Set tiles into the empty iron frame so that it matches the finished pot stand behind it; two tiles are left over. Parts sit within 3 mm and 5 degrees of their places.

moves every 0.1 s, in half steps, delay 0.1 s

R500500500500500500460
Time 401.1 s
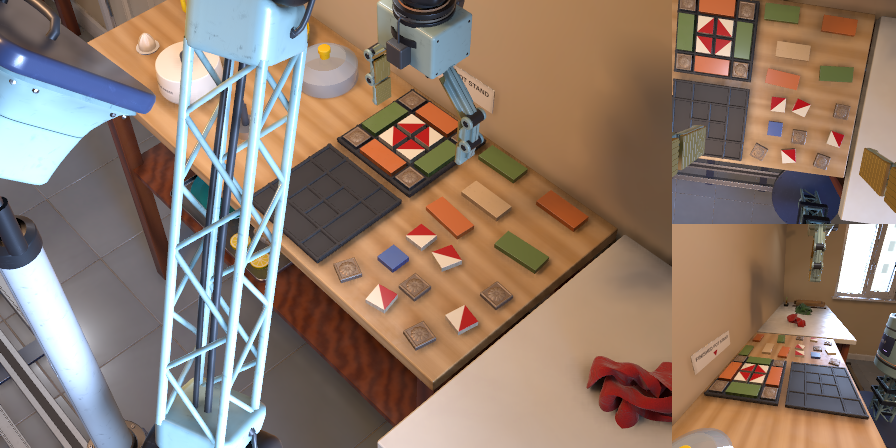C550 R518772526500600500564500423176e473621440

R506508497500500500460
R518522492500500500460
R526546487
R526568487500500500460
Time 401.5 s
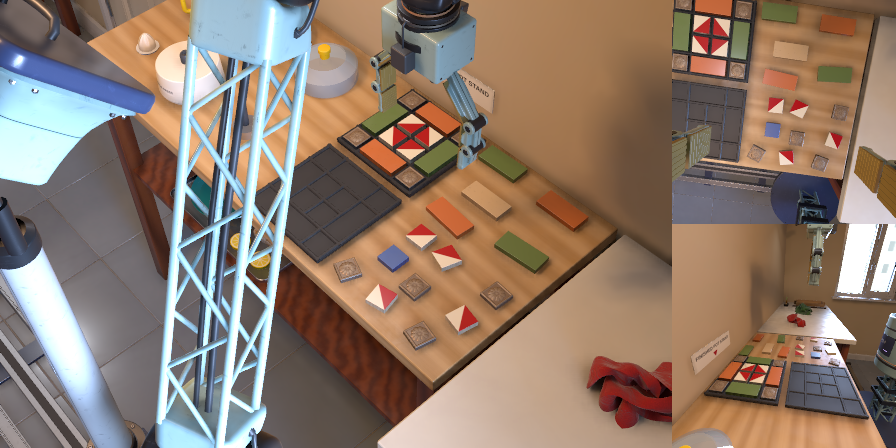C550 R521777525500600500564500423153e476622441

R519568490500500500460
R515552494501500498460
R507528495501500498460
R501510498501500498460
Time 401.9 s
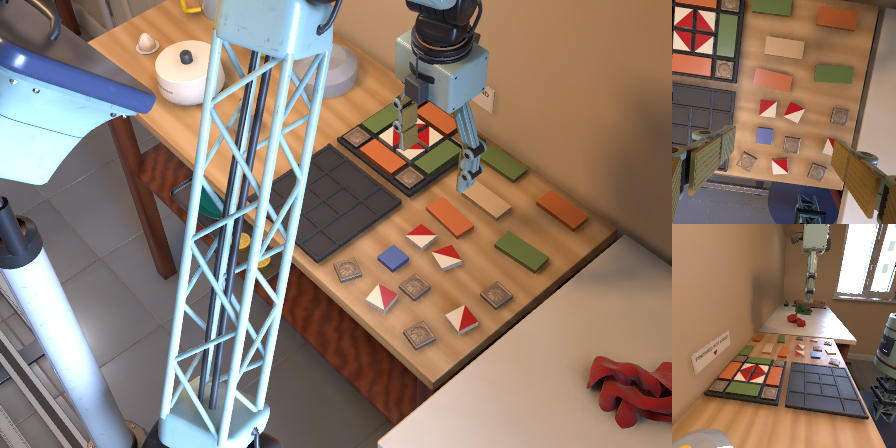C550 R524788523499600500564500423113e480626446

R500500500501500498460
R500500500500500500464
R500500500500500500500
hold
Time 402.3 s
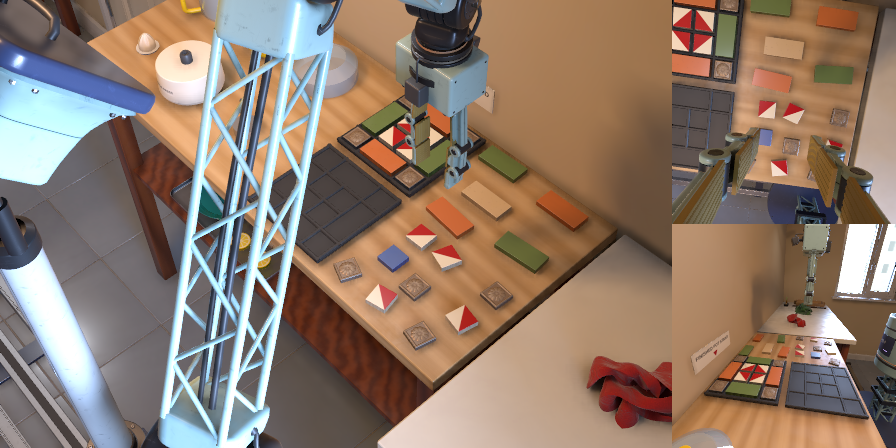C550 R524789523500600500564500423056e480626446

hold
R488506480
R478520458
R467548443500502500500
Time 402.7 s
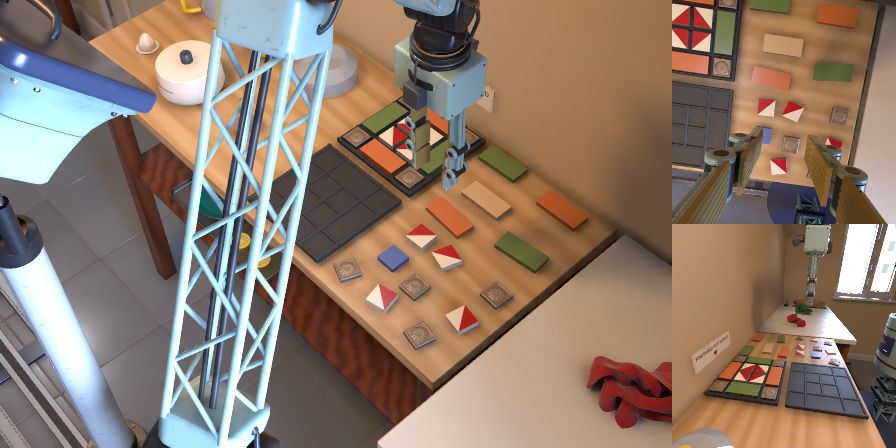C550 R522790519500600500564500423055e479625445

R469578444
R473600453
R479604463
R485608473500502500500
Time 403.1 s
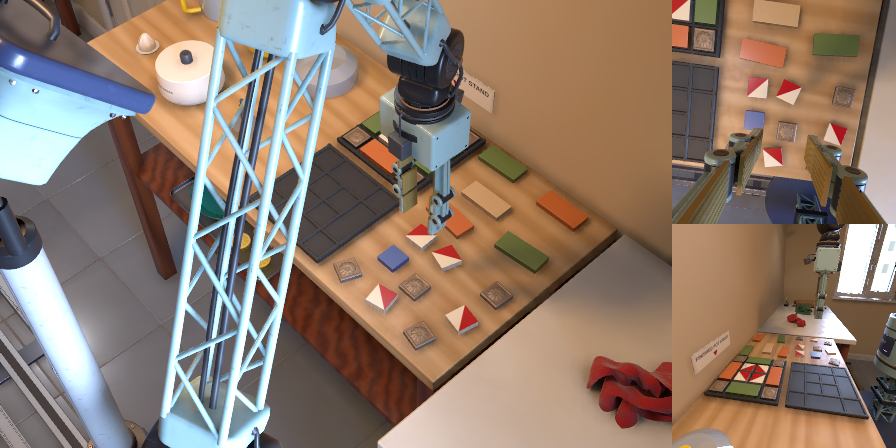C550 R517807510500600500564500423055e481626447

R488612480
R492610486
R495606493
R497584494500502500500
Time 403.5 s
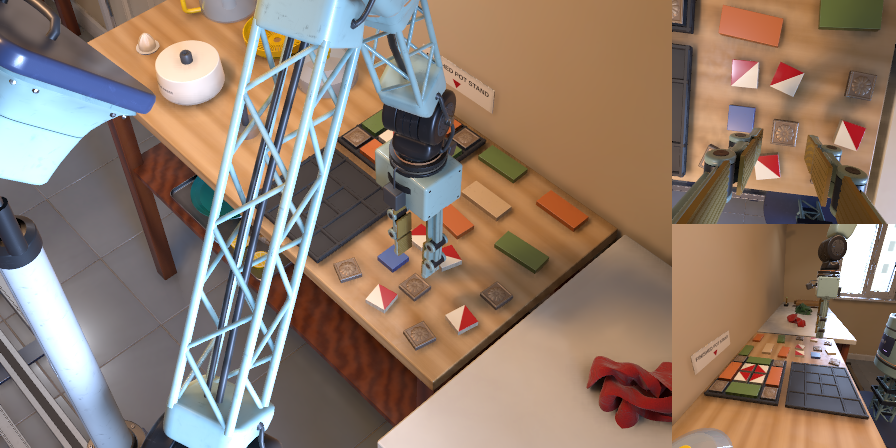C550 R515830506500600500563500422055e489637462

R499558497
R498528499
hold
hold
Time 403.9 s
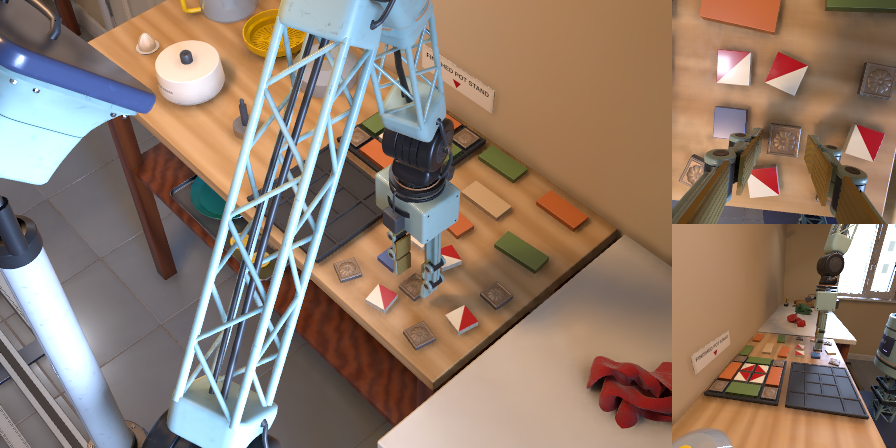C550 R514841506500600500562500422055e495645471

R501498498
hold
hold
R500510500
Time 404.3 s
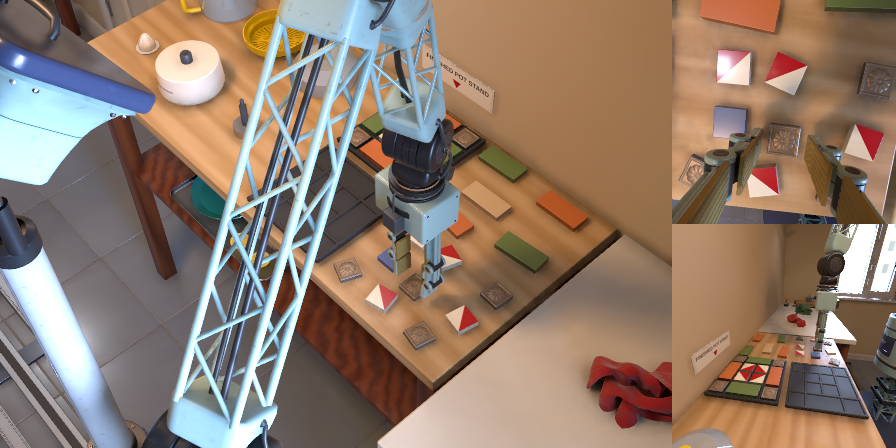C550 R514841505500600500562500422055e495645471

R500520500500498500500
R500522500
R500518500
R500512500
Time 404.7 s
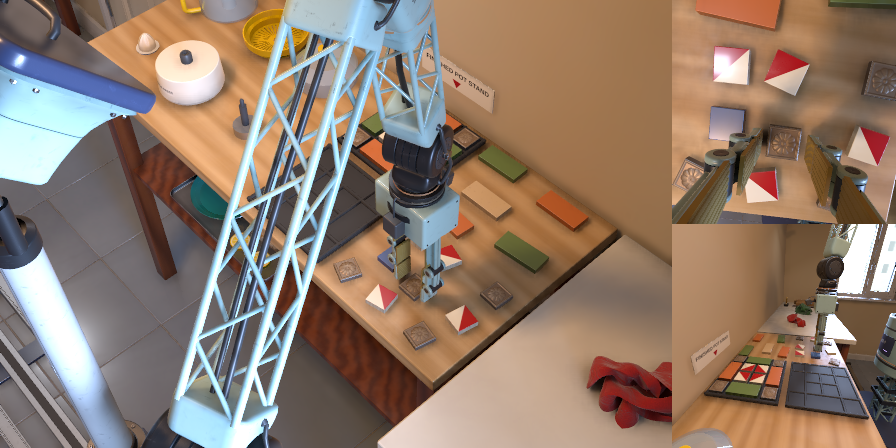C550 R514844505500600500563500422056e496647473

hold
R500500500
R500500500500500500484
hold
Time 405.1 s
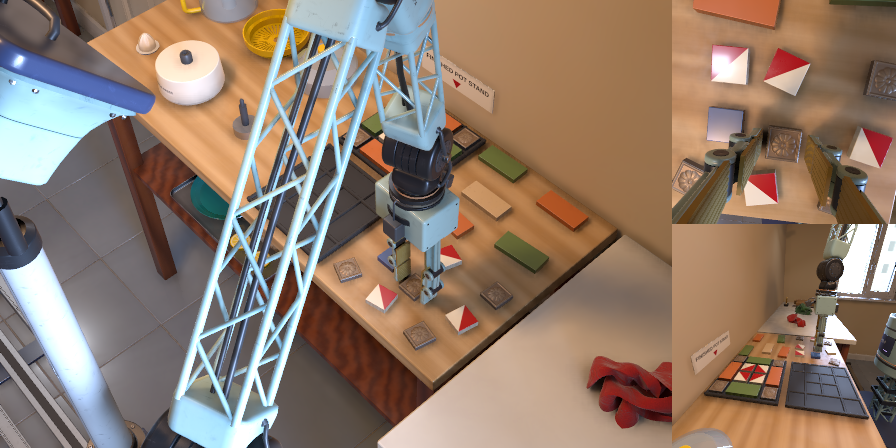C550 R514846505500600500563500422053e497648475

hold
hold
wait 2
R496474503
R489450508
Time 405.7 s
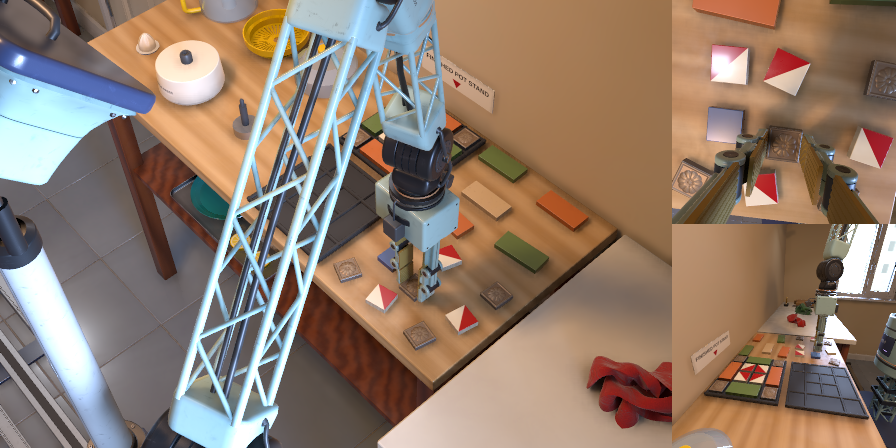C550 R514845505500600500563500422041e496647473

R461438524
R433448543
R410464555
R402478558500498500500
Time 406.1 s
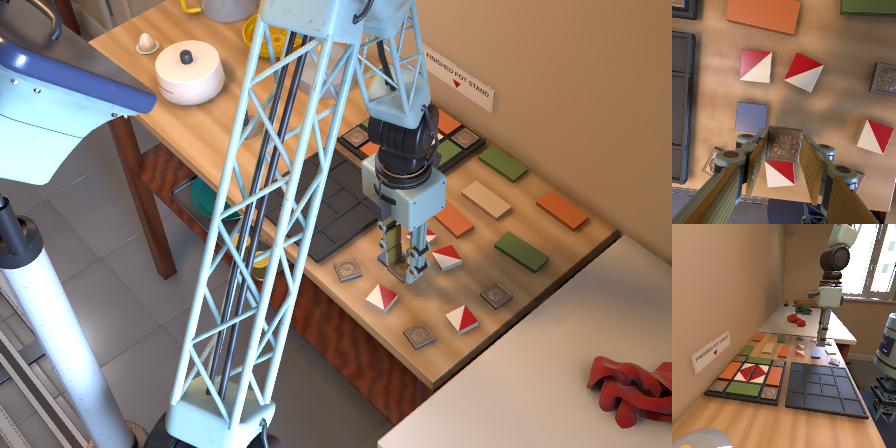C550 R507835510500600500563500422041e487641470

R402494562
R399502563
R400510561
R407520556501498503500
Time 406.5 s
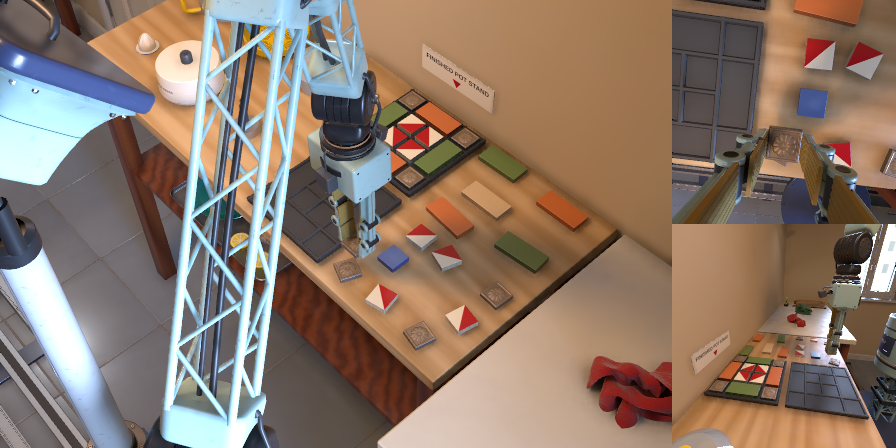C550 R484832524502600500563499423041e467641477

R432530540
R460534526
R484524512
hold
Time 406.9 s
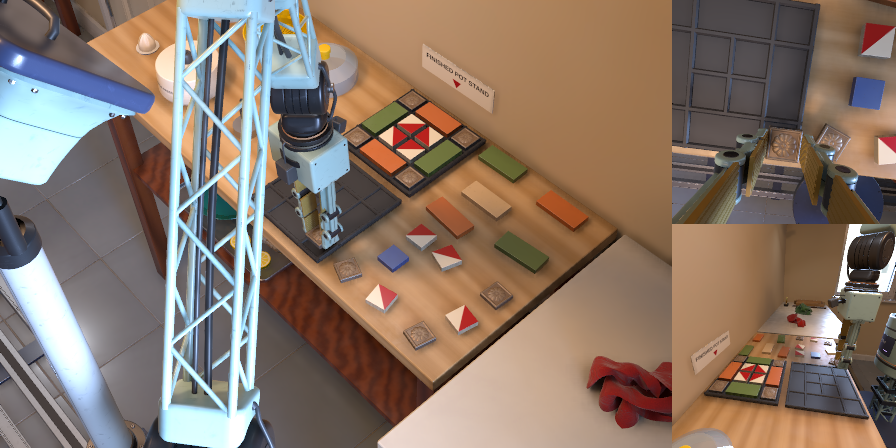C550 R472838532502600499564498423041e461646485

R499500497503500504500
hold
R500502500
hold
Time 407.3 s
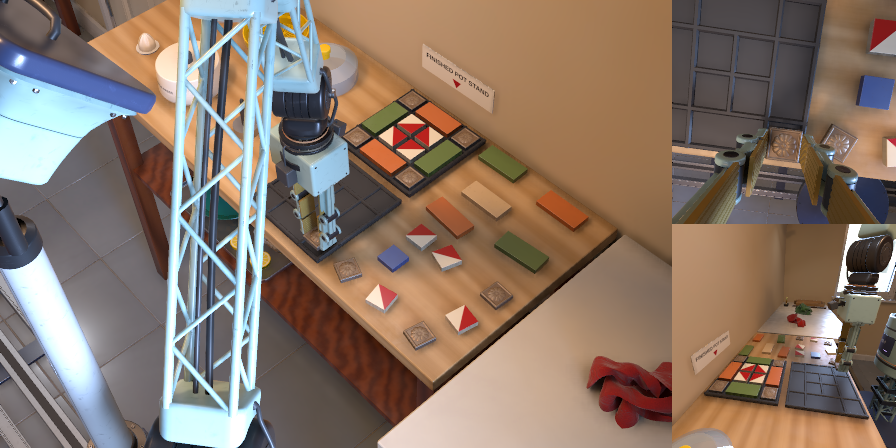C550 R471838531500600500564500423041e462646484

hold
R497508501
R497516501
R500520500
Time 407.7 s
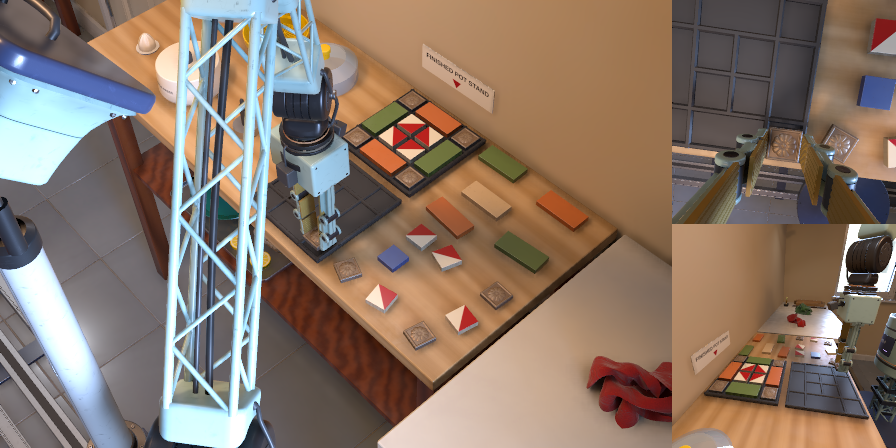C550 R471840532500600500564500423041e462647486

R500514500
R500508500
R500504500500500500510
R500502500
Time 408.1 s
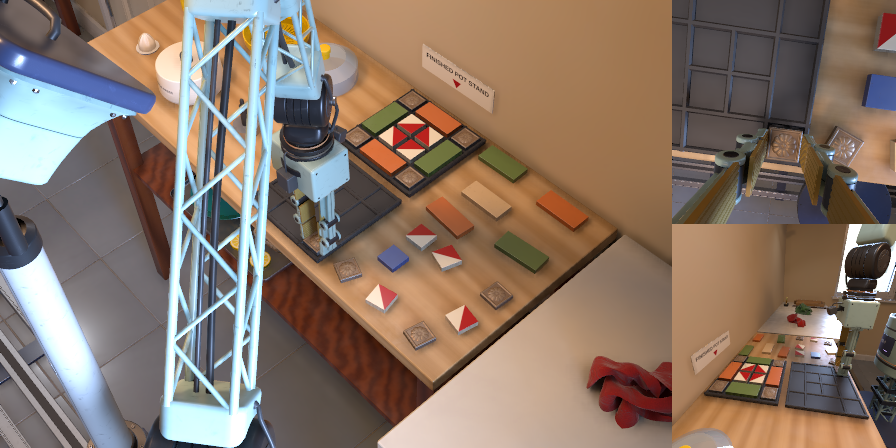C550 R471842532500600500564500423041e463649487

hold
hold
hold
hold
R501478498
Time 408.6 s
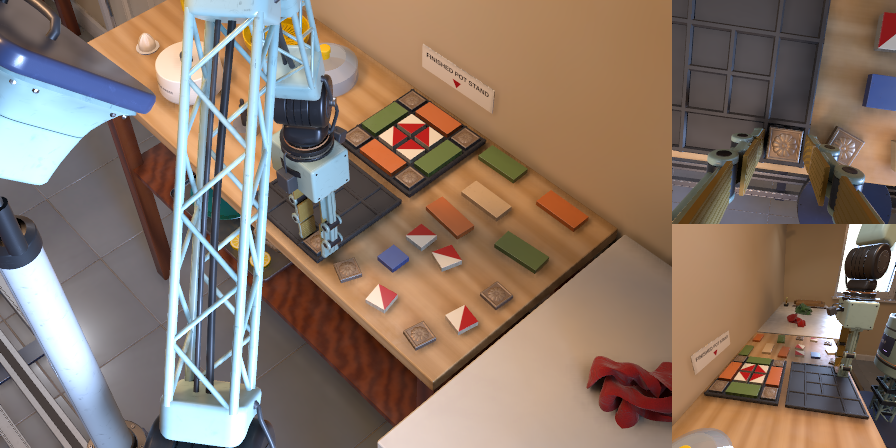C550 R471843532500600500564500423052e463649488

R508458493500502500500
R532448474500504500500
R560456458500506500504
R579470443500508500500
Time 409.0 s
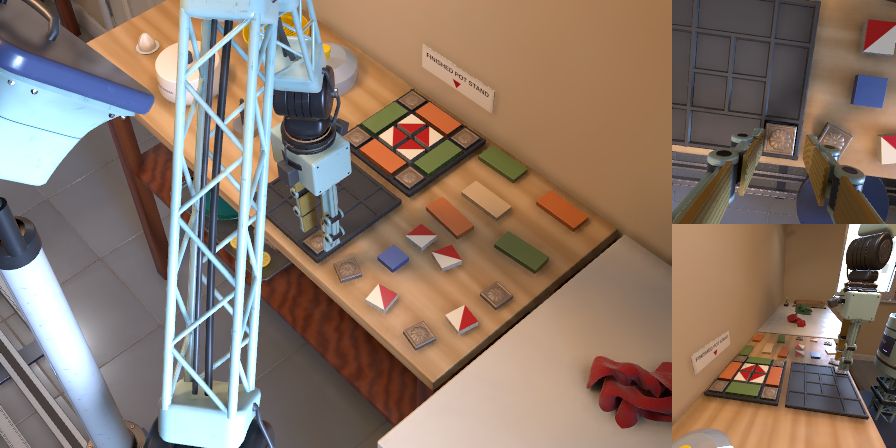C550 R474836530500600500563500422052e463644481

R583484436500508500500
R587498438498506499500
R587502438496506498500
R585500437496508498500
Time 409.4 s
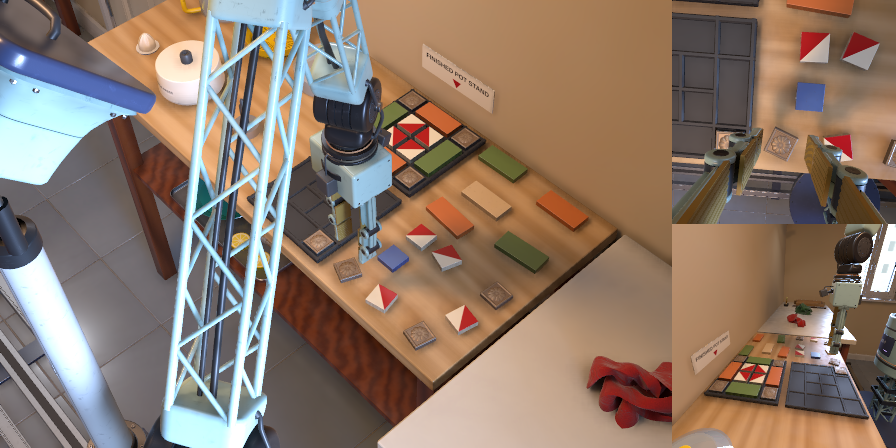C550 R493831516499600501559502419056e478638470

R586500435496508498500
R586500435497508496500
R587502438497508496500
R585506437497508496500
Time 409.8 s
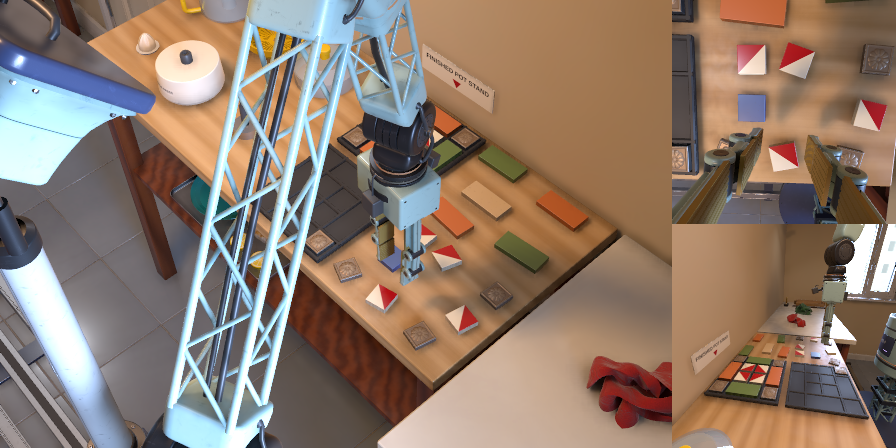C550 R511831503499600501554502416056e491637462

R585510437496506498500
R579524439496506498500
R573534447497508496500
R551540462
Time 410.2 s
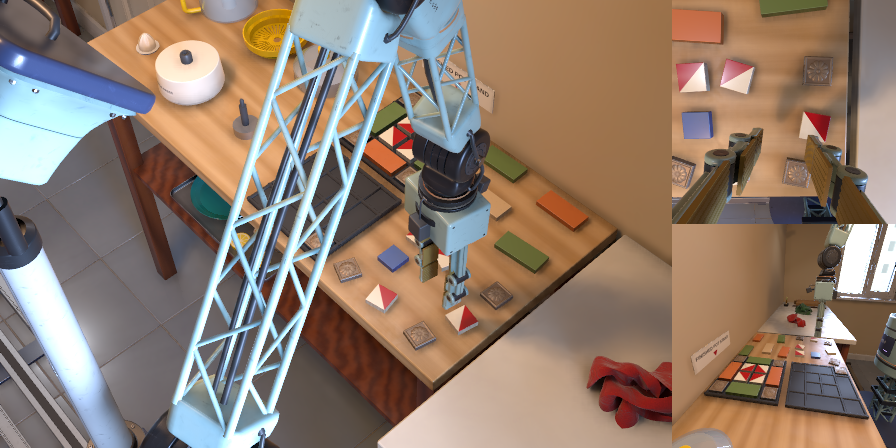C550 R526833492498600501550502414056e502639457

R526536478497504496500
R509524491
hold
hold
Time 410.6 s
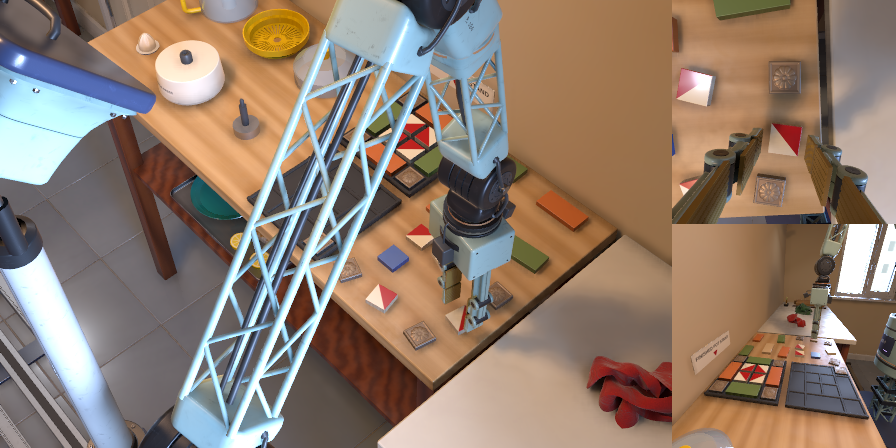C550 R534840486499600501547501412056e510644458

hold
R500512500
R498522499
R500524500
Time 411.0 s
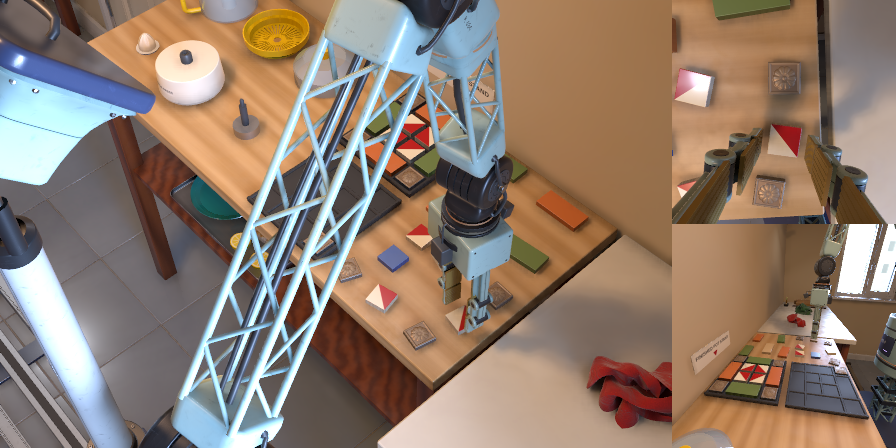C550 R533841486500600500547500412056e510644459

R500516500
R500510500
hold
R500502500
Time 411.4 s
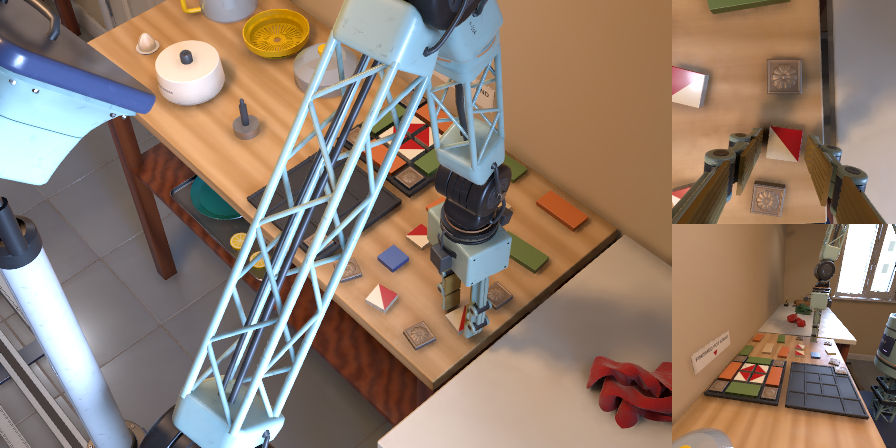C550 R533845486500600500547500412056e512647462

R500500500500500500484
hold
hold
hold
hold
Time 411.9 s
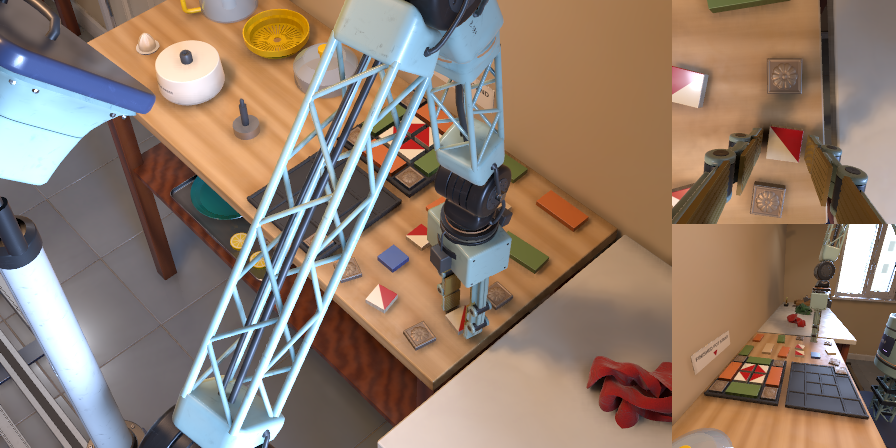C550 R533845486500600500547500412056e512647462

hold
hold
hold
hold
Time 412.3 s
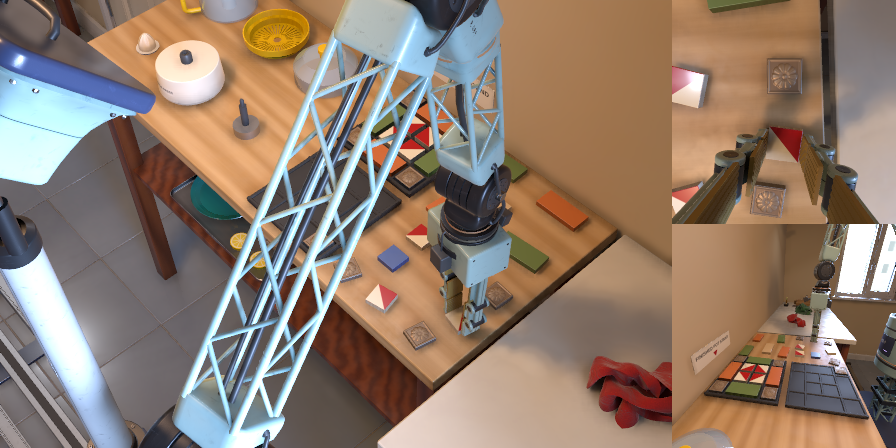C550 R533845486500600500547500412041e512647462

hold
R499476502500502500500
R493454508500508500500
R476440530500520500500
R461446558500532500500
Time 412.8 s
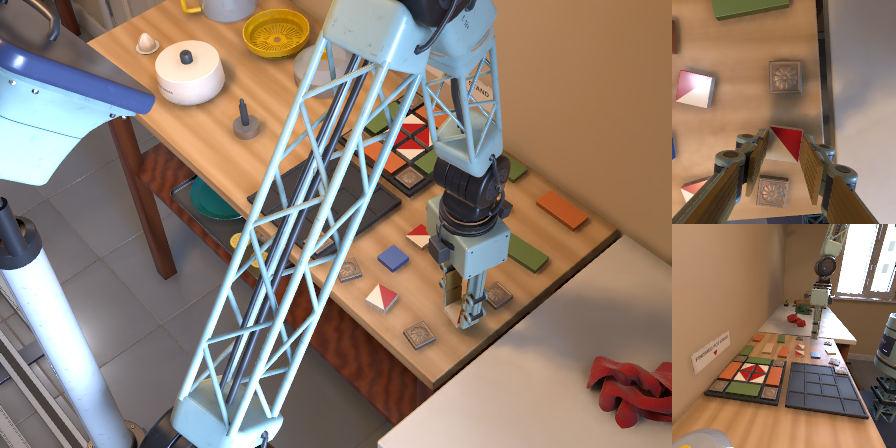C550 R531837489500600501541501409041e506642458

R446462577498538499500
R440478584500540500500
R440494588501538503500
R438498587501538503500
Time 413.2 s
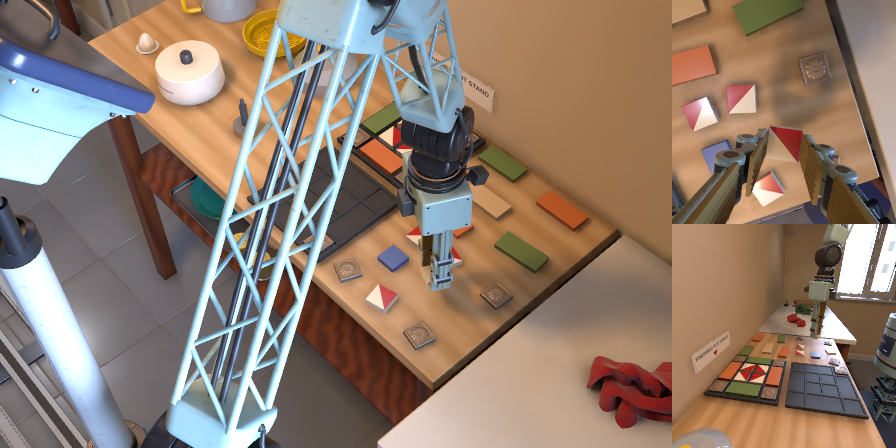C550 R520832506501600499514499401041e493640464

R437500586502538501500
R436502588504538502500
R438502587504538502500
R438502587504540502500
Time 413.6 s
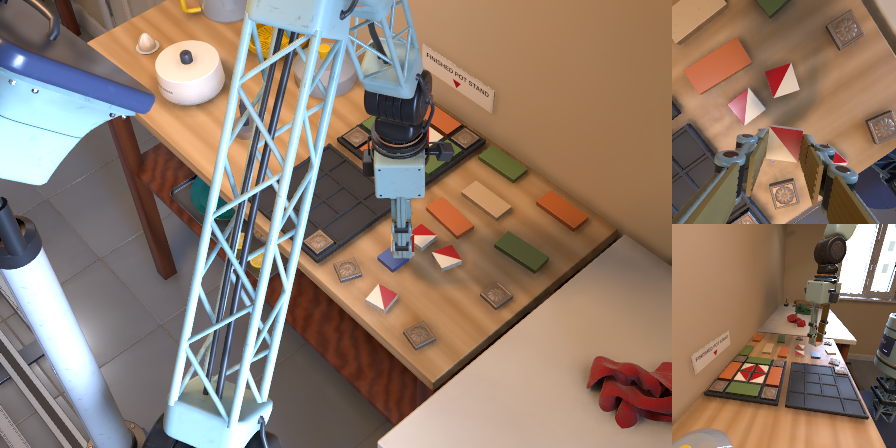C550 R507832524501600498486499401041e483643474

R438500587504540502500
R437500589505538503500
R437502589505538503500
R438502587504538502500
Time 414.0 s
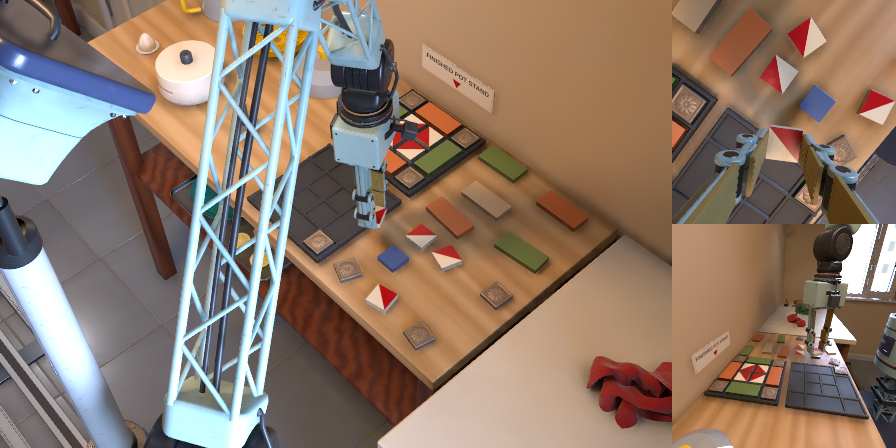C550 R493832542501600499458499409041e474647483

R438502587504538502500
R438502587504538502500
R439510585504538502500
R445522579504536502500
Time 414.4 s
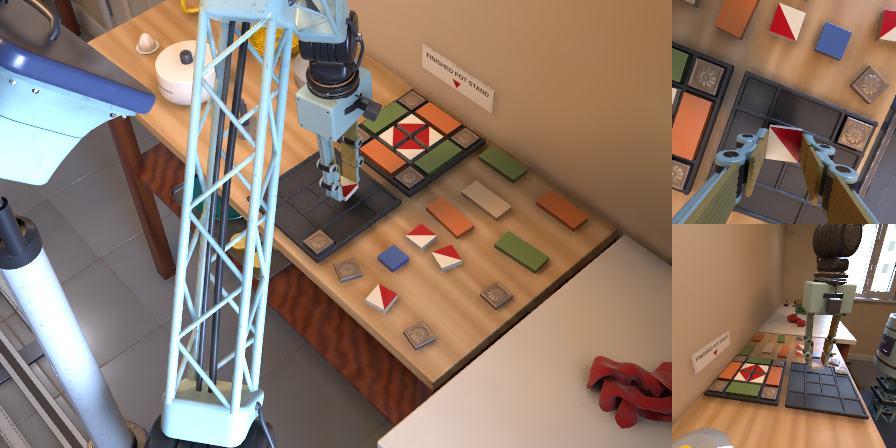C550 R480832560501600498434499425041e465653492

R459532557504530502500
R477532533505520503500
R492522514505510503500
hold
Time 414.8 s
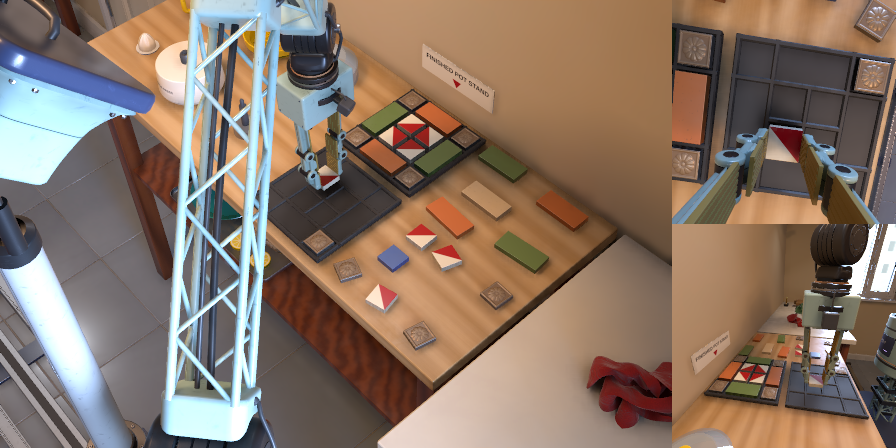C550 R474838568500600499423500436041e462659499

hold
hold
hold
R500508500
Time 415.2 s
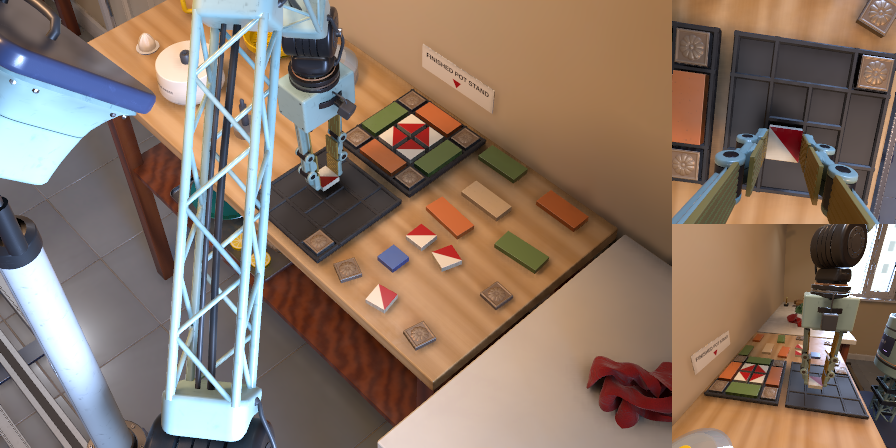C550 R475838568500600500423500436041e462659498

R502516501
R502520501
R500516500
R500510500
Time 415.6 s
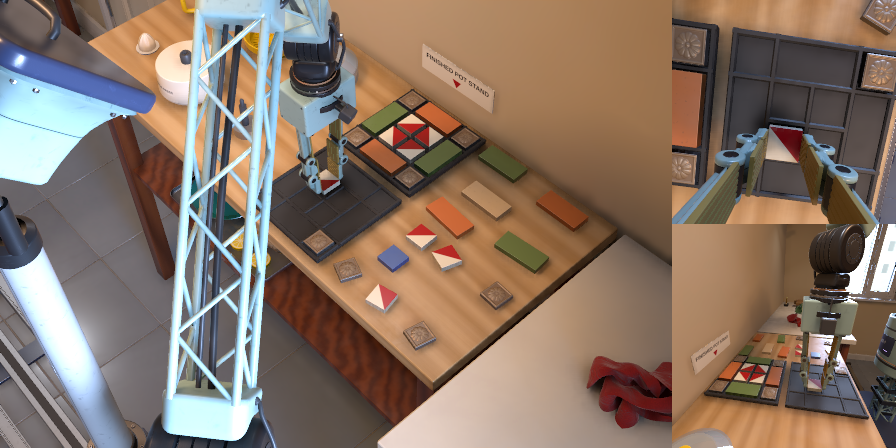C550 R475841568500600500423500436041e463661500

R500506500500500500510
R500502500
hold
hold
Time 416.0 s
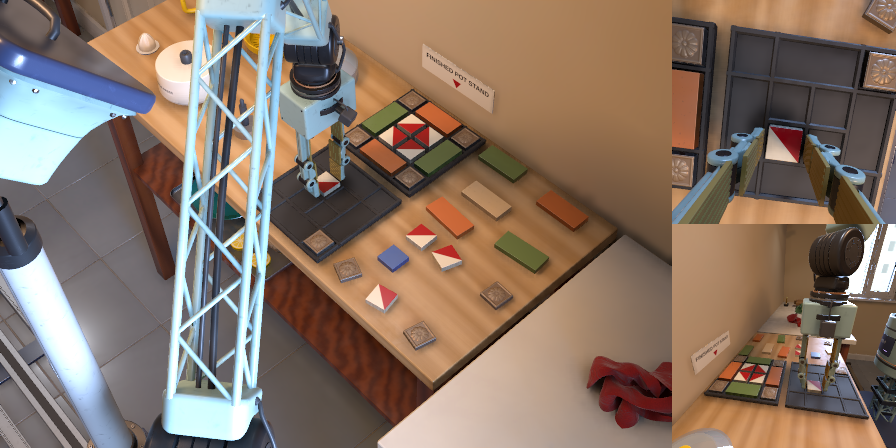C550 R475842568500600500423500436052e463662501

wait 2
R505476498500496500500
R515454497498488499500
R544446490499476497500
R576458487499466497540
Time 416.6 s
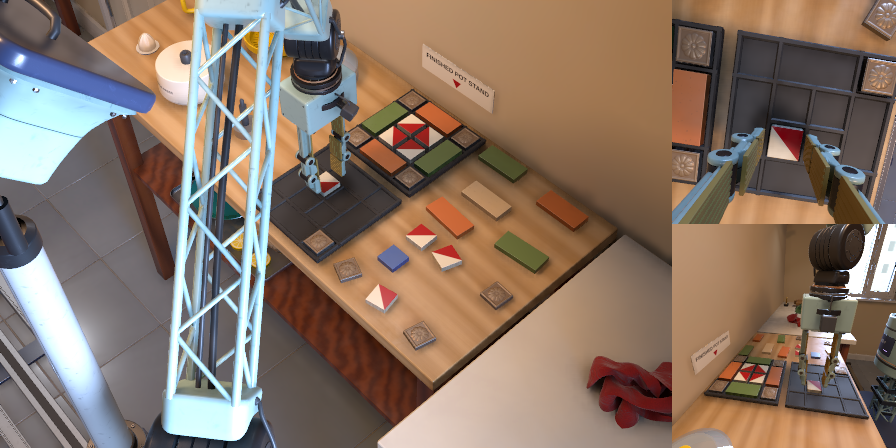C550 R477836568500600500427500432052e464657496

R598476479496462498540
R606488478496462498540
R606500478496460495540
R606500478498460495534
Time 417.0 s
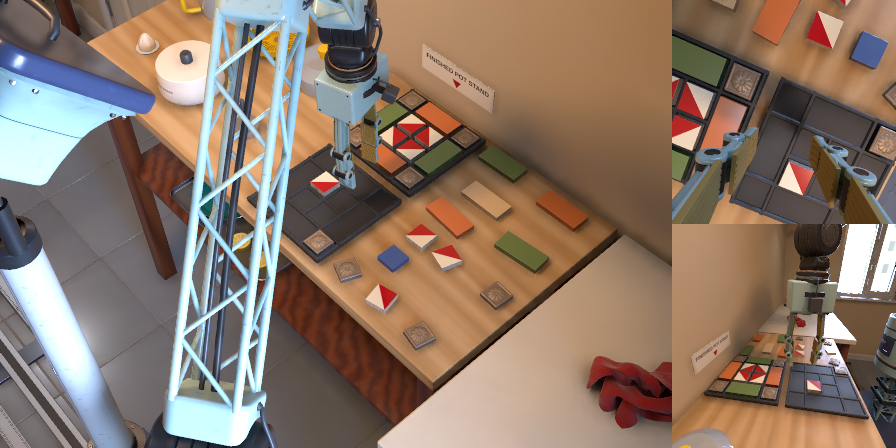C550 R497831564501600499449500414082e476656492

R605500480498460495500
R607500479498462495500
R606500478499462493500
R605502476499460493500
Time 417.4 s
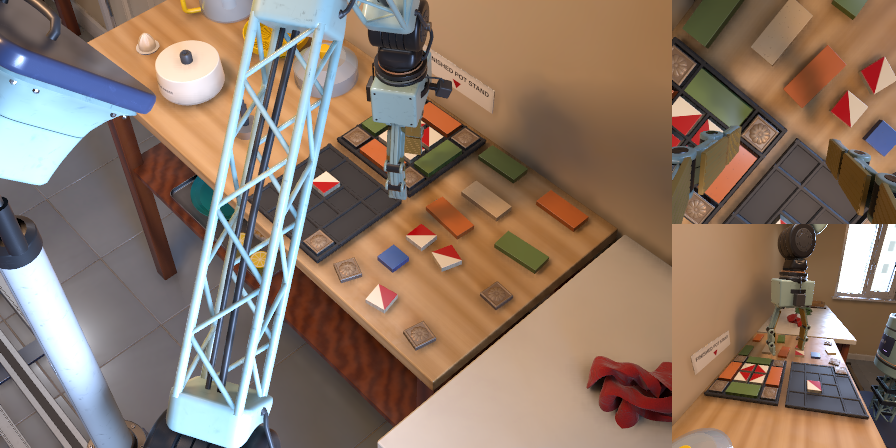C550 R519831560504600499476500403108e488657489

R606502478499460493500
R606502478499462493500
R606500478499462493500
R604500477499460493500
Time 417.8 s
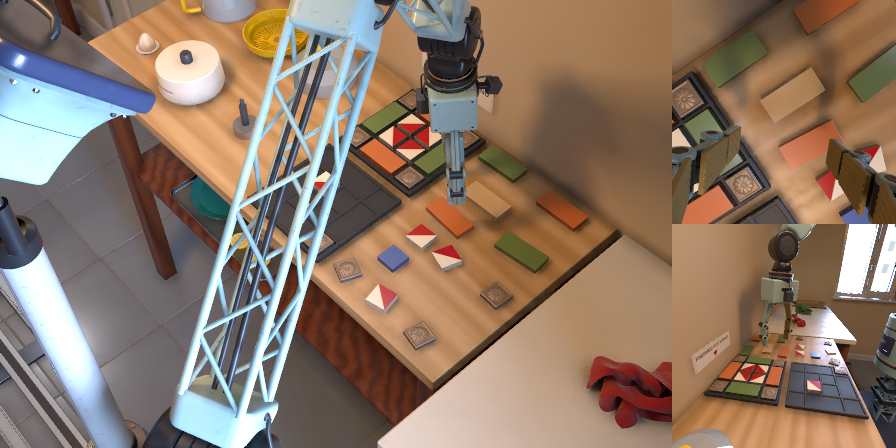C550 R541831555506600500505500400108e500659485

R606500478502460492500
R606500478502462492500
R605502476501462494500
R606510478501462494500
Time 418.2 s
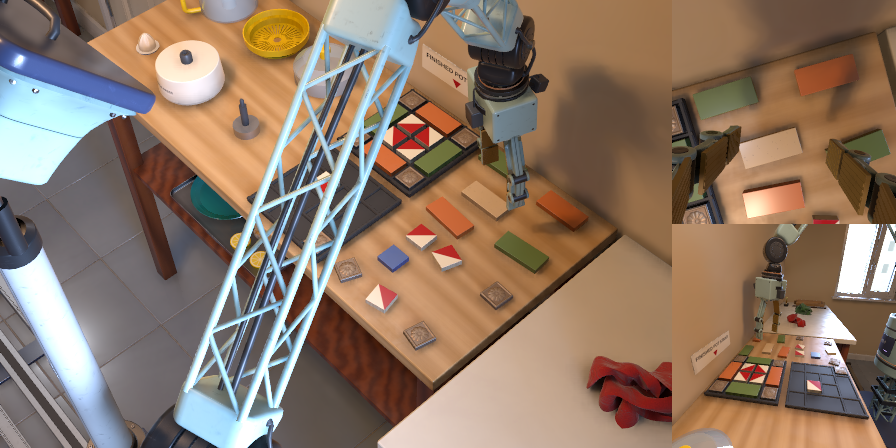C550 R564831550509600504534500406108e512661480

R601522478503462495500
R593532480504464493500
R565540486503470495500
R534538492501480494500
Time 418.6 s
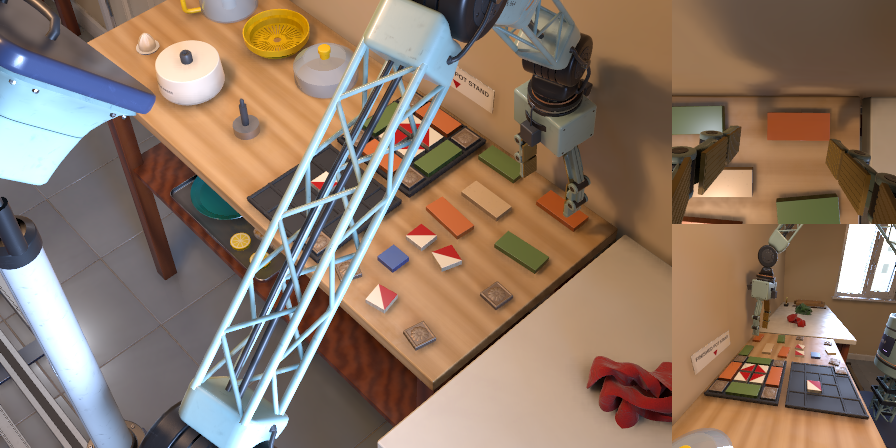C550 R584836546509599508558501419108e525668477

R513522498501490494500
R502508501
R499500502
hold
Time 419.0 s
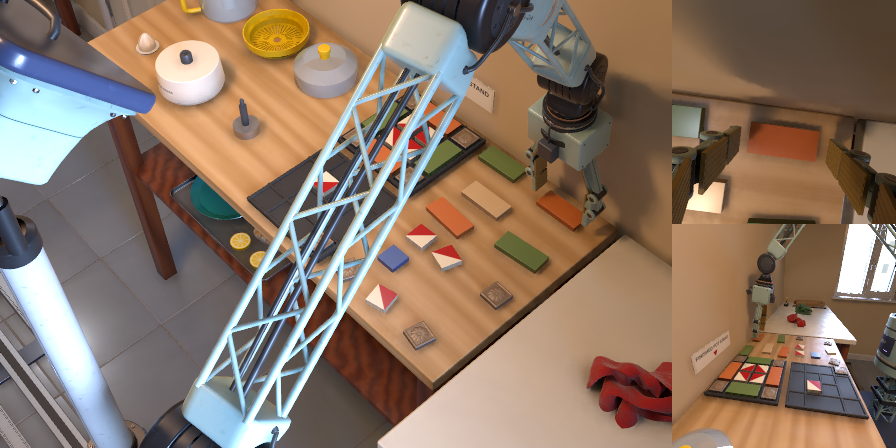C550 R587840545511599509564500423108e526669478

R500504500
R500512500
R500522500
R499524502
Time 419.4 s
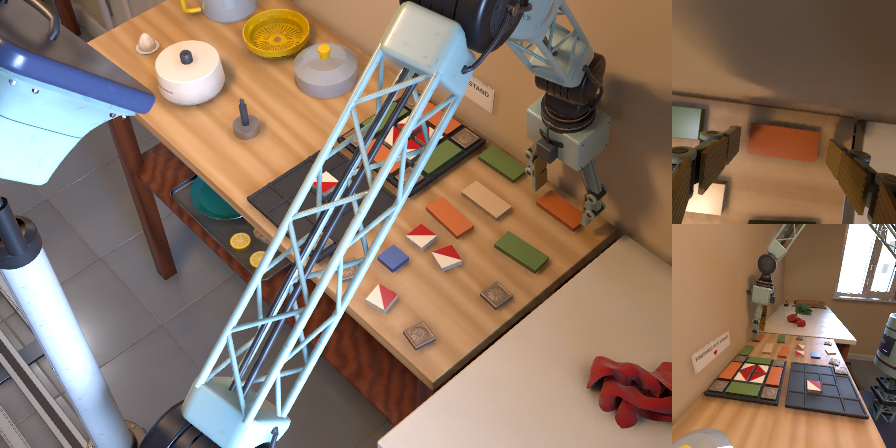C550 R587842545511599509563500423108e526671479

R499518502
R500512500
hold
hold
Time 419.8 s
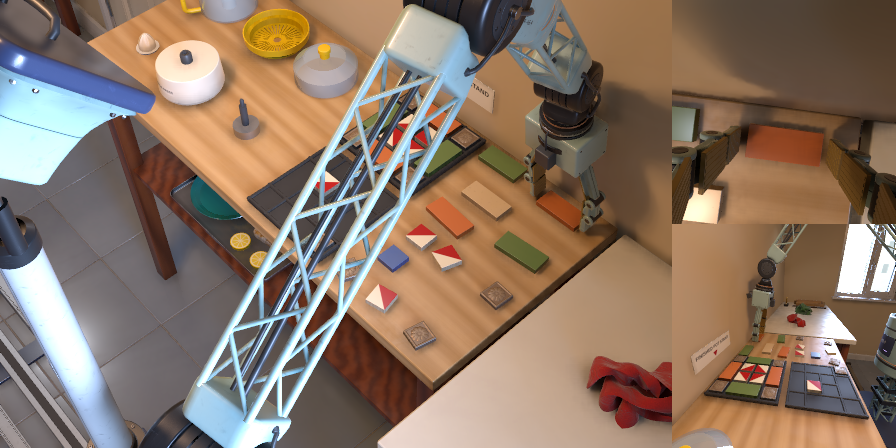C550 R587846546511599509563500423108e527672480

R500500500
R500502500500500500483
hold
hold
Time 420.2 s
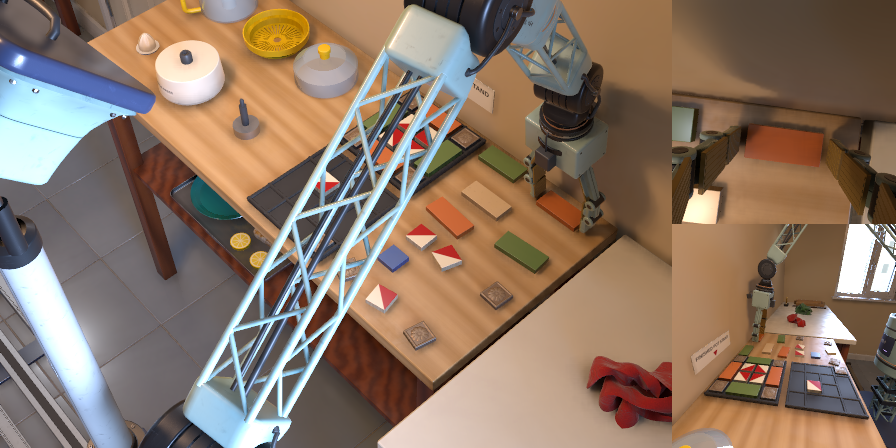C550 R587846545511599509563500423108e527673480

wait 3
R500500500500500500497
hold
hold
R497478501
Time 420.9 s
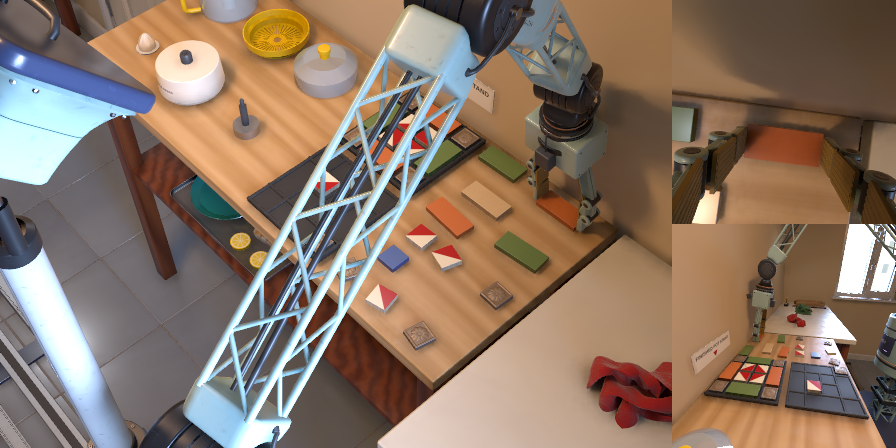C550 R587846545511599509563500423093e527673480

R492456502
R463438509
R433442518
R409460525499500502500
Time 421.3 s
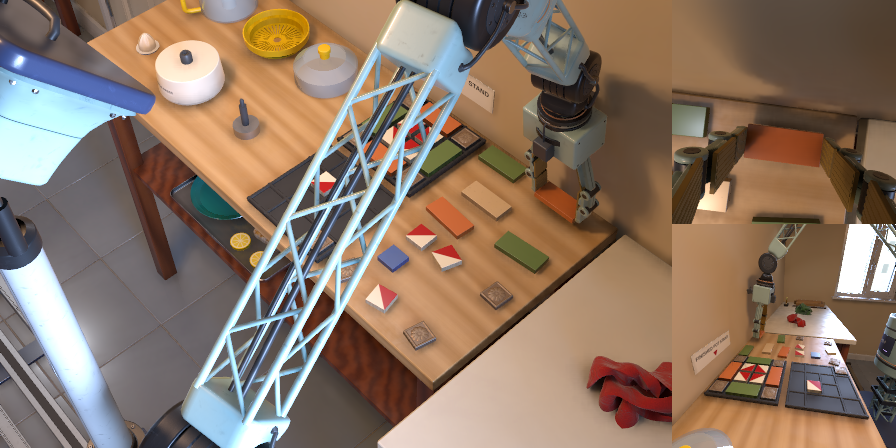C550 R584838546511599509563500423093e523667478

R400476527
R397492530
R393496528
R395500529
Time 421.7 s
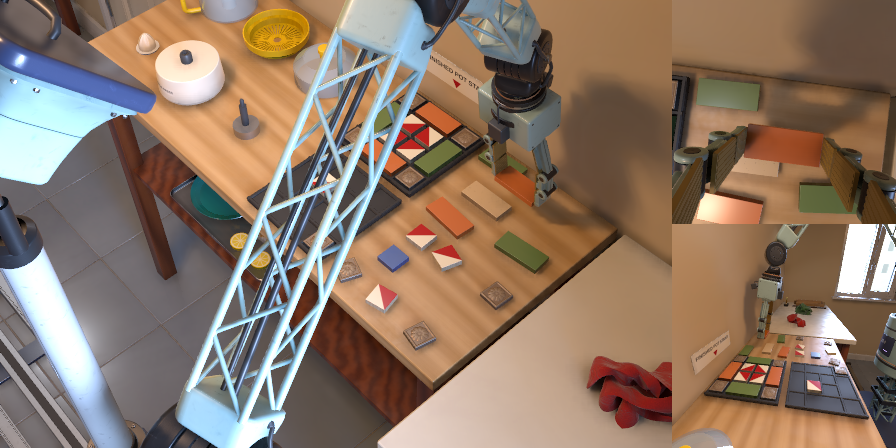C550 R561832552512599509563500423093e507659481

R396500527
R396498527
R396500527
R396500527
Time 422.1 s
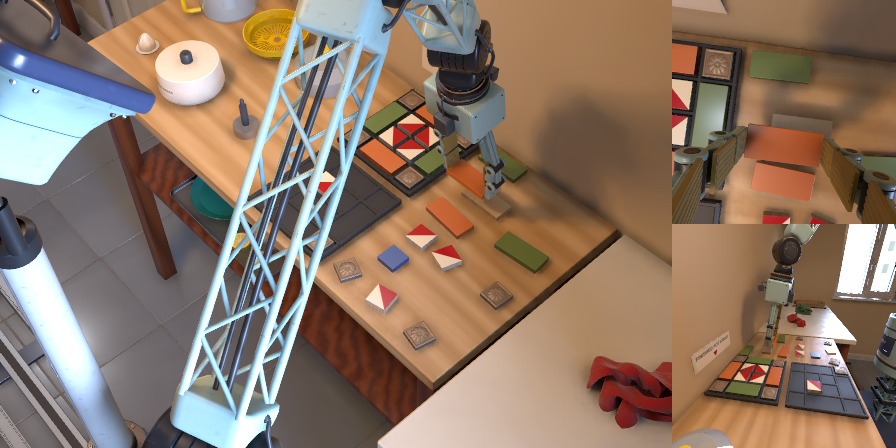C550 R542832557512599509563499423093e497657484

R395500529
R395498529
R396500527
R396500527501498503500
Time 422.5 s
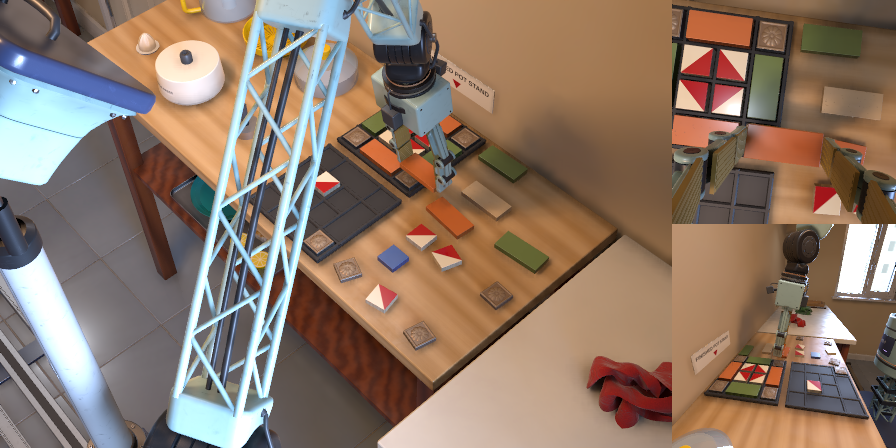C550 R517832564512599509563499423093e480655489

R396502527
R399510526
R407520524
R433528518
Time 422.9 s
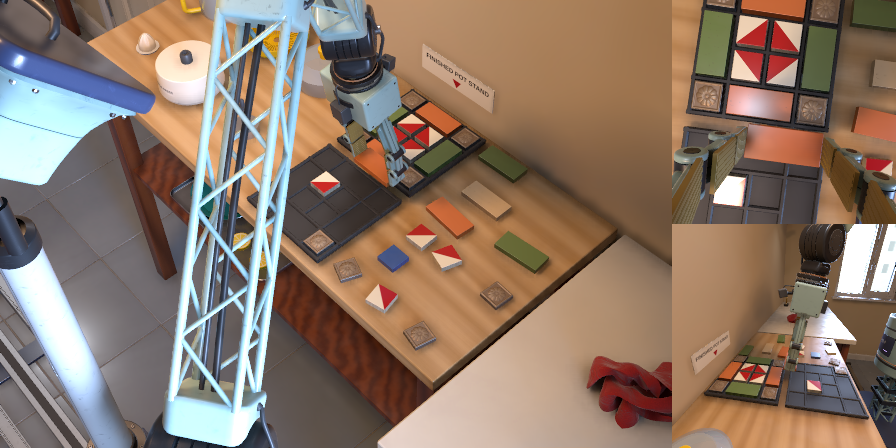C550 R495834569512599509564499423093e468656494

R463530509
R488520505
R497508501
hold
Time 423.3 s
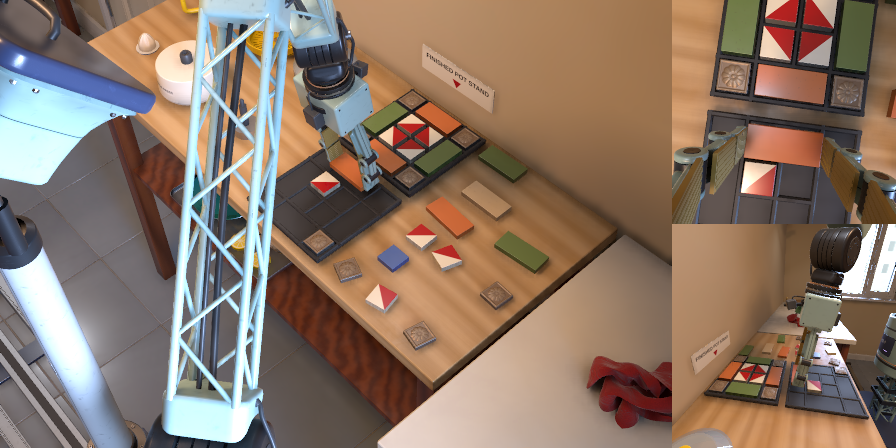C550 R488839571511599509564500423093e465658497

hold
R502510501
R501516498
R500518500
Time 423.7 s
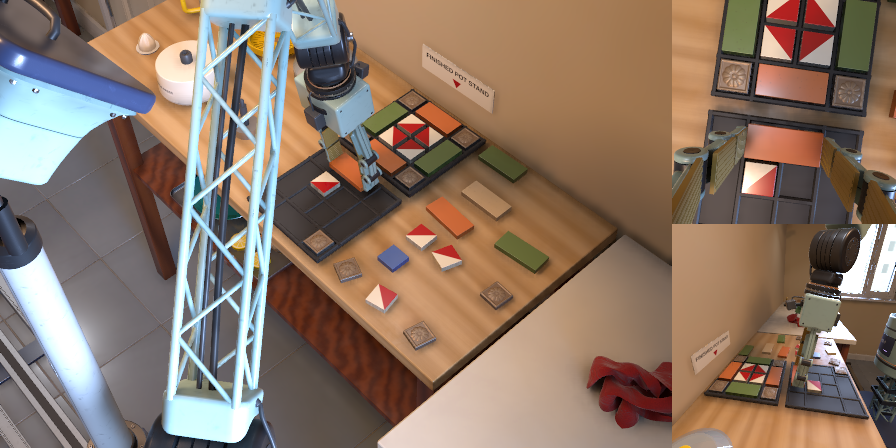C550 R488840571511599509564500423093e466659498

R498514499
R500508500
R501506498500500500510
hold
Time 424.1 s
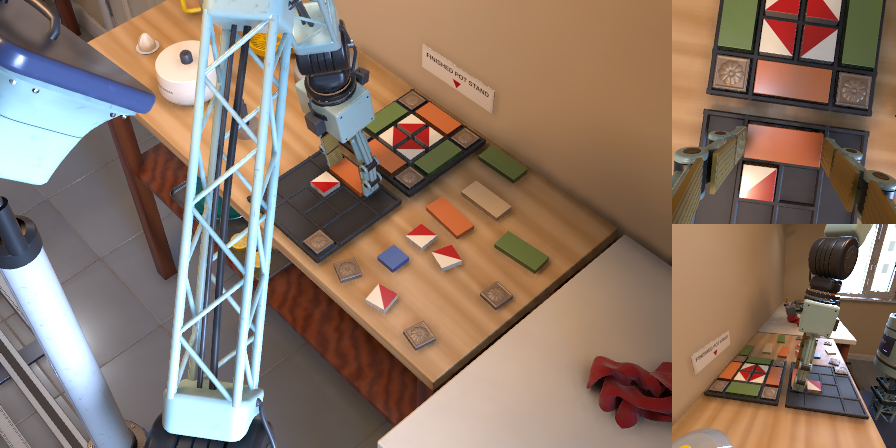C550 R488842571511599509564500423093e466661499

hold
hold
hold
hold
R499476497500498500500
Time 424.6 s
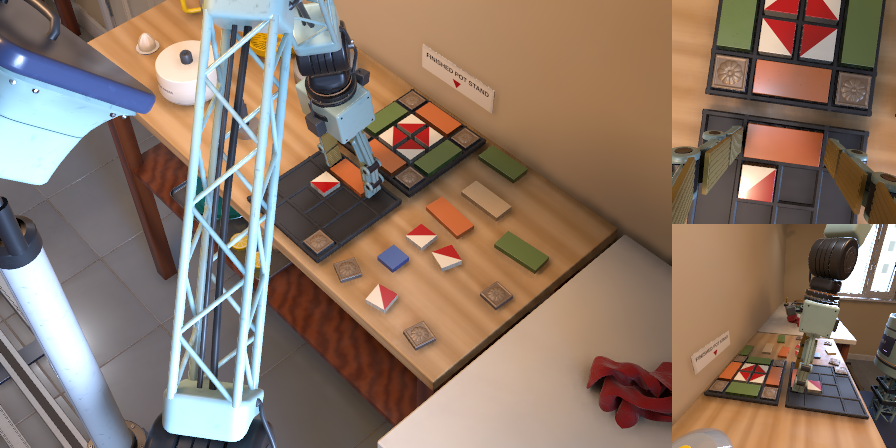C550 R488843571511599509564500423104e466661499

R502454488
R507444454496496503500
R513454418495492504460
R518472398495490504460
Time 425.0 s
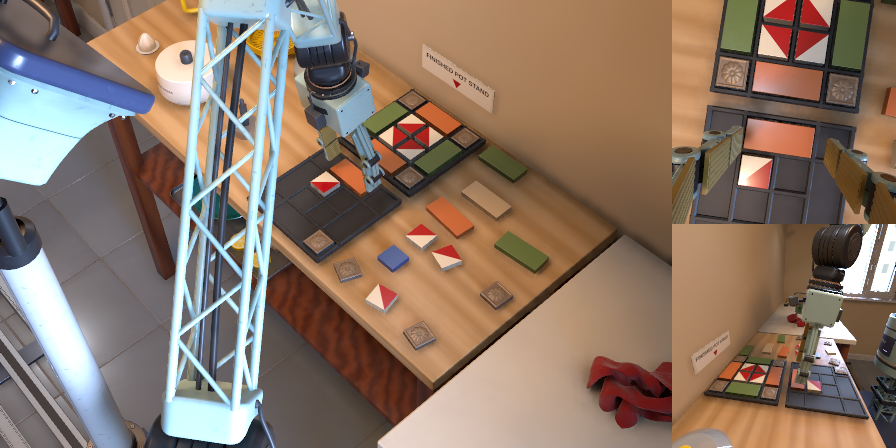C550 R489834565510599508566500425104e467652490

R516486388495492504460
R516500388493492505460
R516500388493492505469
R516500388493492505500
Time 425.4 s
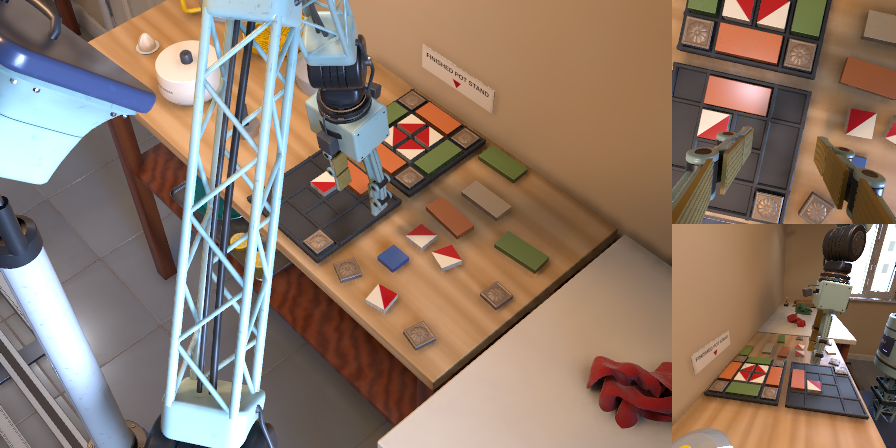C550 R493831542506600508571501429065e472643479

R516502388491492504500
R516502388491492504500
R516506388491492504500
R516520392491490504500
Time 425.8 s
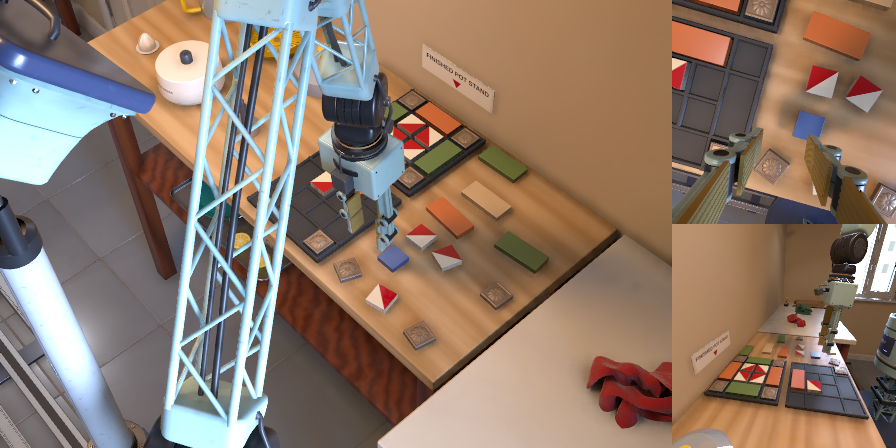C550 R496831521503600506574501433055e476639472

R514534400491492504500
R509542430492494502500
R505540462492496502500
R501526487
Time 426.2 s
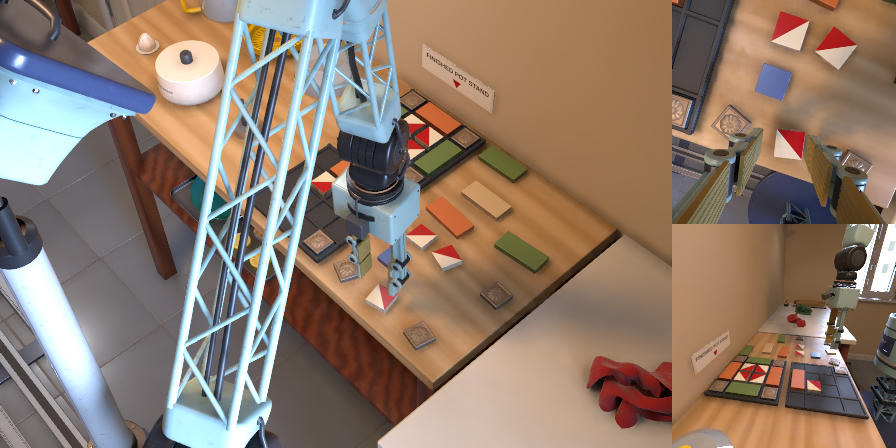C550 R499837502500600503578501438056e484639469

hold
hold
hold
R500510500
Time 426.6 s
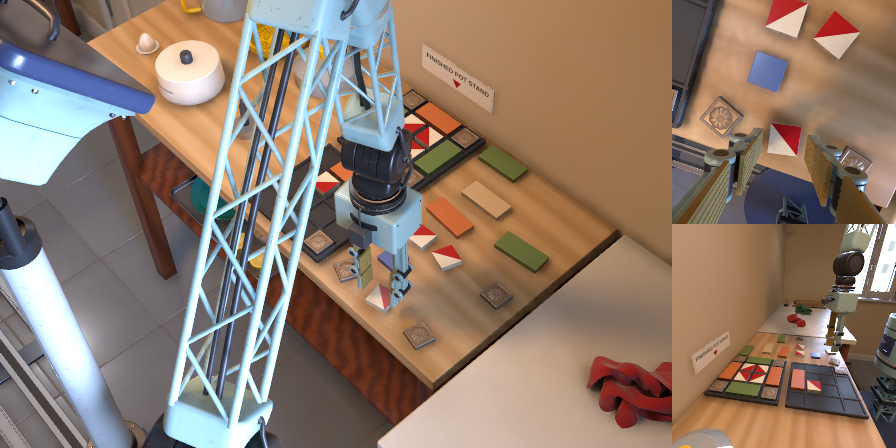C550 R499840500500600500579500438055e486642472

R498518499
R500522500
R500518500
R500512500
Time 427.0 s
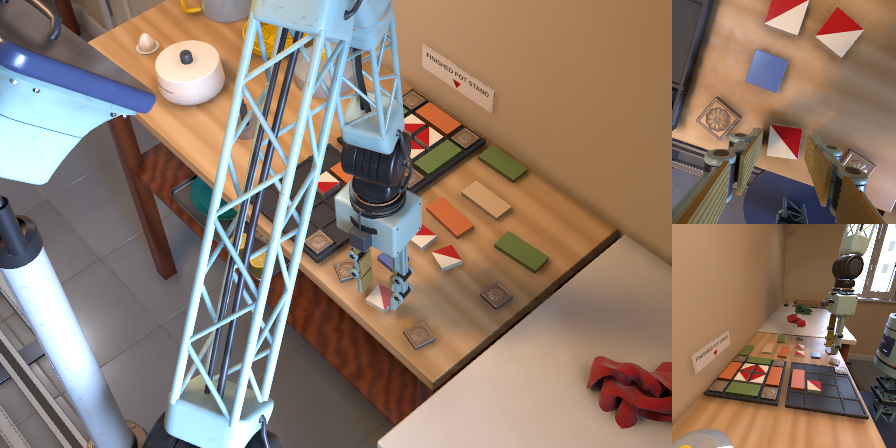C550 R499844500500600499579500438056e487645475

R500506500
hold
R500500500500500500484
hold
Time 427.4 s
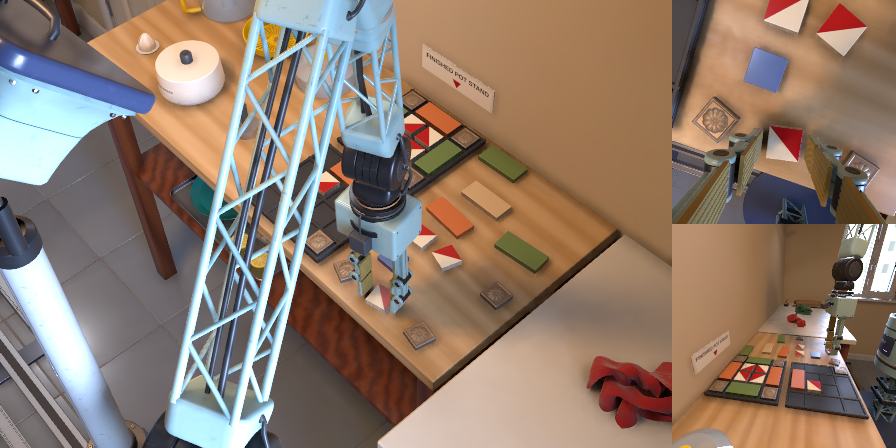C550 R499845500500600500579500438056e487645476

hold
hold
hold
hold
R499478502
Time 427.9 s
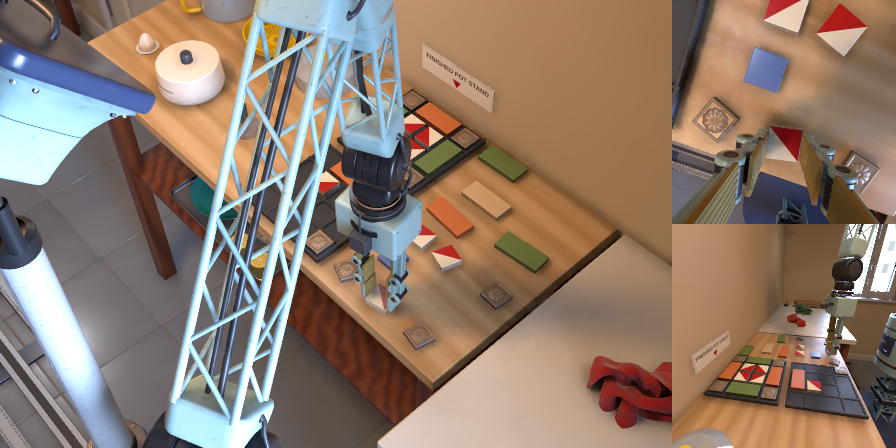C550 R499845500500600499579500438041e487645476

R495454509501502498500
R480440532501504498500
R463446562500508500500
R454462584499508502500
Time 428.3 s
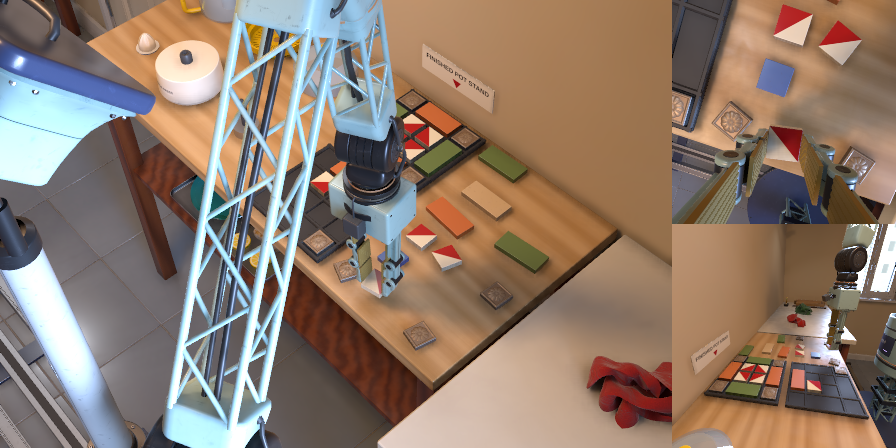C550 R495835506501600500577500436041e479639470

R449478593499508502500
R447492596502508501500
R444500597502510501500
R443500594504510502500
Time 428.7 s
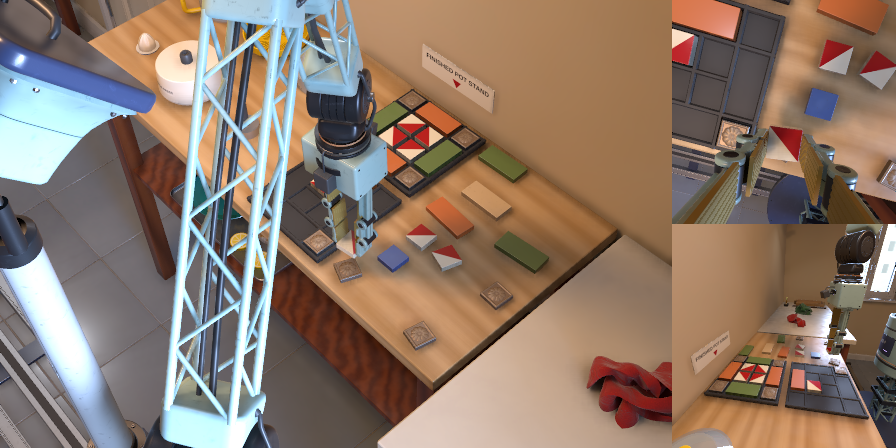C550 R485831523501600499573498432041e471640474

R446504598503508504500
R446502598504508502500
R446504598504508502500
R446512594504508502500
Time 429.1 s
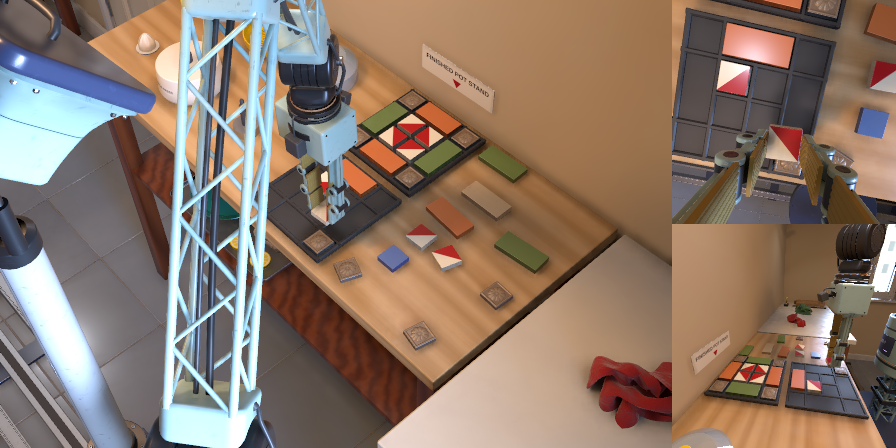C550 R473831546501600498568498427041e461647486

R451520585504508502500
R463530562505508503500
R481532535
R494522515
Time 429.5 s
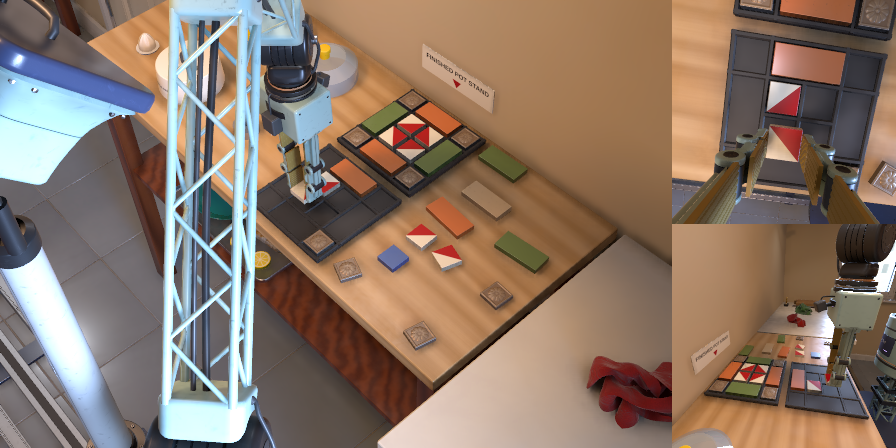C550 R465836559501600498564498423041e456653493

R498510504504500502500
hold
hold
R500510500
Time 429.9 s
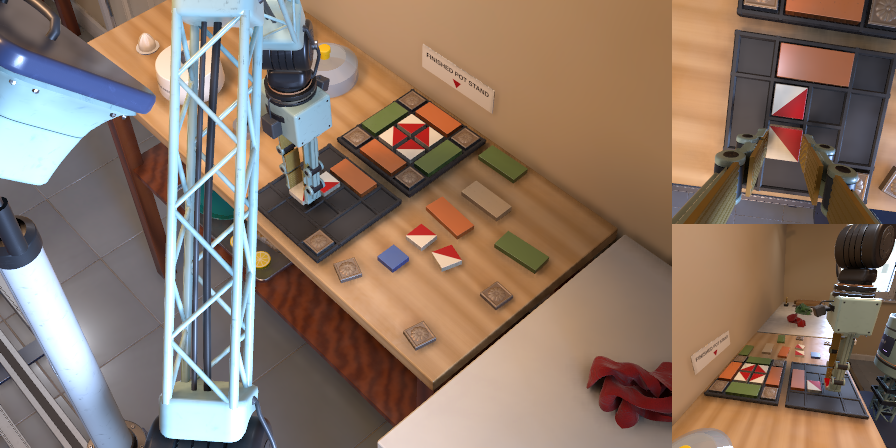C550 R465838560500600500564500423041e456655495

R500516500
R500520500
R500514500
R500510500
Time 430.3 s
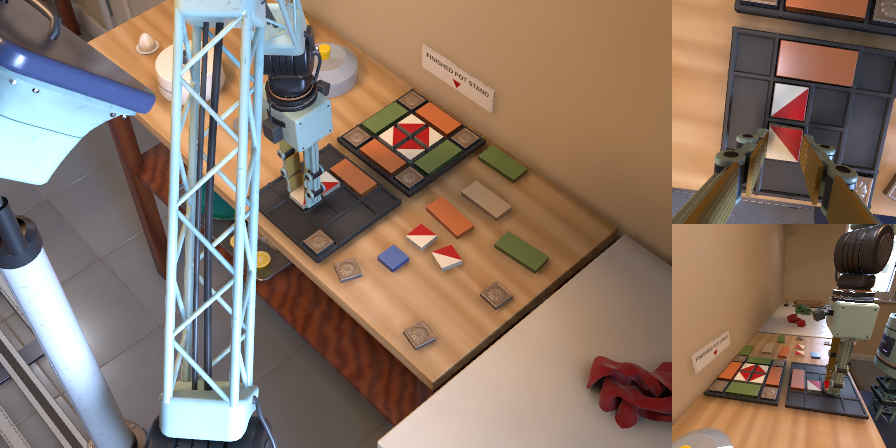C550 R464841560500600500564500423041e457657497

R500506500500500500510
hold
hold
hold
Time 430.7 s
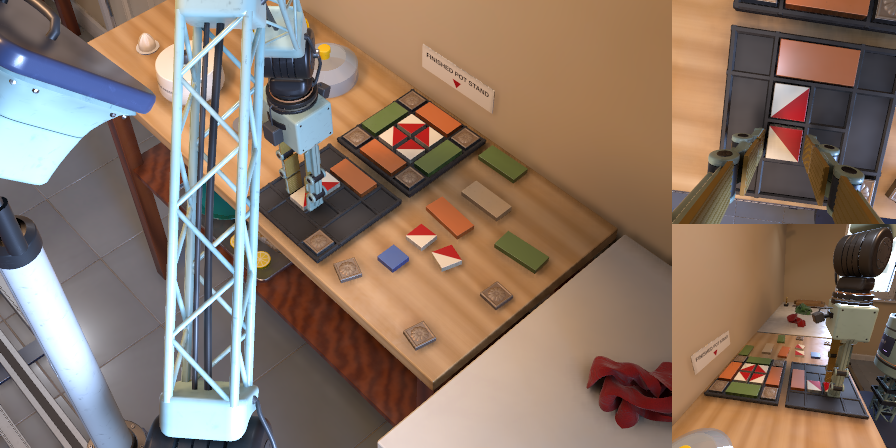C550 R465842560500600500564500423052e457657498

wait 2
R502480496500504500500
R508460493500510500500
R530450478500522500500
R552458464500532500504
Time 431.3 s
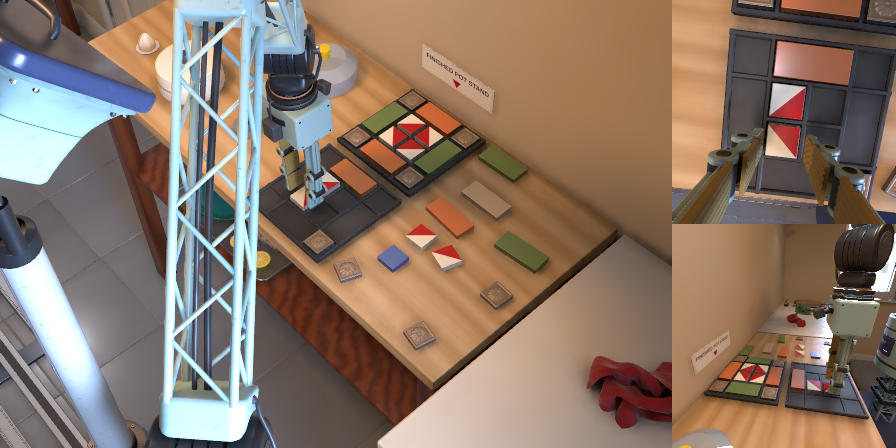C550 R466836559500600500560500420052e458653493

R567472453500536500500
R572484448500538500500
R575496448498538499500
R576498446498538499500
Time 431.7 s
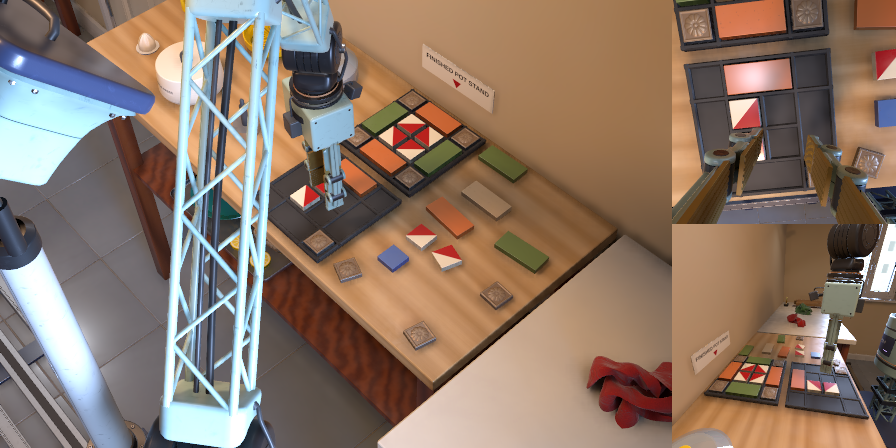C550 R480831549500600501537501407056e467647485

R574498445496538498500
R575500448496538498500
R575502448498538499500
R575500448498536499500
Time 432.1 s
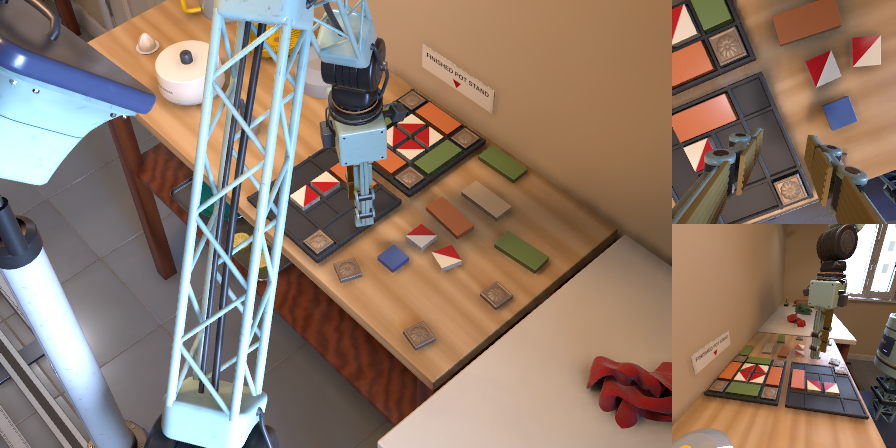C550 R495831538499600501509501400056e478645479

R574500445496536498500
R573500447496538498500
R575500448497538496500
R575500448499538497500
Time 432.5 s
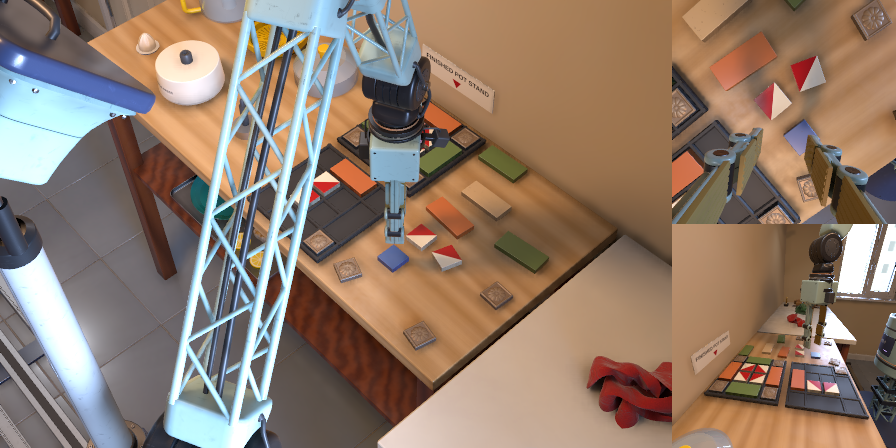C550 R511831526499600501482500402056e488644473

R573500447499538497500
R576500446496538498500
R575500448496536498500
R575502448496538498500
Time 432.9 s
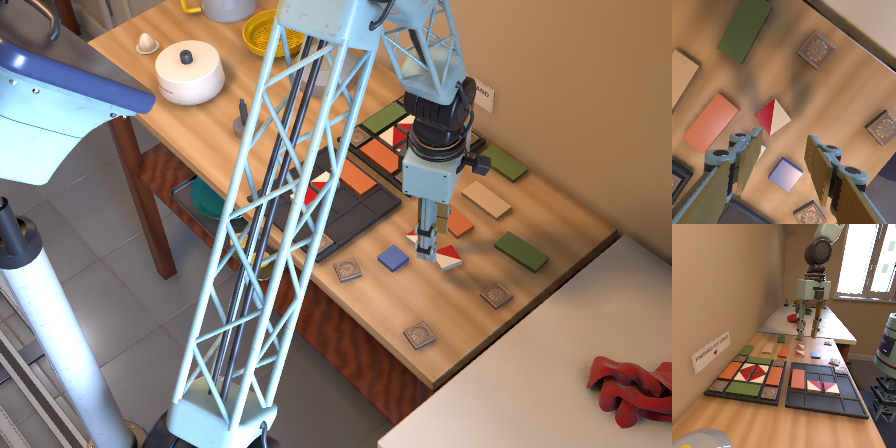C550 R527831515499600501455500411056e499643466

R574506445497538496500
R573512447497538496500
R568524451499536497500
R563534457499534497500
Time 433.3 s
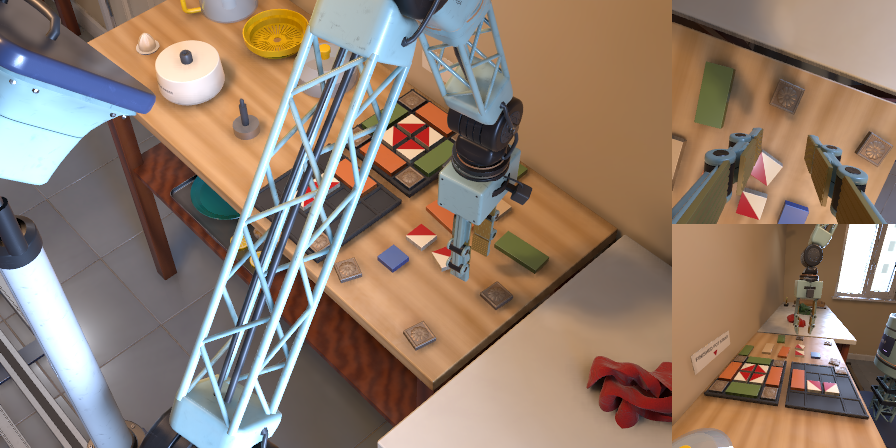C550 R542833504499600501432500426056e509645460

R543538471496528498500
R522534485496518498500
R507520495497508496500
hold
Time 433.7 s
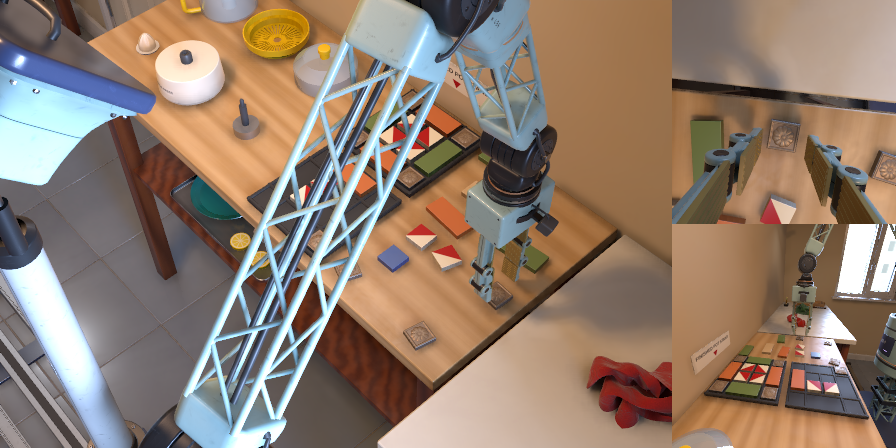C550 R550840498499600500420499440056e516649461

hold
hold
R499512502500502500500
R499522502
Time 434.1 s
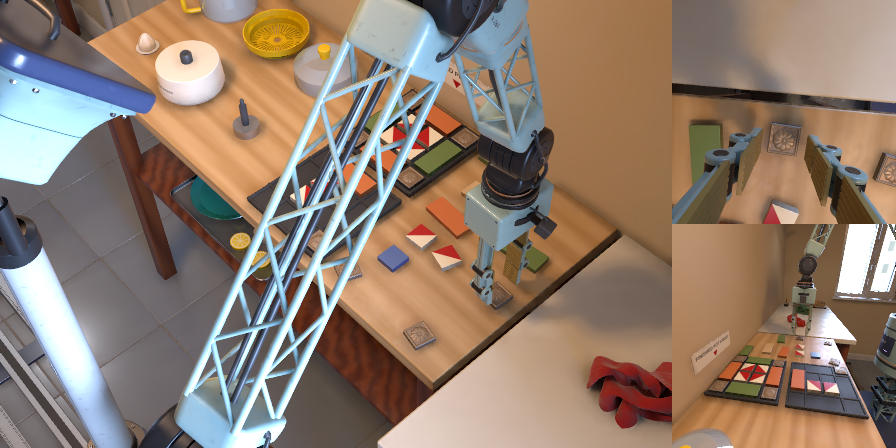C550 R550840499500600500420500440056e516649462

R502524501500502500500
R500518500
R500510500
R500508500
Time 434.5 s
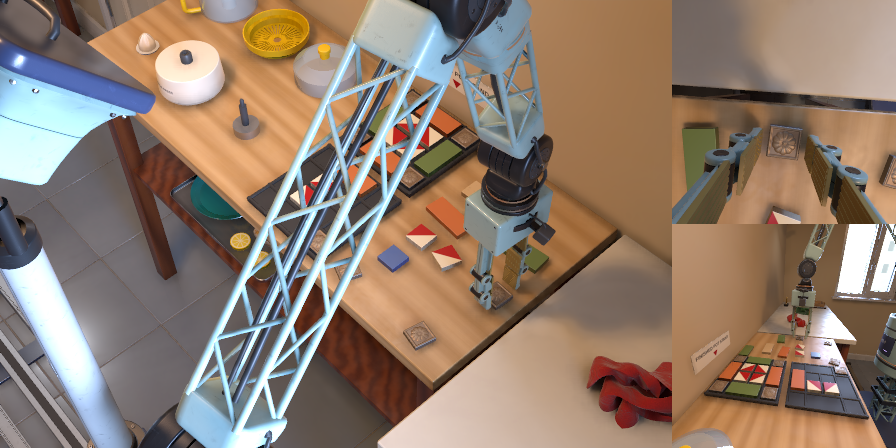C550 R550844499500600500419500441056e518652464

hold
R500500500
hold
R500500500500500500484
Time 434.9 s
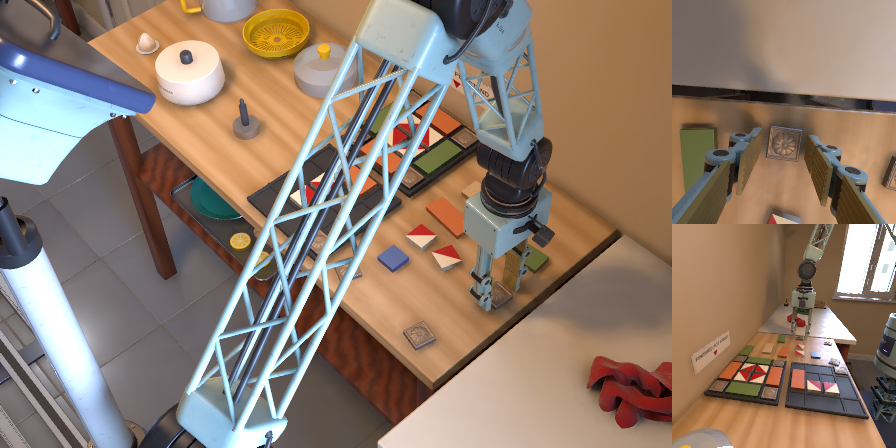C550 R550845499500600500419500441056e518652464

hold
R500500500
hold
hold
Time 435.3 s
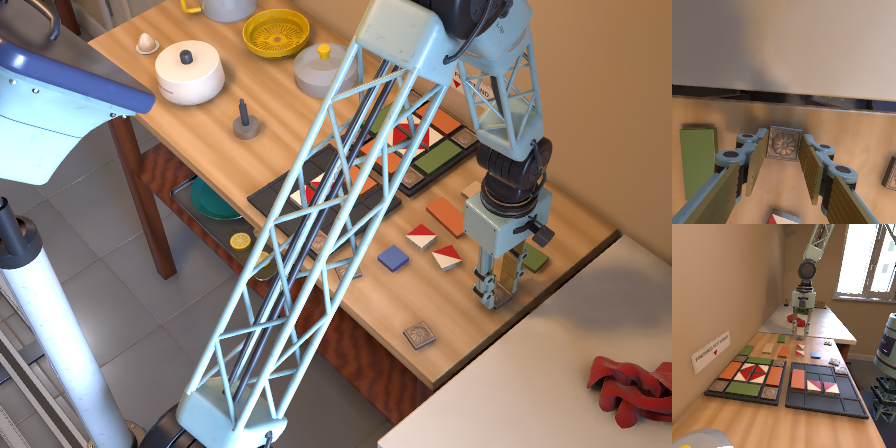C550 R550845499500600500419500441041e518653464

hold
R498474504
R491450511
R469436535500498500500
R447446562
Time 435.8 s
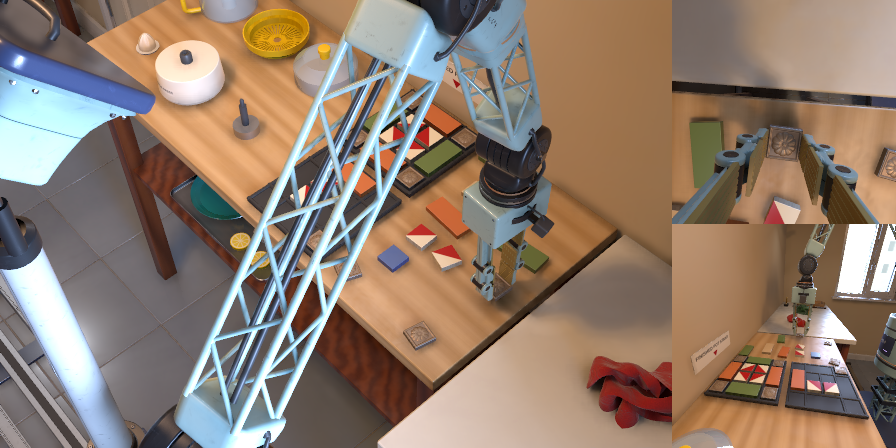C550 R549838500500600500419500441041e515649462

R432464581500498500500
R425480586500496500500
R425496591
R422500592
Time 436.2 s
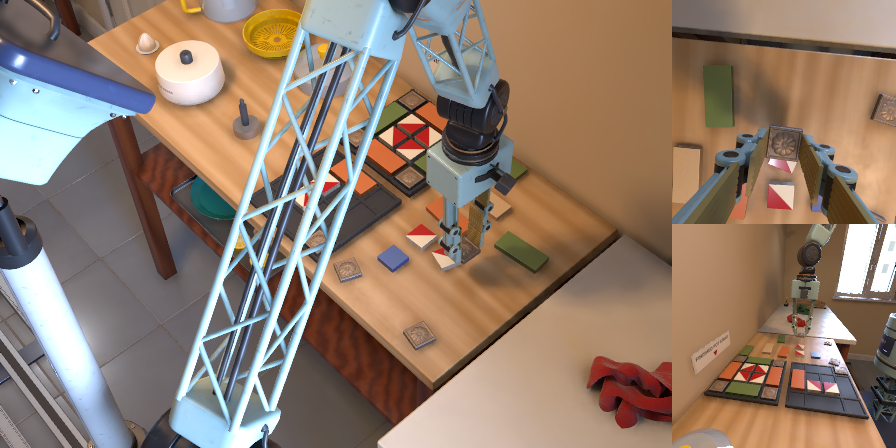C550 R533832519501600499421500439041e499646469

R423502590501498503500
R423502590503496504500
R425502591504496502500
R423502590
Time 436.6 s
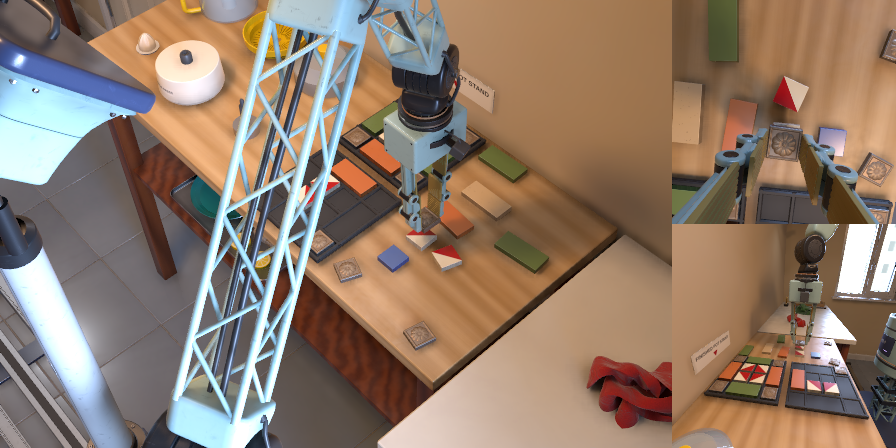C550 R517832538501600499422500438041e488649480

R424508588504498502500
R431520583
R450530562503498504500
R469534535
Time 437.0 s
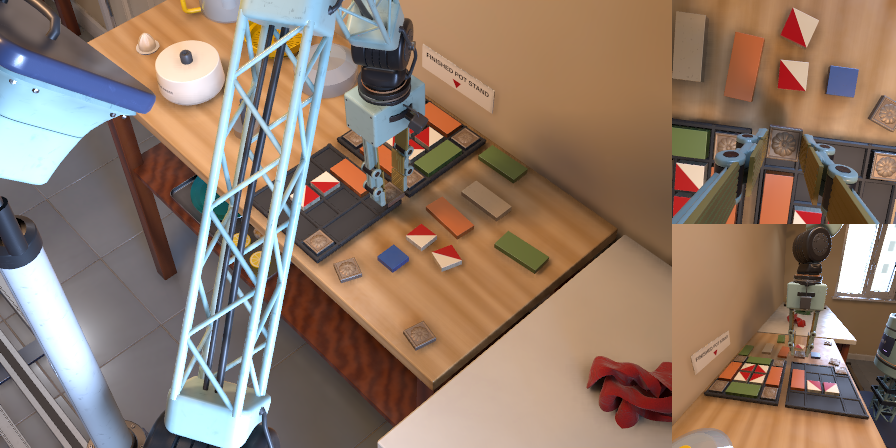C550 R503835555501600498423500437041e479655490

R488524514505498503500
hold
R500500500
hold
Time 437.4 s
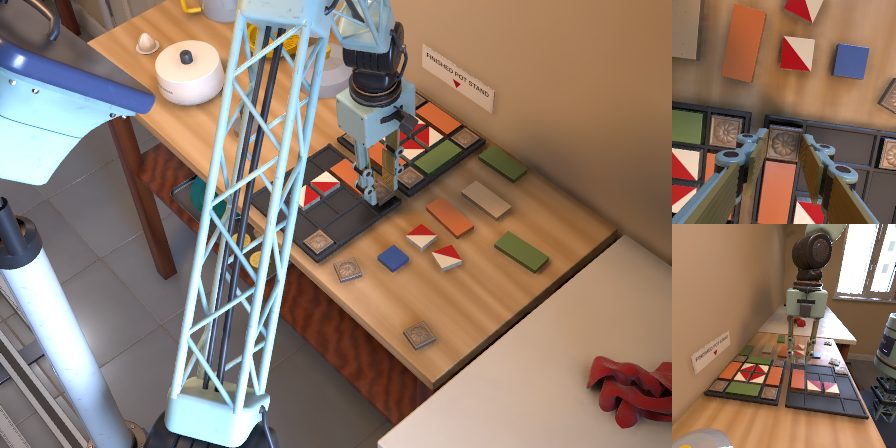C550 R501838556500600500423500436041e479657492

R500502500
hold
R500506500
R500514500
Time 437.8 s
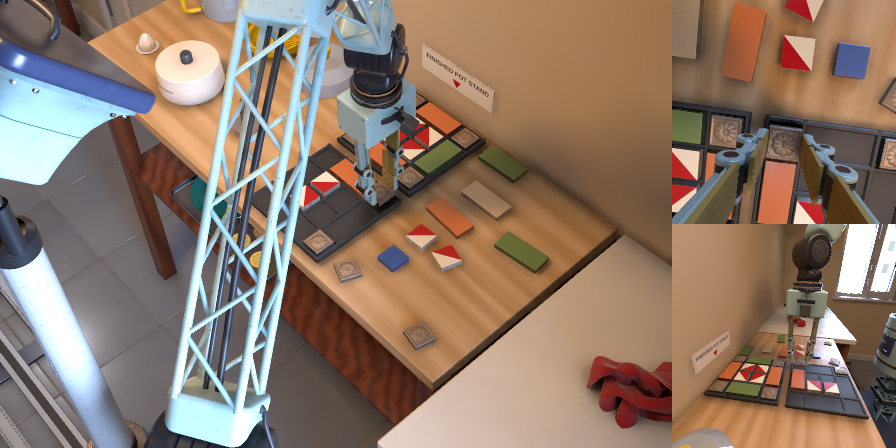C550 R501838557500600500423500436041e479657492

R500520500
R500518500
R500512500
R500506500
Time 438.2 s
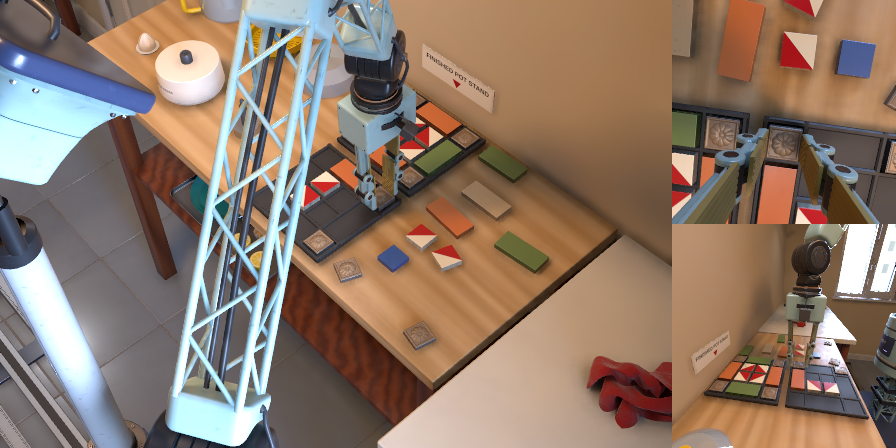C550 R501842557500600500423500436041e480659494

R500502500500500500510
R500500500
hold
hold
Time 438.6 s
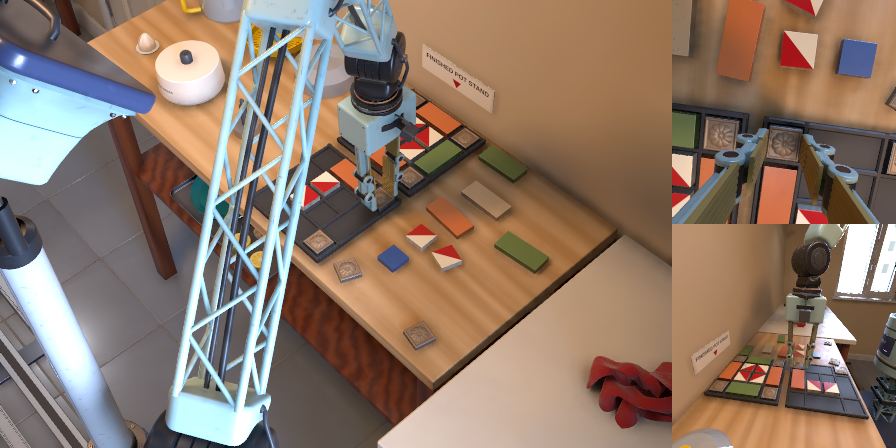C550 R501842557500600500423500436046e480659494

hold
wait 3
R503476499
R513454493
R542444478500498500500
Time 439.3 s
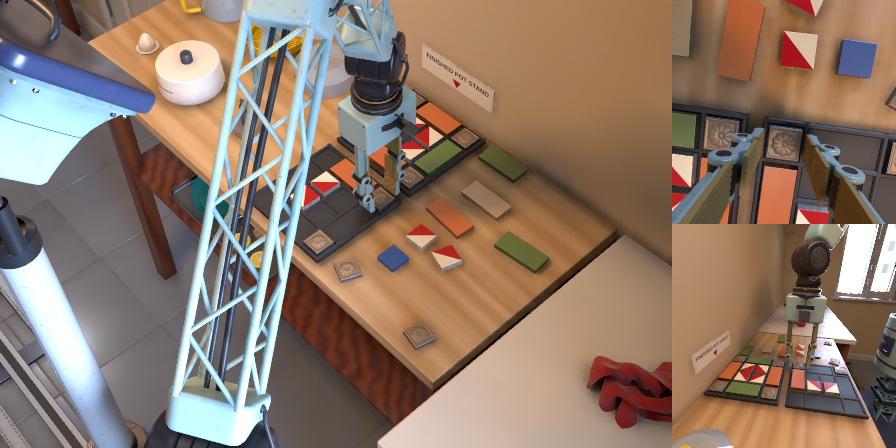C550 R501839557500600500423500436052e480656491

R572456460500496500504
R592474450
R597488444497498501500
R602500447498496499500
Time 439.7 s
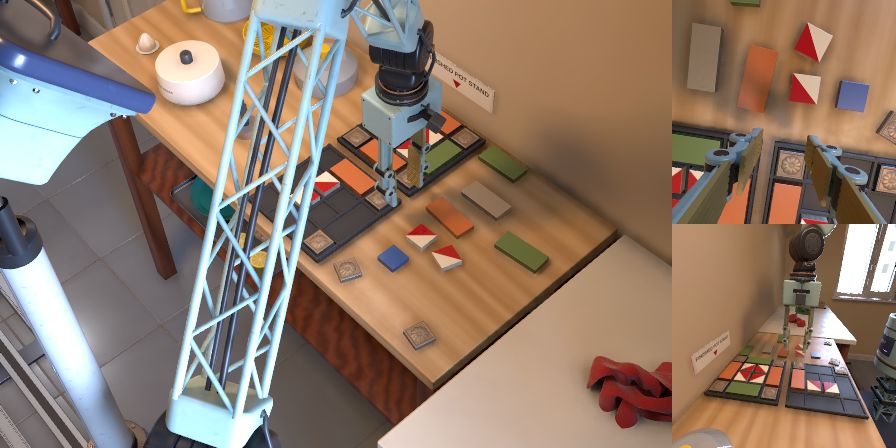C550 R516831548500600501425500434056e490652482

R602500447498496499500
R599498445499496497500
R601502446
R599502445499496497500
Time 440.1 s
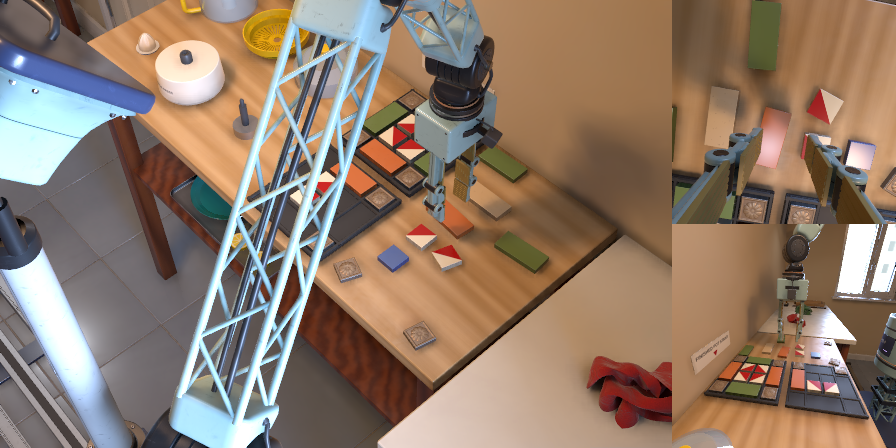C550 R535831538499600501426500432056e500652477

R600506448
R596520450497496496500
R585534453497496496500
R560542467
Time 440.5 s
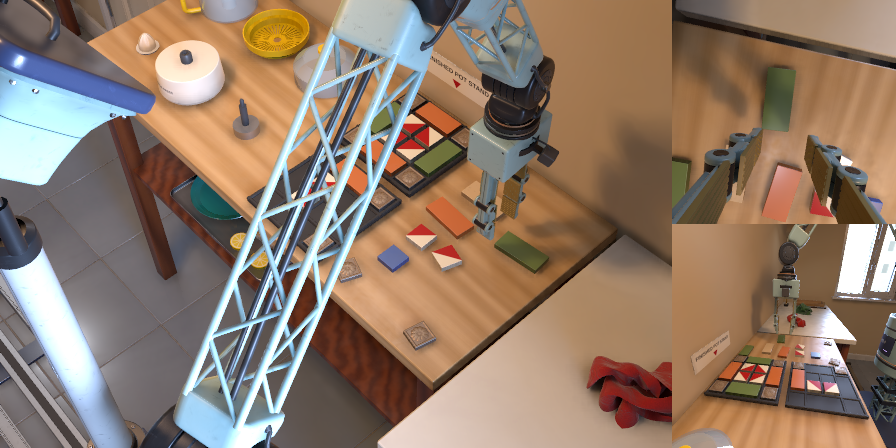C550 R558834526499600501429500430056e516655470

R533538482
R513526493
hold
hold
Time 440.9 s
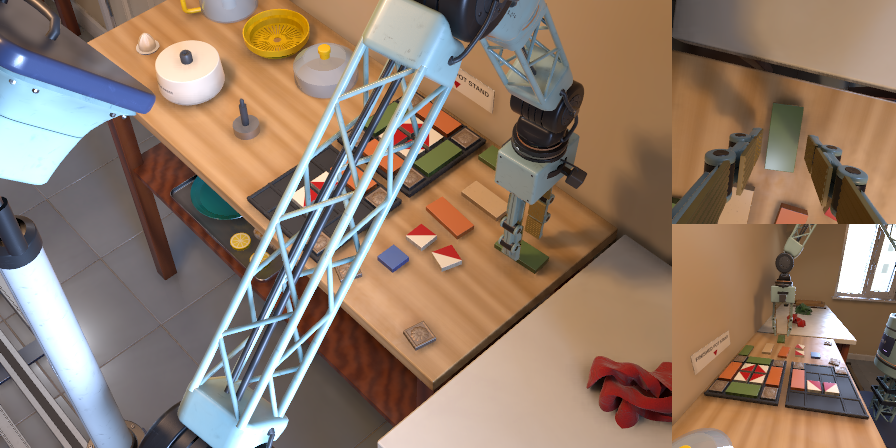C550 R565840522499600500429500430056e521659471

hold
R500510500
R500520500
R500524500
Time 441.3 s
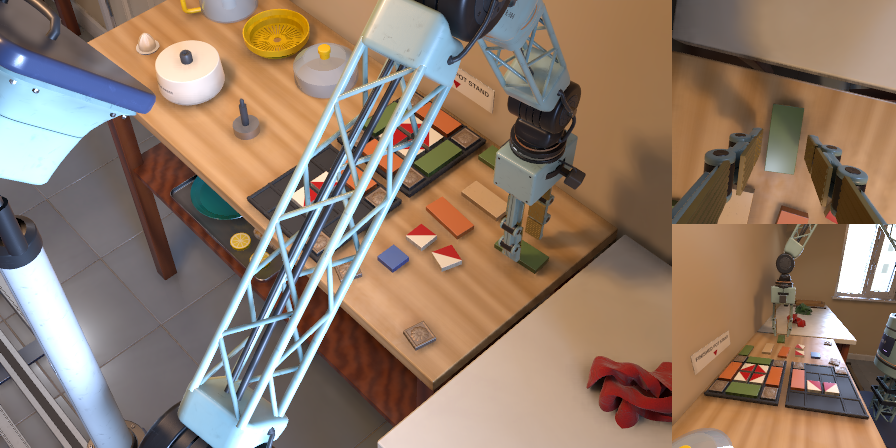C550 R564841522500600500429500430056e521660472

R500518500
R500510500
R500508500
hold
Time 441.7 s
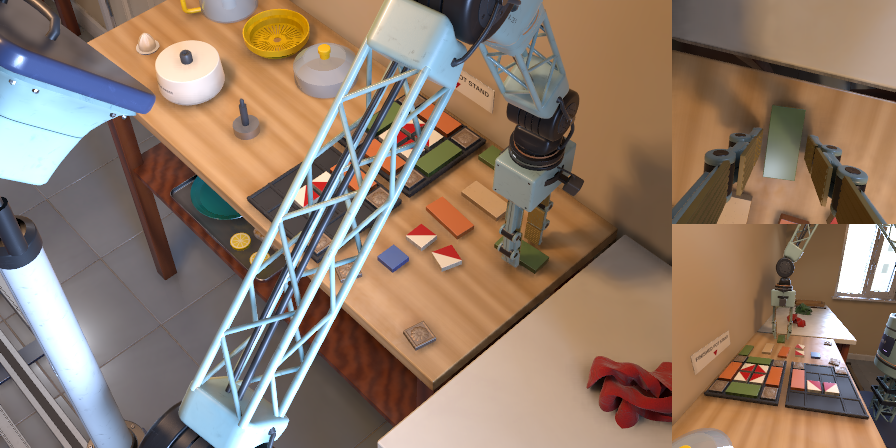C550 R565845522500600500429500430056e522662473

hold
hold
R500498500500500500484
R500500500
hold
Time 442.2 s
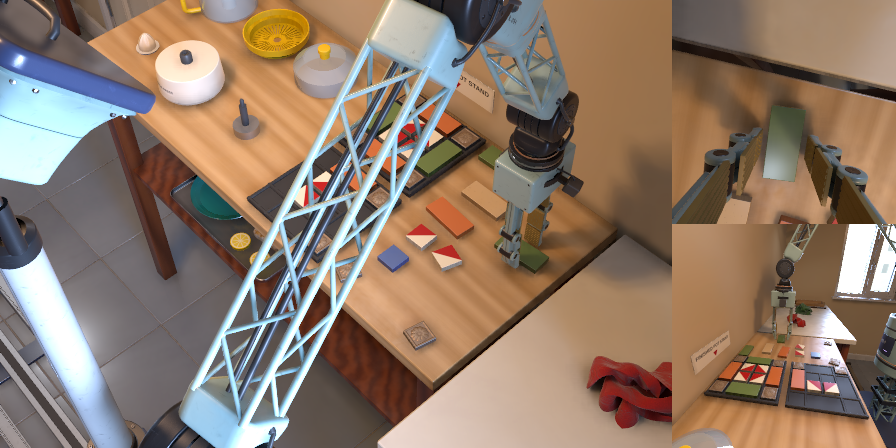C550 R565845522500600500429500430053e522662473

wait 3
R500500500500500500497
hold
hold
R500480500500496500500
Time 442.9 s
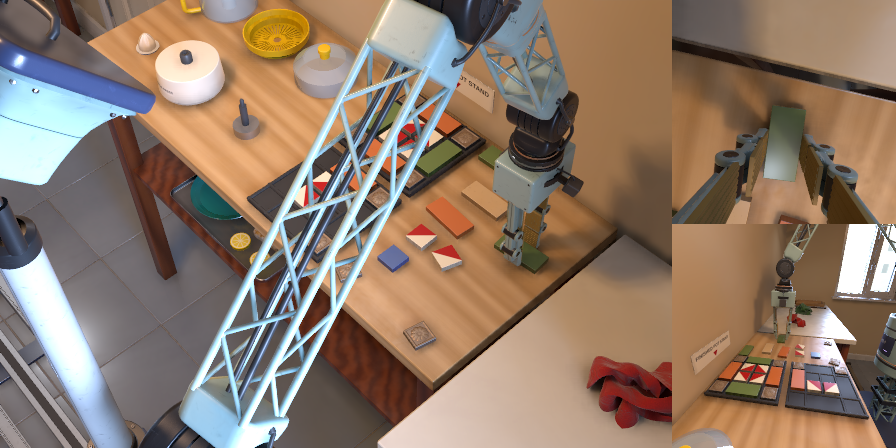C550 R564845522500600500429500430041e522662473

R495458502500492500500
R476446507500480500500
R454450513500468500500
R438462518499462502500
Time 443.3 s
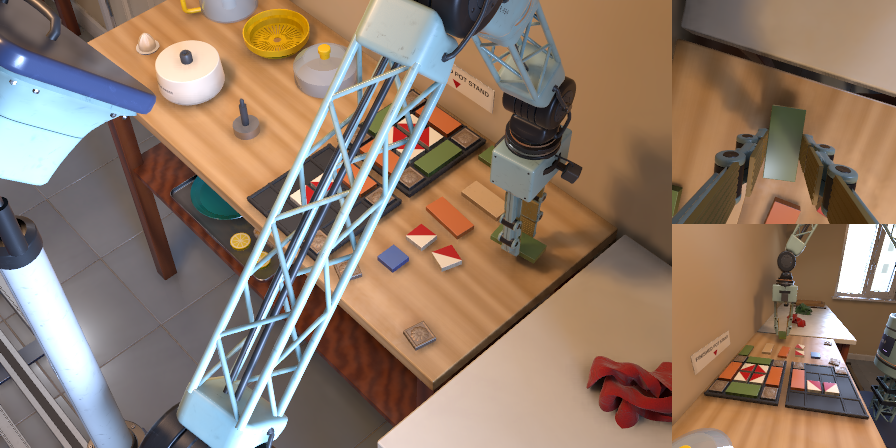C550 R560836523500600501439501421041e516655470

R429472520499462502500
R427486521499462502500
R425492520499462502500
R424494522499462502500
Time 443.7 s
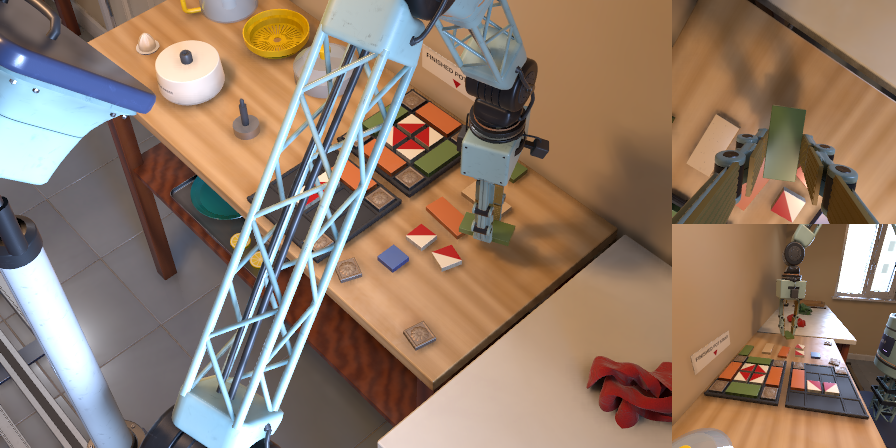C550 R544832527501600500464500407041e505650472

R426498523499462502500
R424500522499462502500
R424500522501462503500
R424500522501464503500
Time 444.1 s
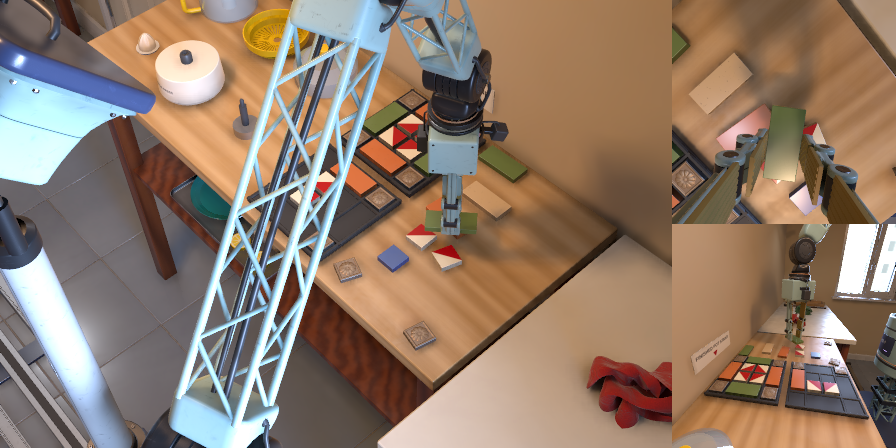C550 R528831532501600500491500400041e496649475

R425500520501464503500
R424498522501462503500
R424498522501462503500
R425500520499462502500
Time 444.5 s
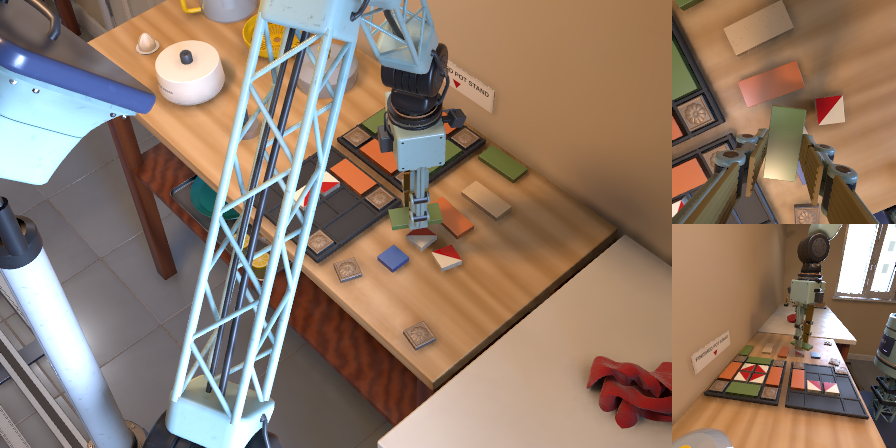C550 R512831537501600500519500402041e486647479

R425502520499462502500
R424502522501462503500
R424502522501462503500
R429512520501464503500
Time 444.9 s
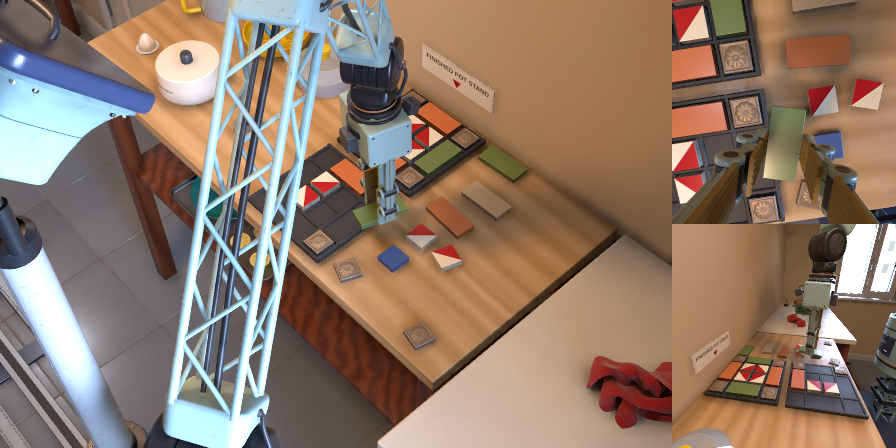C550 R497832541501600500546499411041e476647482

R435522519501466503500
R454528513501472503500
R474526506501480503500
R492516502501490503500
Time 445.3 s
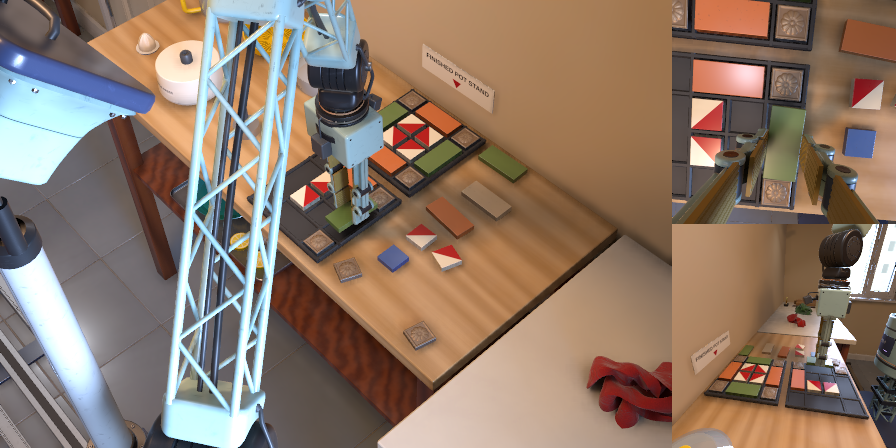C550 R486837544501600500563499422041e470650487

hold
hold
hold
R500508500
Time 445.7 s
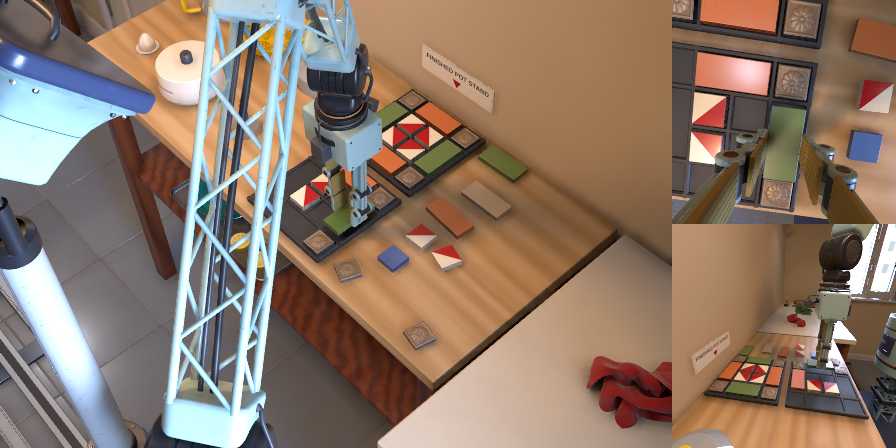C550 R486838544500600500564500423041e471650488

R500516500
R500520500
R500514500
R500508500
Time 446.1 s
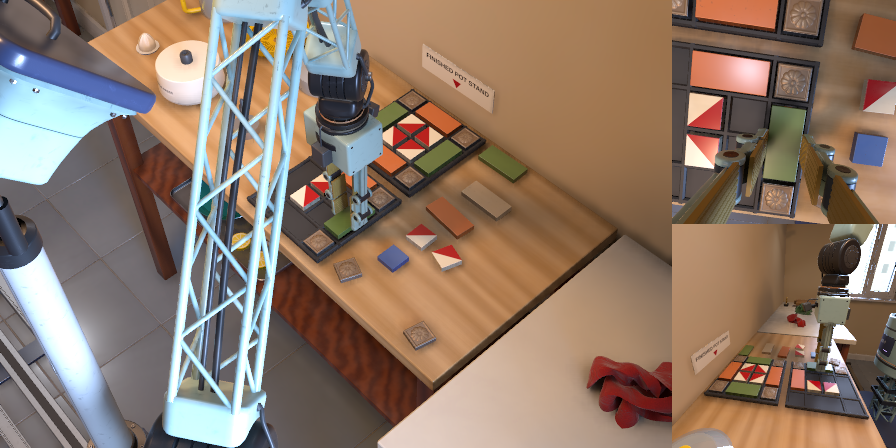C550 R486841544500600500564500423041e471652489

R500506500500500500510
hold
hold
hold
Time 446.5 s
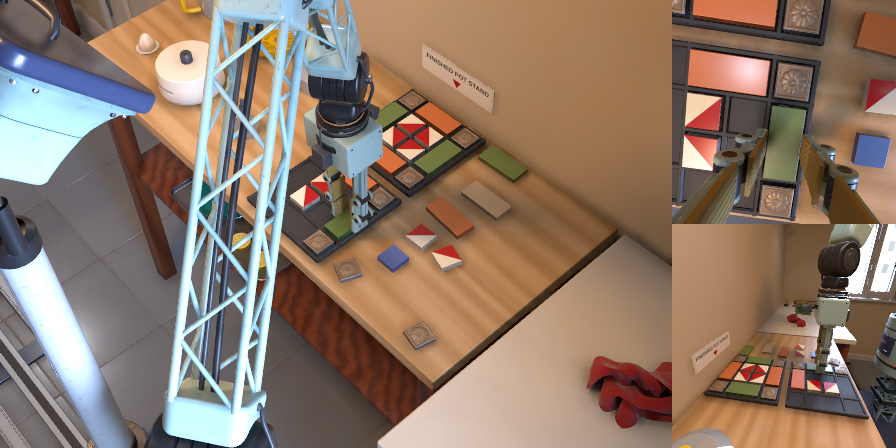C550 R486842544500600500564500423052e472653490

hold
hold
R504478500
R515456506
R543446517502500496500
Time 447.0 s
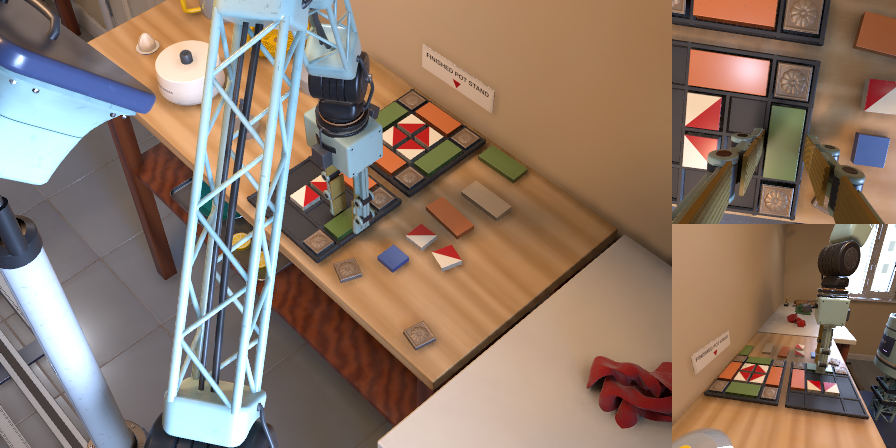C550 R487839544500600500564500423052e471651488

R574458532503500495540
R594476540503500495540
R601488544505500496540
R601498544505498496540
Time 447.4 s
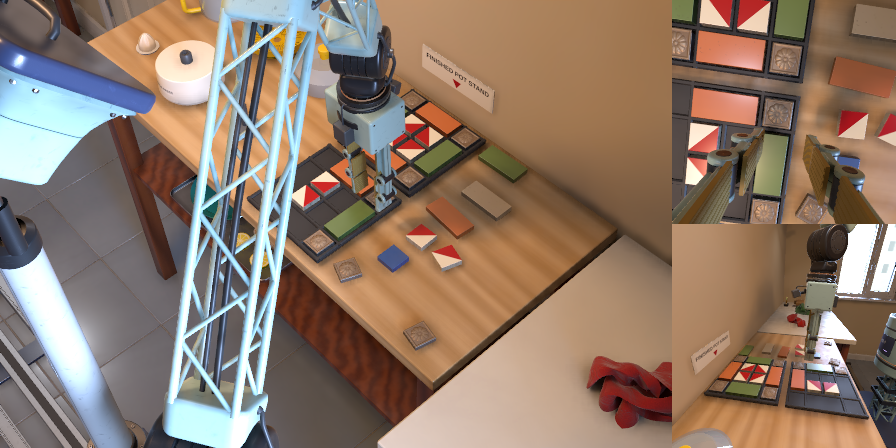C550 R502831551503600502564500423052e479651485

R602502543504498493540
R602502543505500491540
R601502544507500492540
R604500544507498492540
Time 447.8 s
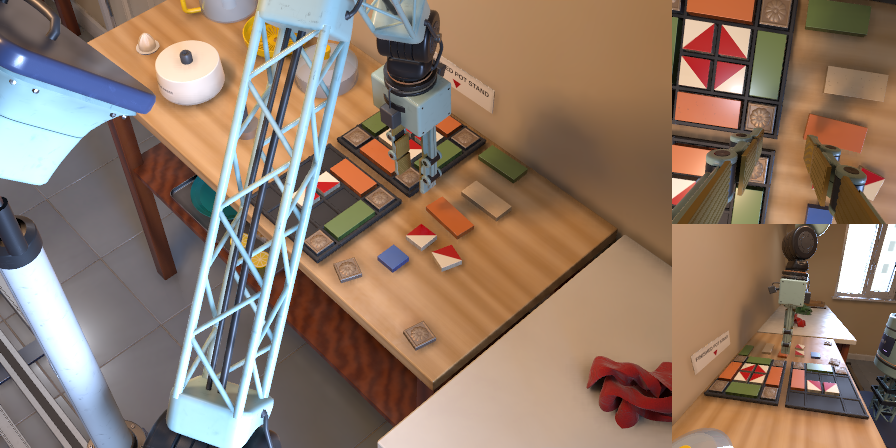C550 R521831559504600504565500424059e488655487

R604500544508498490528
R601504544508500490500
R599508543508500490500
R596522541
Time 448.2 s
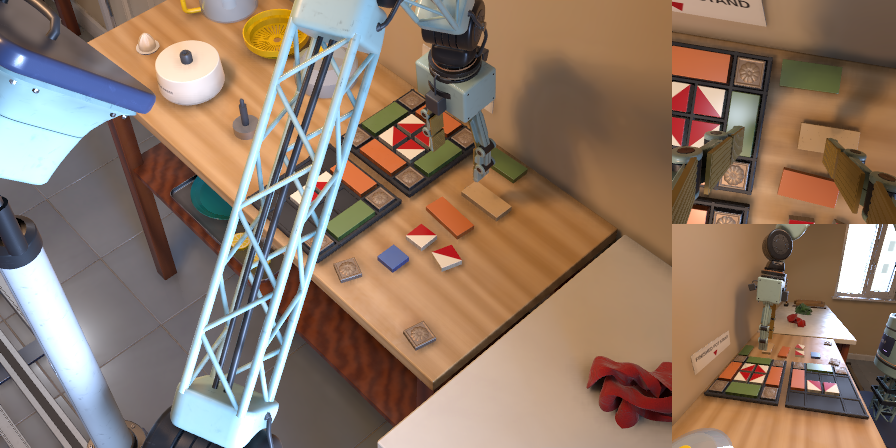C550 R542831568508599507565500424101e498662489

R589534538507500492500
R562544528507500492500
R533540514
R512524507504498493500
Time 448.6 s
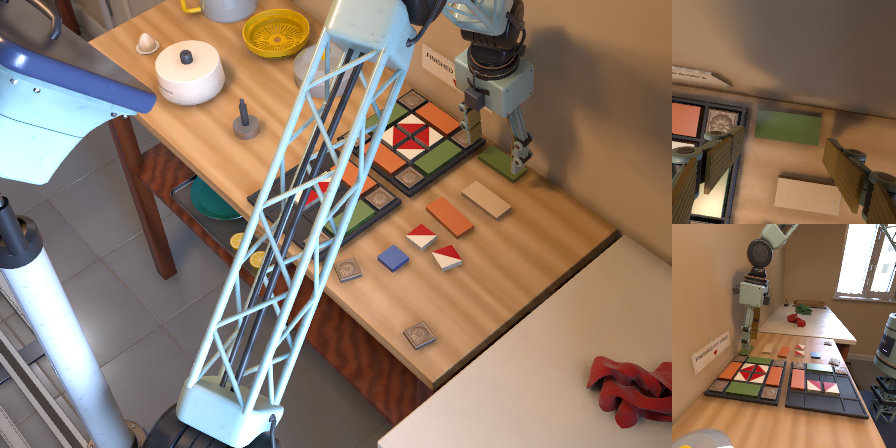C550 R560838576510599510565501424101e509674494

hold
R497500501502500496500
hold
R501502498
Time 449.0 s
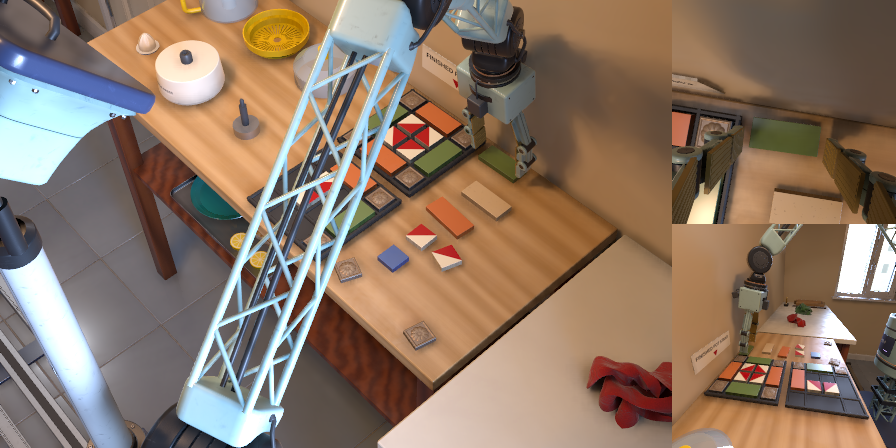C550 R561840576513599511566500425101e508674494

R502506496500502500500
R504508497
R503512499
R500510500
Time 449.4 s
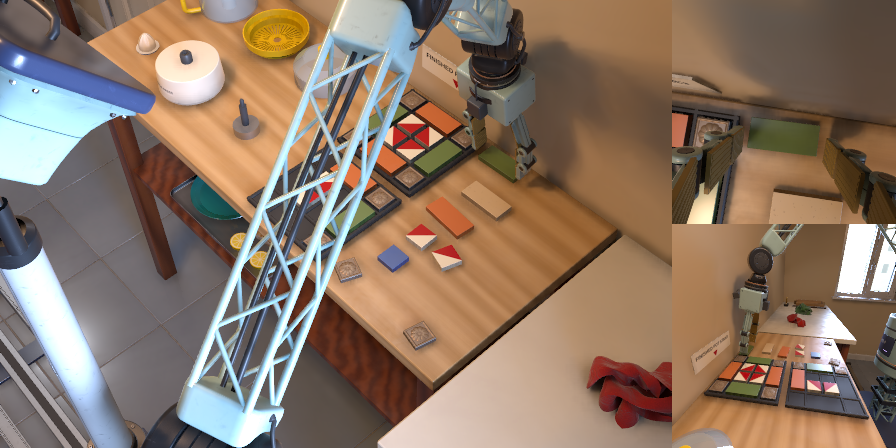C550 R561841576513599511565500424101e508674495

R500510500
R500508500
R500508500
R500506500
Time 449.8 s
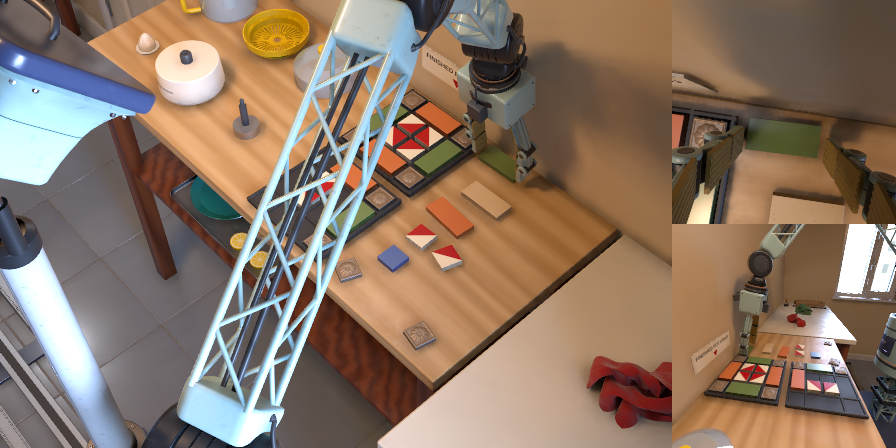C550 R562843576513599511565500424101e509676495

R500506500
R500508500
R500508500
R500506500
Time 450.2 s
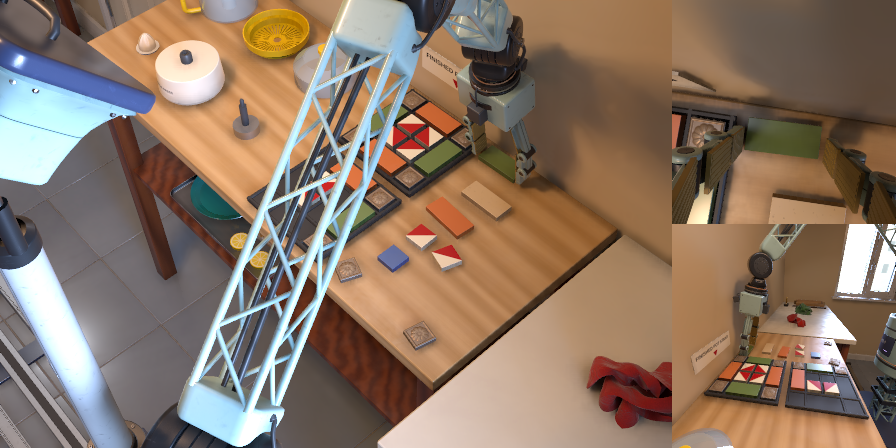C550 R561845576513599511565500424101e509676496

R500504500
R500502500500500500490
hold
hold
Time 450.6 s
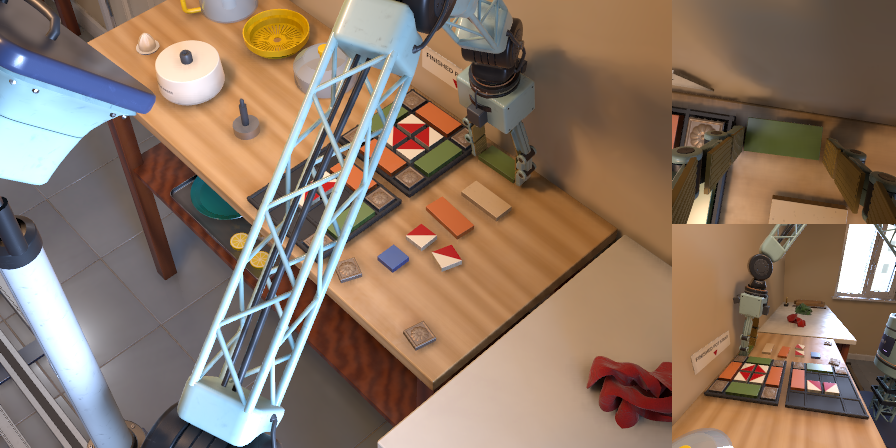C550 R562846576513599511565500424101e509677496

hold
hold
hold
R497478501500498500500
R491454500500492500500
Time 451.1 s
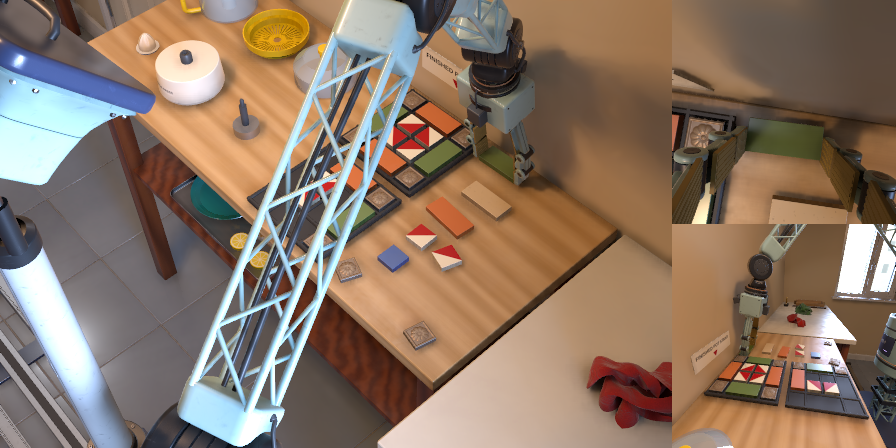C550 R561845576513599511566500424093e509676496

R467440498500478500500
R440446497500466500500
R418462496500462500500
R411472496500460500500
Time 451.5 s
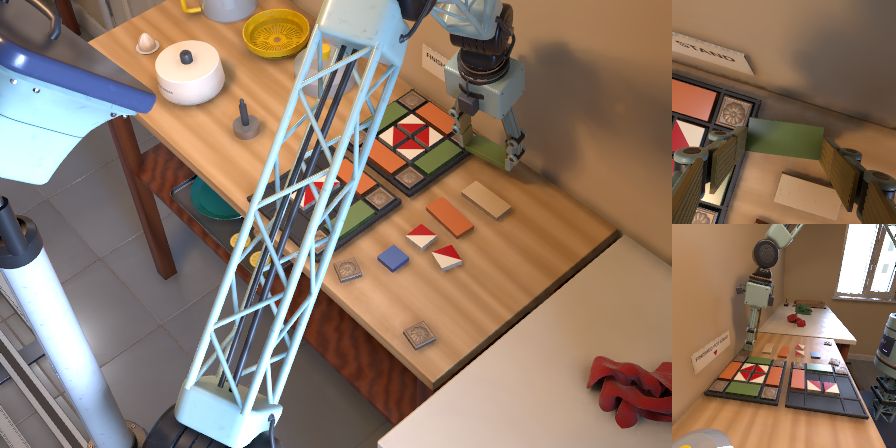C550 R553834576511598514578500437093e504668492

R406488496499460502500
R406496496499460502500
R406500496498460504500
R406500496498460504500
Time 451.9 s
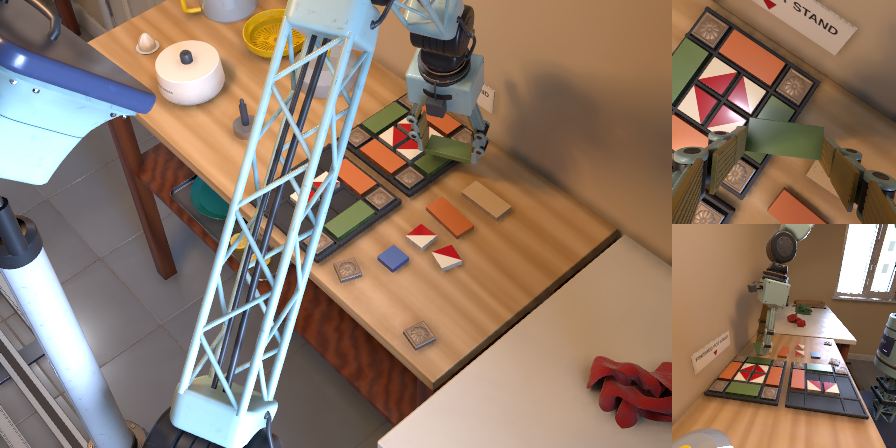C550 R531832574507598517594499466093e492660490

R405500498498460504500
R405500498499460502500
R406500496499460502500
R406502496498460504500
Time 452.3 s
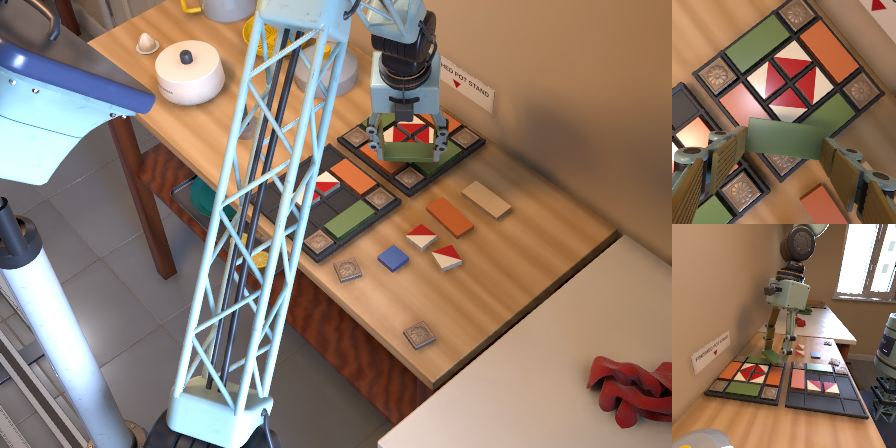C550 R511832574503598518600498494093e483656490

R404500495498460504500
R405500498498460504500
R405500498498460504500
R404500500500460504500
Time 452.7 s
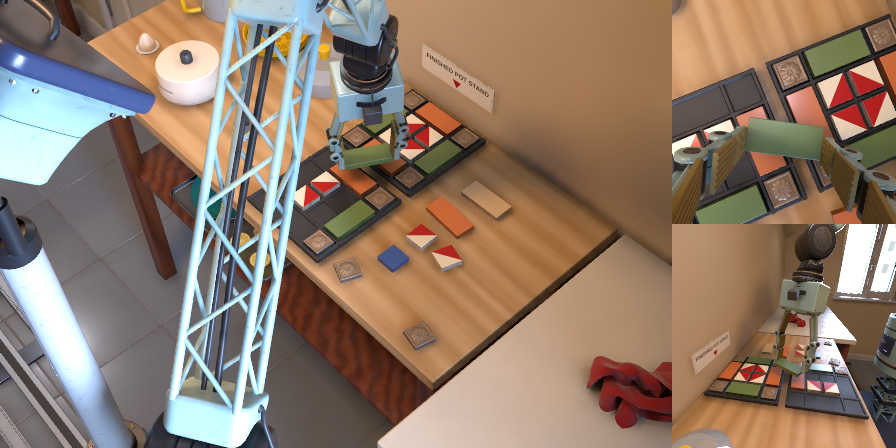C550 R491832573497599517597499523093e474654491

R405500498501460503500
R406502496499460502500
R408510497498460504500
R416522499498462504500
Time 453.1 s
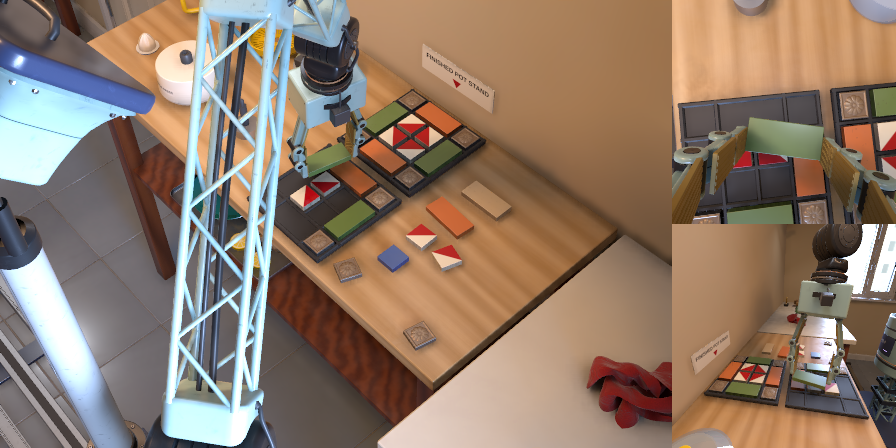C550 R474832572493599516588498547093e467653491

R439530498500470504500
R463530500501478503500
R488520500
hold
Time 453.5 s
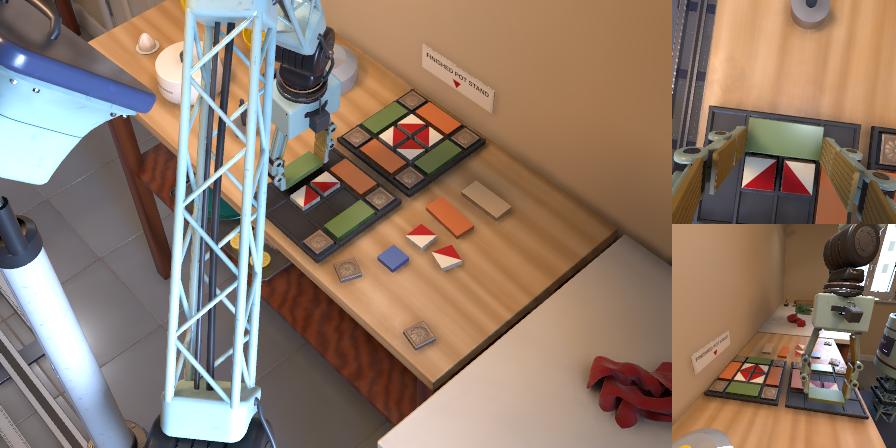C550 R463838572490599513577499564093e461656496

hold
hold
R500508500499500502500
R502518501
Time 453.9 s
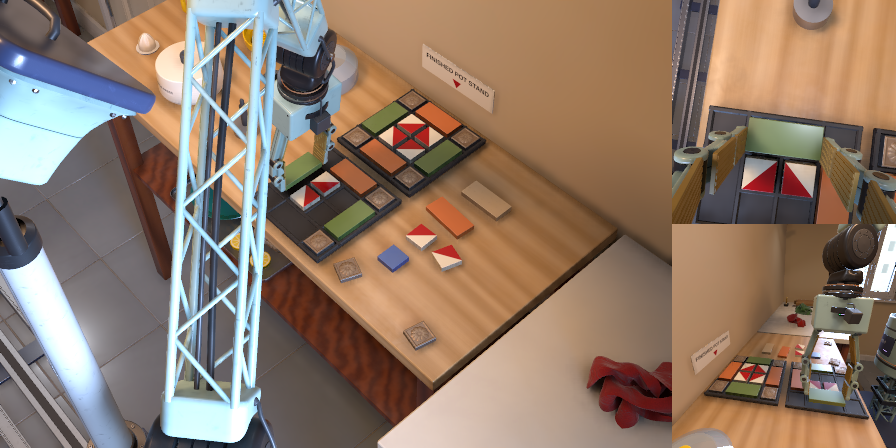C550 R463839572489598513577500564093e461657497

R502520501
R500516500
R500508500
R502506501501500498510
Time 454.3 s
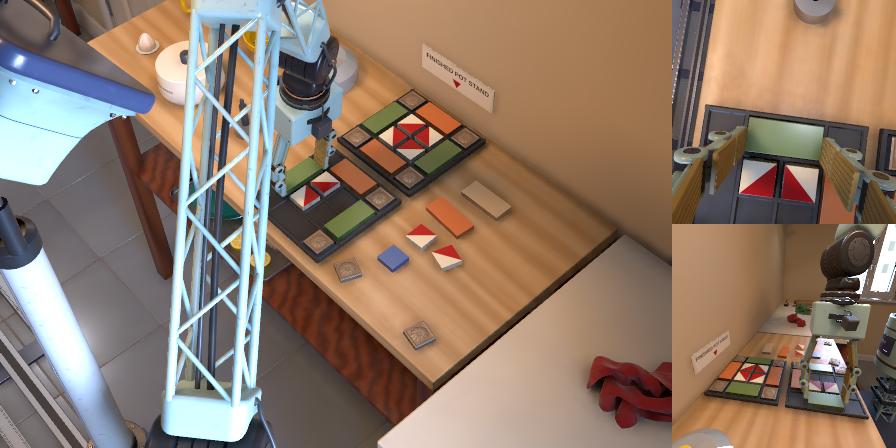C550 R463842572489599513577500564093e462659499

hold
hold
hold
hold
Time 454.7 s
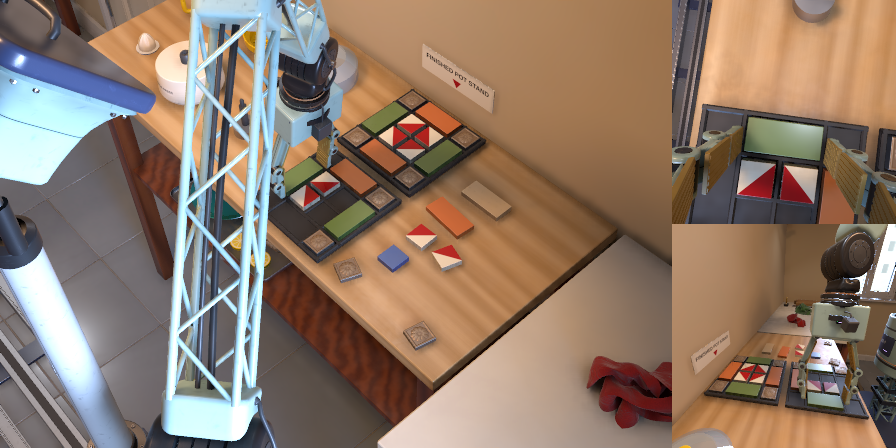C550 R463843572489599513577500564104e462660499

hold
R502476496
R509452491500502500500
R537442470498506499500
R565454449495510497460
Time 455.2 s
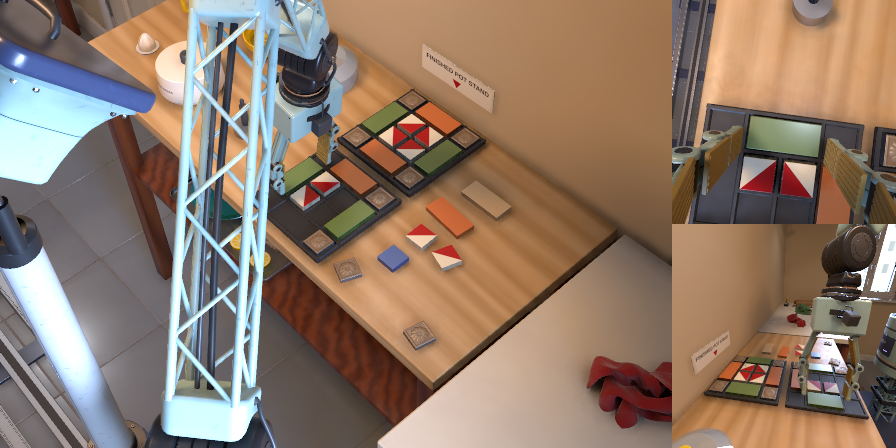C550 R464838571489599514577499564104e462656496

R583472436493512496460
R588488432493510496460
R590500431493510496460
R592502428491512495467
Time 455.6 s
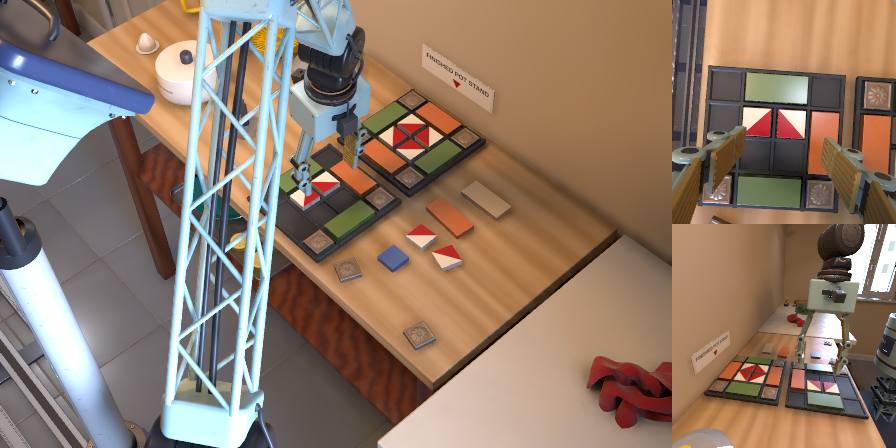C550 R482831558492599511582500557082e472648485

R591500427491512495500
R591502429491512495500
R591502429491512495500
R591502429491512495500
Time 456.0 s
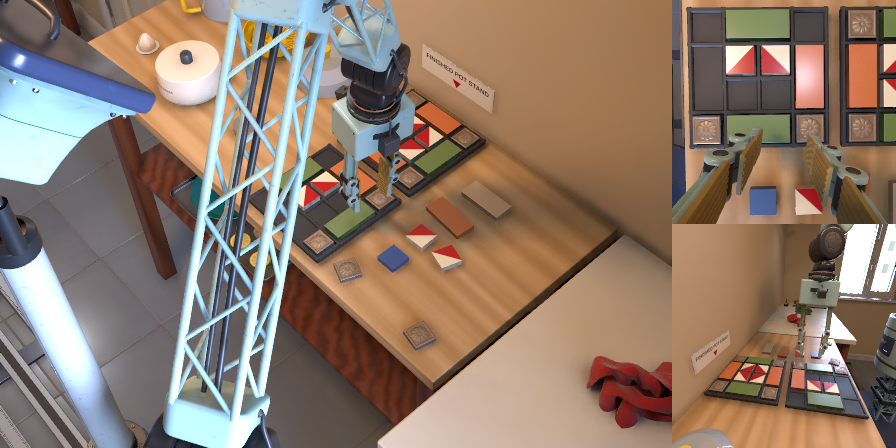C550 R498831545495599509586500551056e480646480

R591504429491510495500
R591508429490510492500
R588520432490512492500
R579534439491512495500
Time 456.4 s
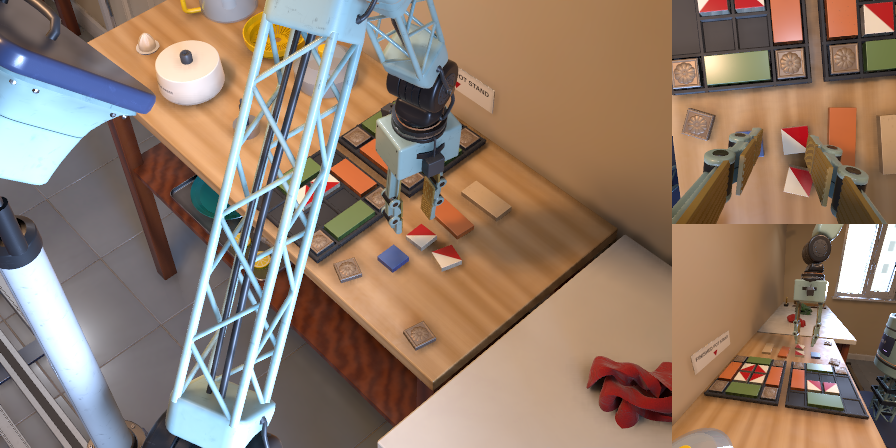C550 R519832529497600504590501543056e494646473

R558542457493508496500
R532540474494506494500
R511526488
hold
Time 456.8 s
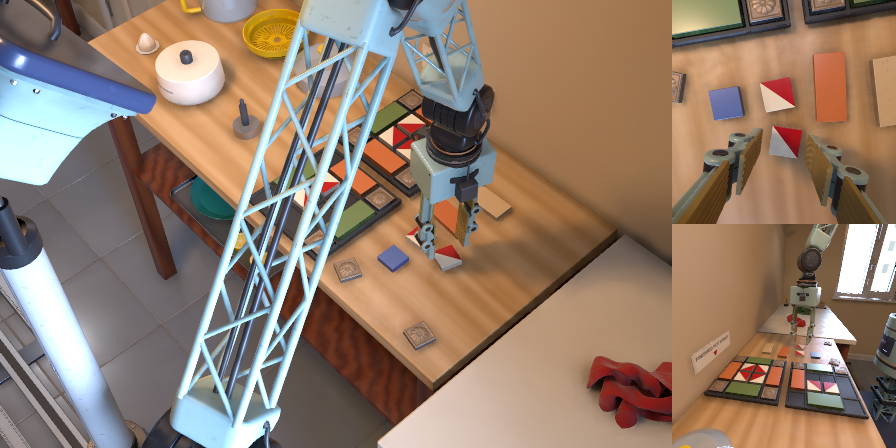C550 R530839521499600501593501537056e502650474

R500502500
hold
hold
hold
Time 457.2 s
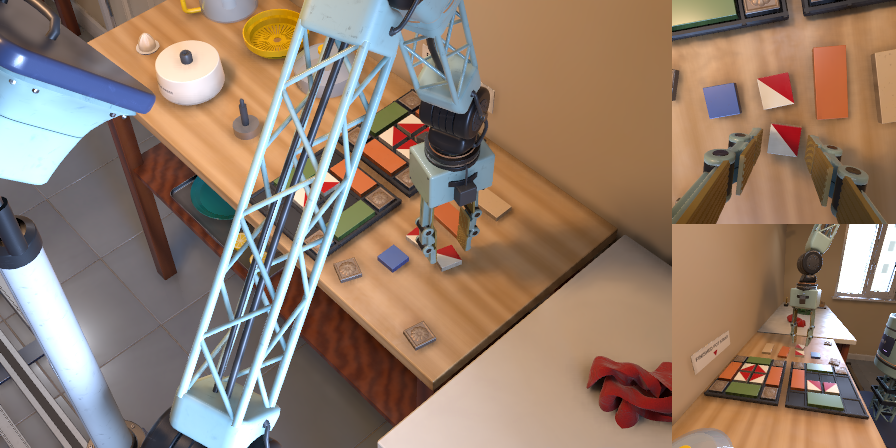C550 R530840521500600500593500537056e501651475

R500512500
R503522499
R503524499500498500500
R500516500
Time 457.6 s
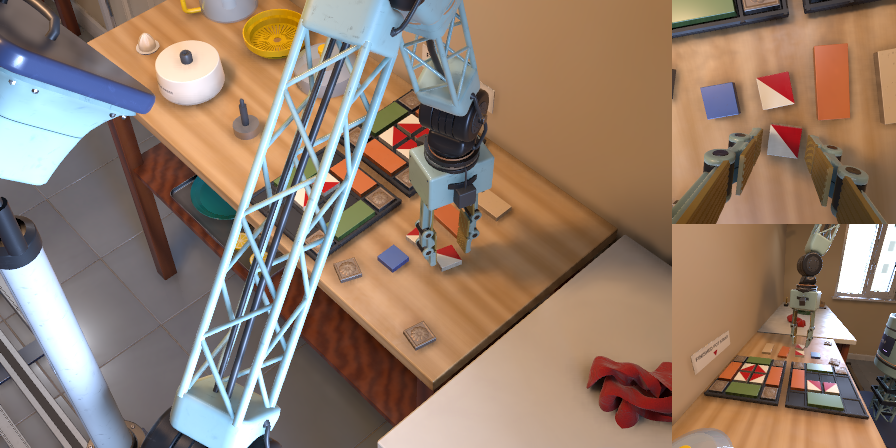C550 R530843521500600500593500538056e502653477

R500510500500500500500
R500508500
hold
hold
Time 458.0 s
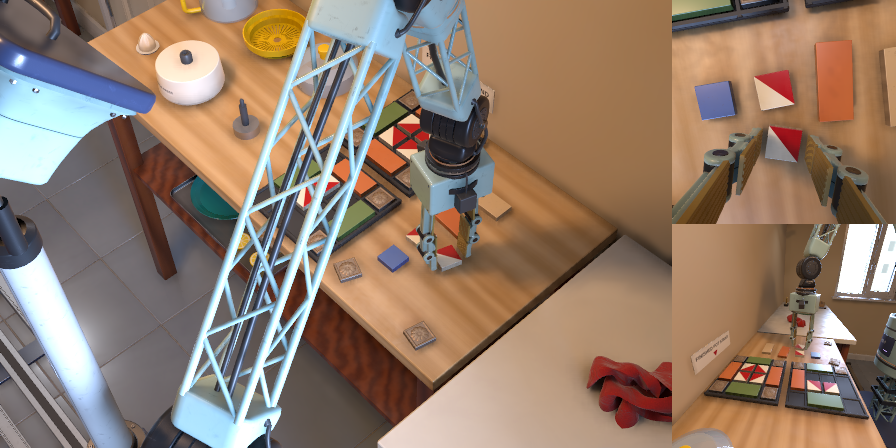C550 R530845521500600500593500538056e503654478

R500500500500500500483
hold
hold
hold
hold
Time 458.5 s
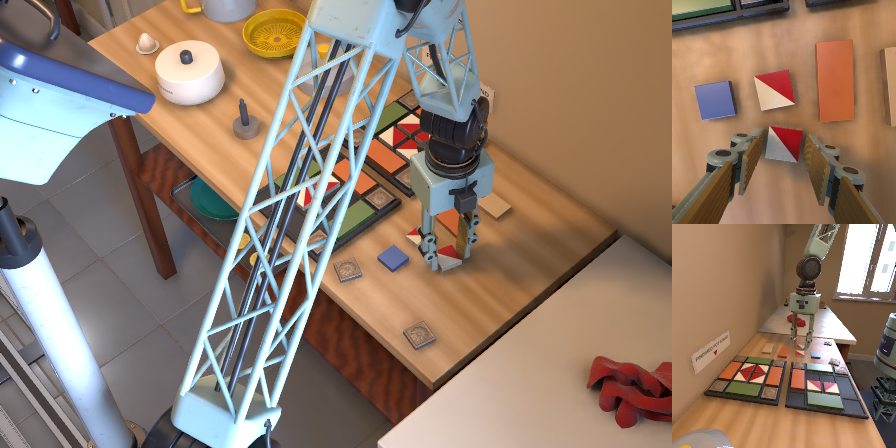C550 R530845521500600500593500538041e503654478

hold
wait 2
R499480502
R494458503500498500500
R469442515500494500500
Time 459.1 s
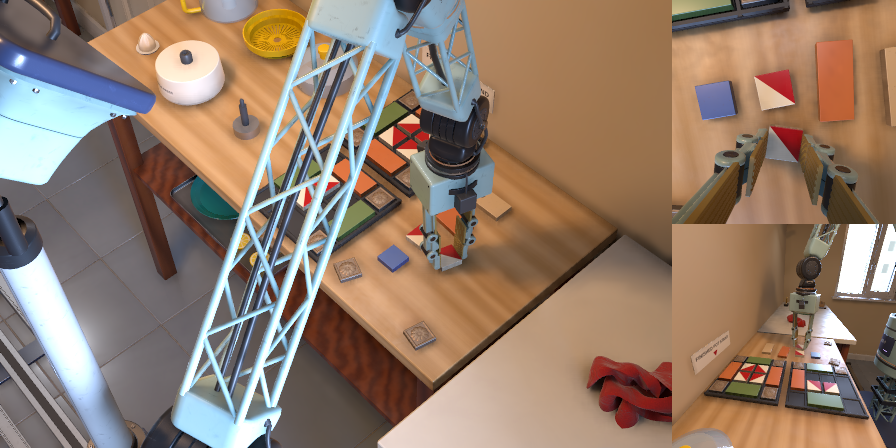C550 R530844521500600500593500538041e503653477

R442444530500490500500
R422458542500488500500
R414474544500486500500
R410490547499486502500
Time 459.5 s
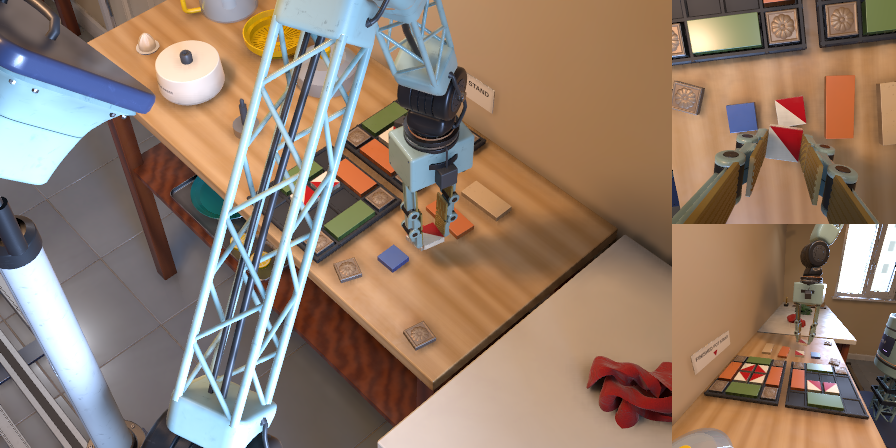C550 R520833526501600500590499544041e492646474

R408496547499486502500
R405500548501486503500
R405502548501488503500
R407500549501488503500
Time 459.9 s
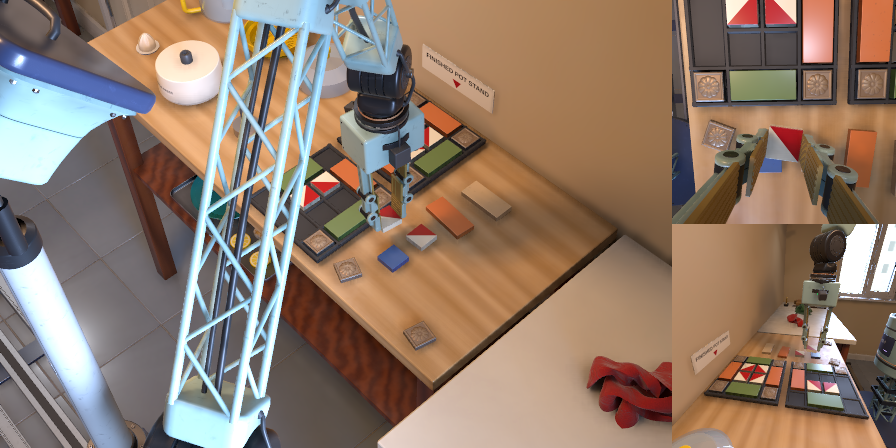C550 R498832537501600499585499553041e475646481

R409502548501488503500
R411512545503486504500
R418524541503488504500
R441530532503490504500
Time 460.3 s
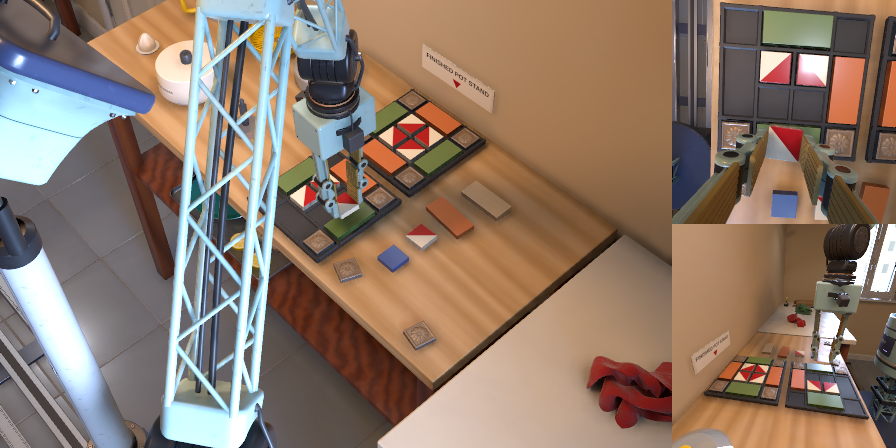C550 R479833546502600499579499561041e464649487

R469530519
R490520506
R497508501501498503500
hold
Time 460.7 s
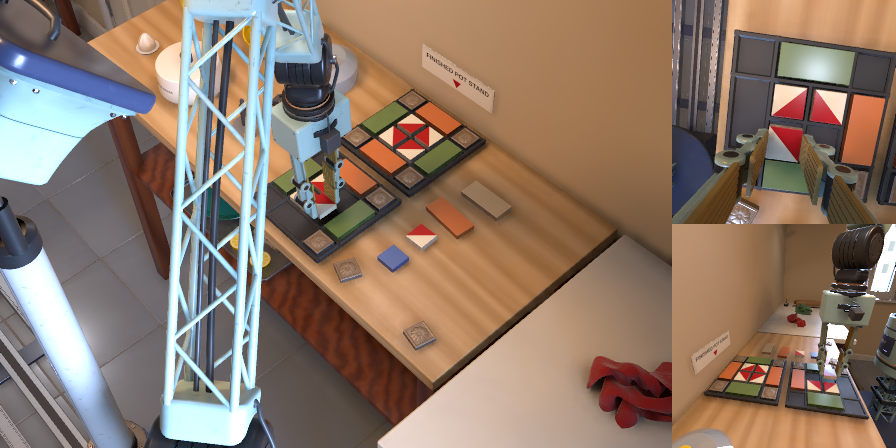C550 R473838550501600500577499564041e462652491

R502500501501500503500
hold
hold
R500508500
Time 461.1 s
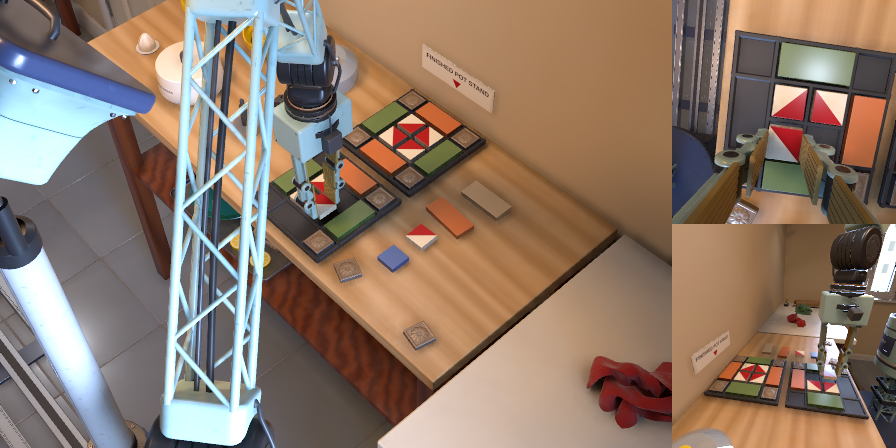C550 R473838550500600500577500564041e462652491

R500516500
R500520500
R500516500
R500510500
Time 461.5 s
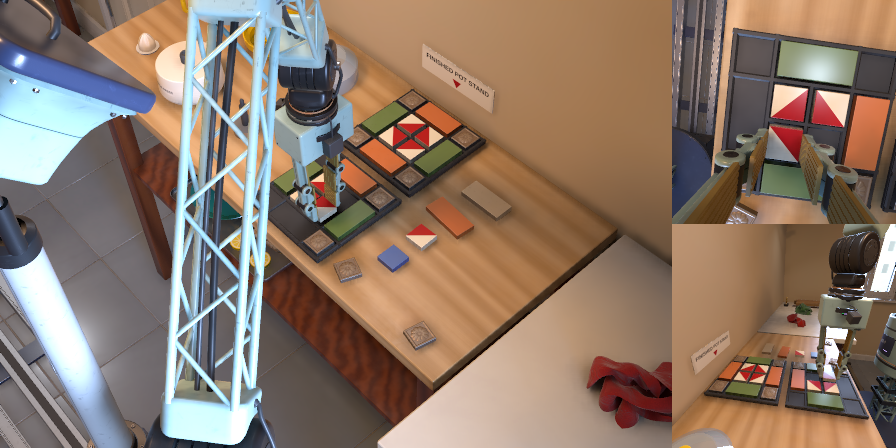C550 R473840550500600500577500564041e463653493

R500506500500500500510
hold
hold
hold
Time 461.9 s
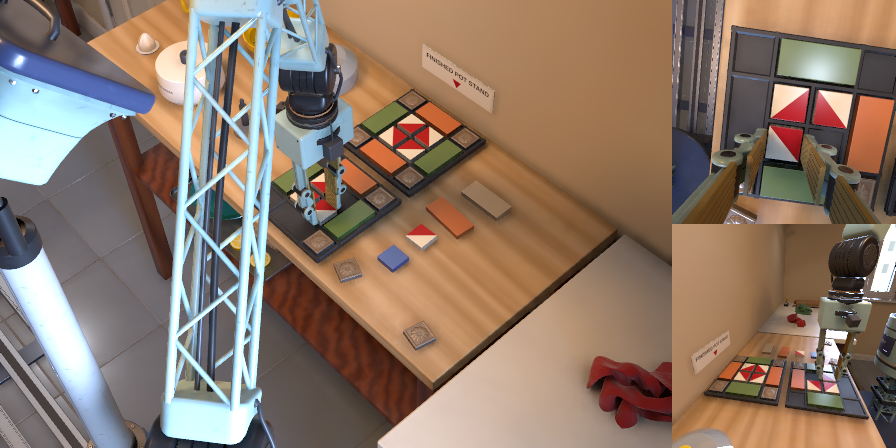C550 R473842550500600500577500564052e463654494

hold
hold
R502478496
R509456489500502500500
R525446459501504498500
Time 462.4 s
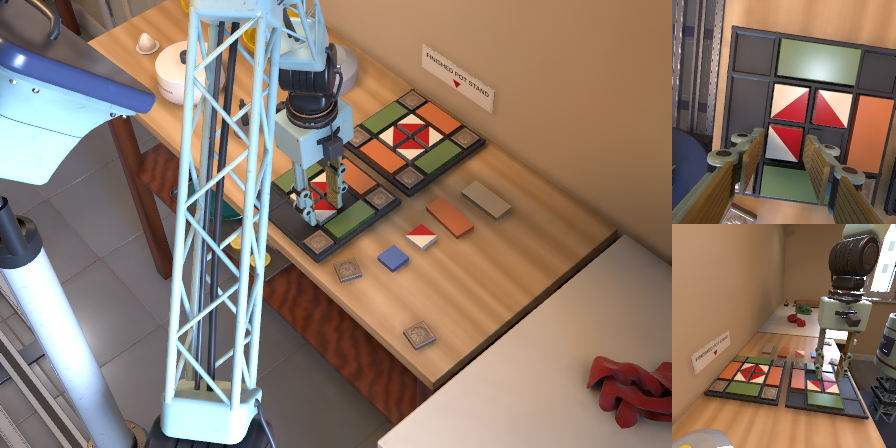C550 R473839550500600500577500564052e463651490

R540456431500506500504
R549474411500508500500
R554488406497508501500
R555498405497508501500
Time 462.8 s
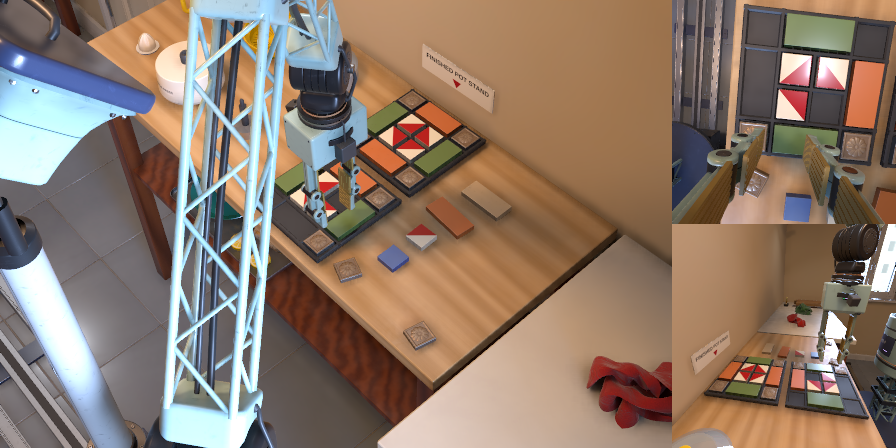C550 R480831537500600501579499561053e467644481

R558500404498508499500
R556500403496508498500
R555500405496508498500
R555500405496508500500
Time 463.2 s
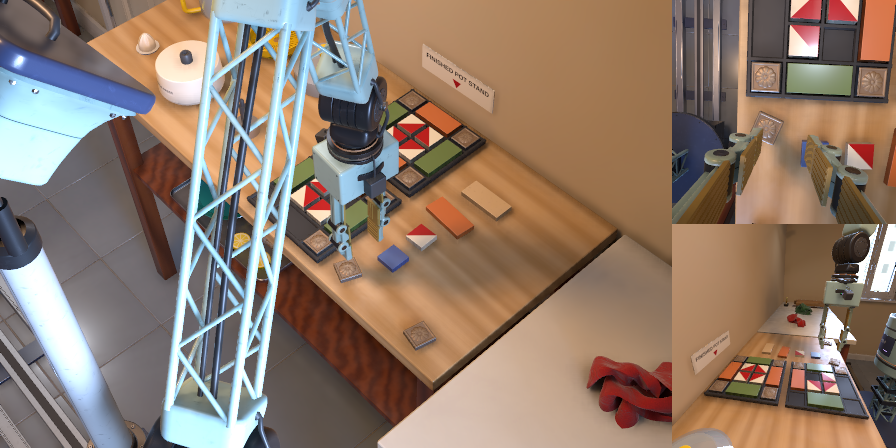C550 R492831517499600502583499556056e476639471

R556500403496508500500
R555504405496508498500
R555508405495508497500
R551520407495508497500
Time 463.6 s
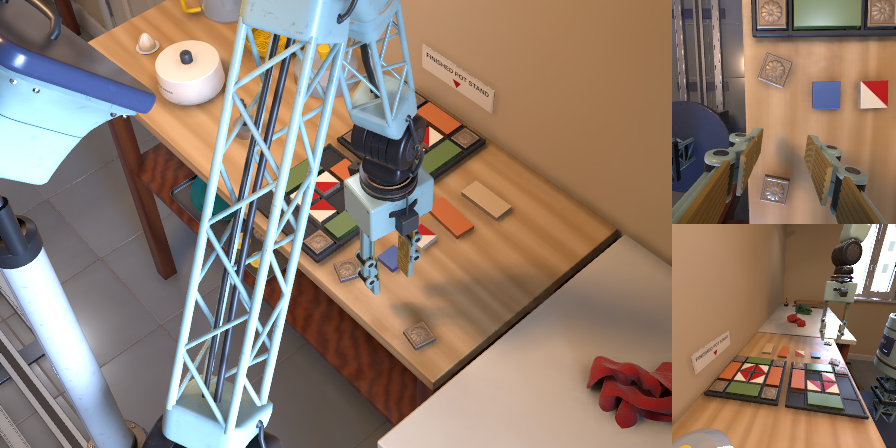C550 R505831495499600502586500551056e489635459

R548534417496506498500
R534542443496504498500
R517538468496504498500
R506526489
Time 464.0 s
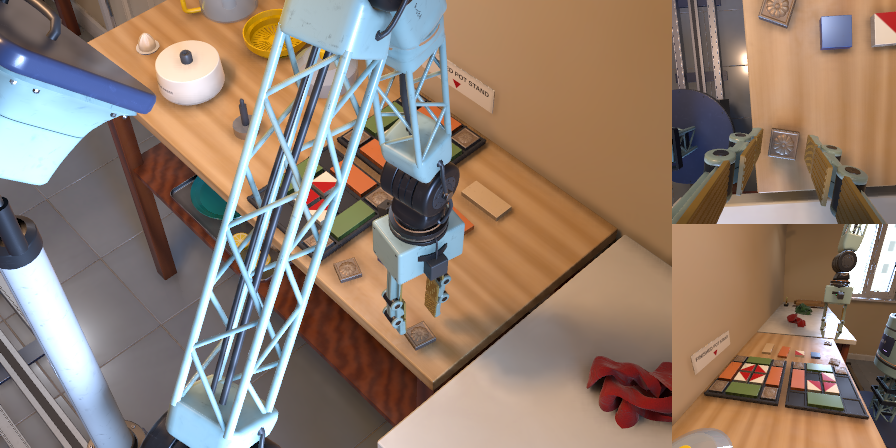C550 R514838480499600502588500547056e500639459

hold
hold
hold
R500512500
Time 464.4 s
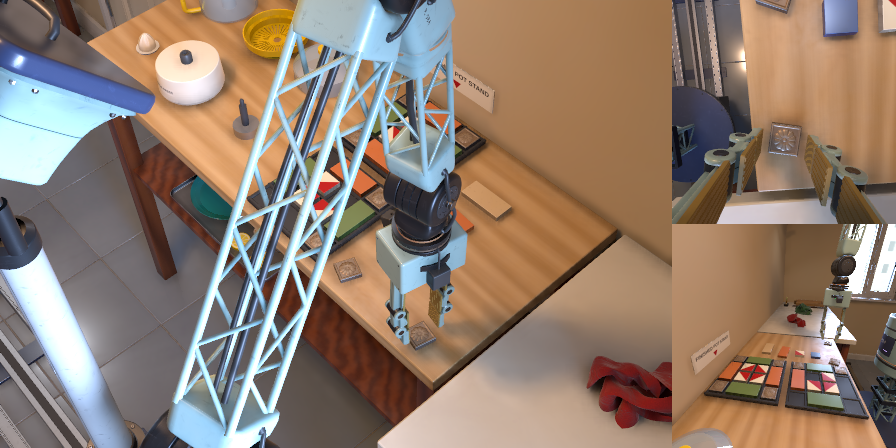C550 R514840479500600501589500546056e500640460

R502522501
R502524501
R500518500
R500510500
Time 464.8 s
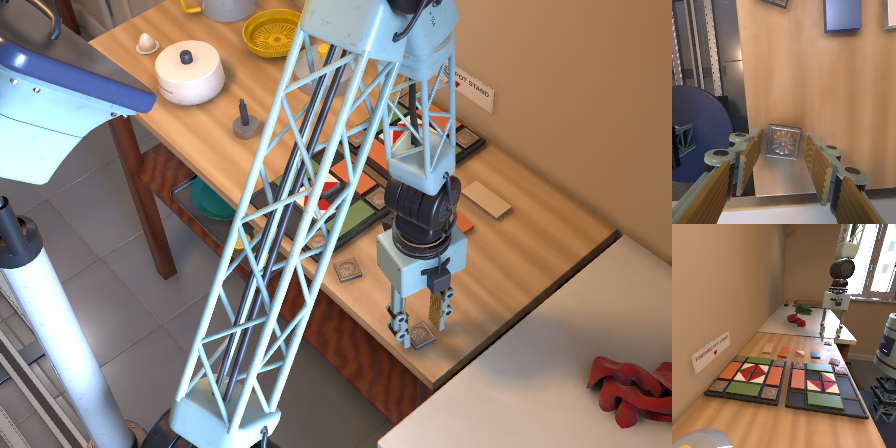C550 R514844479500600500589500546056e503643463

R500508500
hold
R500500500
hold
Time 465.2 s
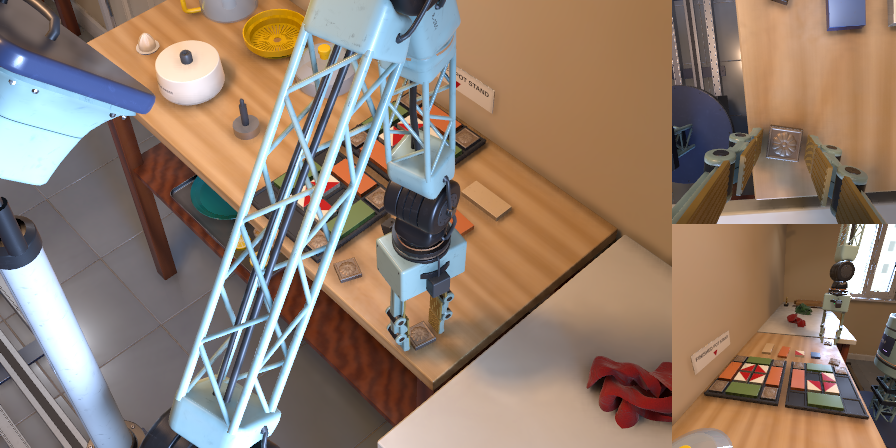C550 R514845479500600500589500546056e503644464

R500500500500500500484
R500500500
hold
hold
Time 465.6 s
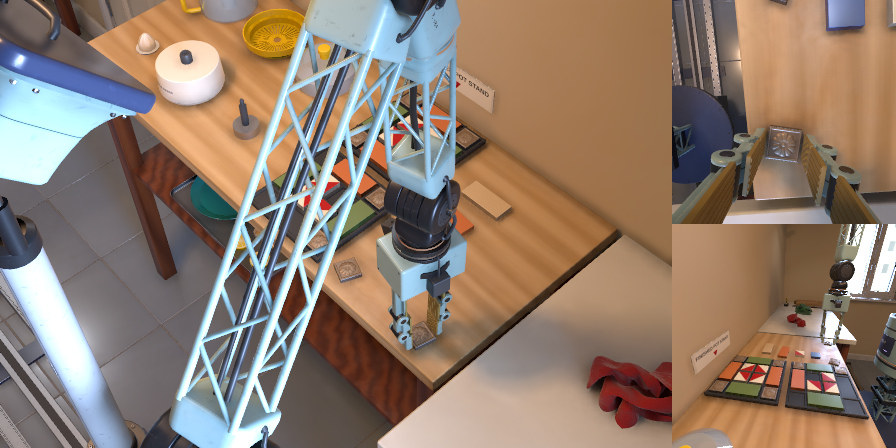C550 R514845479500600500589500546041e503644464

hold
hold
R499476502500502500500
R493452508500508500500
R474440531500520500500
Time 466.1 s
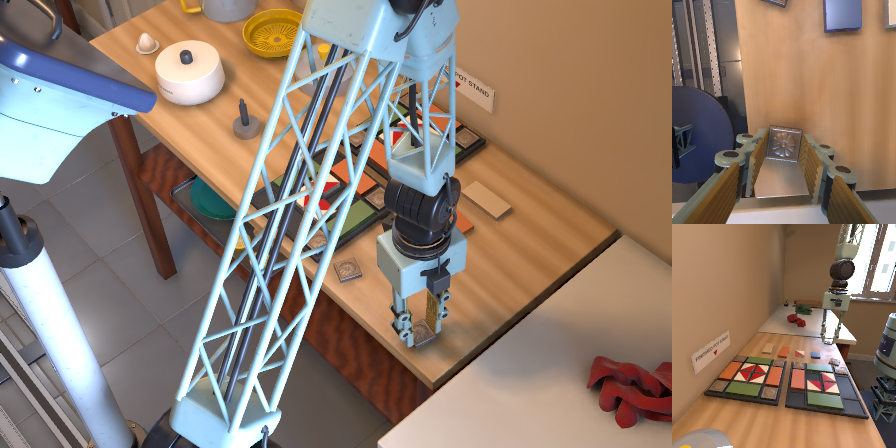C550 R514840480500600500590500544041e500640460

R452446558500532500500
R436462579499538502500
R430478585499538502500
R430494589501538503500
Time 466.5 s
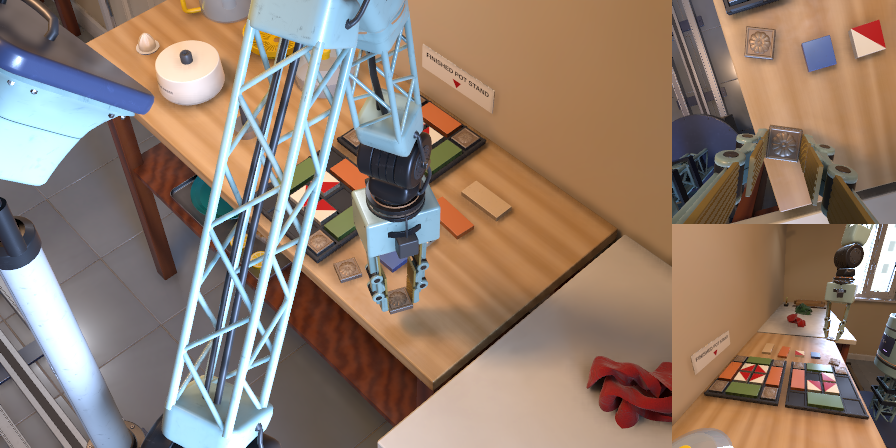C550 R502832494501600499598499520041e484635462

R427498587502538501500
R427500587504540502500
R427502590504540502500
R428502588503538504500
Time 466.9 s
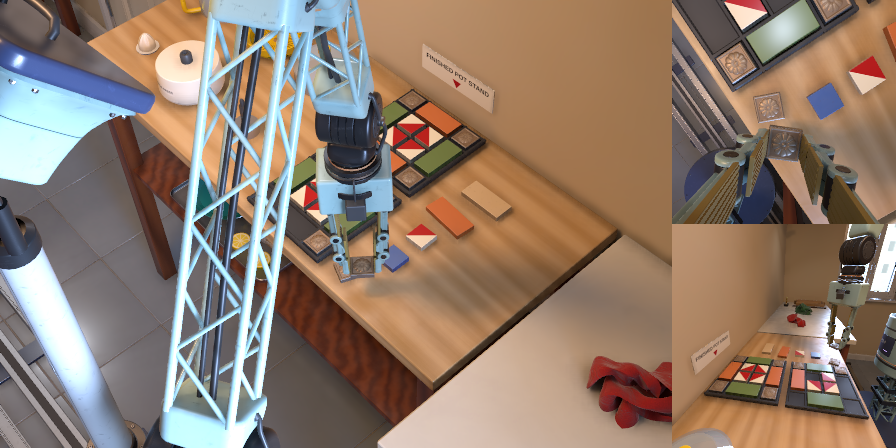C550 R487831512502600499600498492041e472638471

R427502587503538504500
R427502587504538505500
R426502589505538503500
R427502590504538502500
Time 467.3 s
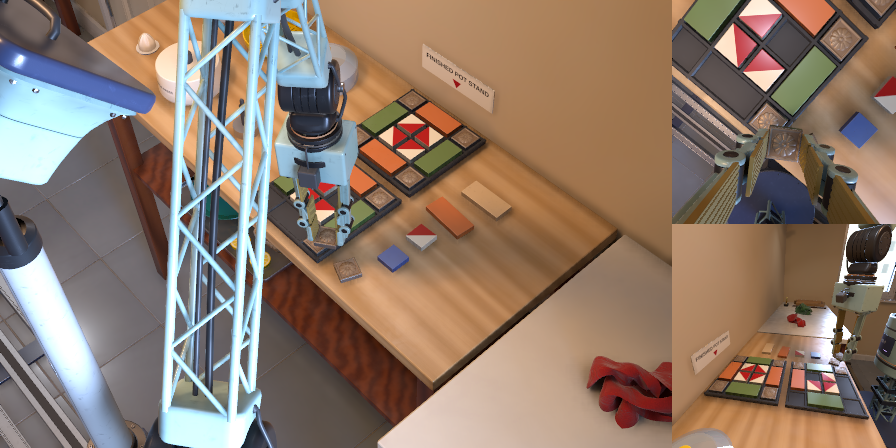C550 R472831530501600499593498465041e461642479

R427502590503540504500
R428502588504540505500
R428504586505538503500
R428510586504538502500
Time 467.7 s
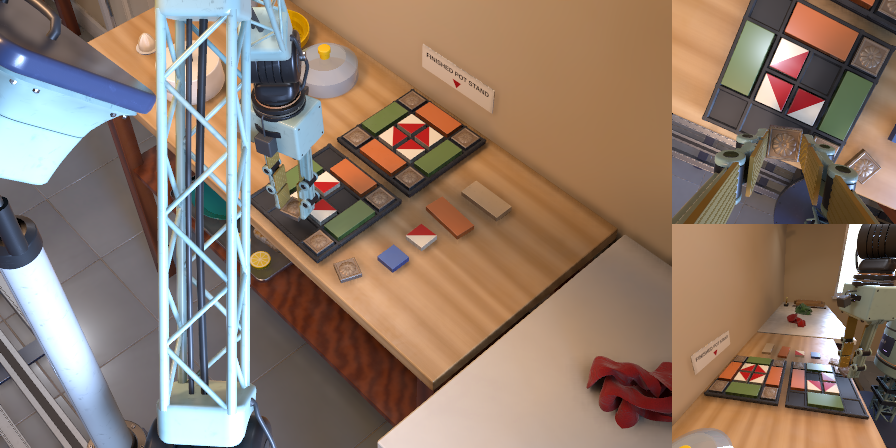C550 R457831549501600499580498440041e451647487

R433520580504536502500
R453532561504528502500
R472534535505520503500
R490524515
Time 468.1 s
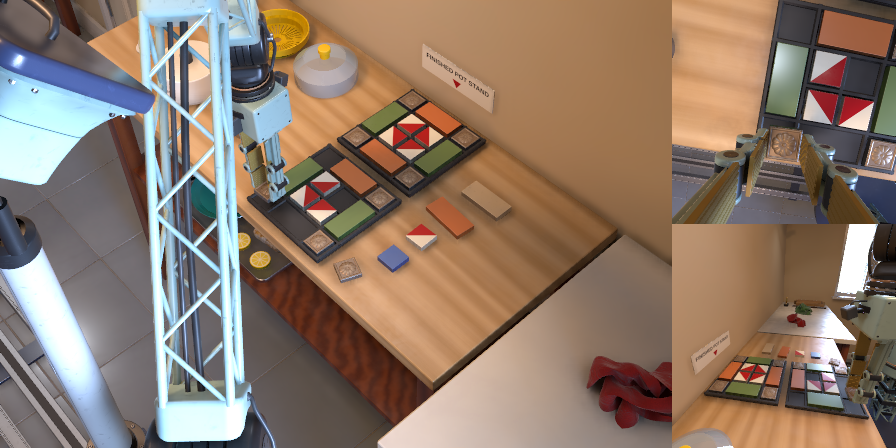C550 R447837561502600498565498424041e444655496

hold
hold
hold
R500510500
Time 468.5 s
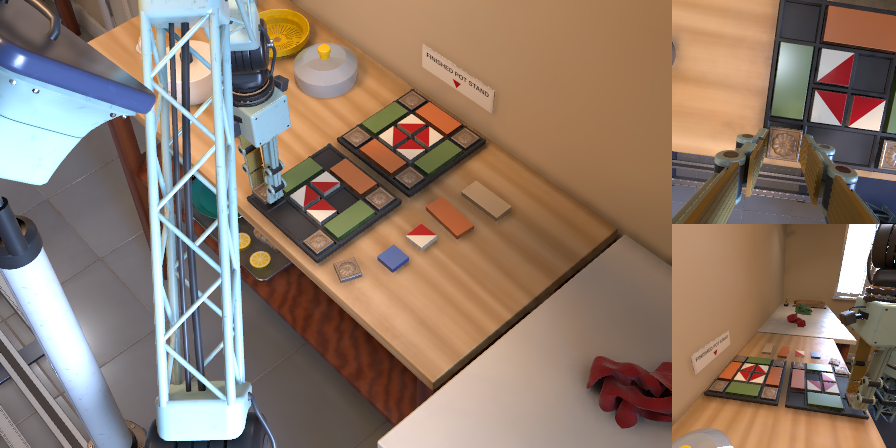C550 R446838561500600500564500423041e445655496

R499518502
R499520502
R500514500
R500510500
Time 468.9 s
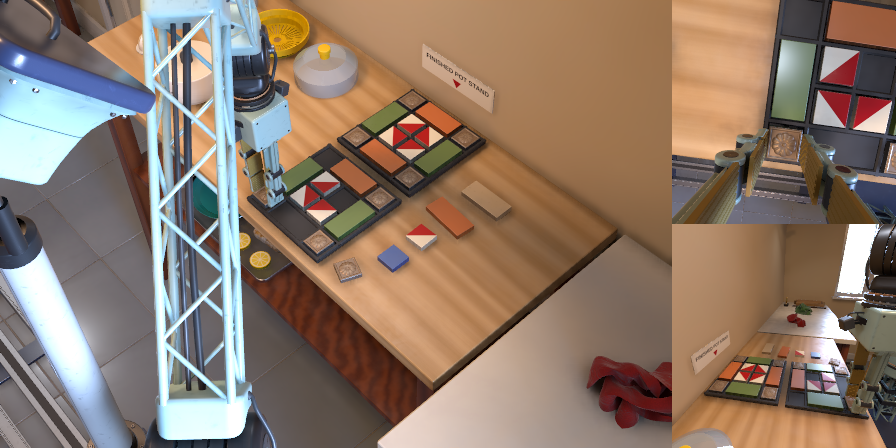C550 R446841562500600500564500423041e445657498

R500506500500500500510
R500502500
hold
hold
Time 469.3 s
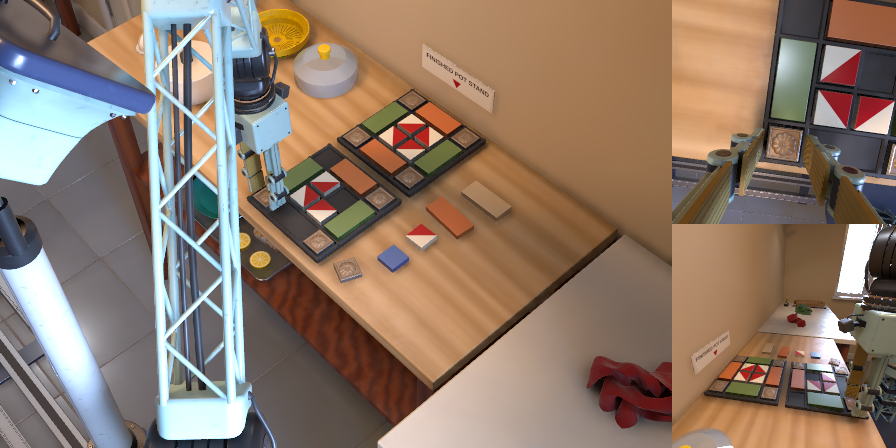C550 R446842562500600500564500423052e445658499

hold
hold
R503478499
R509458496
R538446485
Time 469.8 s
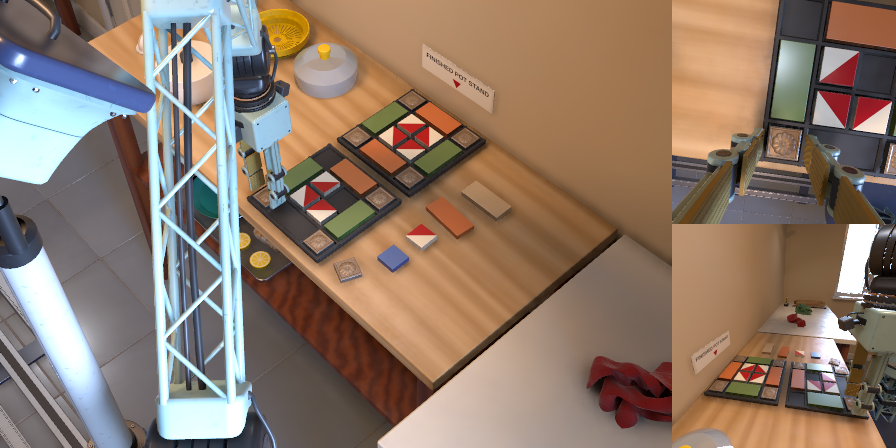C550 R447838561500600500564500423052e445655496

R569456474500500500504
R593472464
R597486460
R599496461
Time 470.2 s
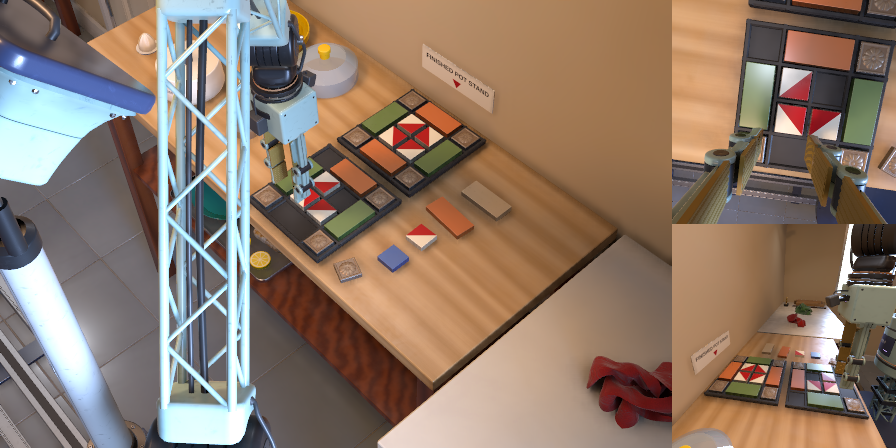C550 R461831556500600501564501423056e453649490

R601500462498498499500
R601500462
R601500462
R599500461
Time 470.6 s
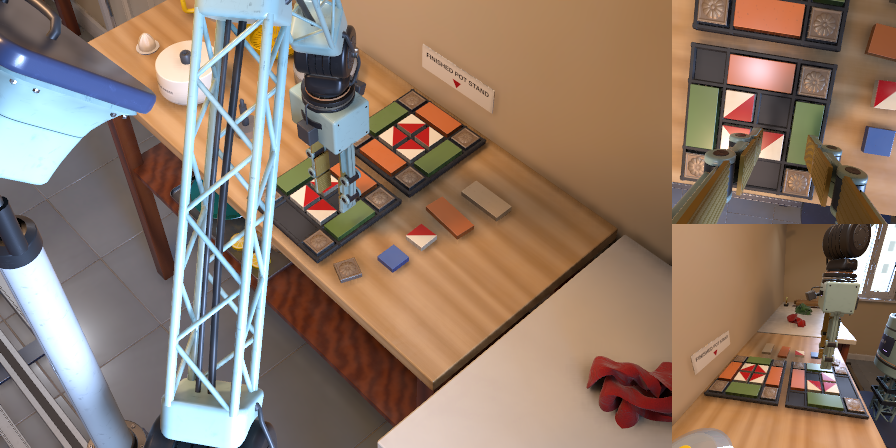C550 R485831547499600501565502424056e470647484

R599502461
R599506461497498496500
R597508460
R594522463
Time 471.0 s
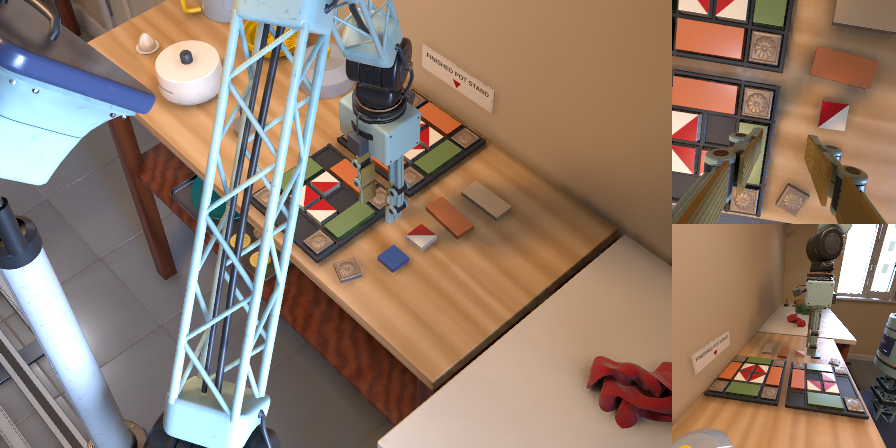C550 R506832539499600501566502425056e483647480

R585534467
R559540480
R531536490
R511524497
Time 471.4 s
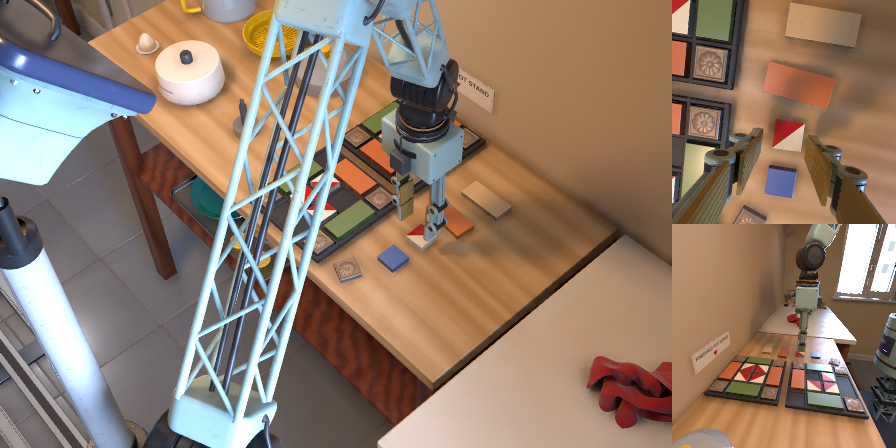C550 R519839534499600500566501425056e493652481

hold
hold
hold
R498510499
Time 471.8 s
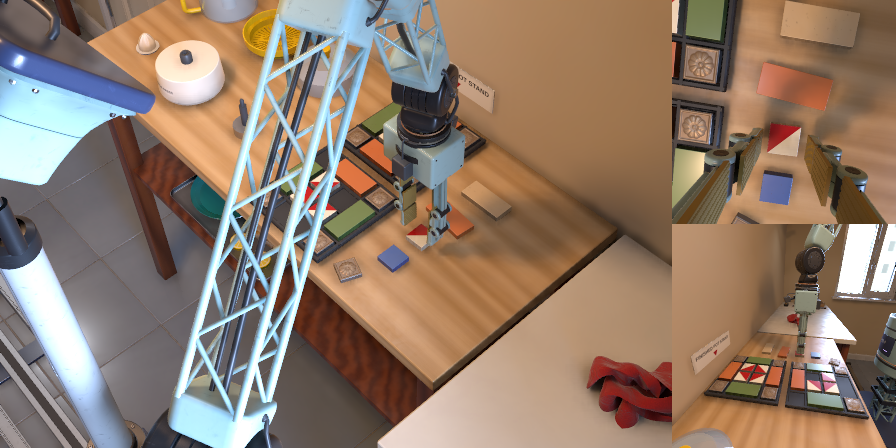C550 R519840534500600500566500425056e493653482

R498518499500498500500
R499522502
R500518500
R500510500
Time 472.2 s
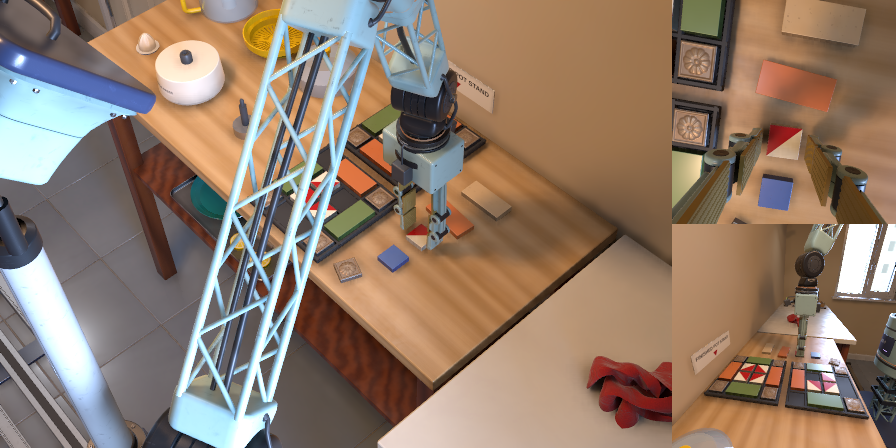C550 R519844534500600500566500425056e494655484

R500506500
hold
R500500500500500500484
hold
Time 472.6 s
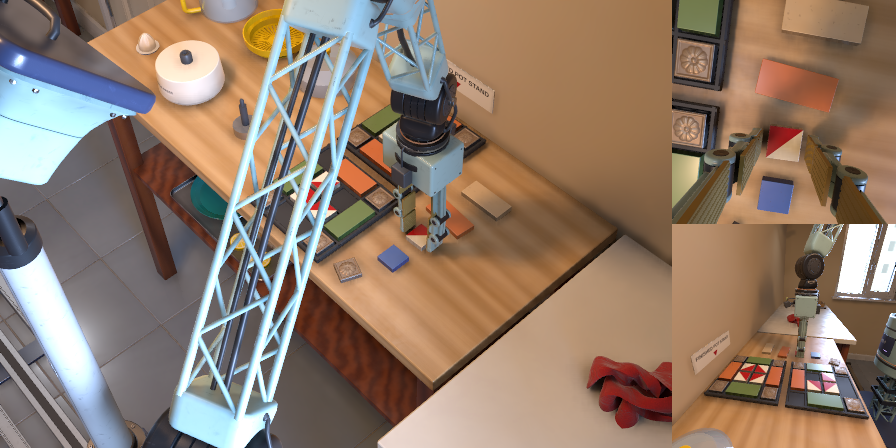C550 R519845534500600500566500425056e494656484

hold
hold
hold
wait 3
R499482502500498500500
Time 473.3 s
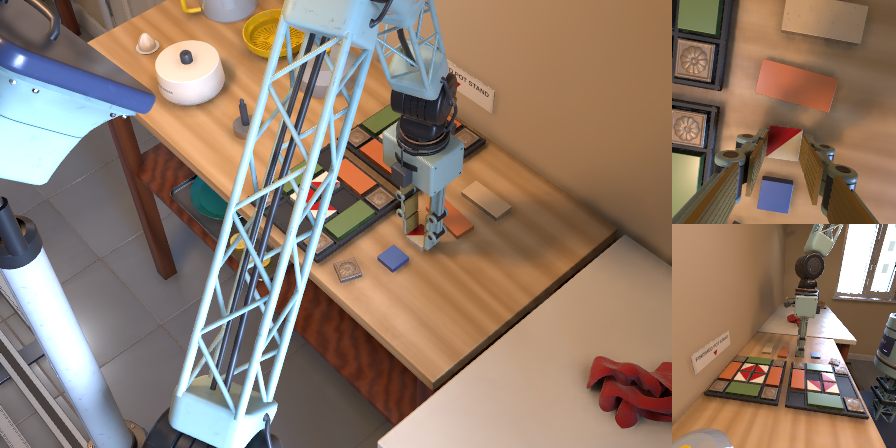C550 R519845534500600500566500425041e494656484

R499464502500492500500
R490456506500478500500
R483462511500466500500
R474470518500462500500
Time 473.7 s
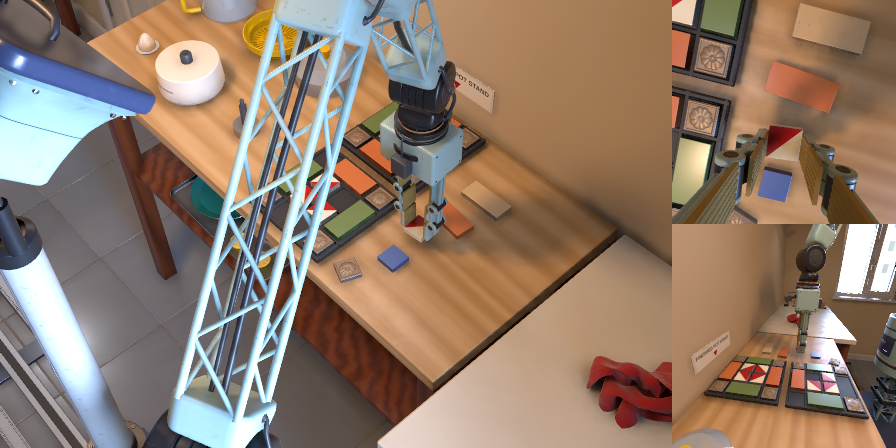C550 R517837535500600500576500435041e491651481

R472474519500462500500
R467482523498460499500
R466486525499460502500
R464488524499462502500
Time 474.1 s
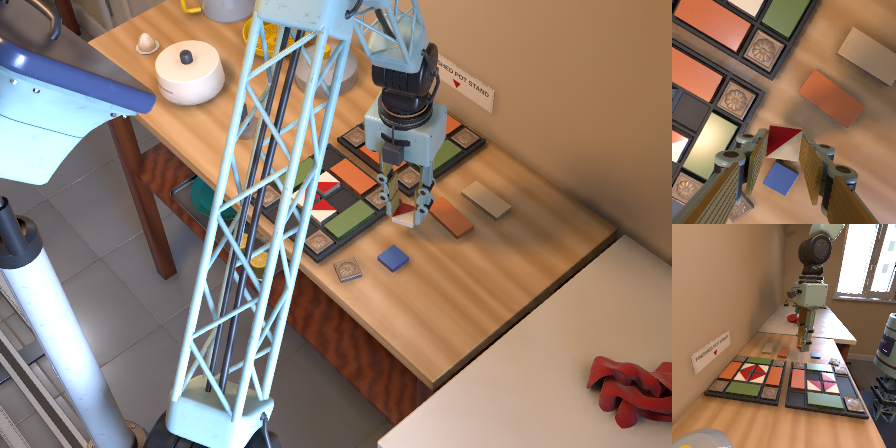C550 R510832539500600500592500460041e485649481

R466492525500462500500
R462494527500460500500
R463498525502460501500
R463500525501462503500
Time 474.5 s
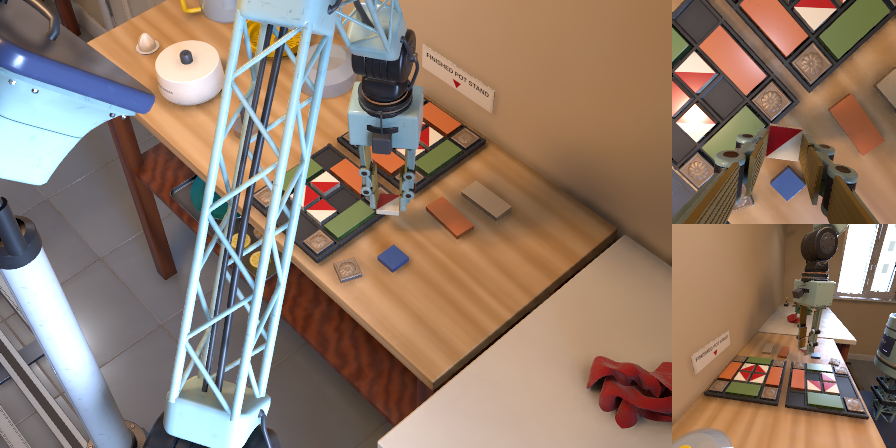C550 R503831545501600500599499488041e480649483

R461500524501462503500
R461500524502460501500
R463500525502460501500
R463500525502462501500
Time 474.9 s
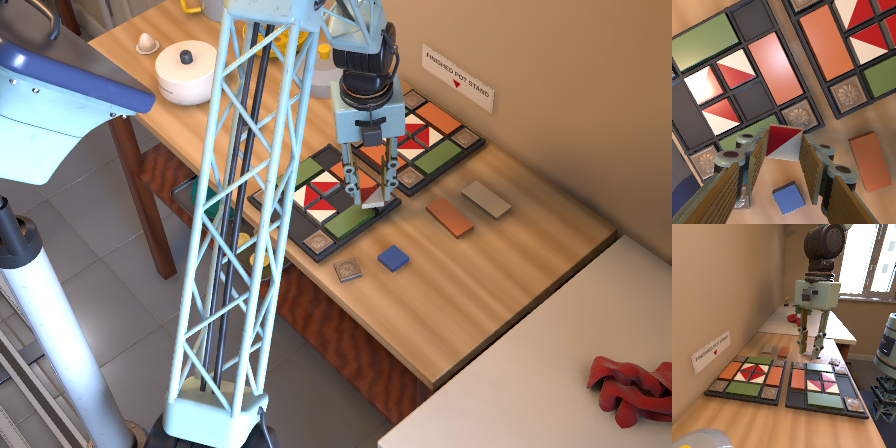C550 R495831550500600500598500517041e475650486

R463504525500462500500
R464508524500462500500
R464512524501462503500
R470518522501462503500
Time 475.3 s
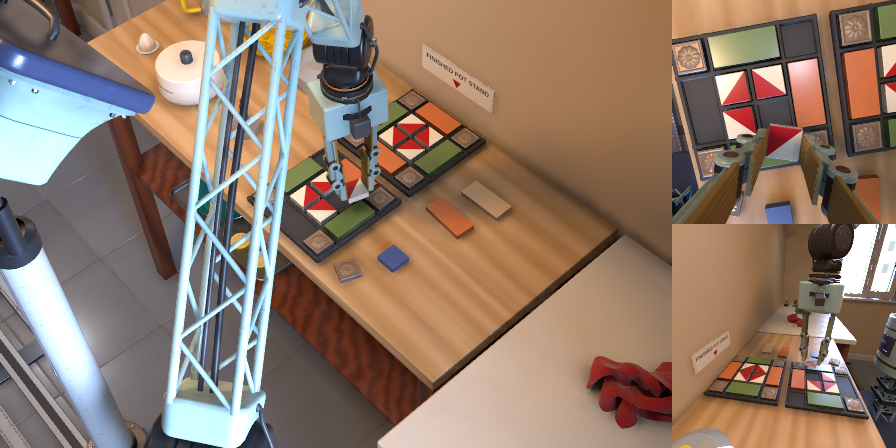C550 R487833555500600500590500544041e470652489

R471520520502462501500
R479522513502470501500
R490518506502480501500
R499510502
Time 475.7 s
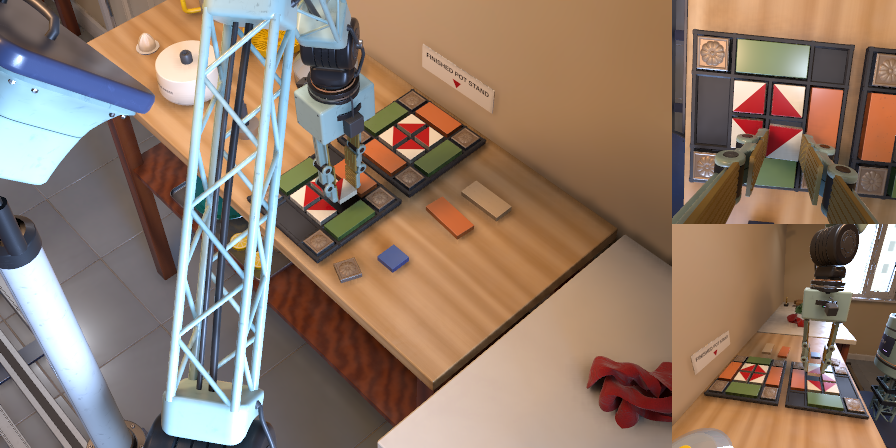C550 R483837558500600500579500562041e468654493

hold
R500500500500500500500
hold
hold
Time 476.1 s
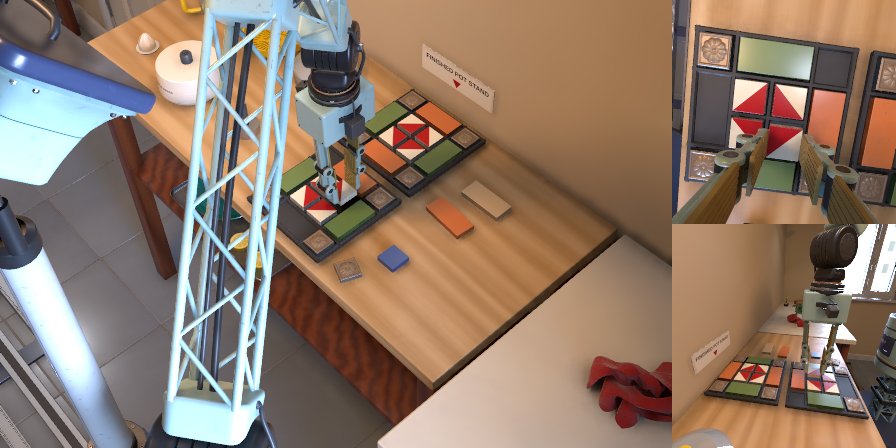C550 R483838558500600500577500564041e468655494

R500506500
R500512500
R500514500
R500510500
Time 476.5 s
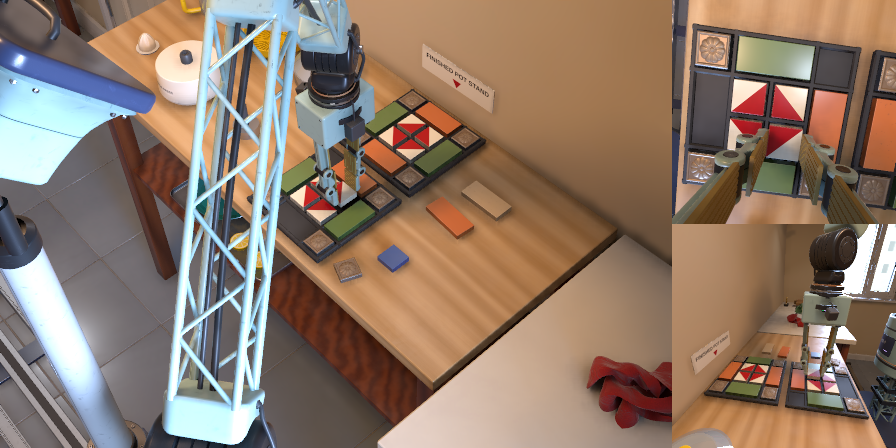C550 R483839558500600500577500564041e468657495

R500508500
R500506500500500500510
hold
hold
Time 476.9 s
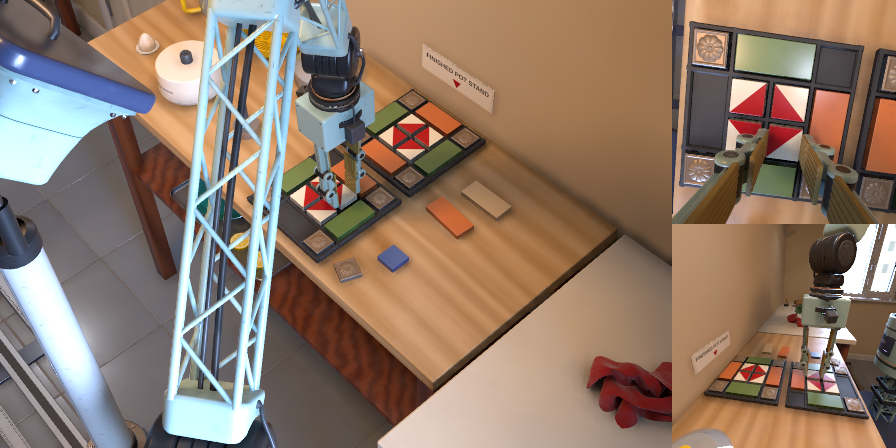C550 R483841558500600500577500564051e468657495

hold
hold
hold
R509478496
R524456493500502500500
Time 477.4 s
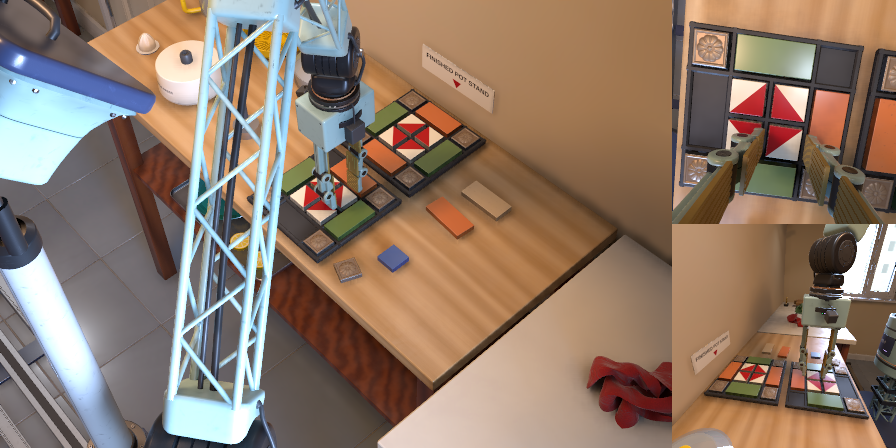C550 R483840558500600500577500564052e468657495

R559450484500504500500
R590464477500504500504
R609482471499504502500
R613492469500506500500
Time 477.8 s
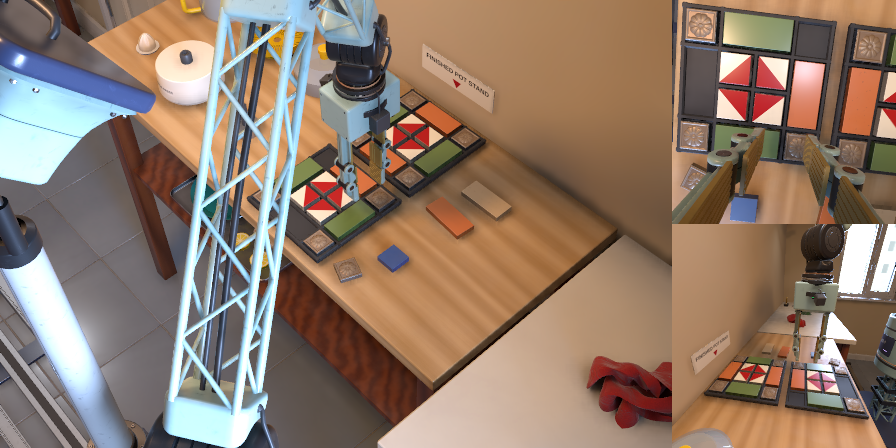C550 R500831554499600500579500562052e478652487

R614500471498506499500
R614506471499506497500
R611518472499506497500
R600534473
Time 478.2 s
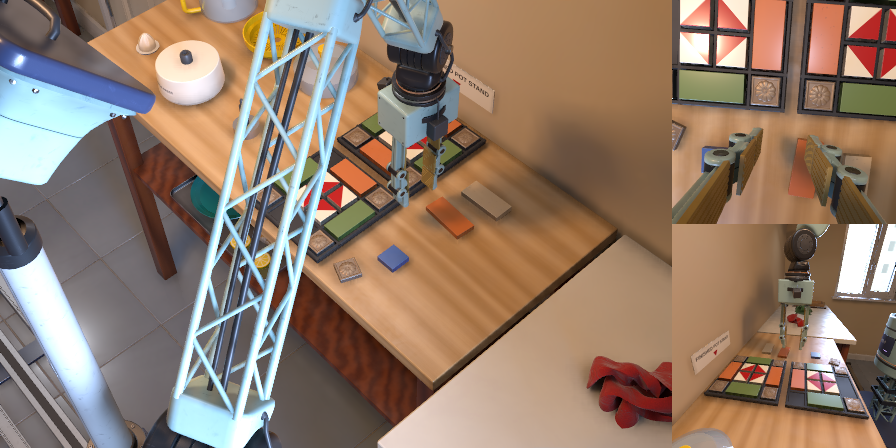C550 R523832548498600500581501558056e493654483

R571542482499504497500
R540540490
R514526496
hold
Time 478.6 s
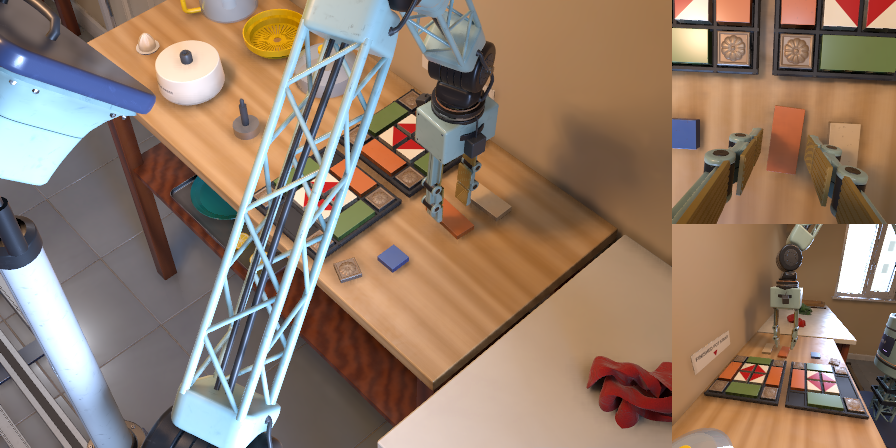C550 R534840545498600500582502557056e501660485

R498500499
hold
hold
hold
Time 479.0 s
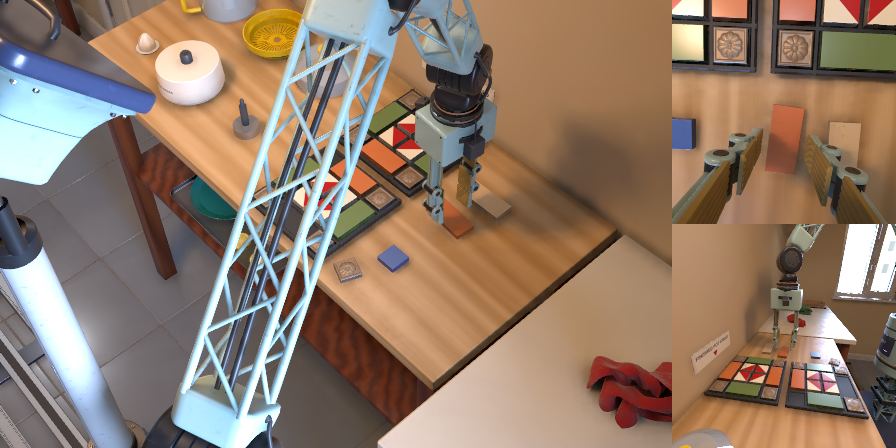C550 R534840545499600500582500557056e501659485

R501510498
R501520498
R503524499500502500500
R502518501
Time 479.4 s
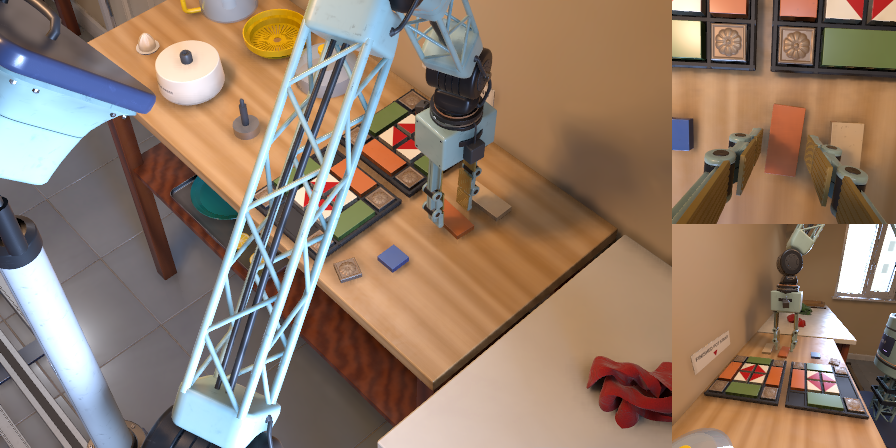C550 R534843545499600500583500556056e502661487

R500512500
hold
R500502500
hold
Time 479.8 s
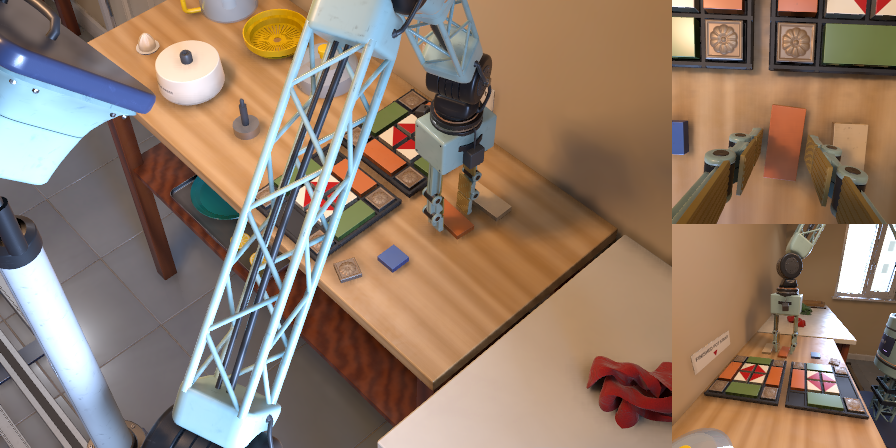C550 R534845545500600500583500556056e502662487

R500500500500500500484
hold
hold
hold
hold
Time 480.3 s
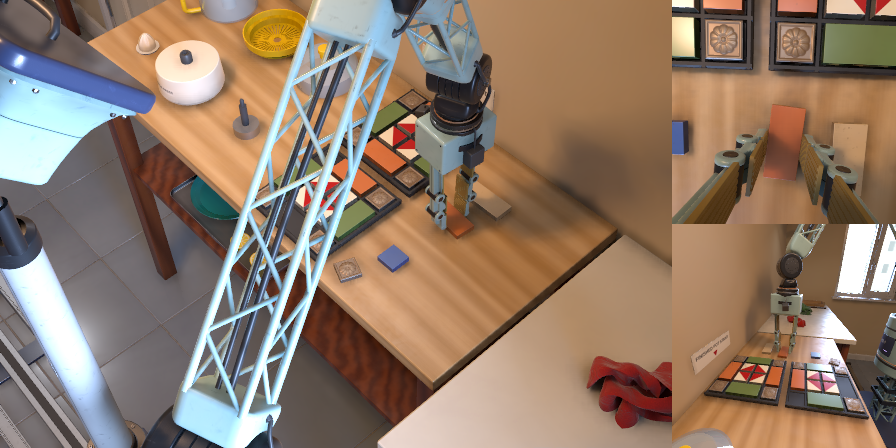C550 R534845545500600500583500556041e502662487

hold
R500500500500500500497
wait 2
R497476501
R488450500
R456434501501498498500
R421444502500496500500
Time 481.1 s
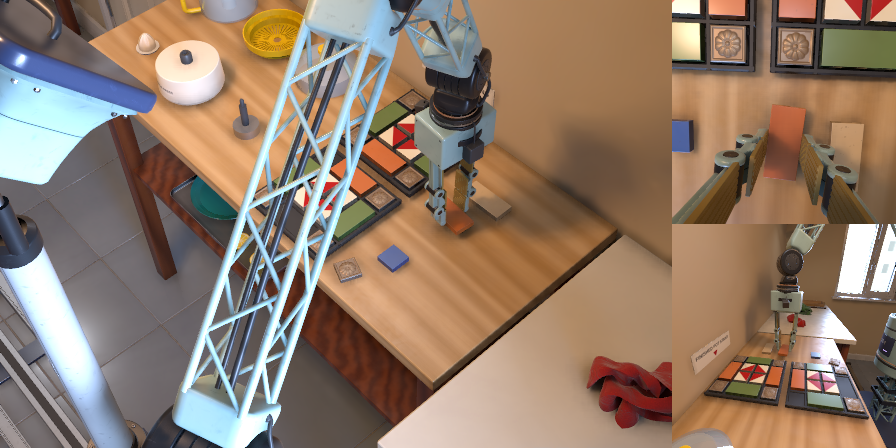C550 R533840545500600500583500556041e500659485

R393462503498494499500
R386478503
R382492503499496502500
R382498503498496504500
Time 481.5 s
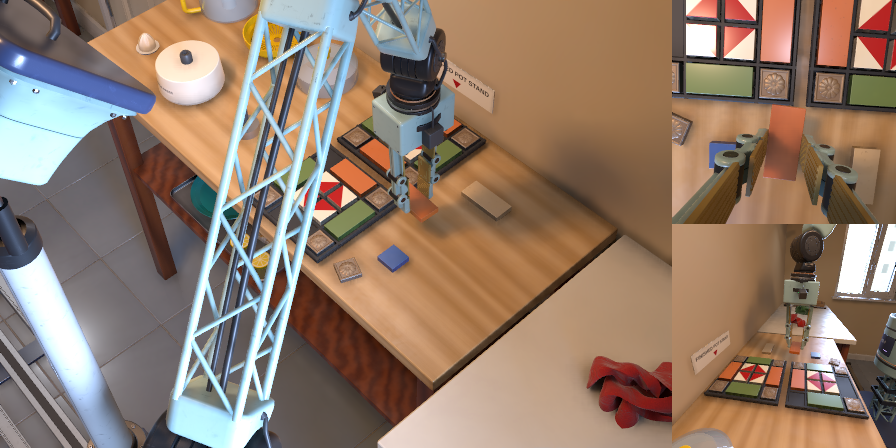C550 R510831546501600501581498559041e482649483

R382502503498496504500
R382502506498496504500
R382498503500496504500
R382500503500496504500
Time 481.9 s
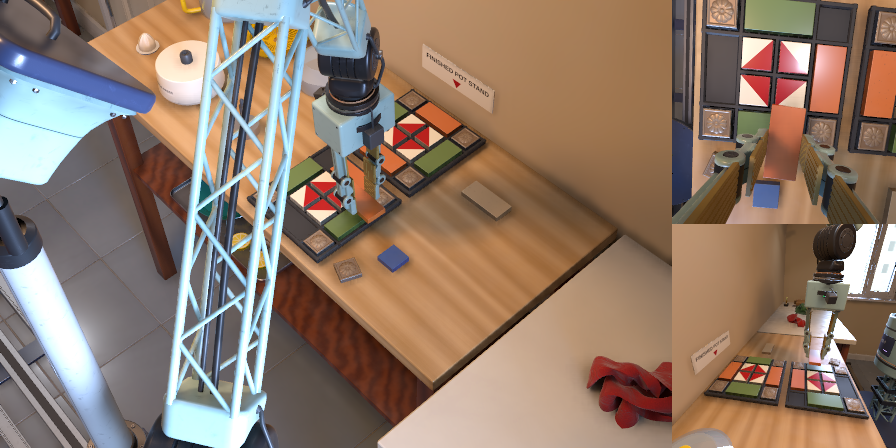C550 R486831546502600500579499561041e467647484

R384510503500496504500
R392520505500496504500
R421530502500496504500
R452532501
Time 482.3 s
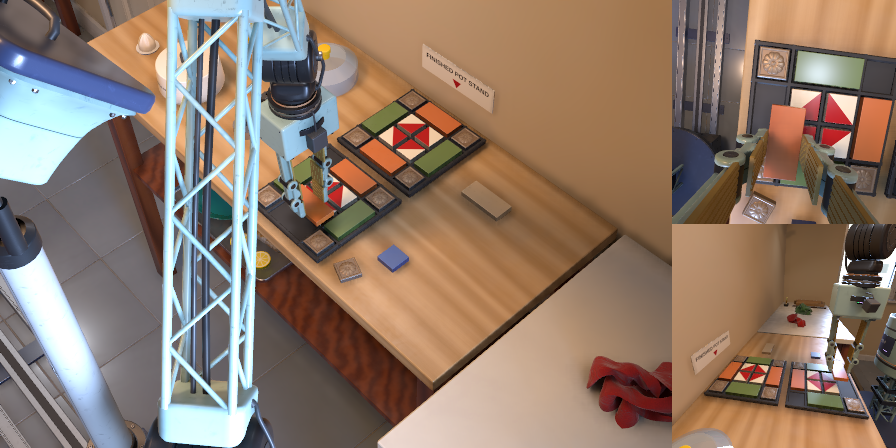C550 R463834547501600500577499563041e454648488

R481524501
hold
R500500500
hold
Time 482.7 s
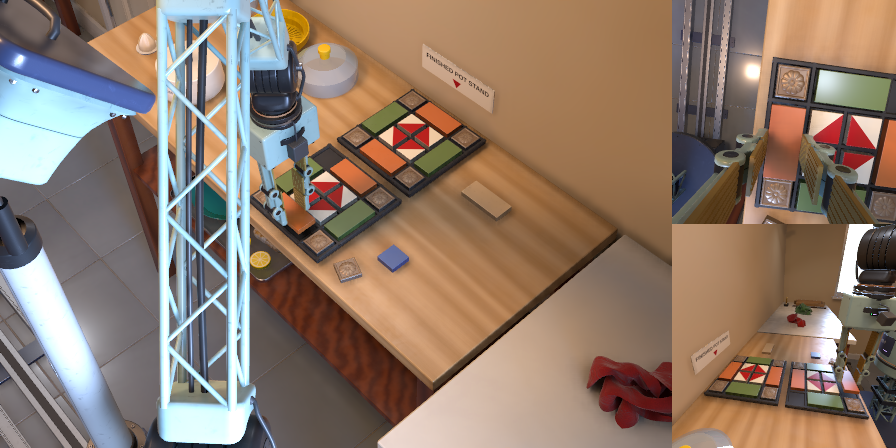C550 R459837546500600500577500564041e453649490

hold
R500506500
R502512501
R502514501
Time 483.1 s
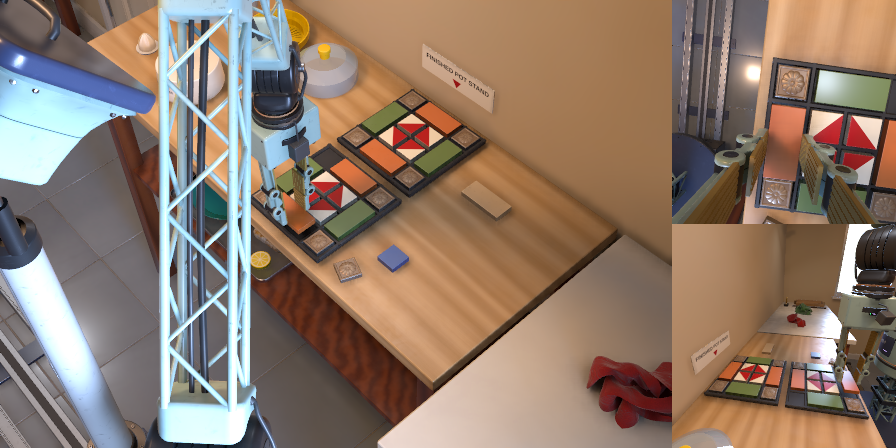C550 R459838547500600500577500564041e453650491

R500510500
R500506500
R500504500501500498510
hold
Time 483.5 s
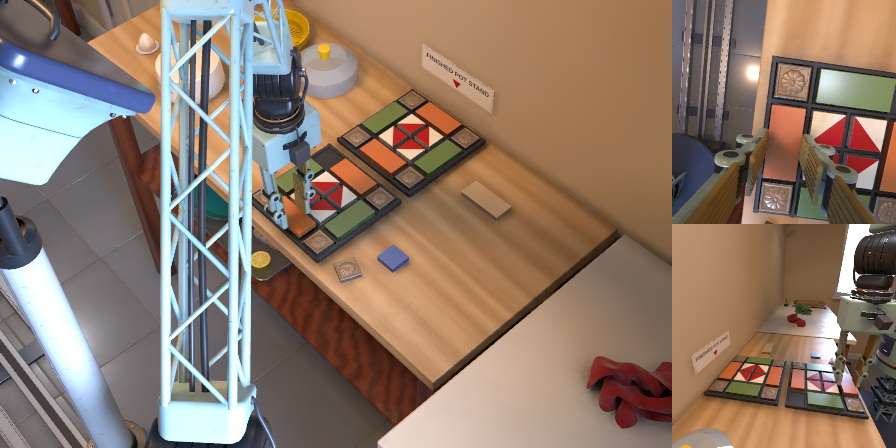C550 R459840547500600500577500564041e453651492

R500500500500500500500
hold
R500500500
hold
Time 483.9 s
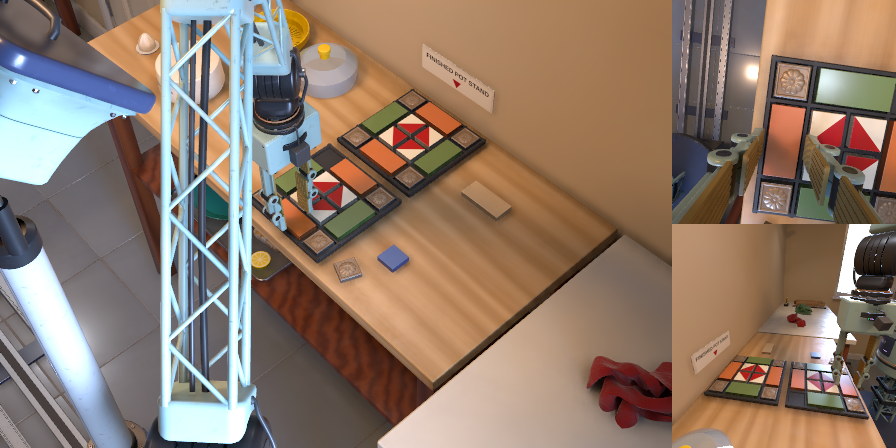C550 R459841547500600500577500564052e453651492

hold
hold
R506478494500504500500
R517458482500510500500
R539452455500518500500
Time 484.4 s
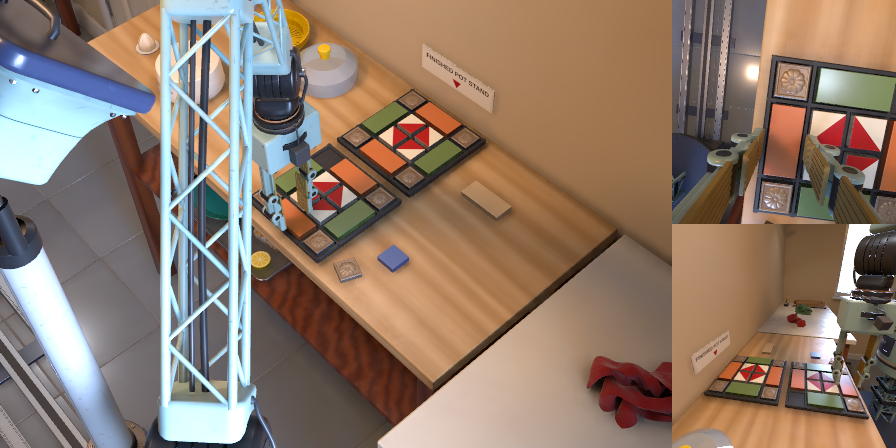C550 R460838546500600500578500562052e454648488

R559464430500524500504
R570482415498526499500
R573496413498526499500
R570520418497526501500
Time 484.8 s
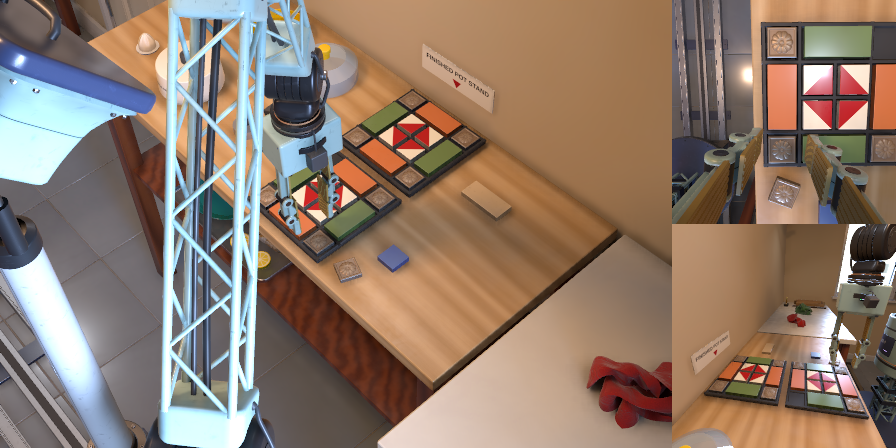C550 R472831531500600501588499548056e463641478

R566534422496526500500
R546542445496522498500
R525540471496514498500
R509524487
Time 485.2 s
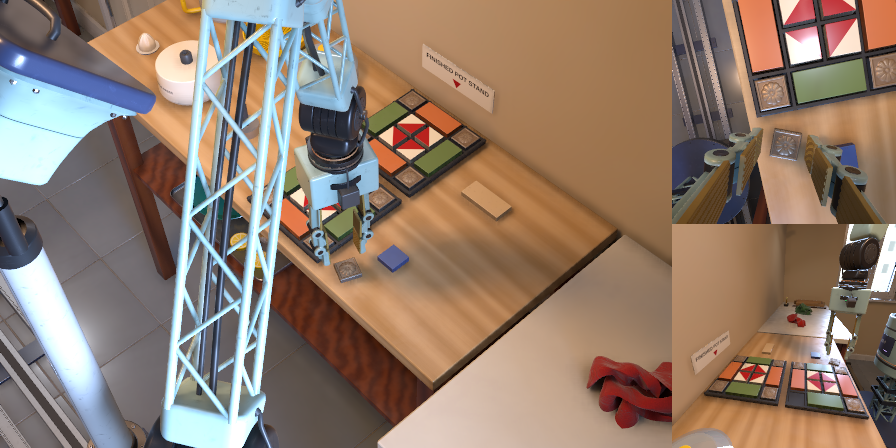C550 R483837518499600501594501534056e472642477

R502510496497502496500
hold
hold
R502512501
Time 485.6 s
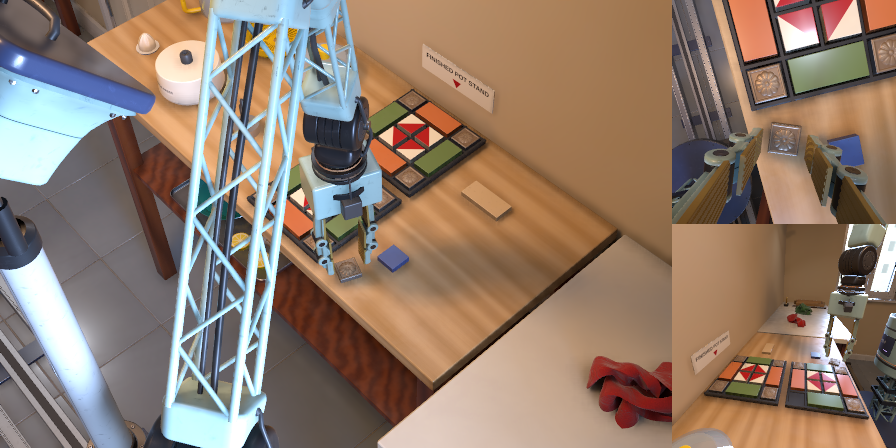C550 R484840517500600500595500531056e472644480

R500520500500502500500
R500524500
R500518500
R500512500
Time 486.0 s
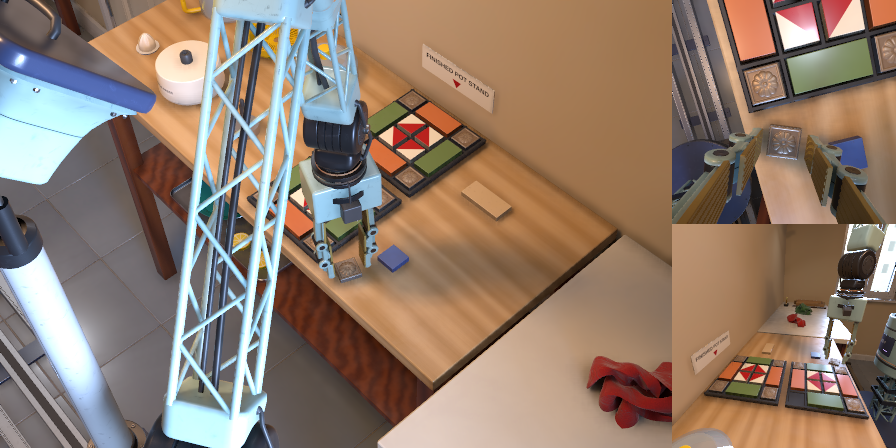C550 R484844517500600500595500530056e474647483

R500506500
hold
R500500500500500500484
hold
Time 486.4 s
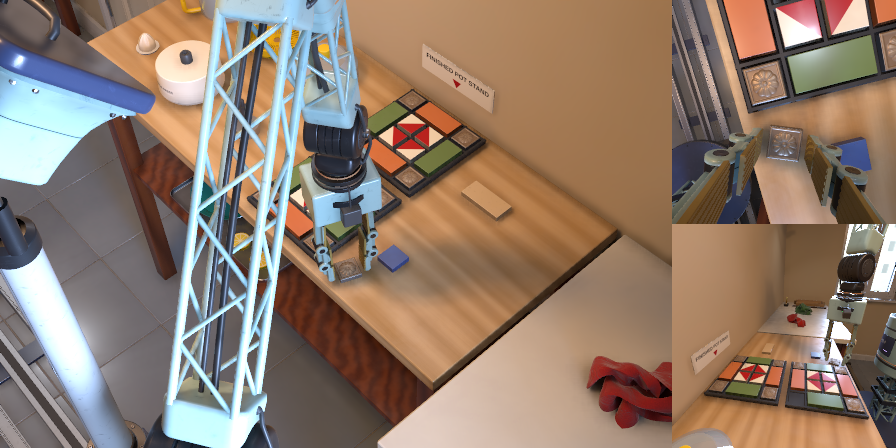C550 R484845517500600500595500530056e474648483

hold
hold
hold
hold
R499476502500498500500
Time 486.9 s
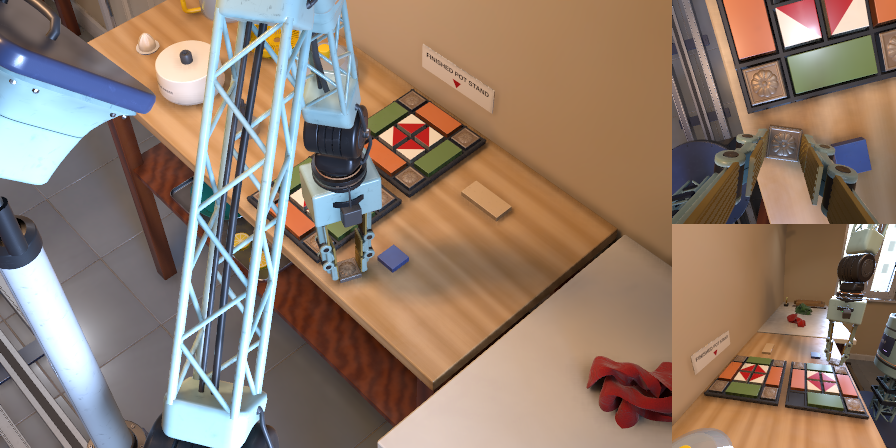C550 R484845517500600500595500530041e474648484

R499454511500496500500
R495440538500492500500
R493446574500488500500
R490462597499484502500
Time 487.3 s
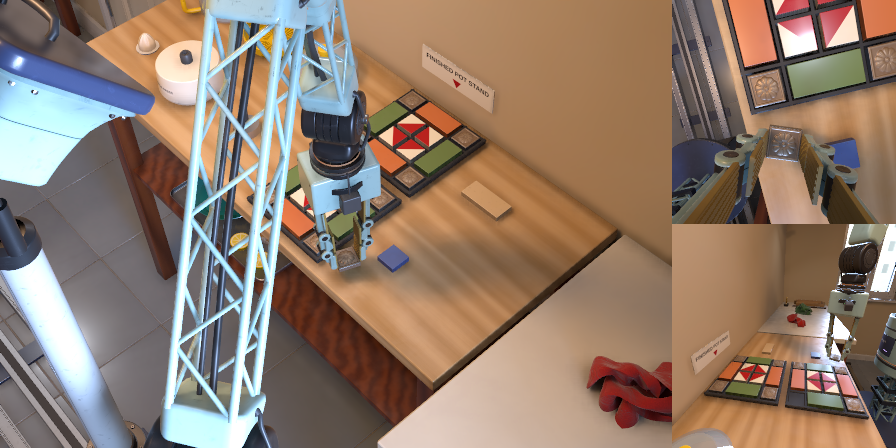C550 R484837520500600501594499533041e471643478

R487478607499484502500
R488494612500484500500
R487500611503484499500
R487502611503484499500
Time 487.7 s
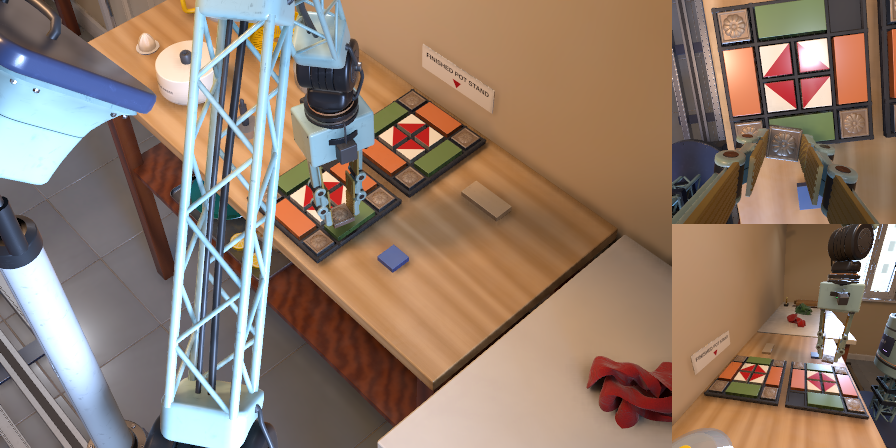C550 R481831545500600498589501545041e466648486

R488502610504484500500
R487502611504484500500
R488502610504484500500
R488512608504484500500
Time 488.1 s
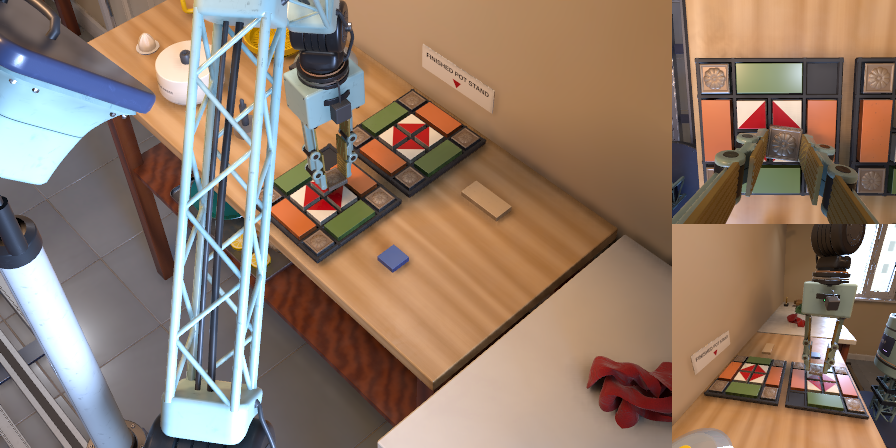C550 R478831567500600498584501555041e464657496

R489522599504484500500
R493530571504488500500
R497534542504492500500
R499524518
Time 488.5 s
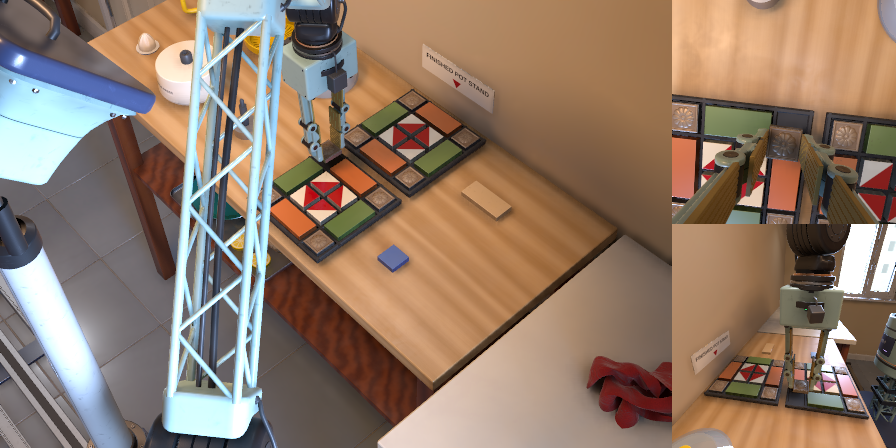C550 R476836585500600497578502563041e463668506

hold
hold
hold
hold
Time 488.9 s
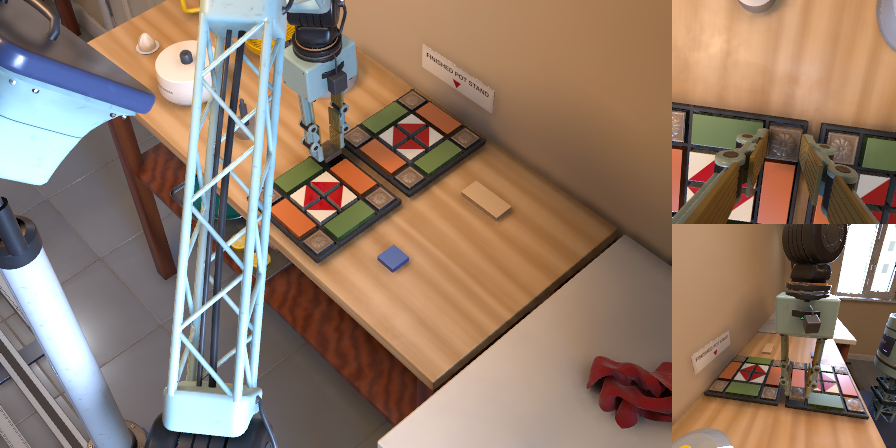C550 R476838587500600499577500564041e463668506

R501500498502500501500
R500504500
R500508500
R500512500
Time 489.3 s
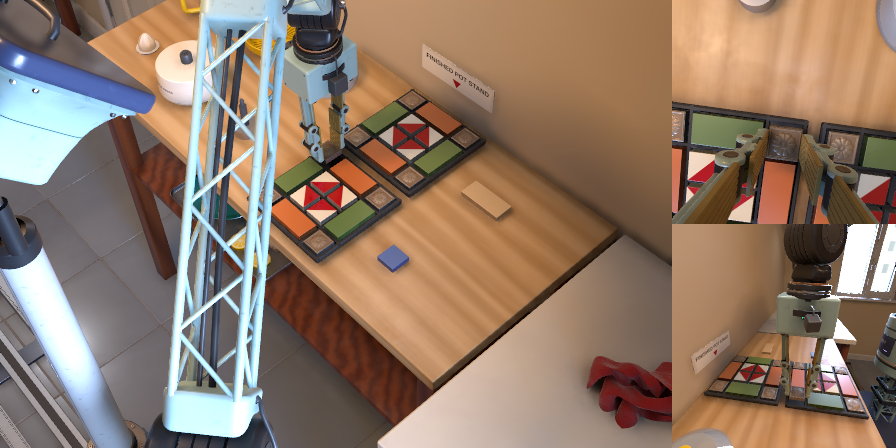C550 R476838587500600500577500564041e463668506

R500512500
R500508500
R500504500
R500500500500500500510
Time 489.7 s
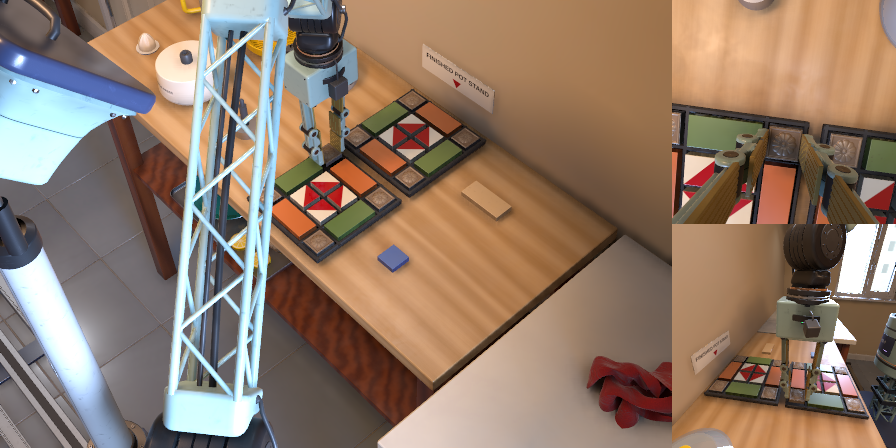C550 R476840587500600500577500564041e463669507

hold
hold
hold
hold
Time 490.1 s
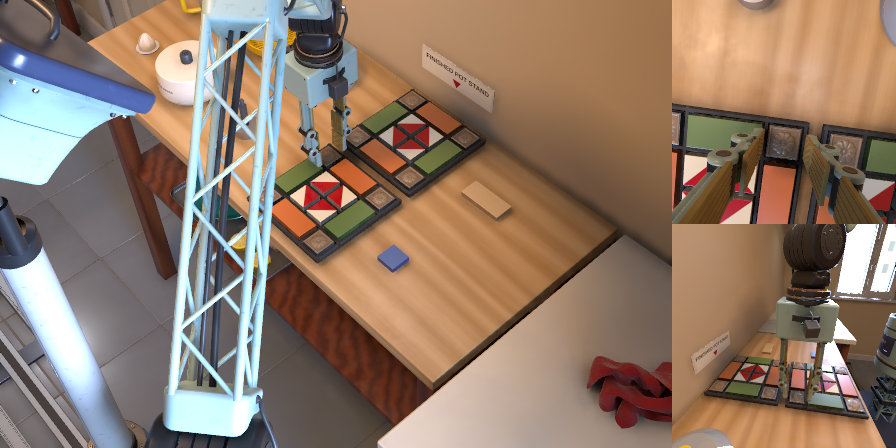C550 R476840587500600500577500564052e463669507

hold
R500476500
R501450498500500500540
R497416496500500500540
R492402493500500500540
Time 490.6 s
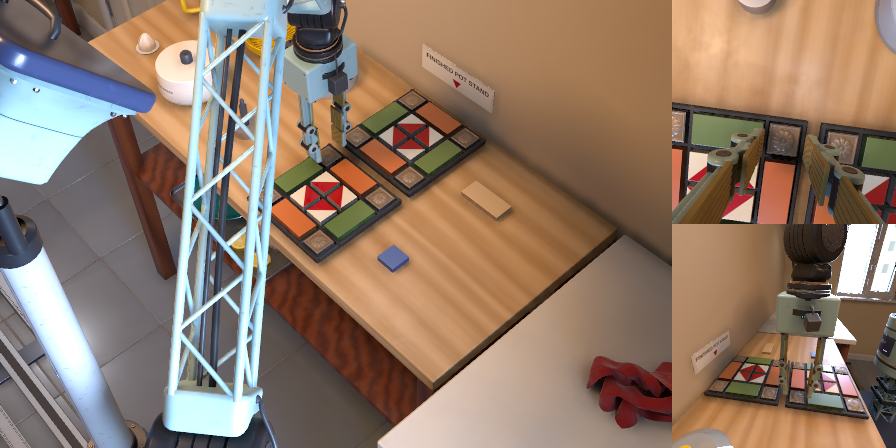C550 R476833586500600500577500564052e462664503

R478402481498500499540
R466418470498500499540
R461454467498500499540
R465482469497500501537
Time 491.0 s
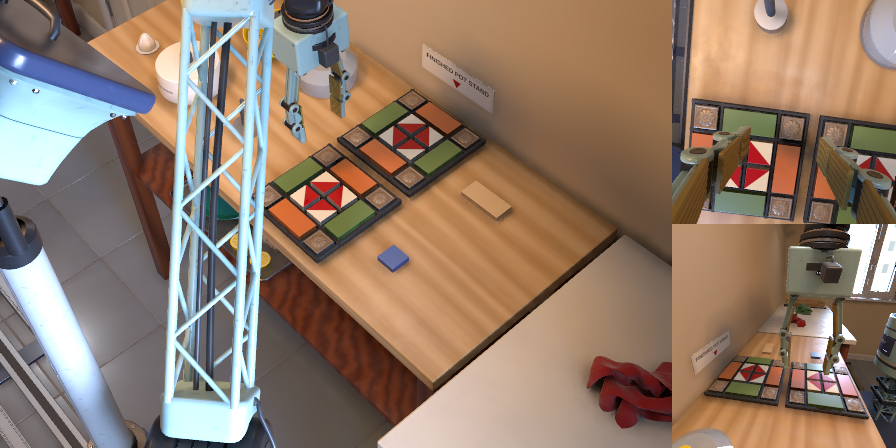C550 R471815582500600501577499564100e458652492

R478502481
hold
hold
hold
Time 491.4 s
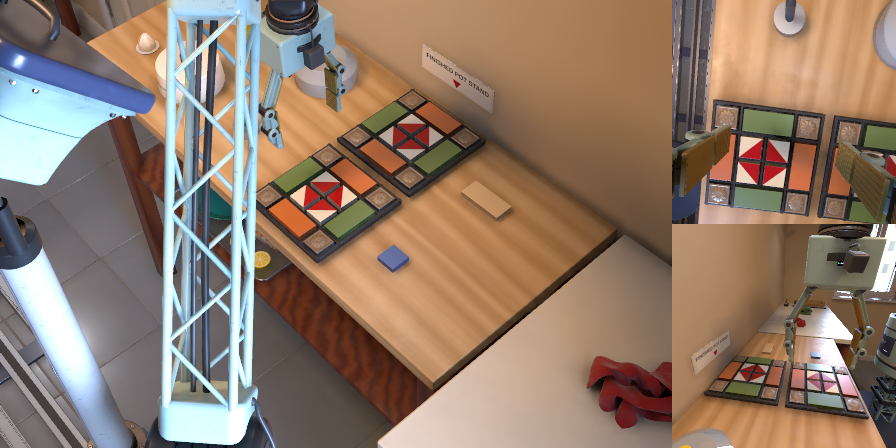C550 R467814579500600500577499564130e456651491

hold
hold
R500500500
hold
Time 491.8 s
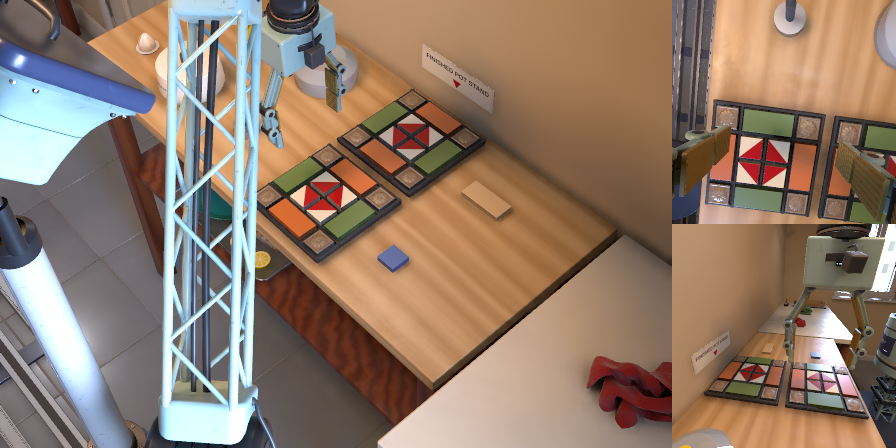C550 R467814579500600500577500564130e456651491

hold
hold
hold
hold
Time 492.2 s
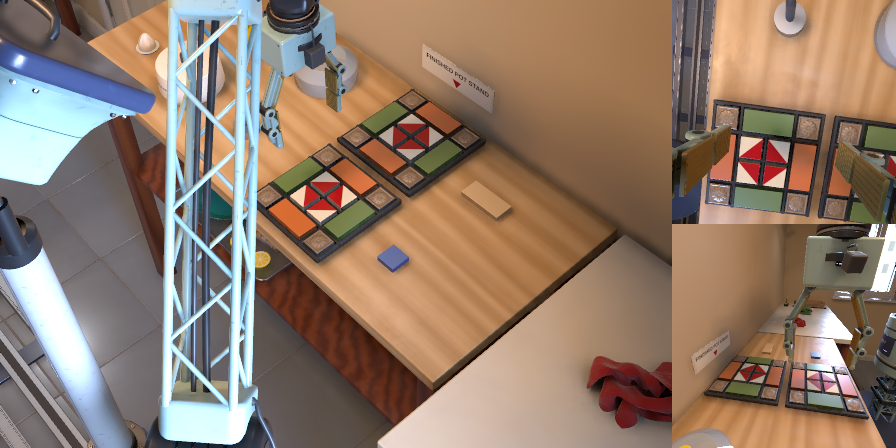C550 R467814579500600500577500564130e456651491

hold
hold
hold
hold
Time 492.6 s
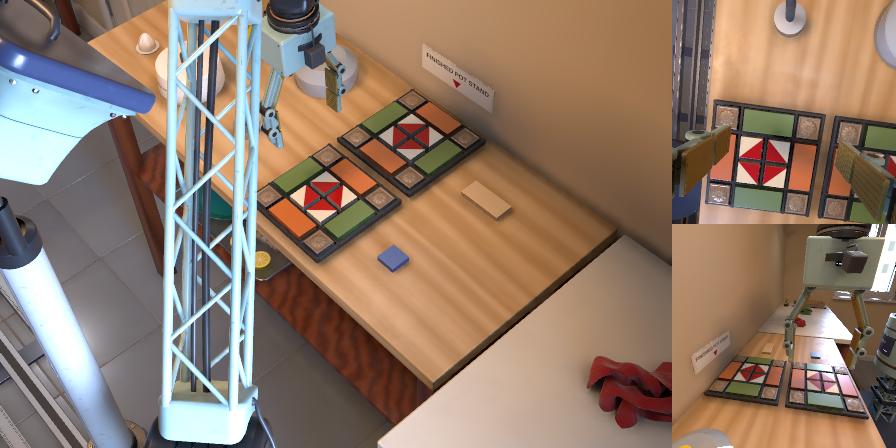C550 R467814579500600500577500564130e456651491

done
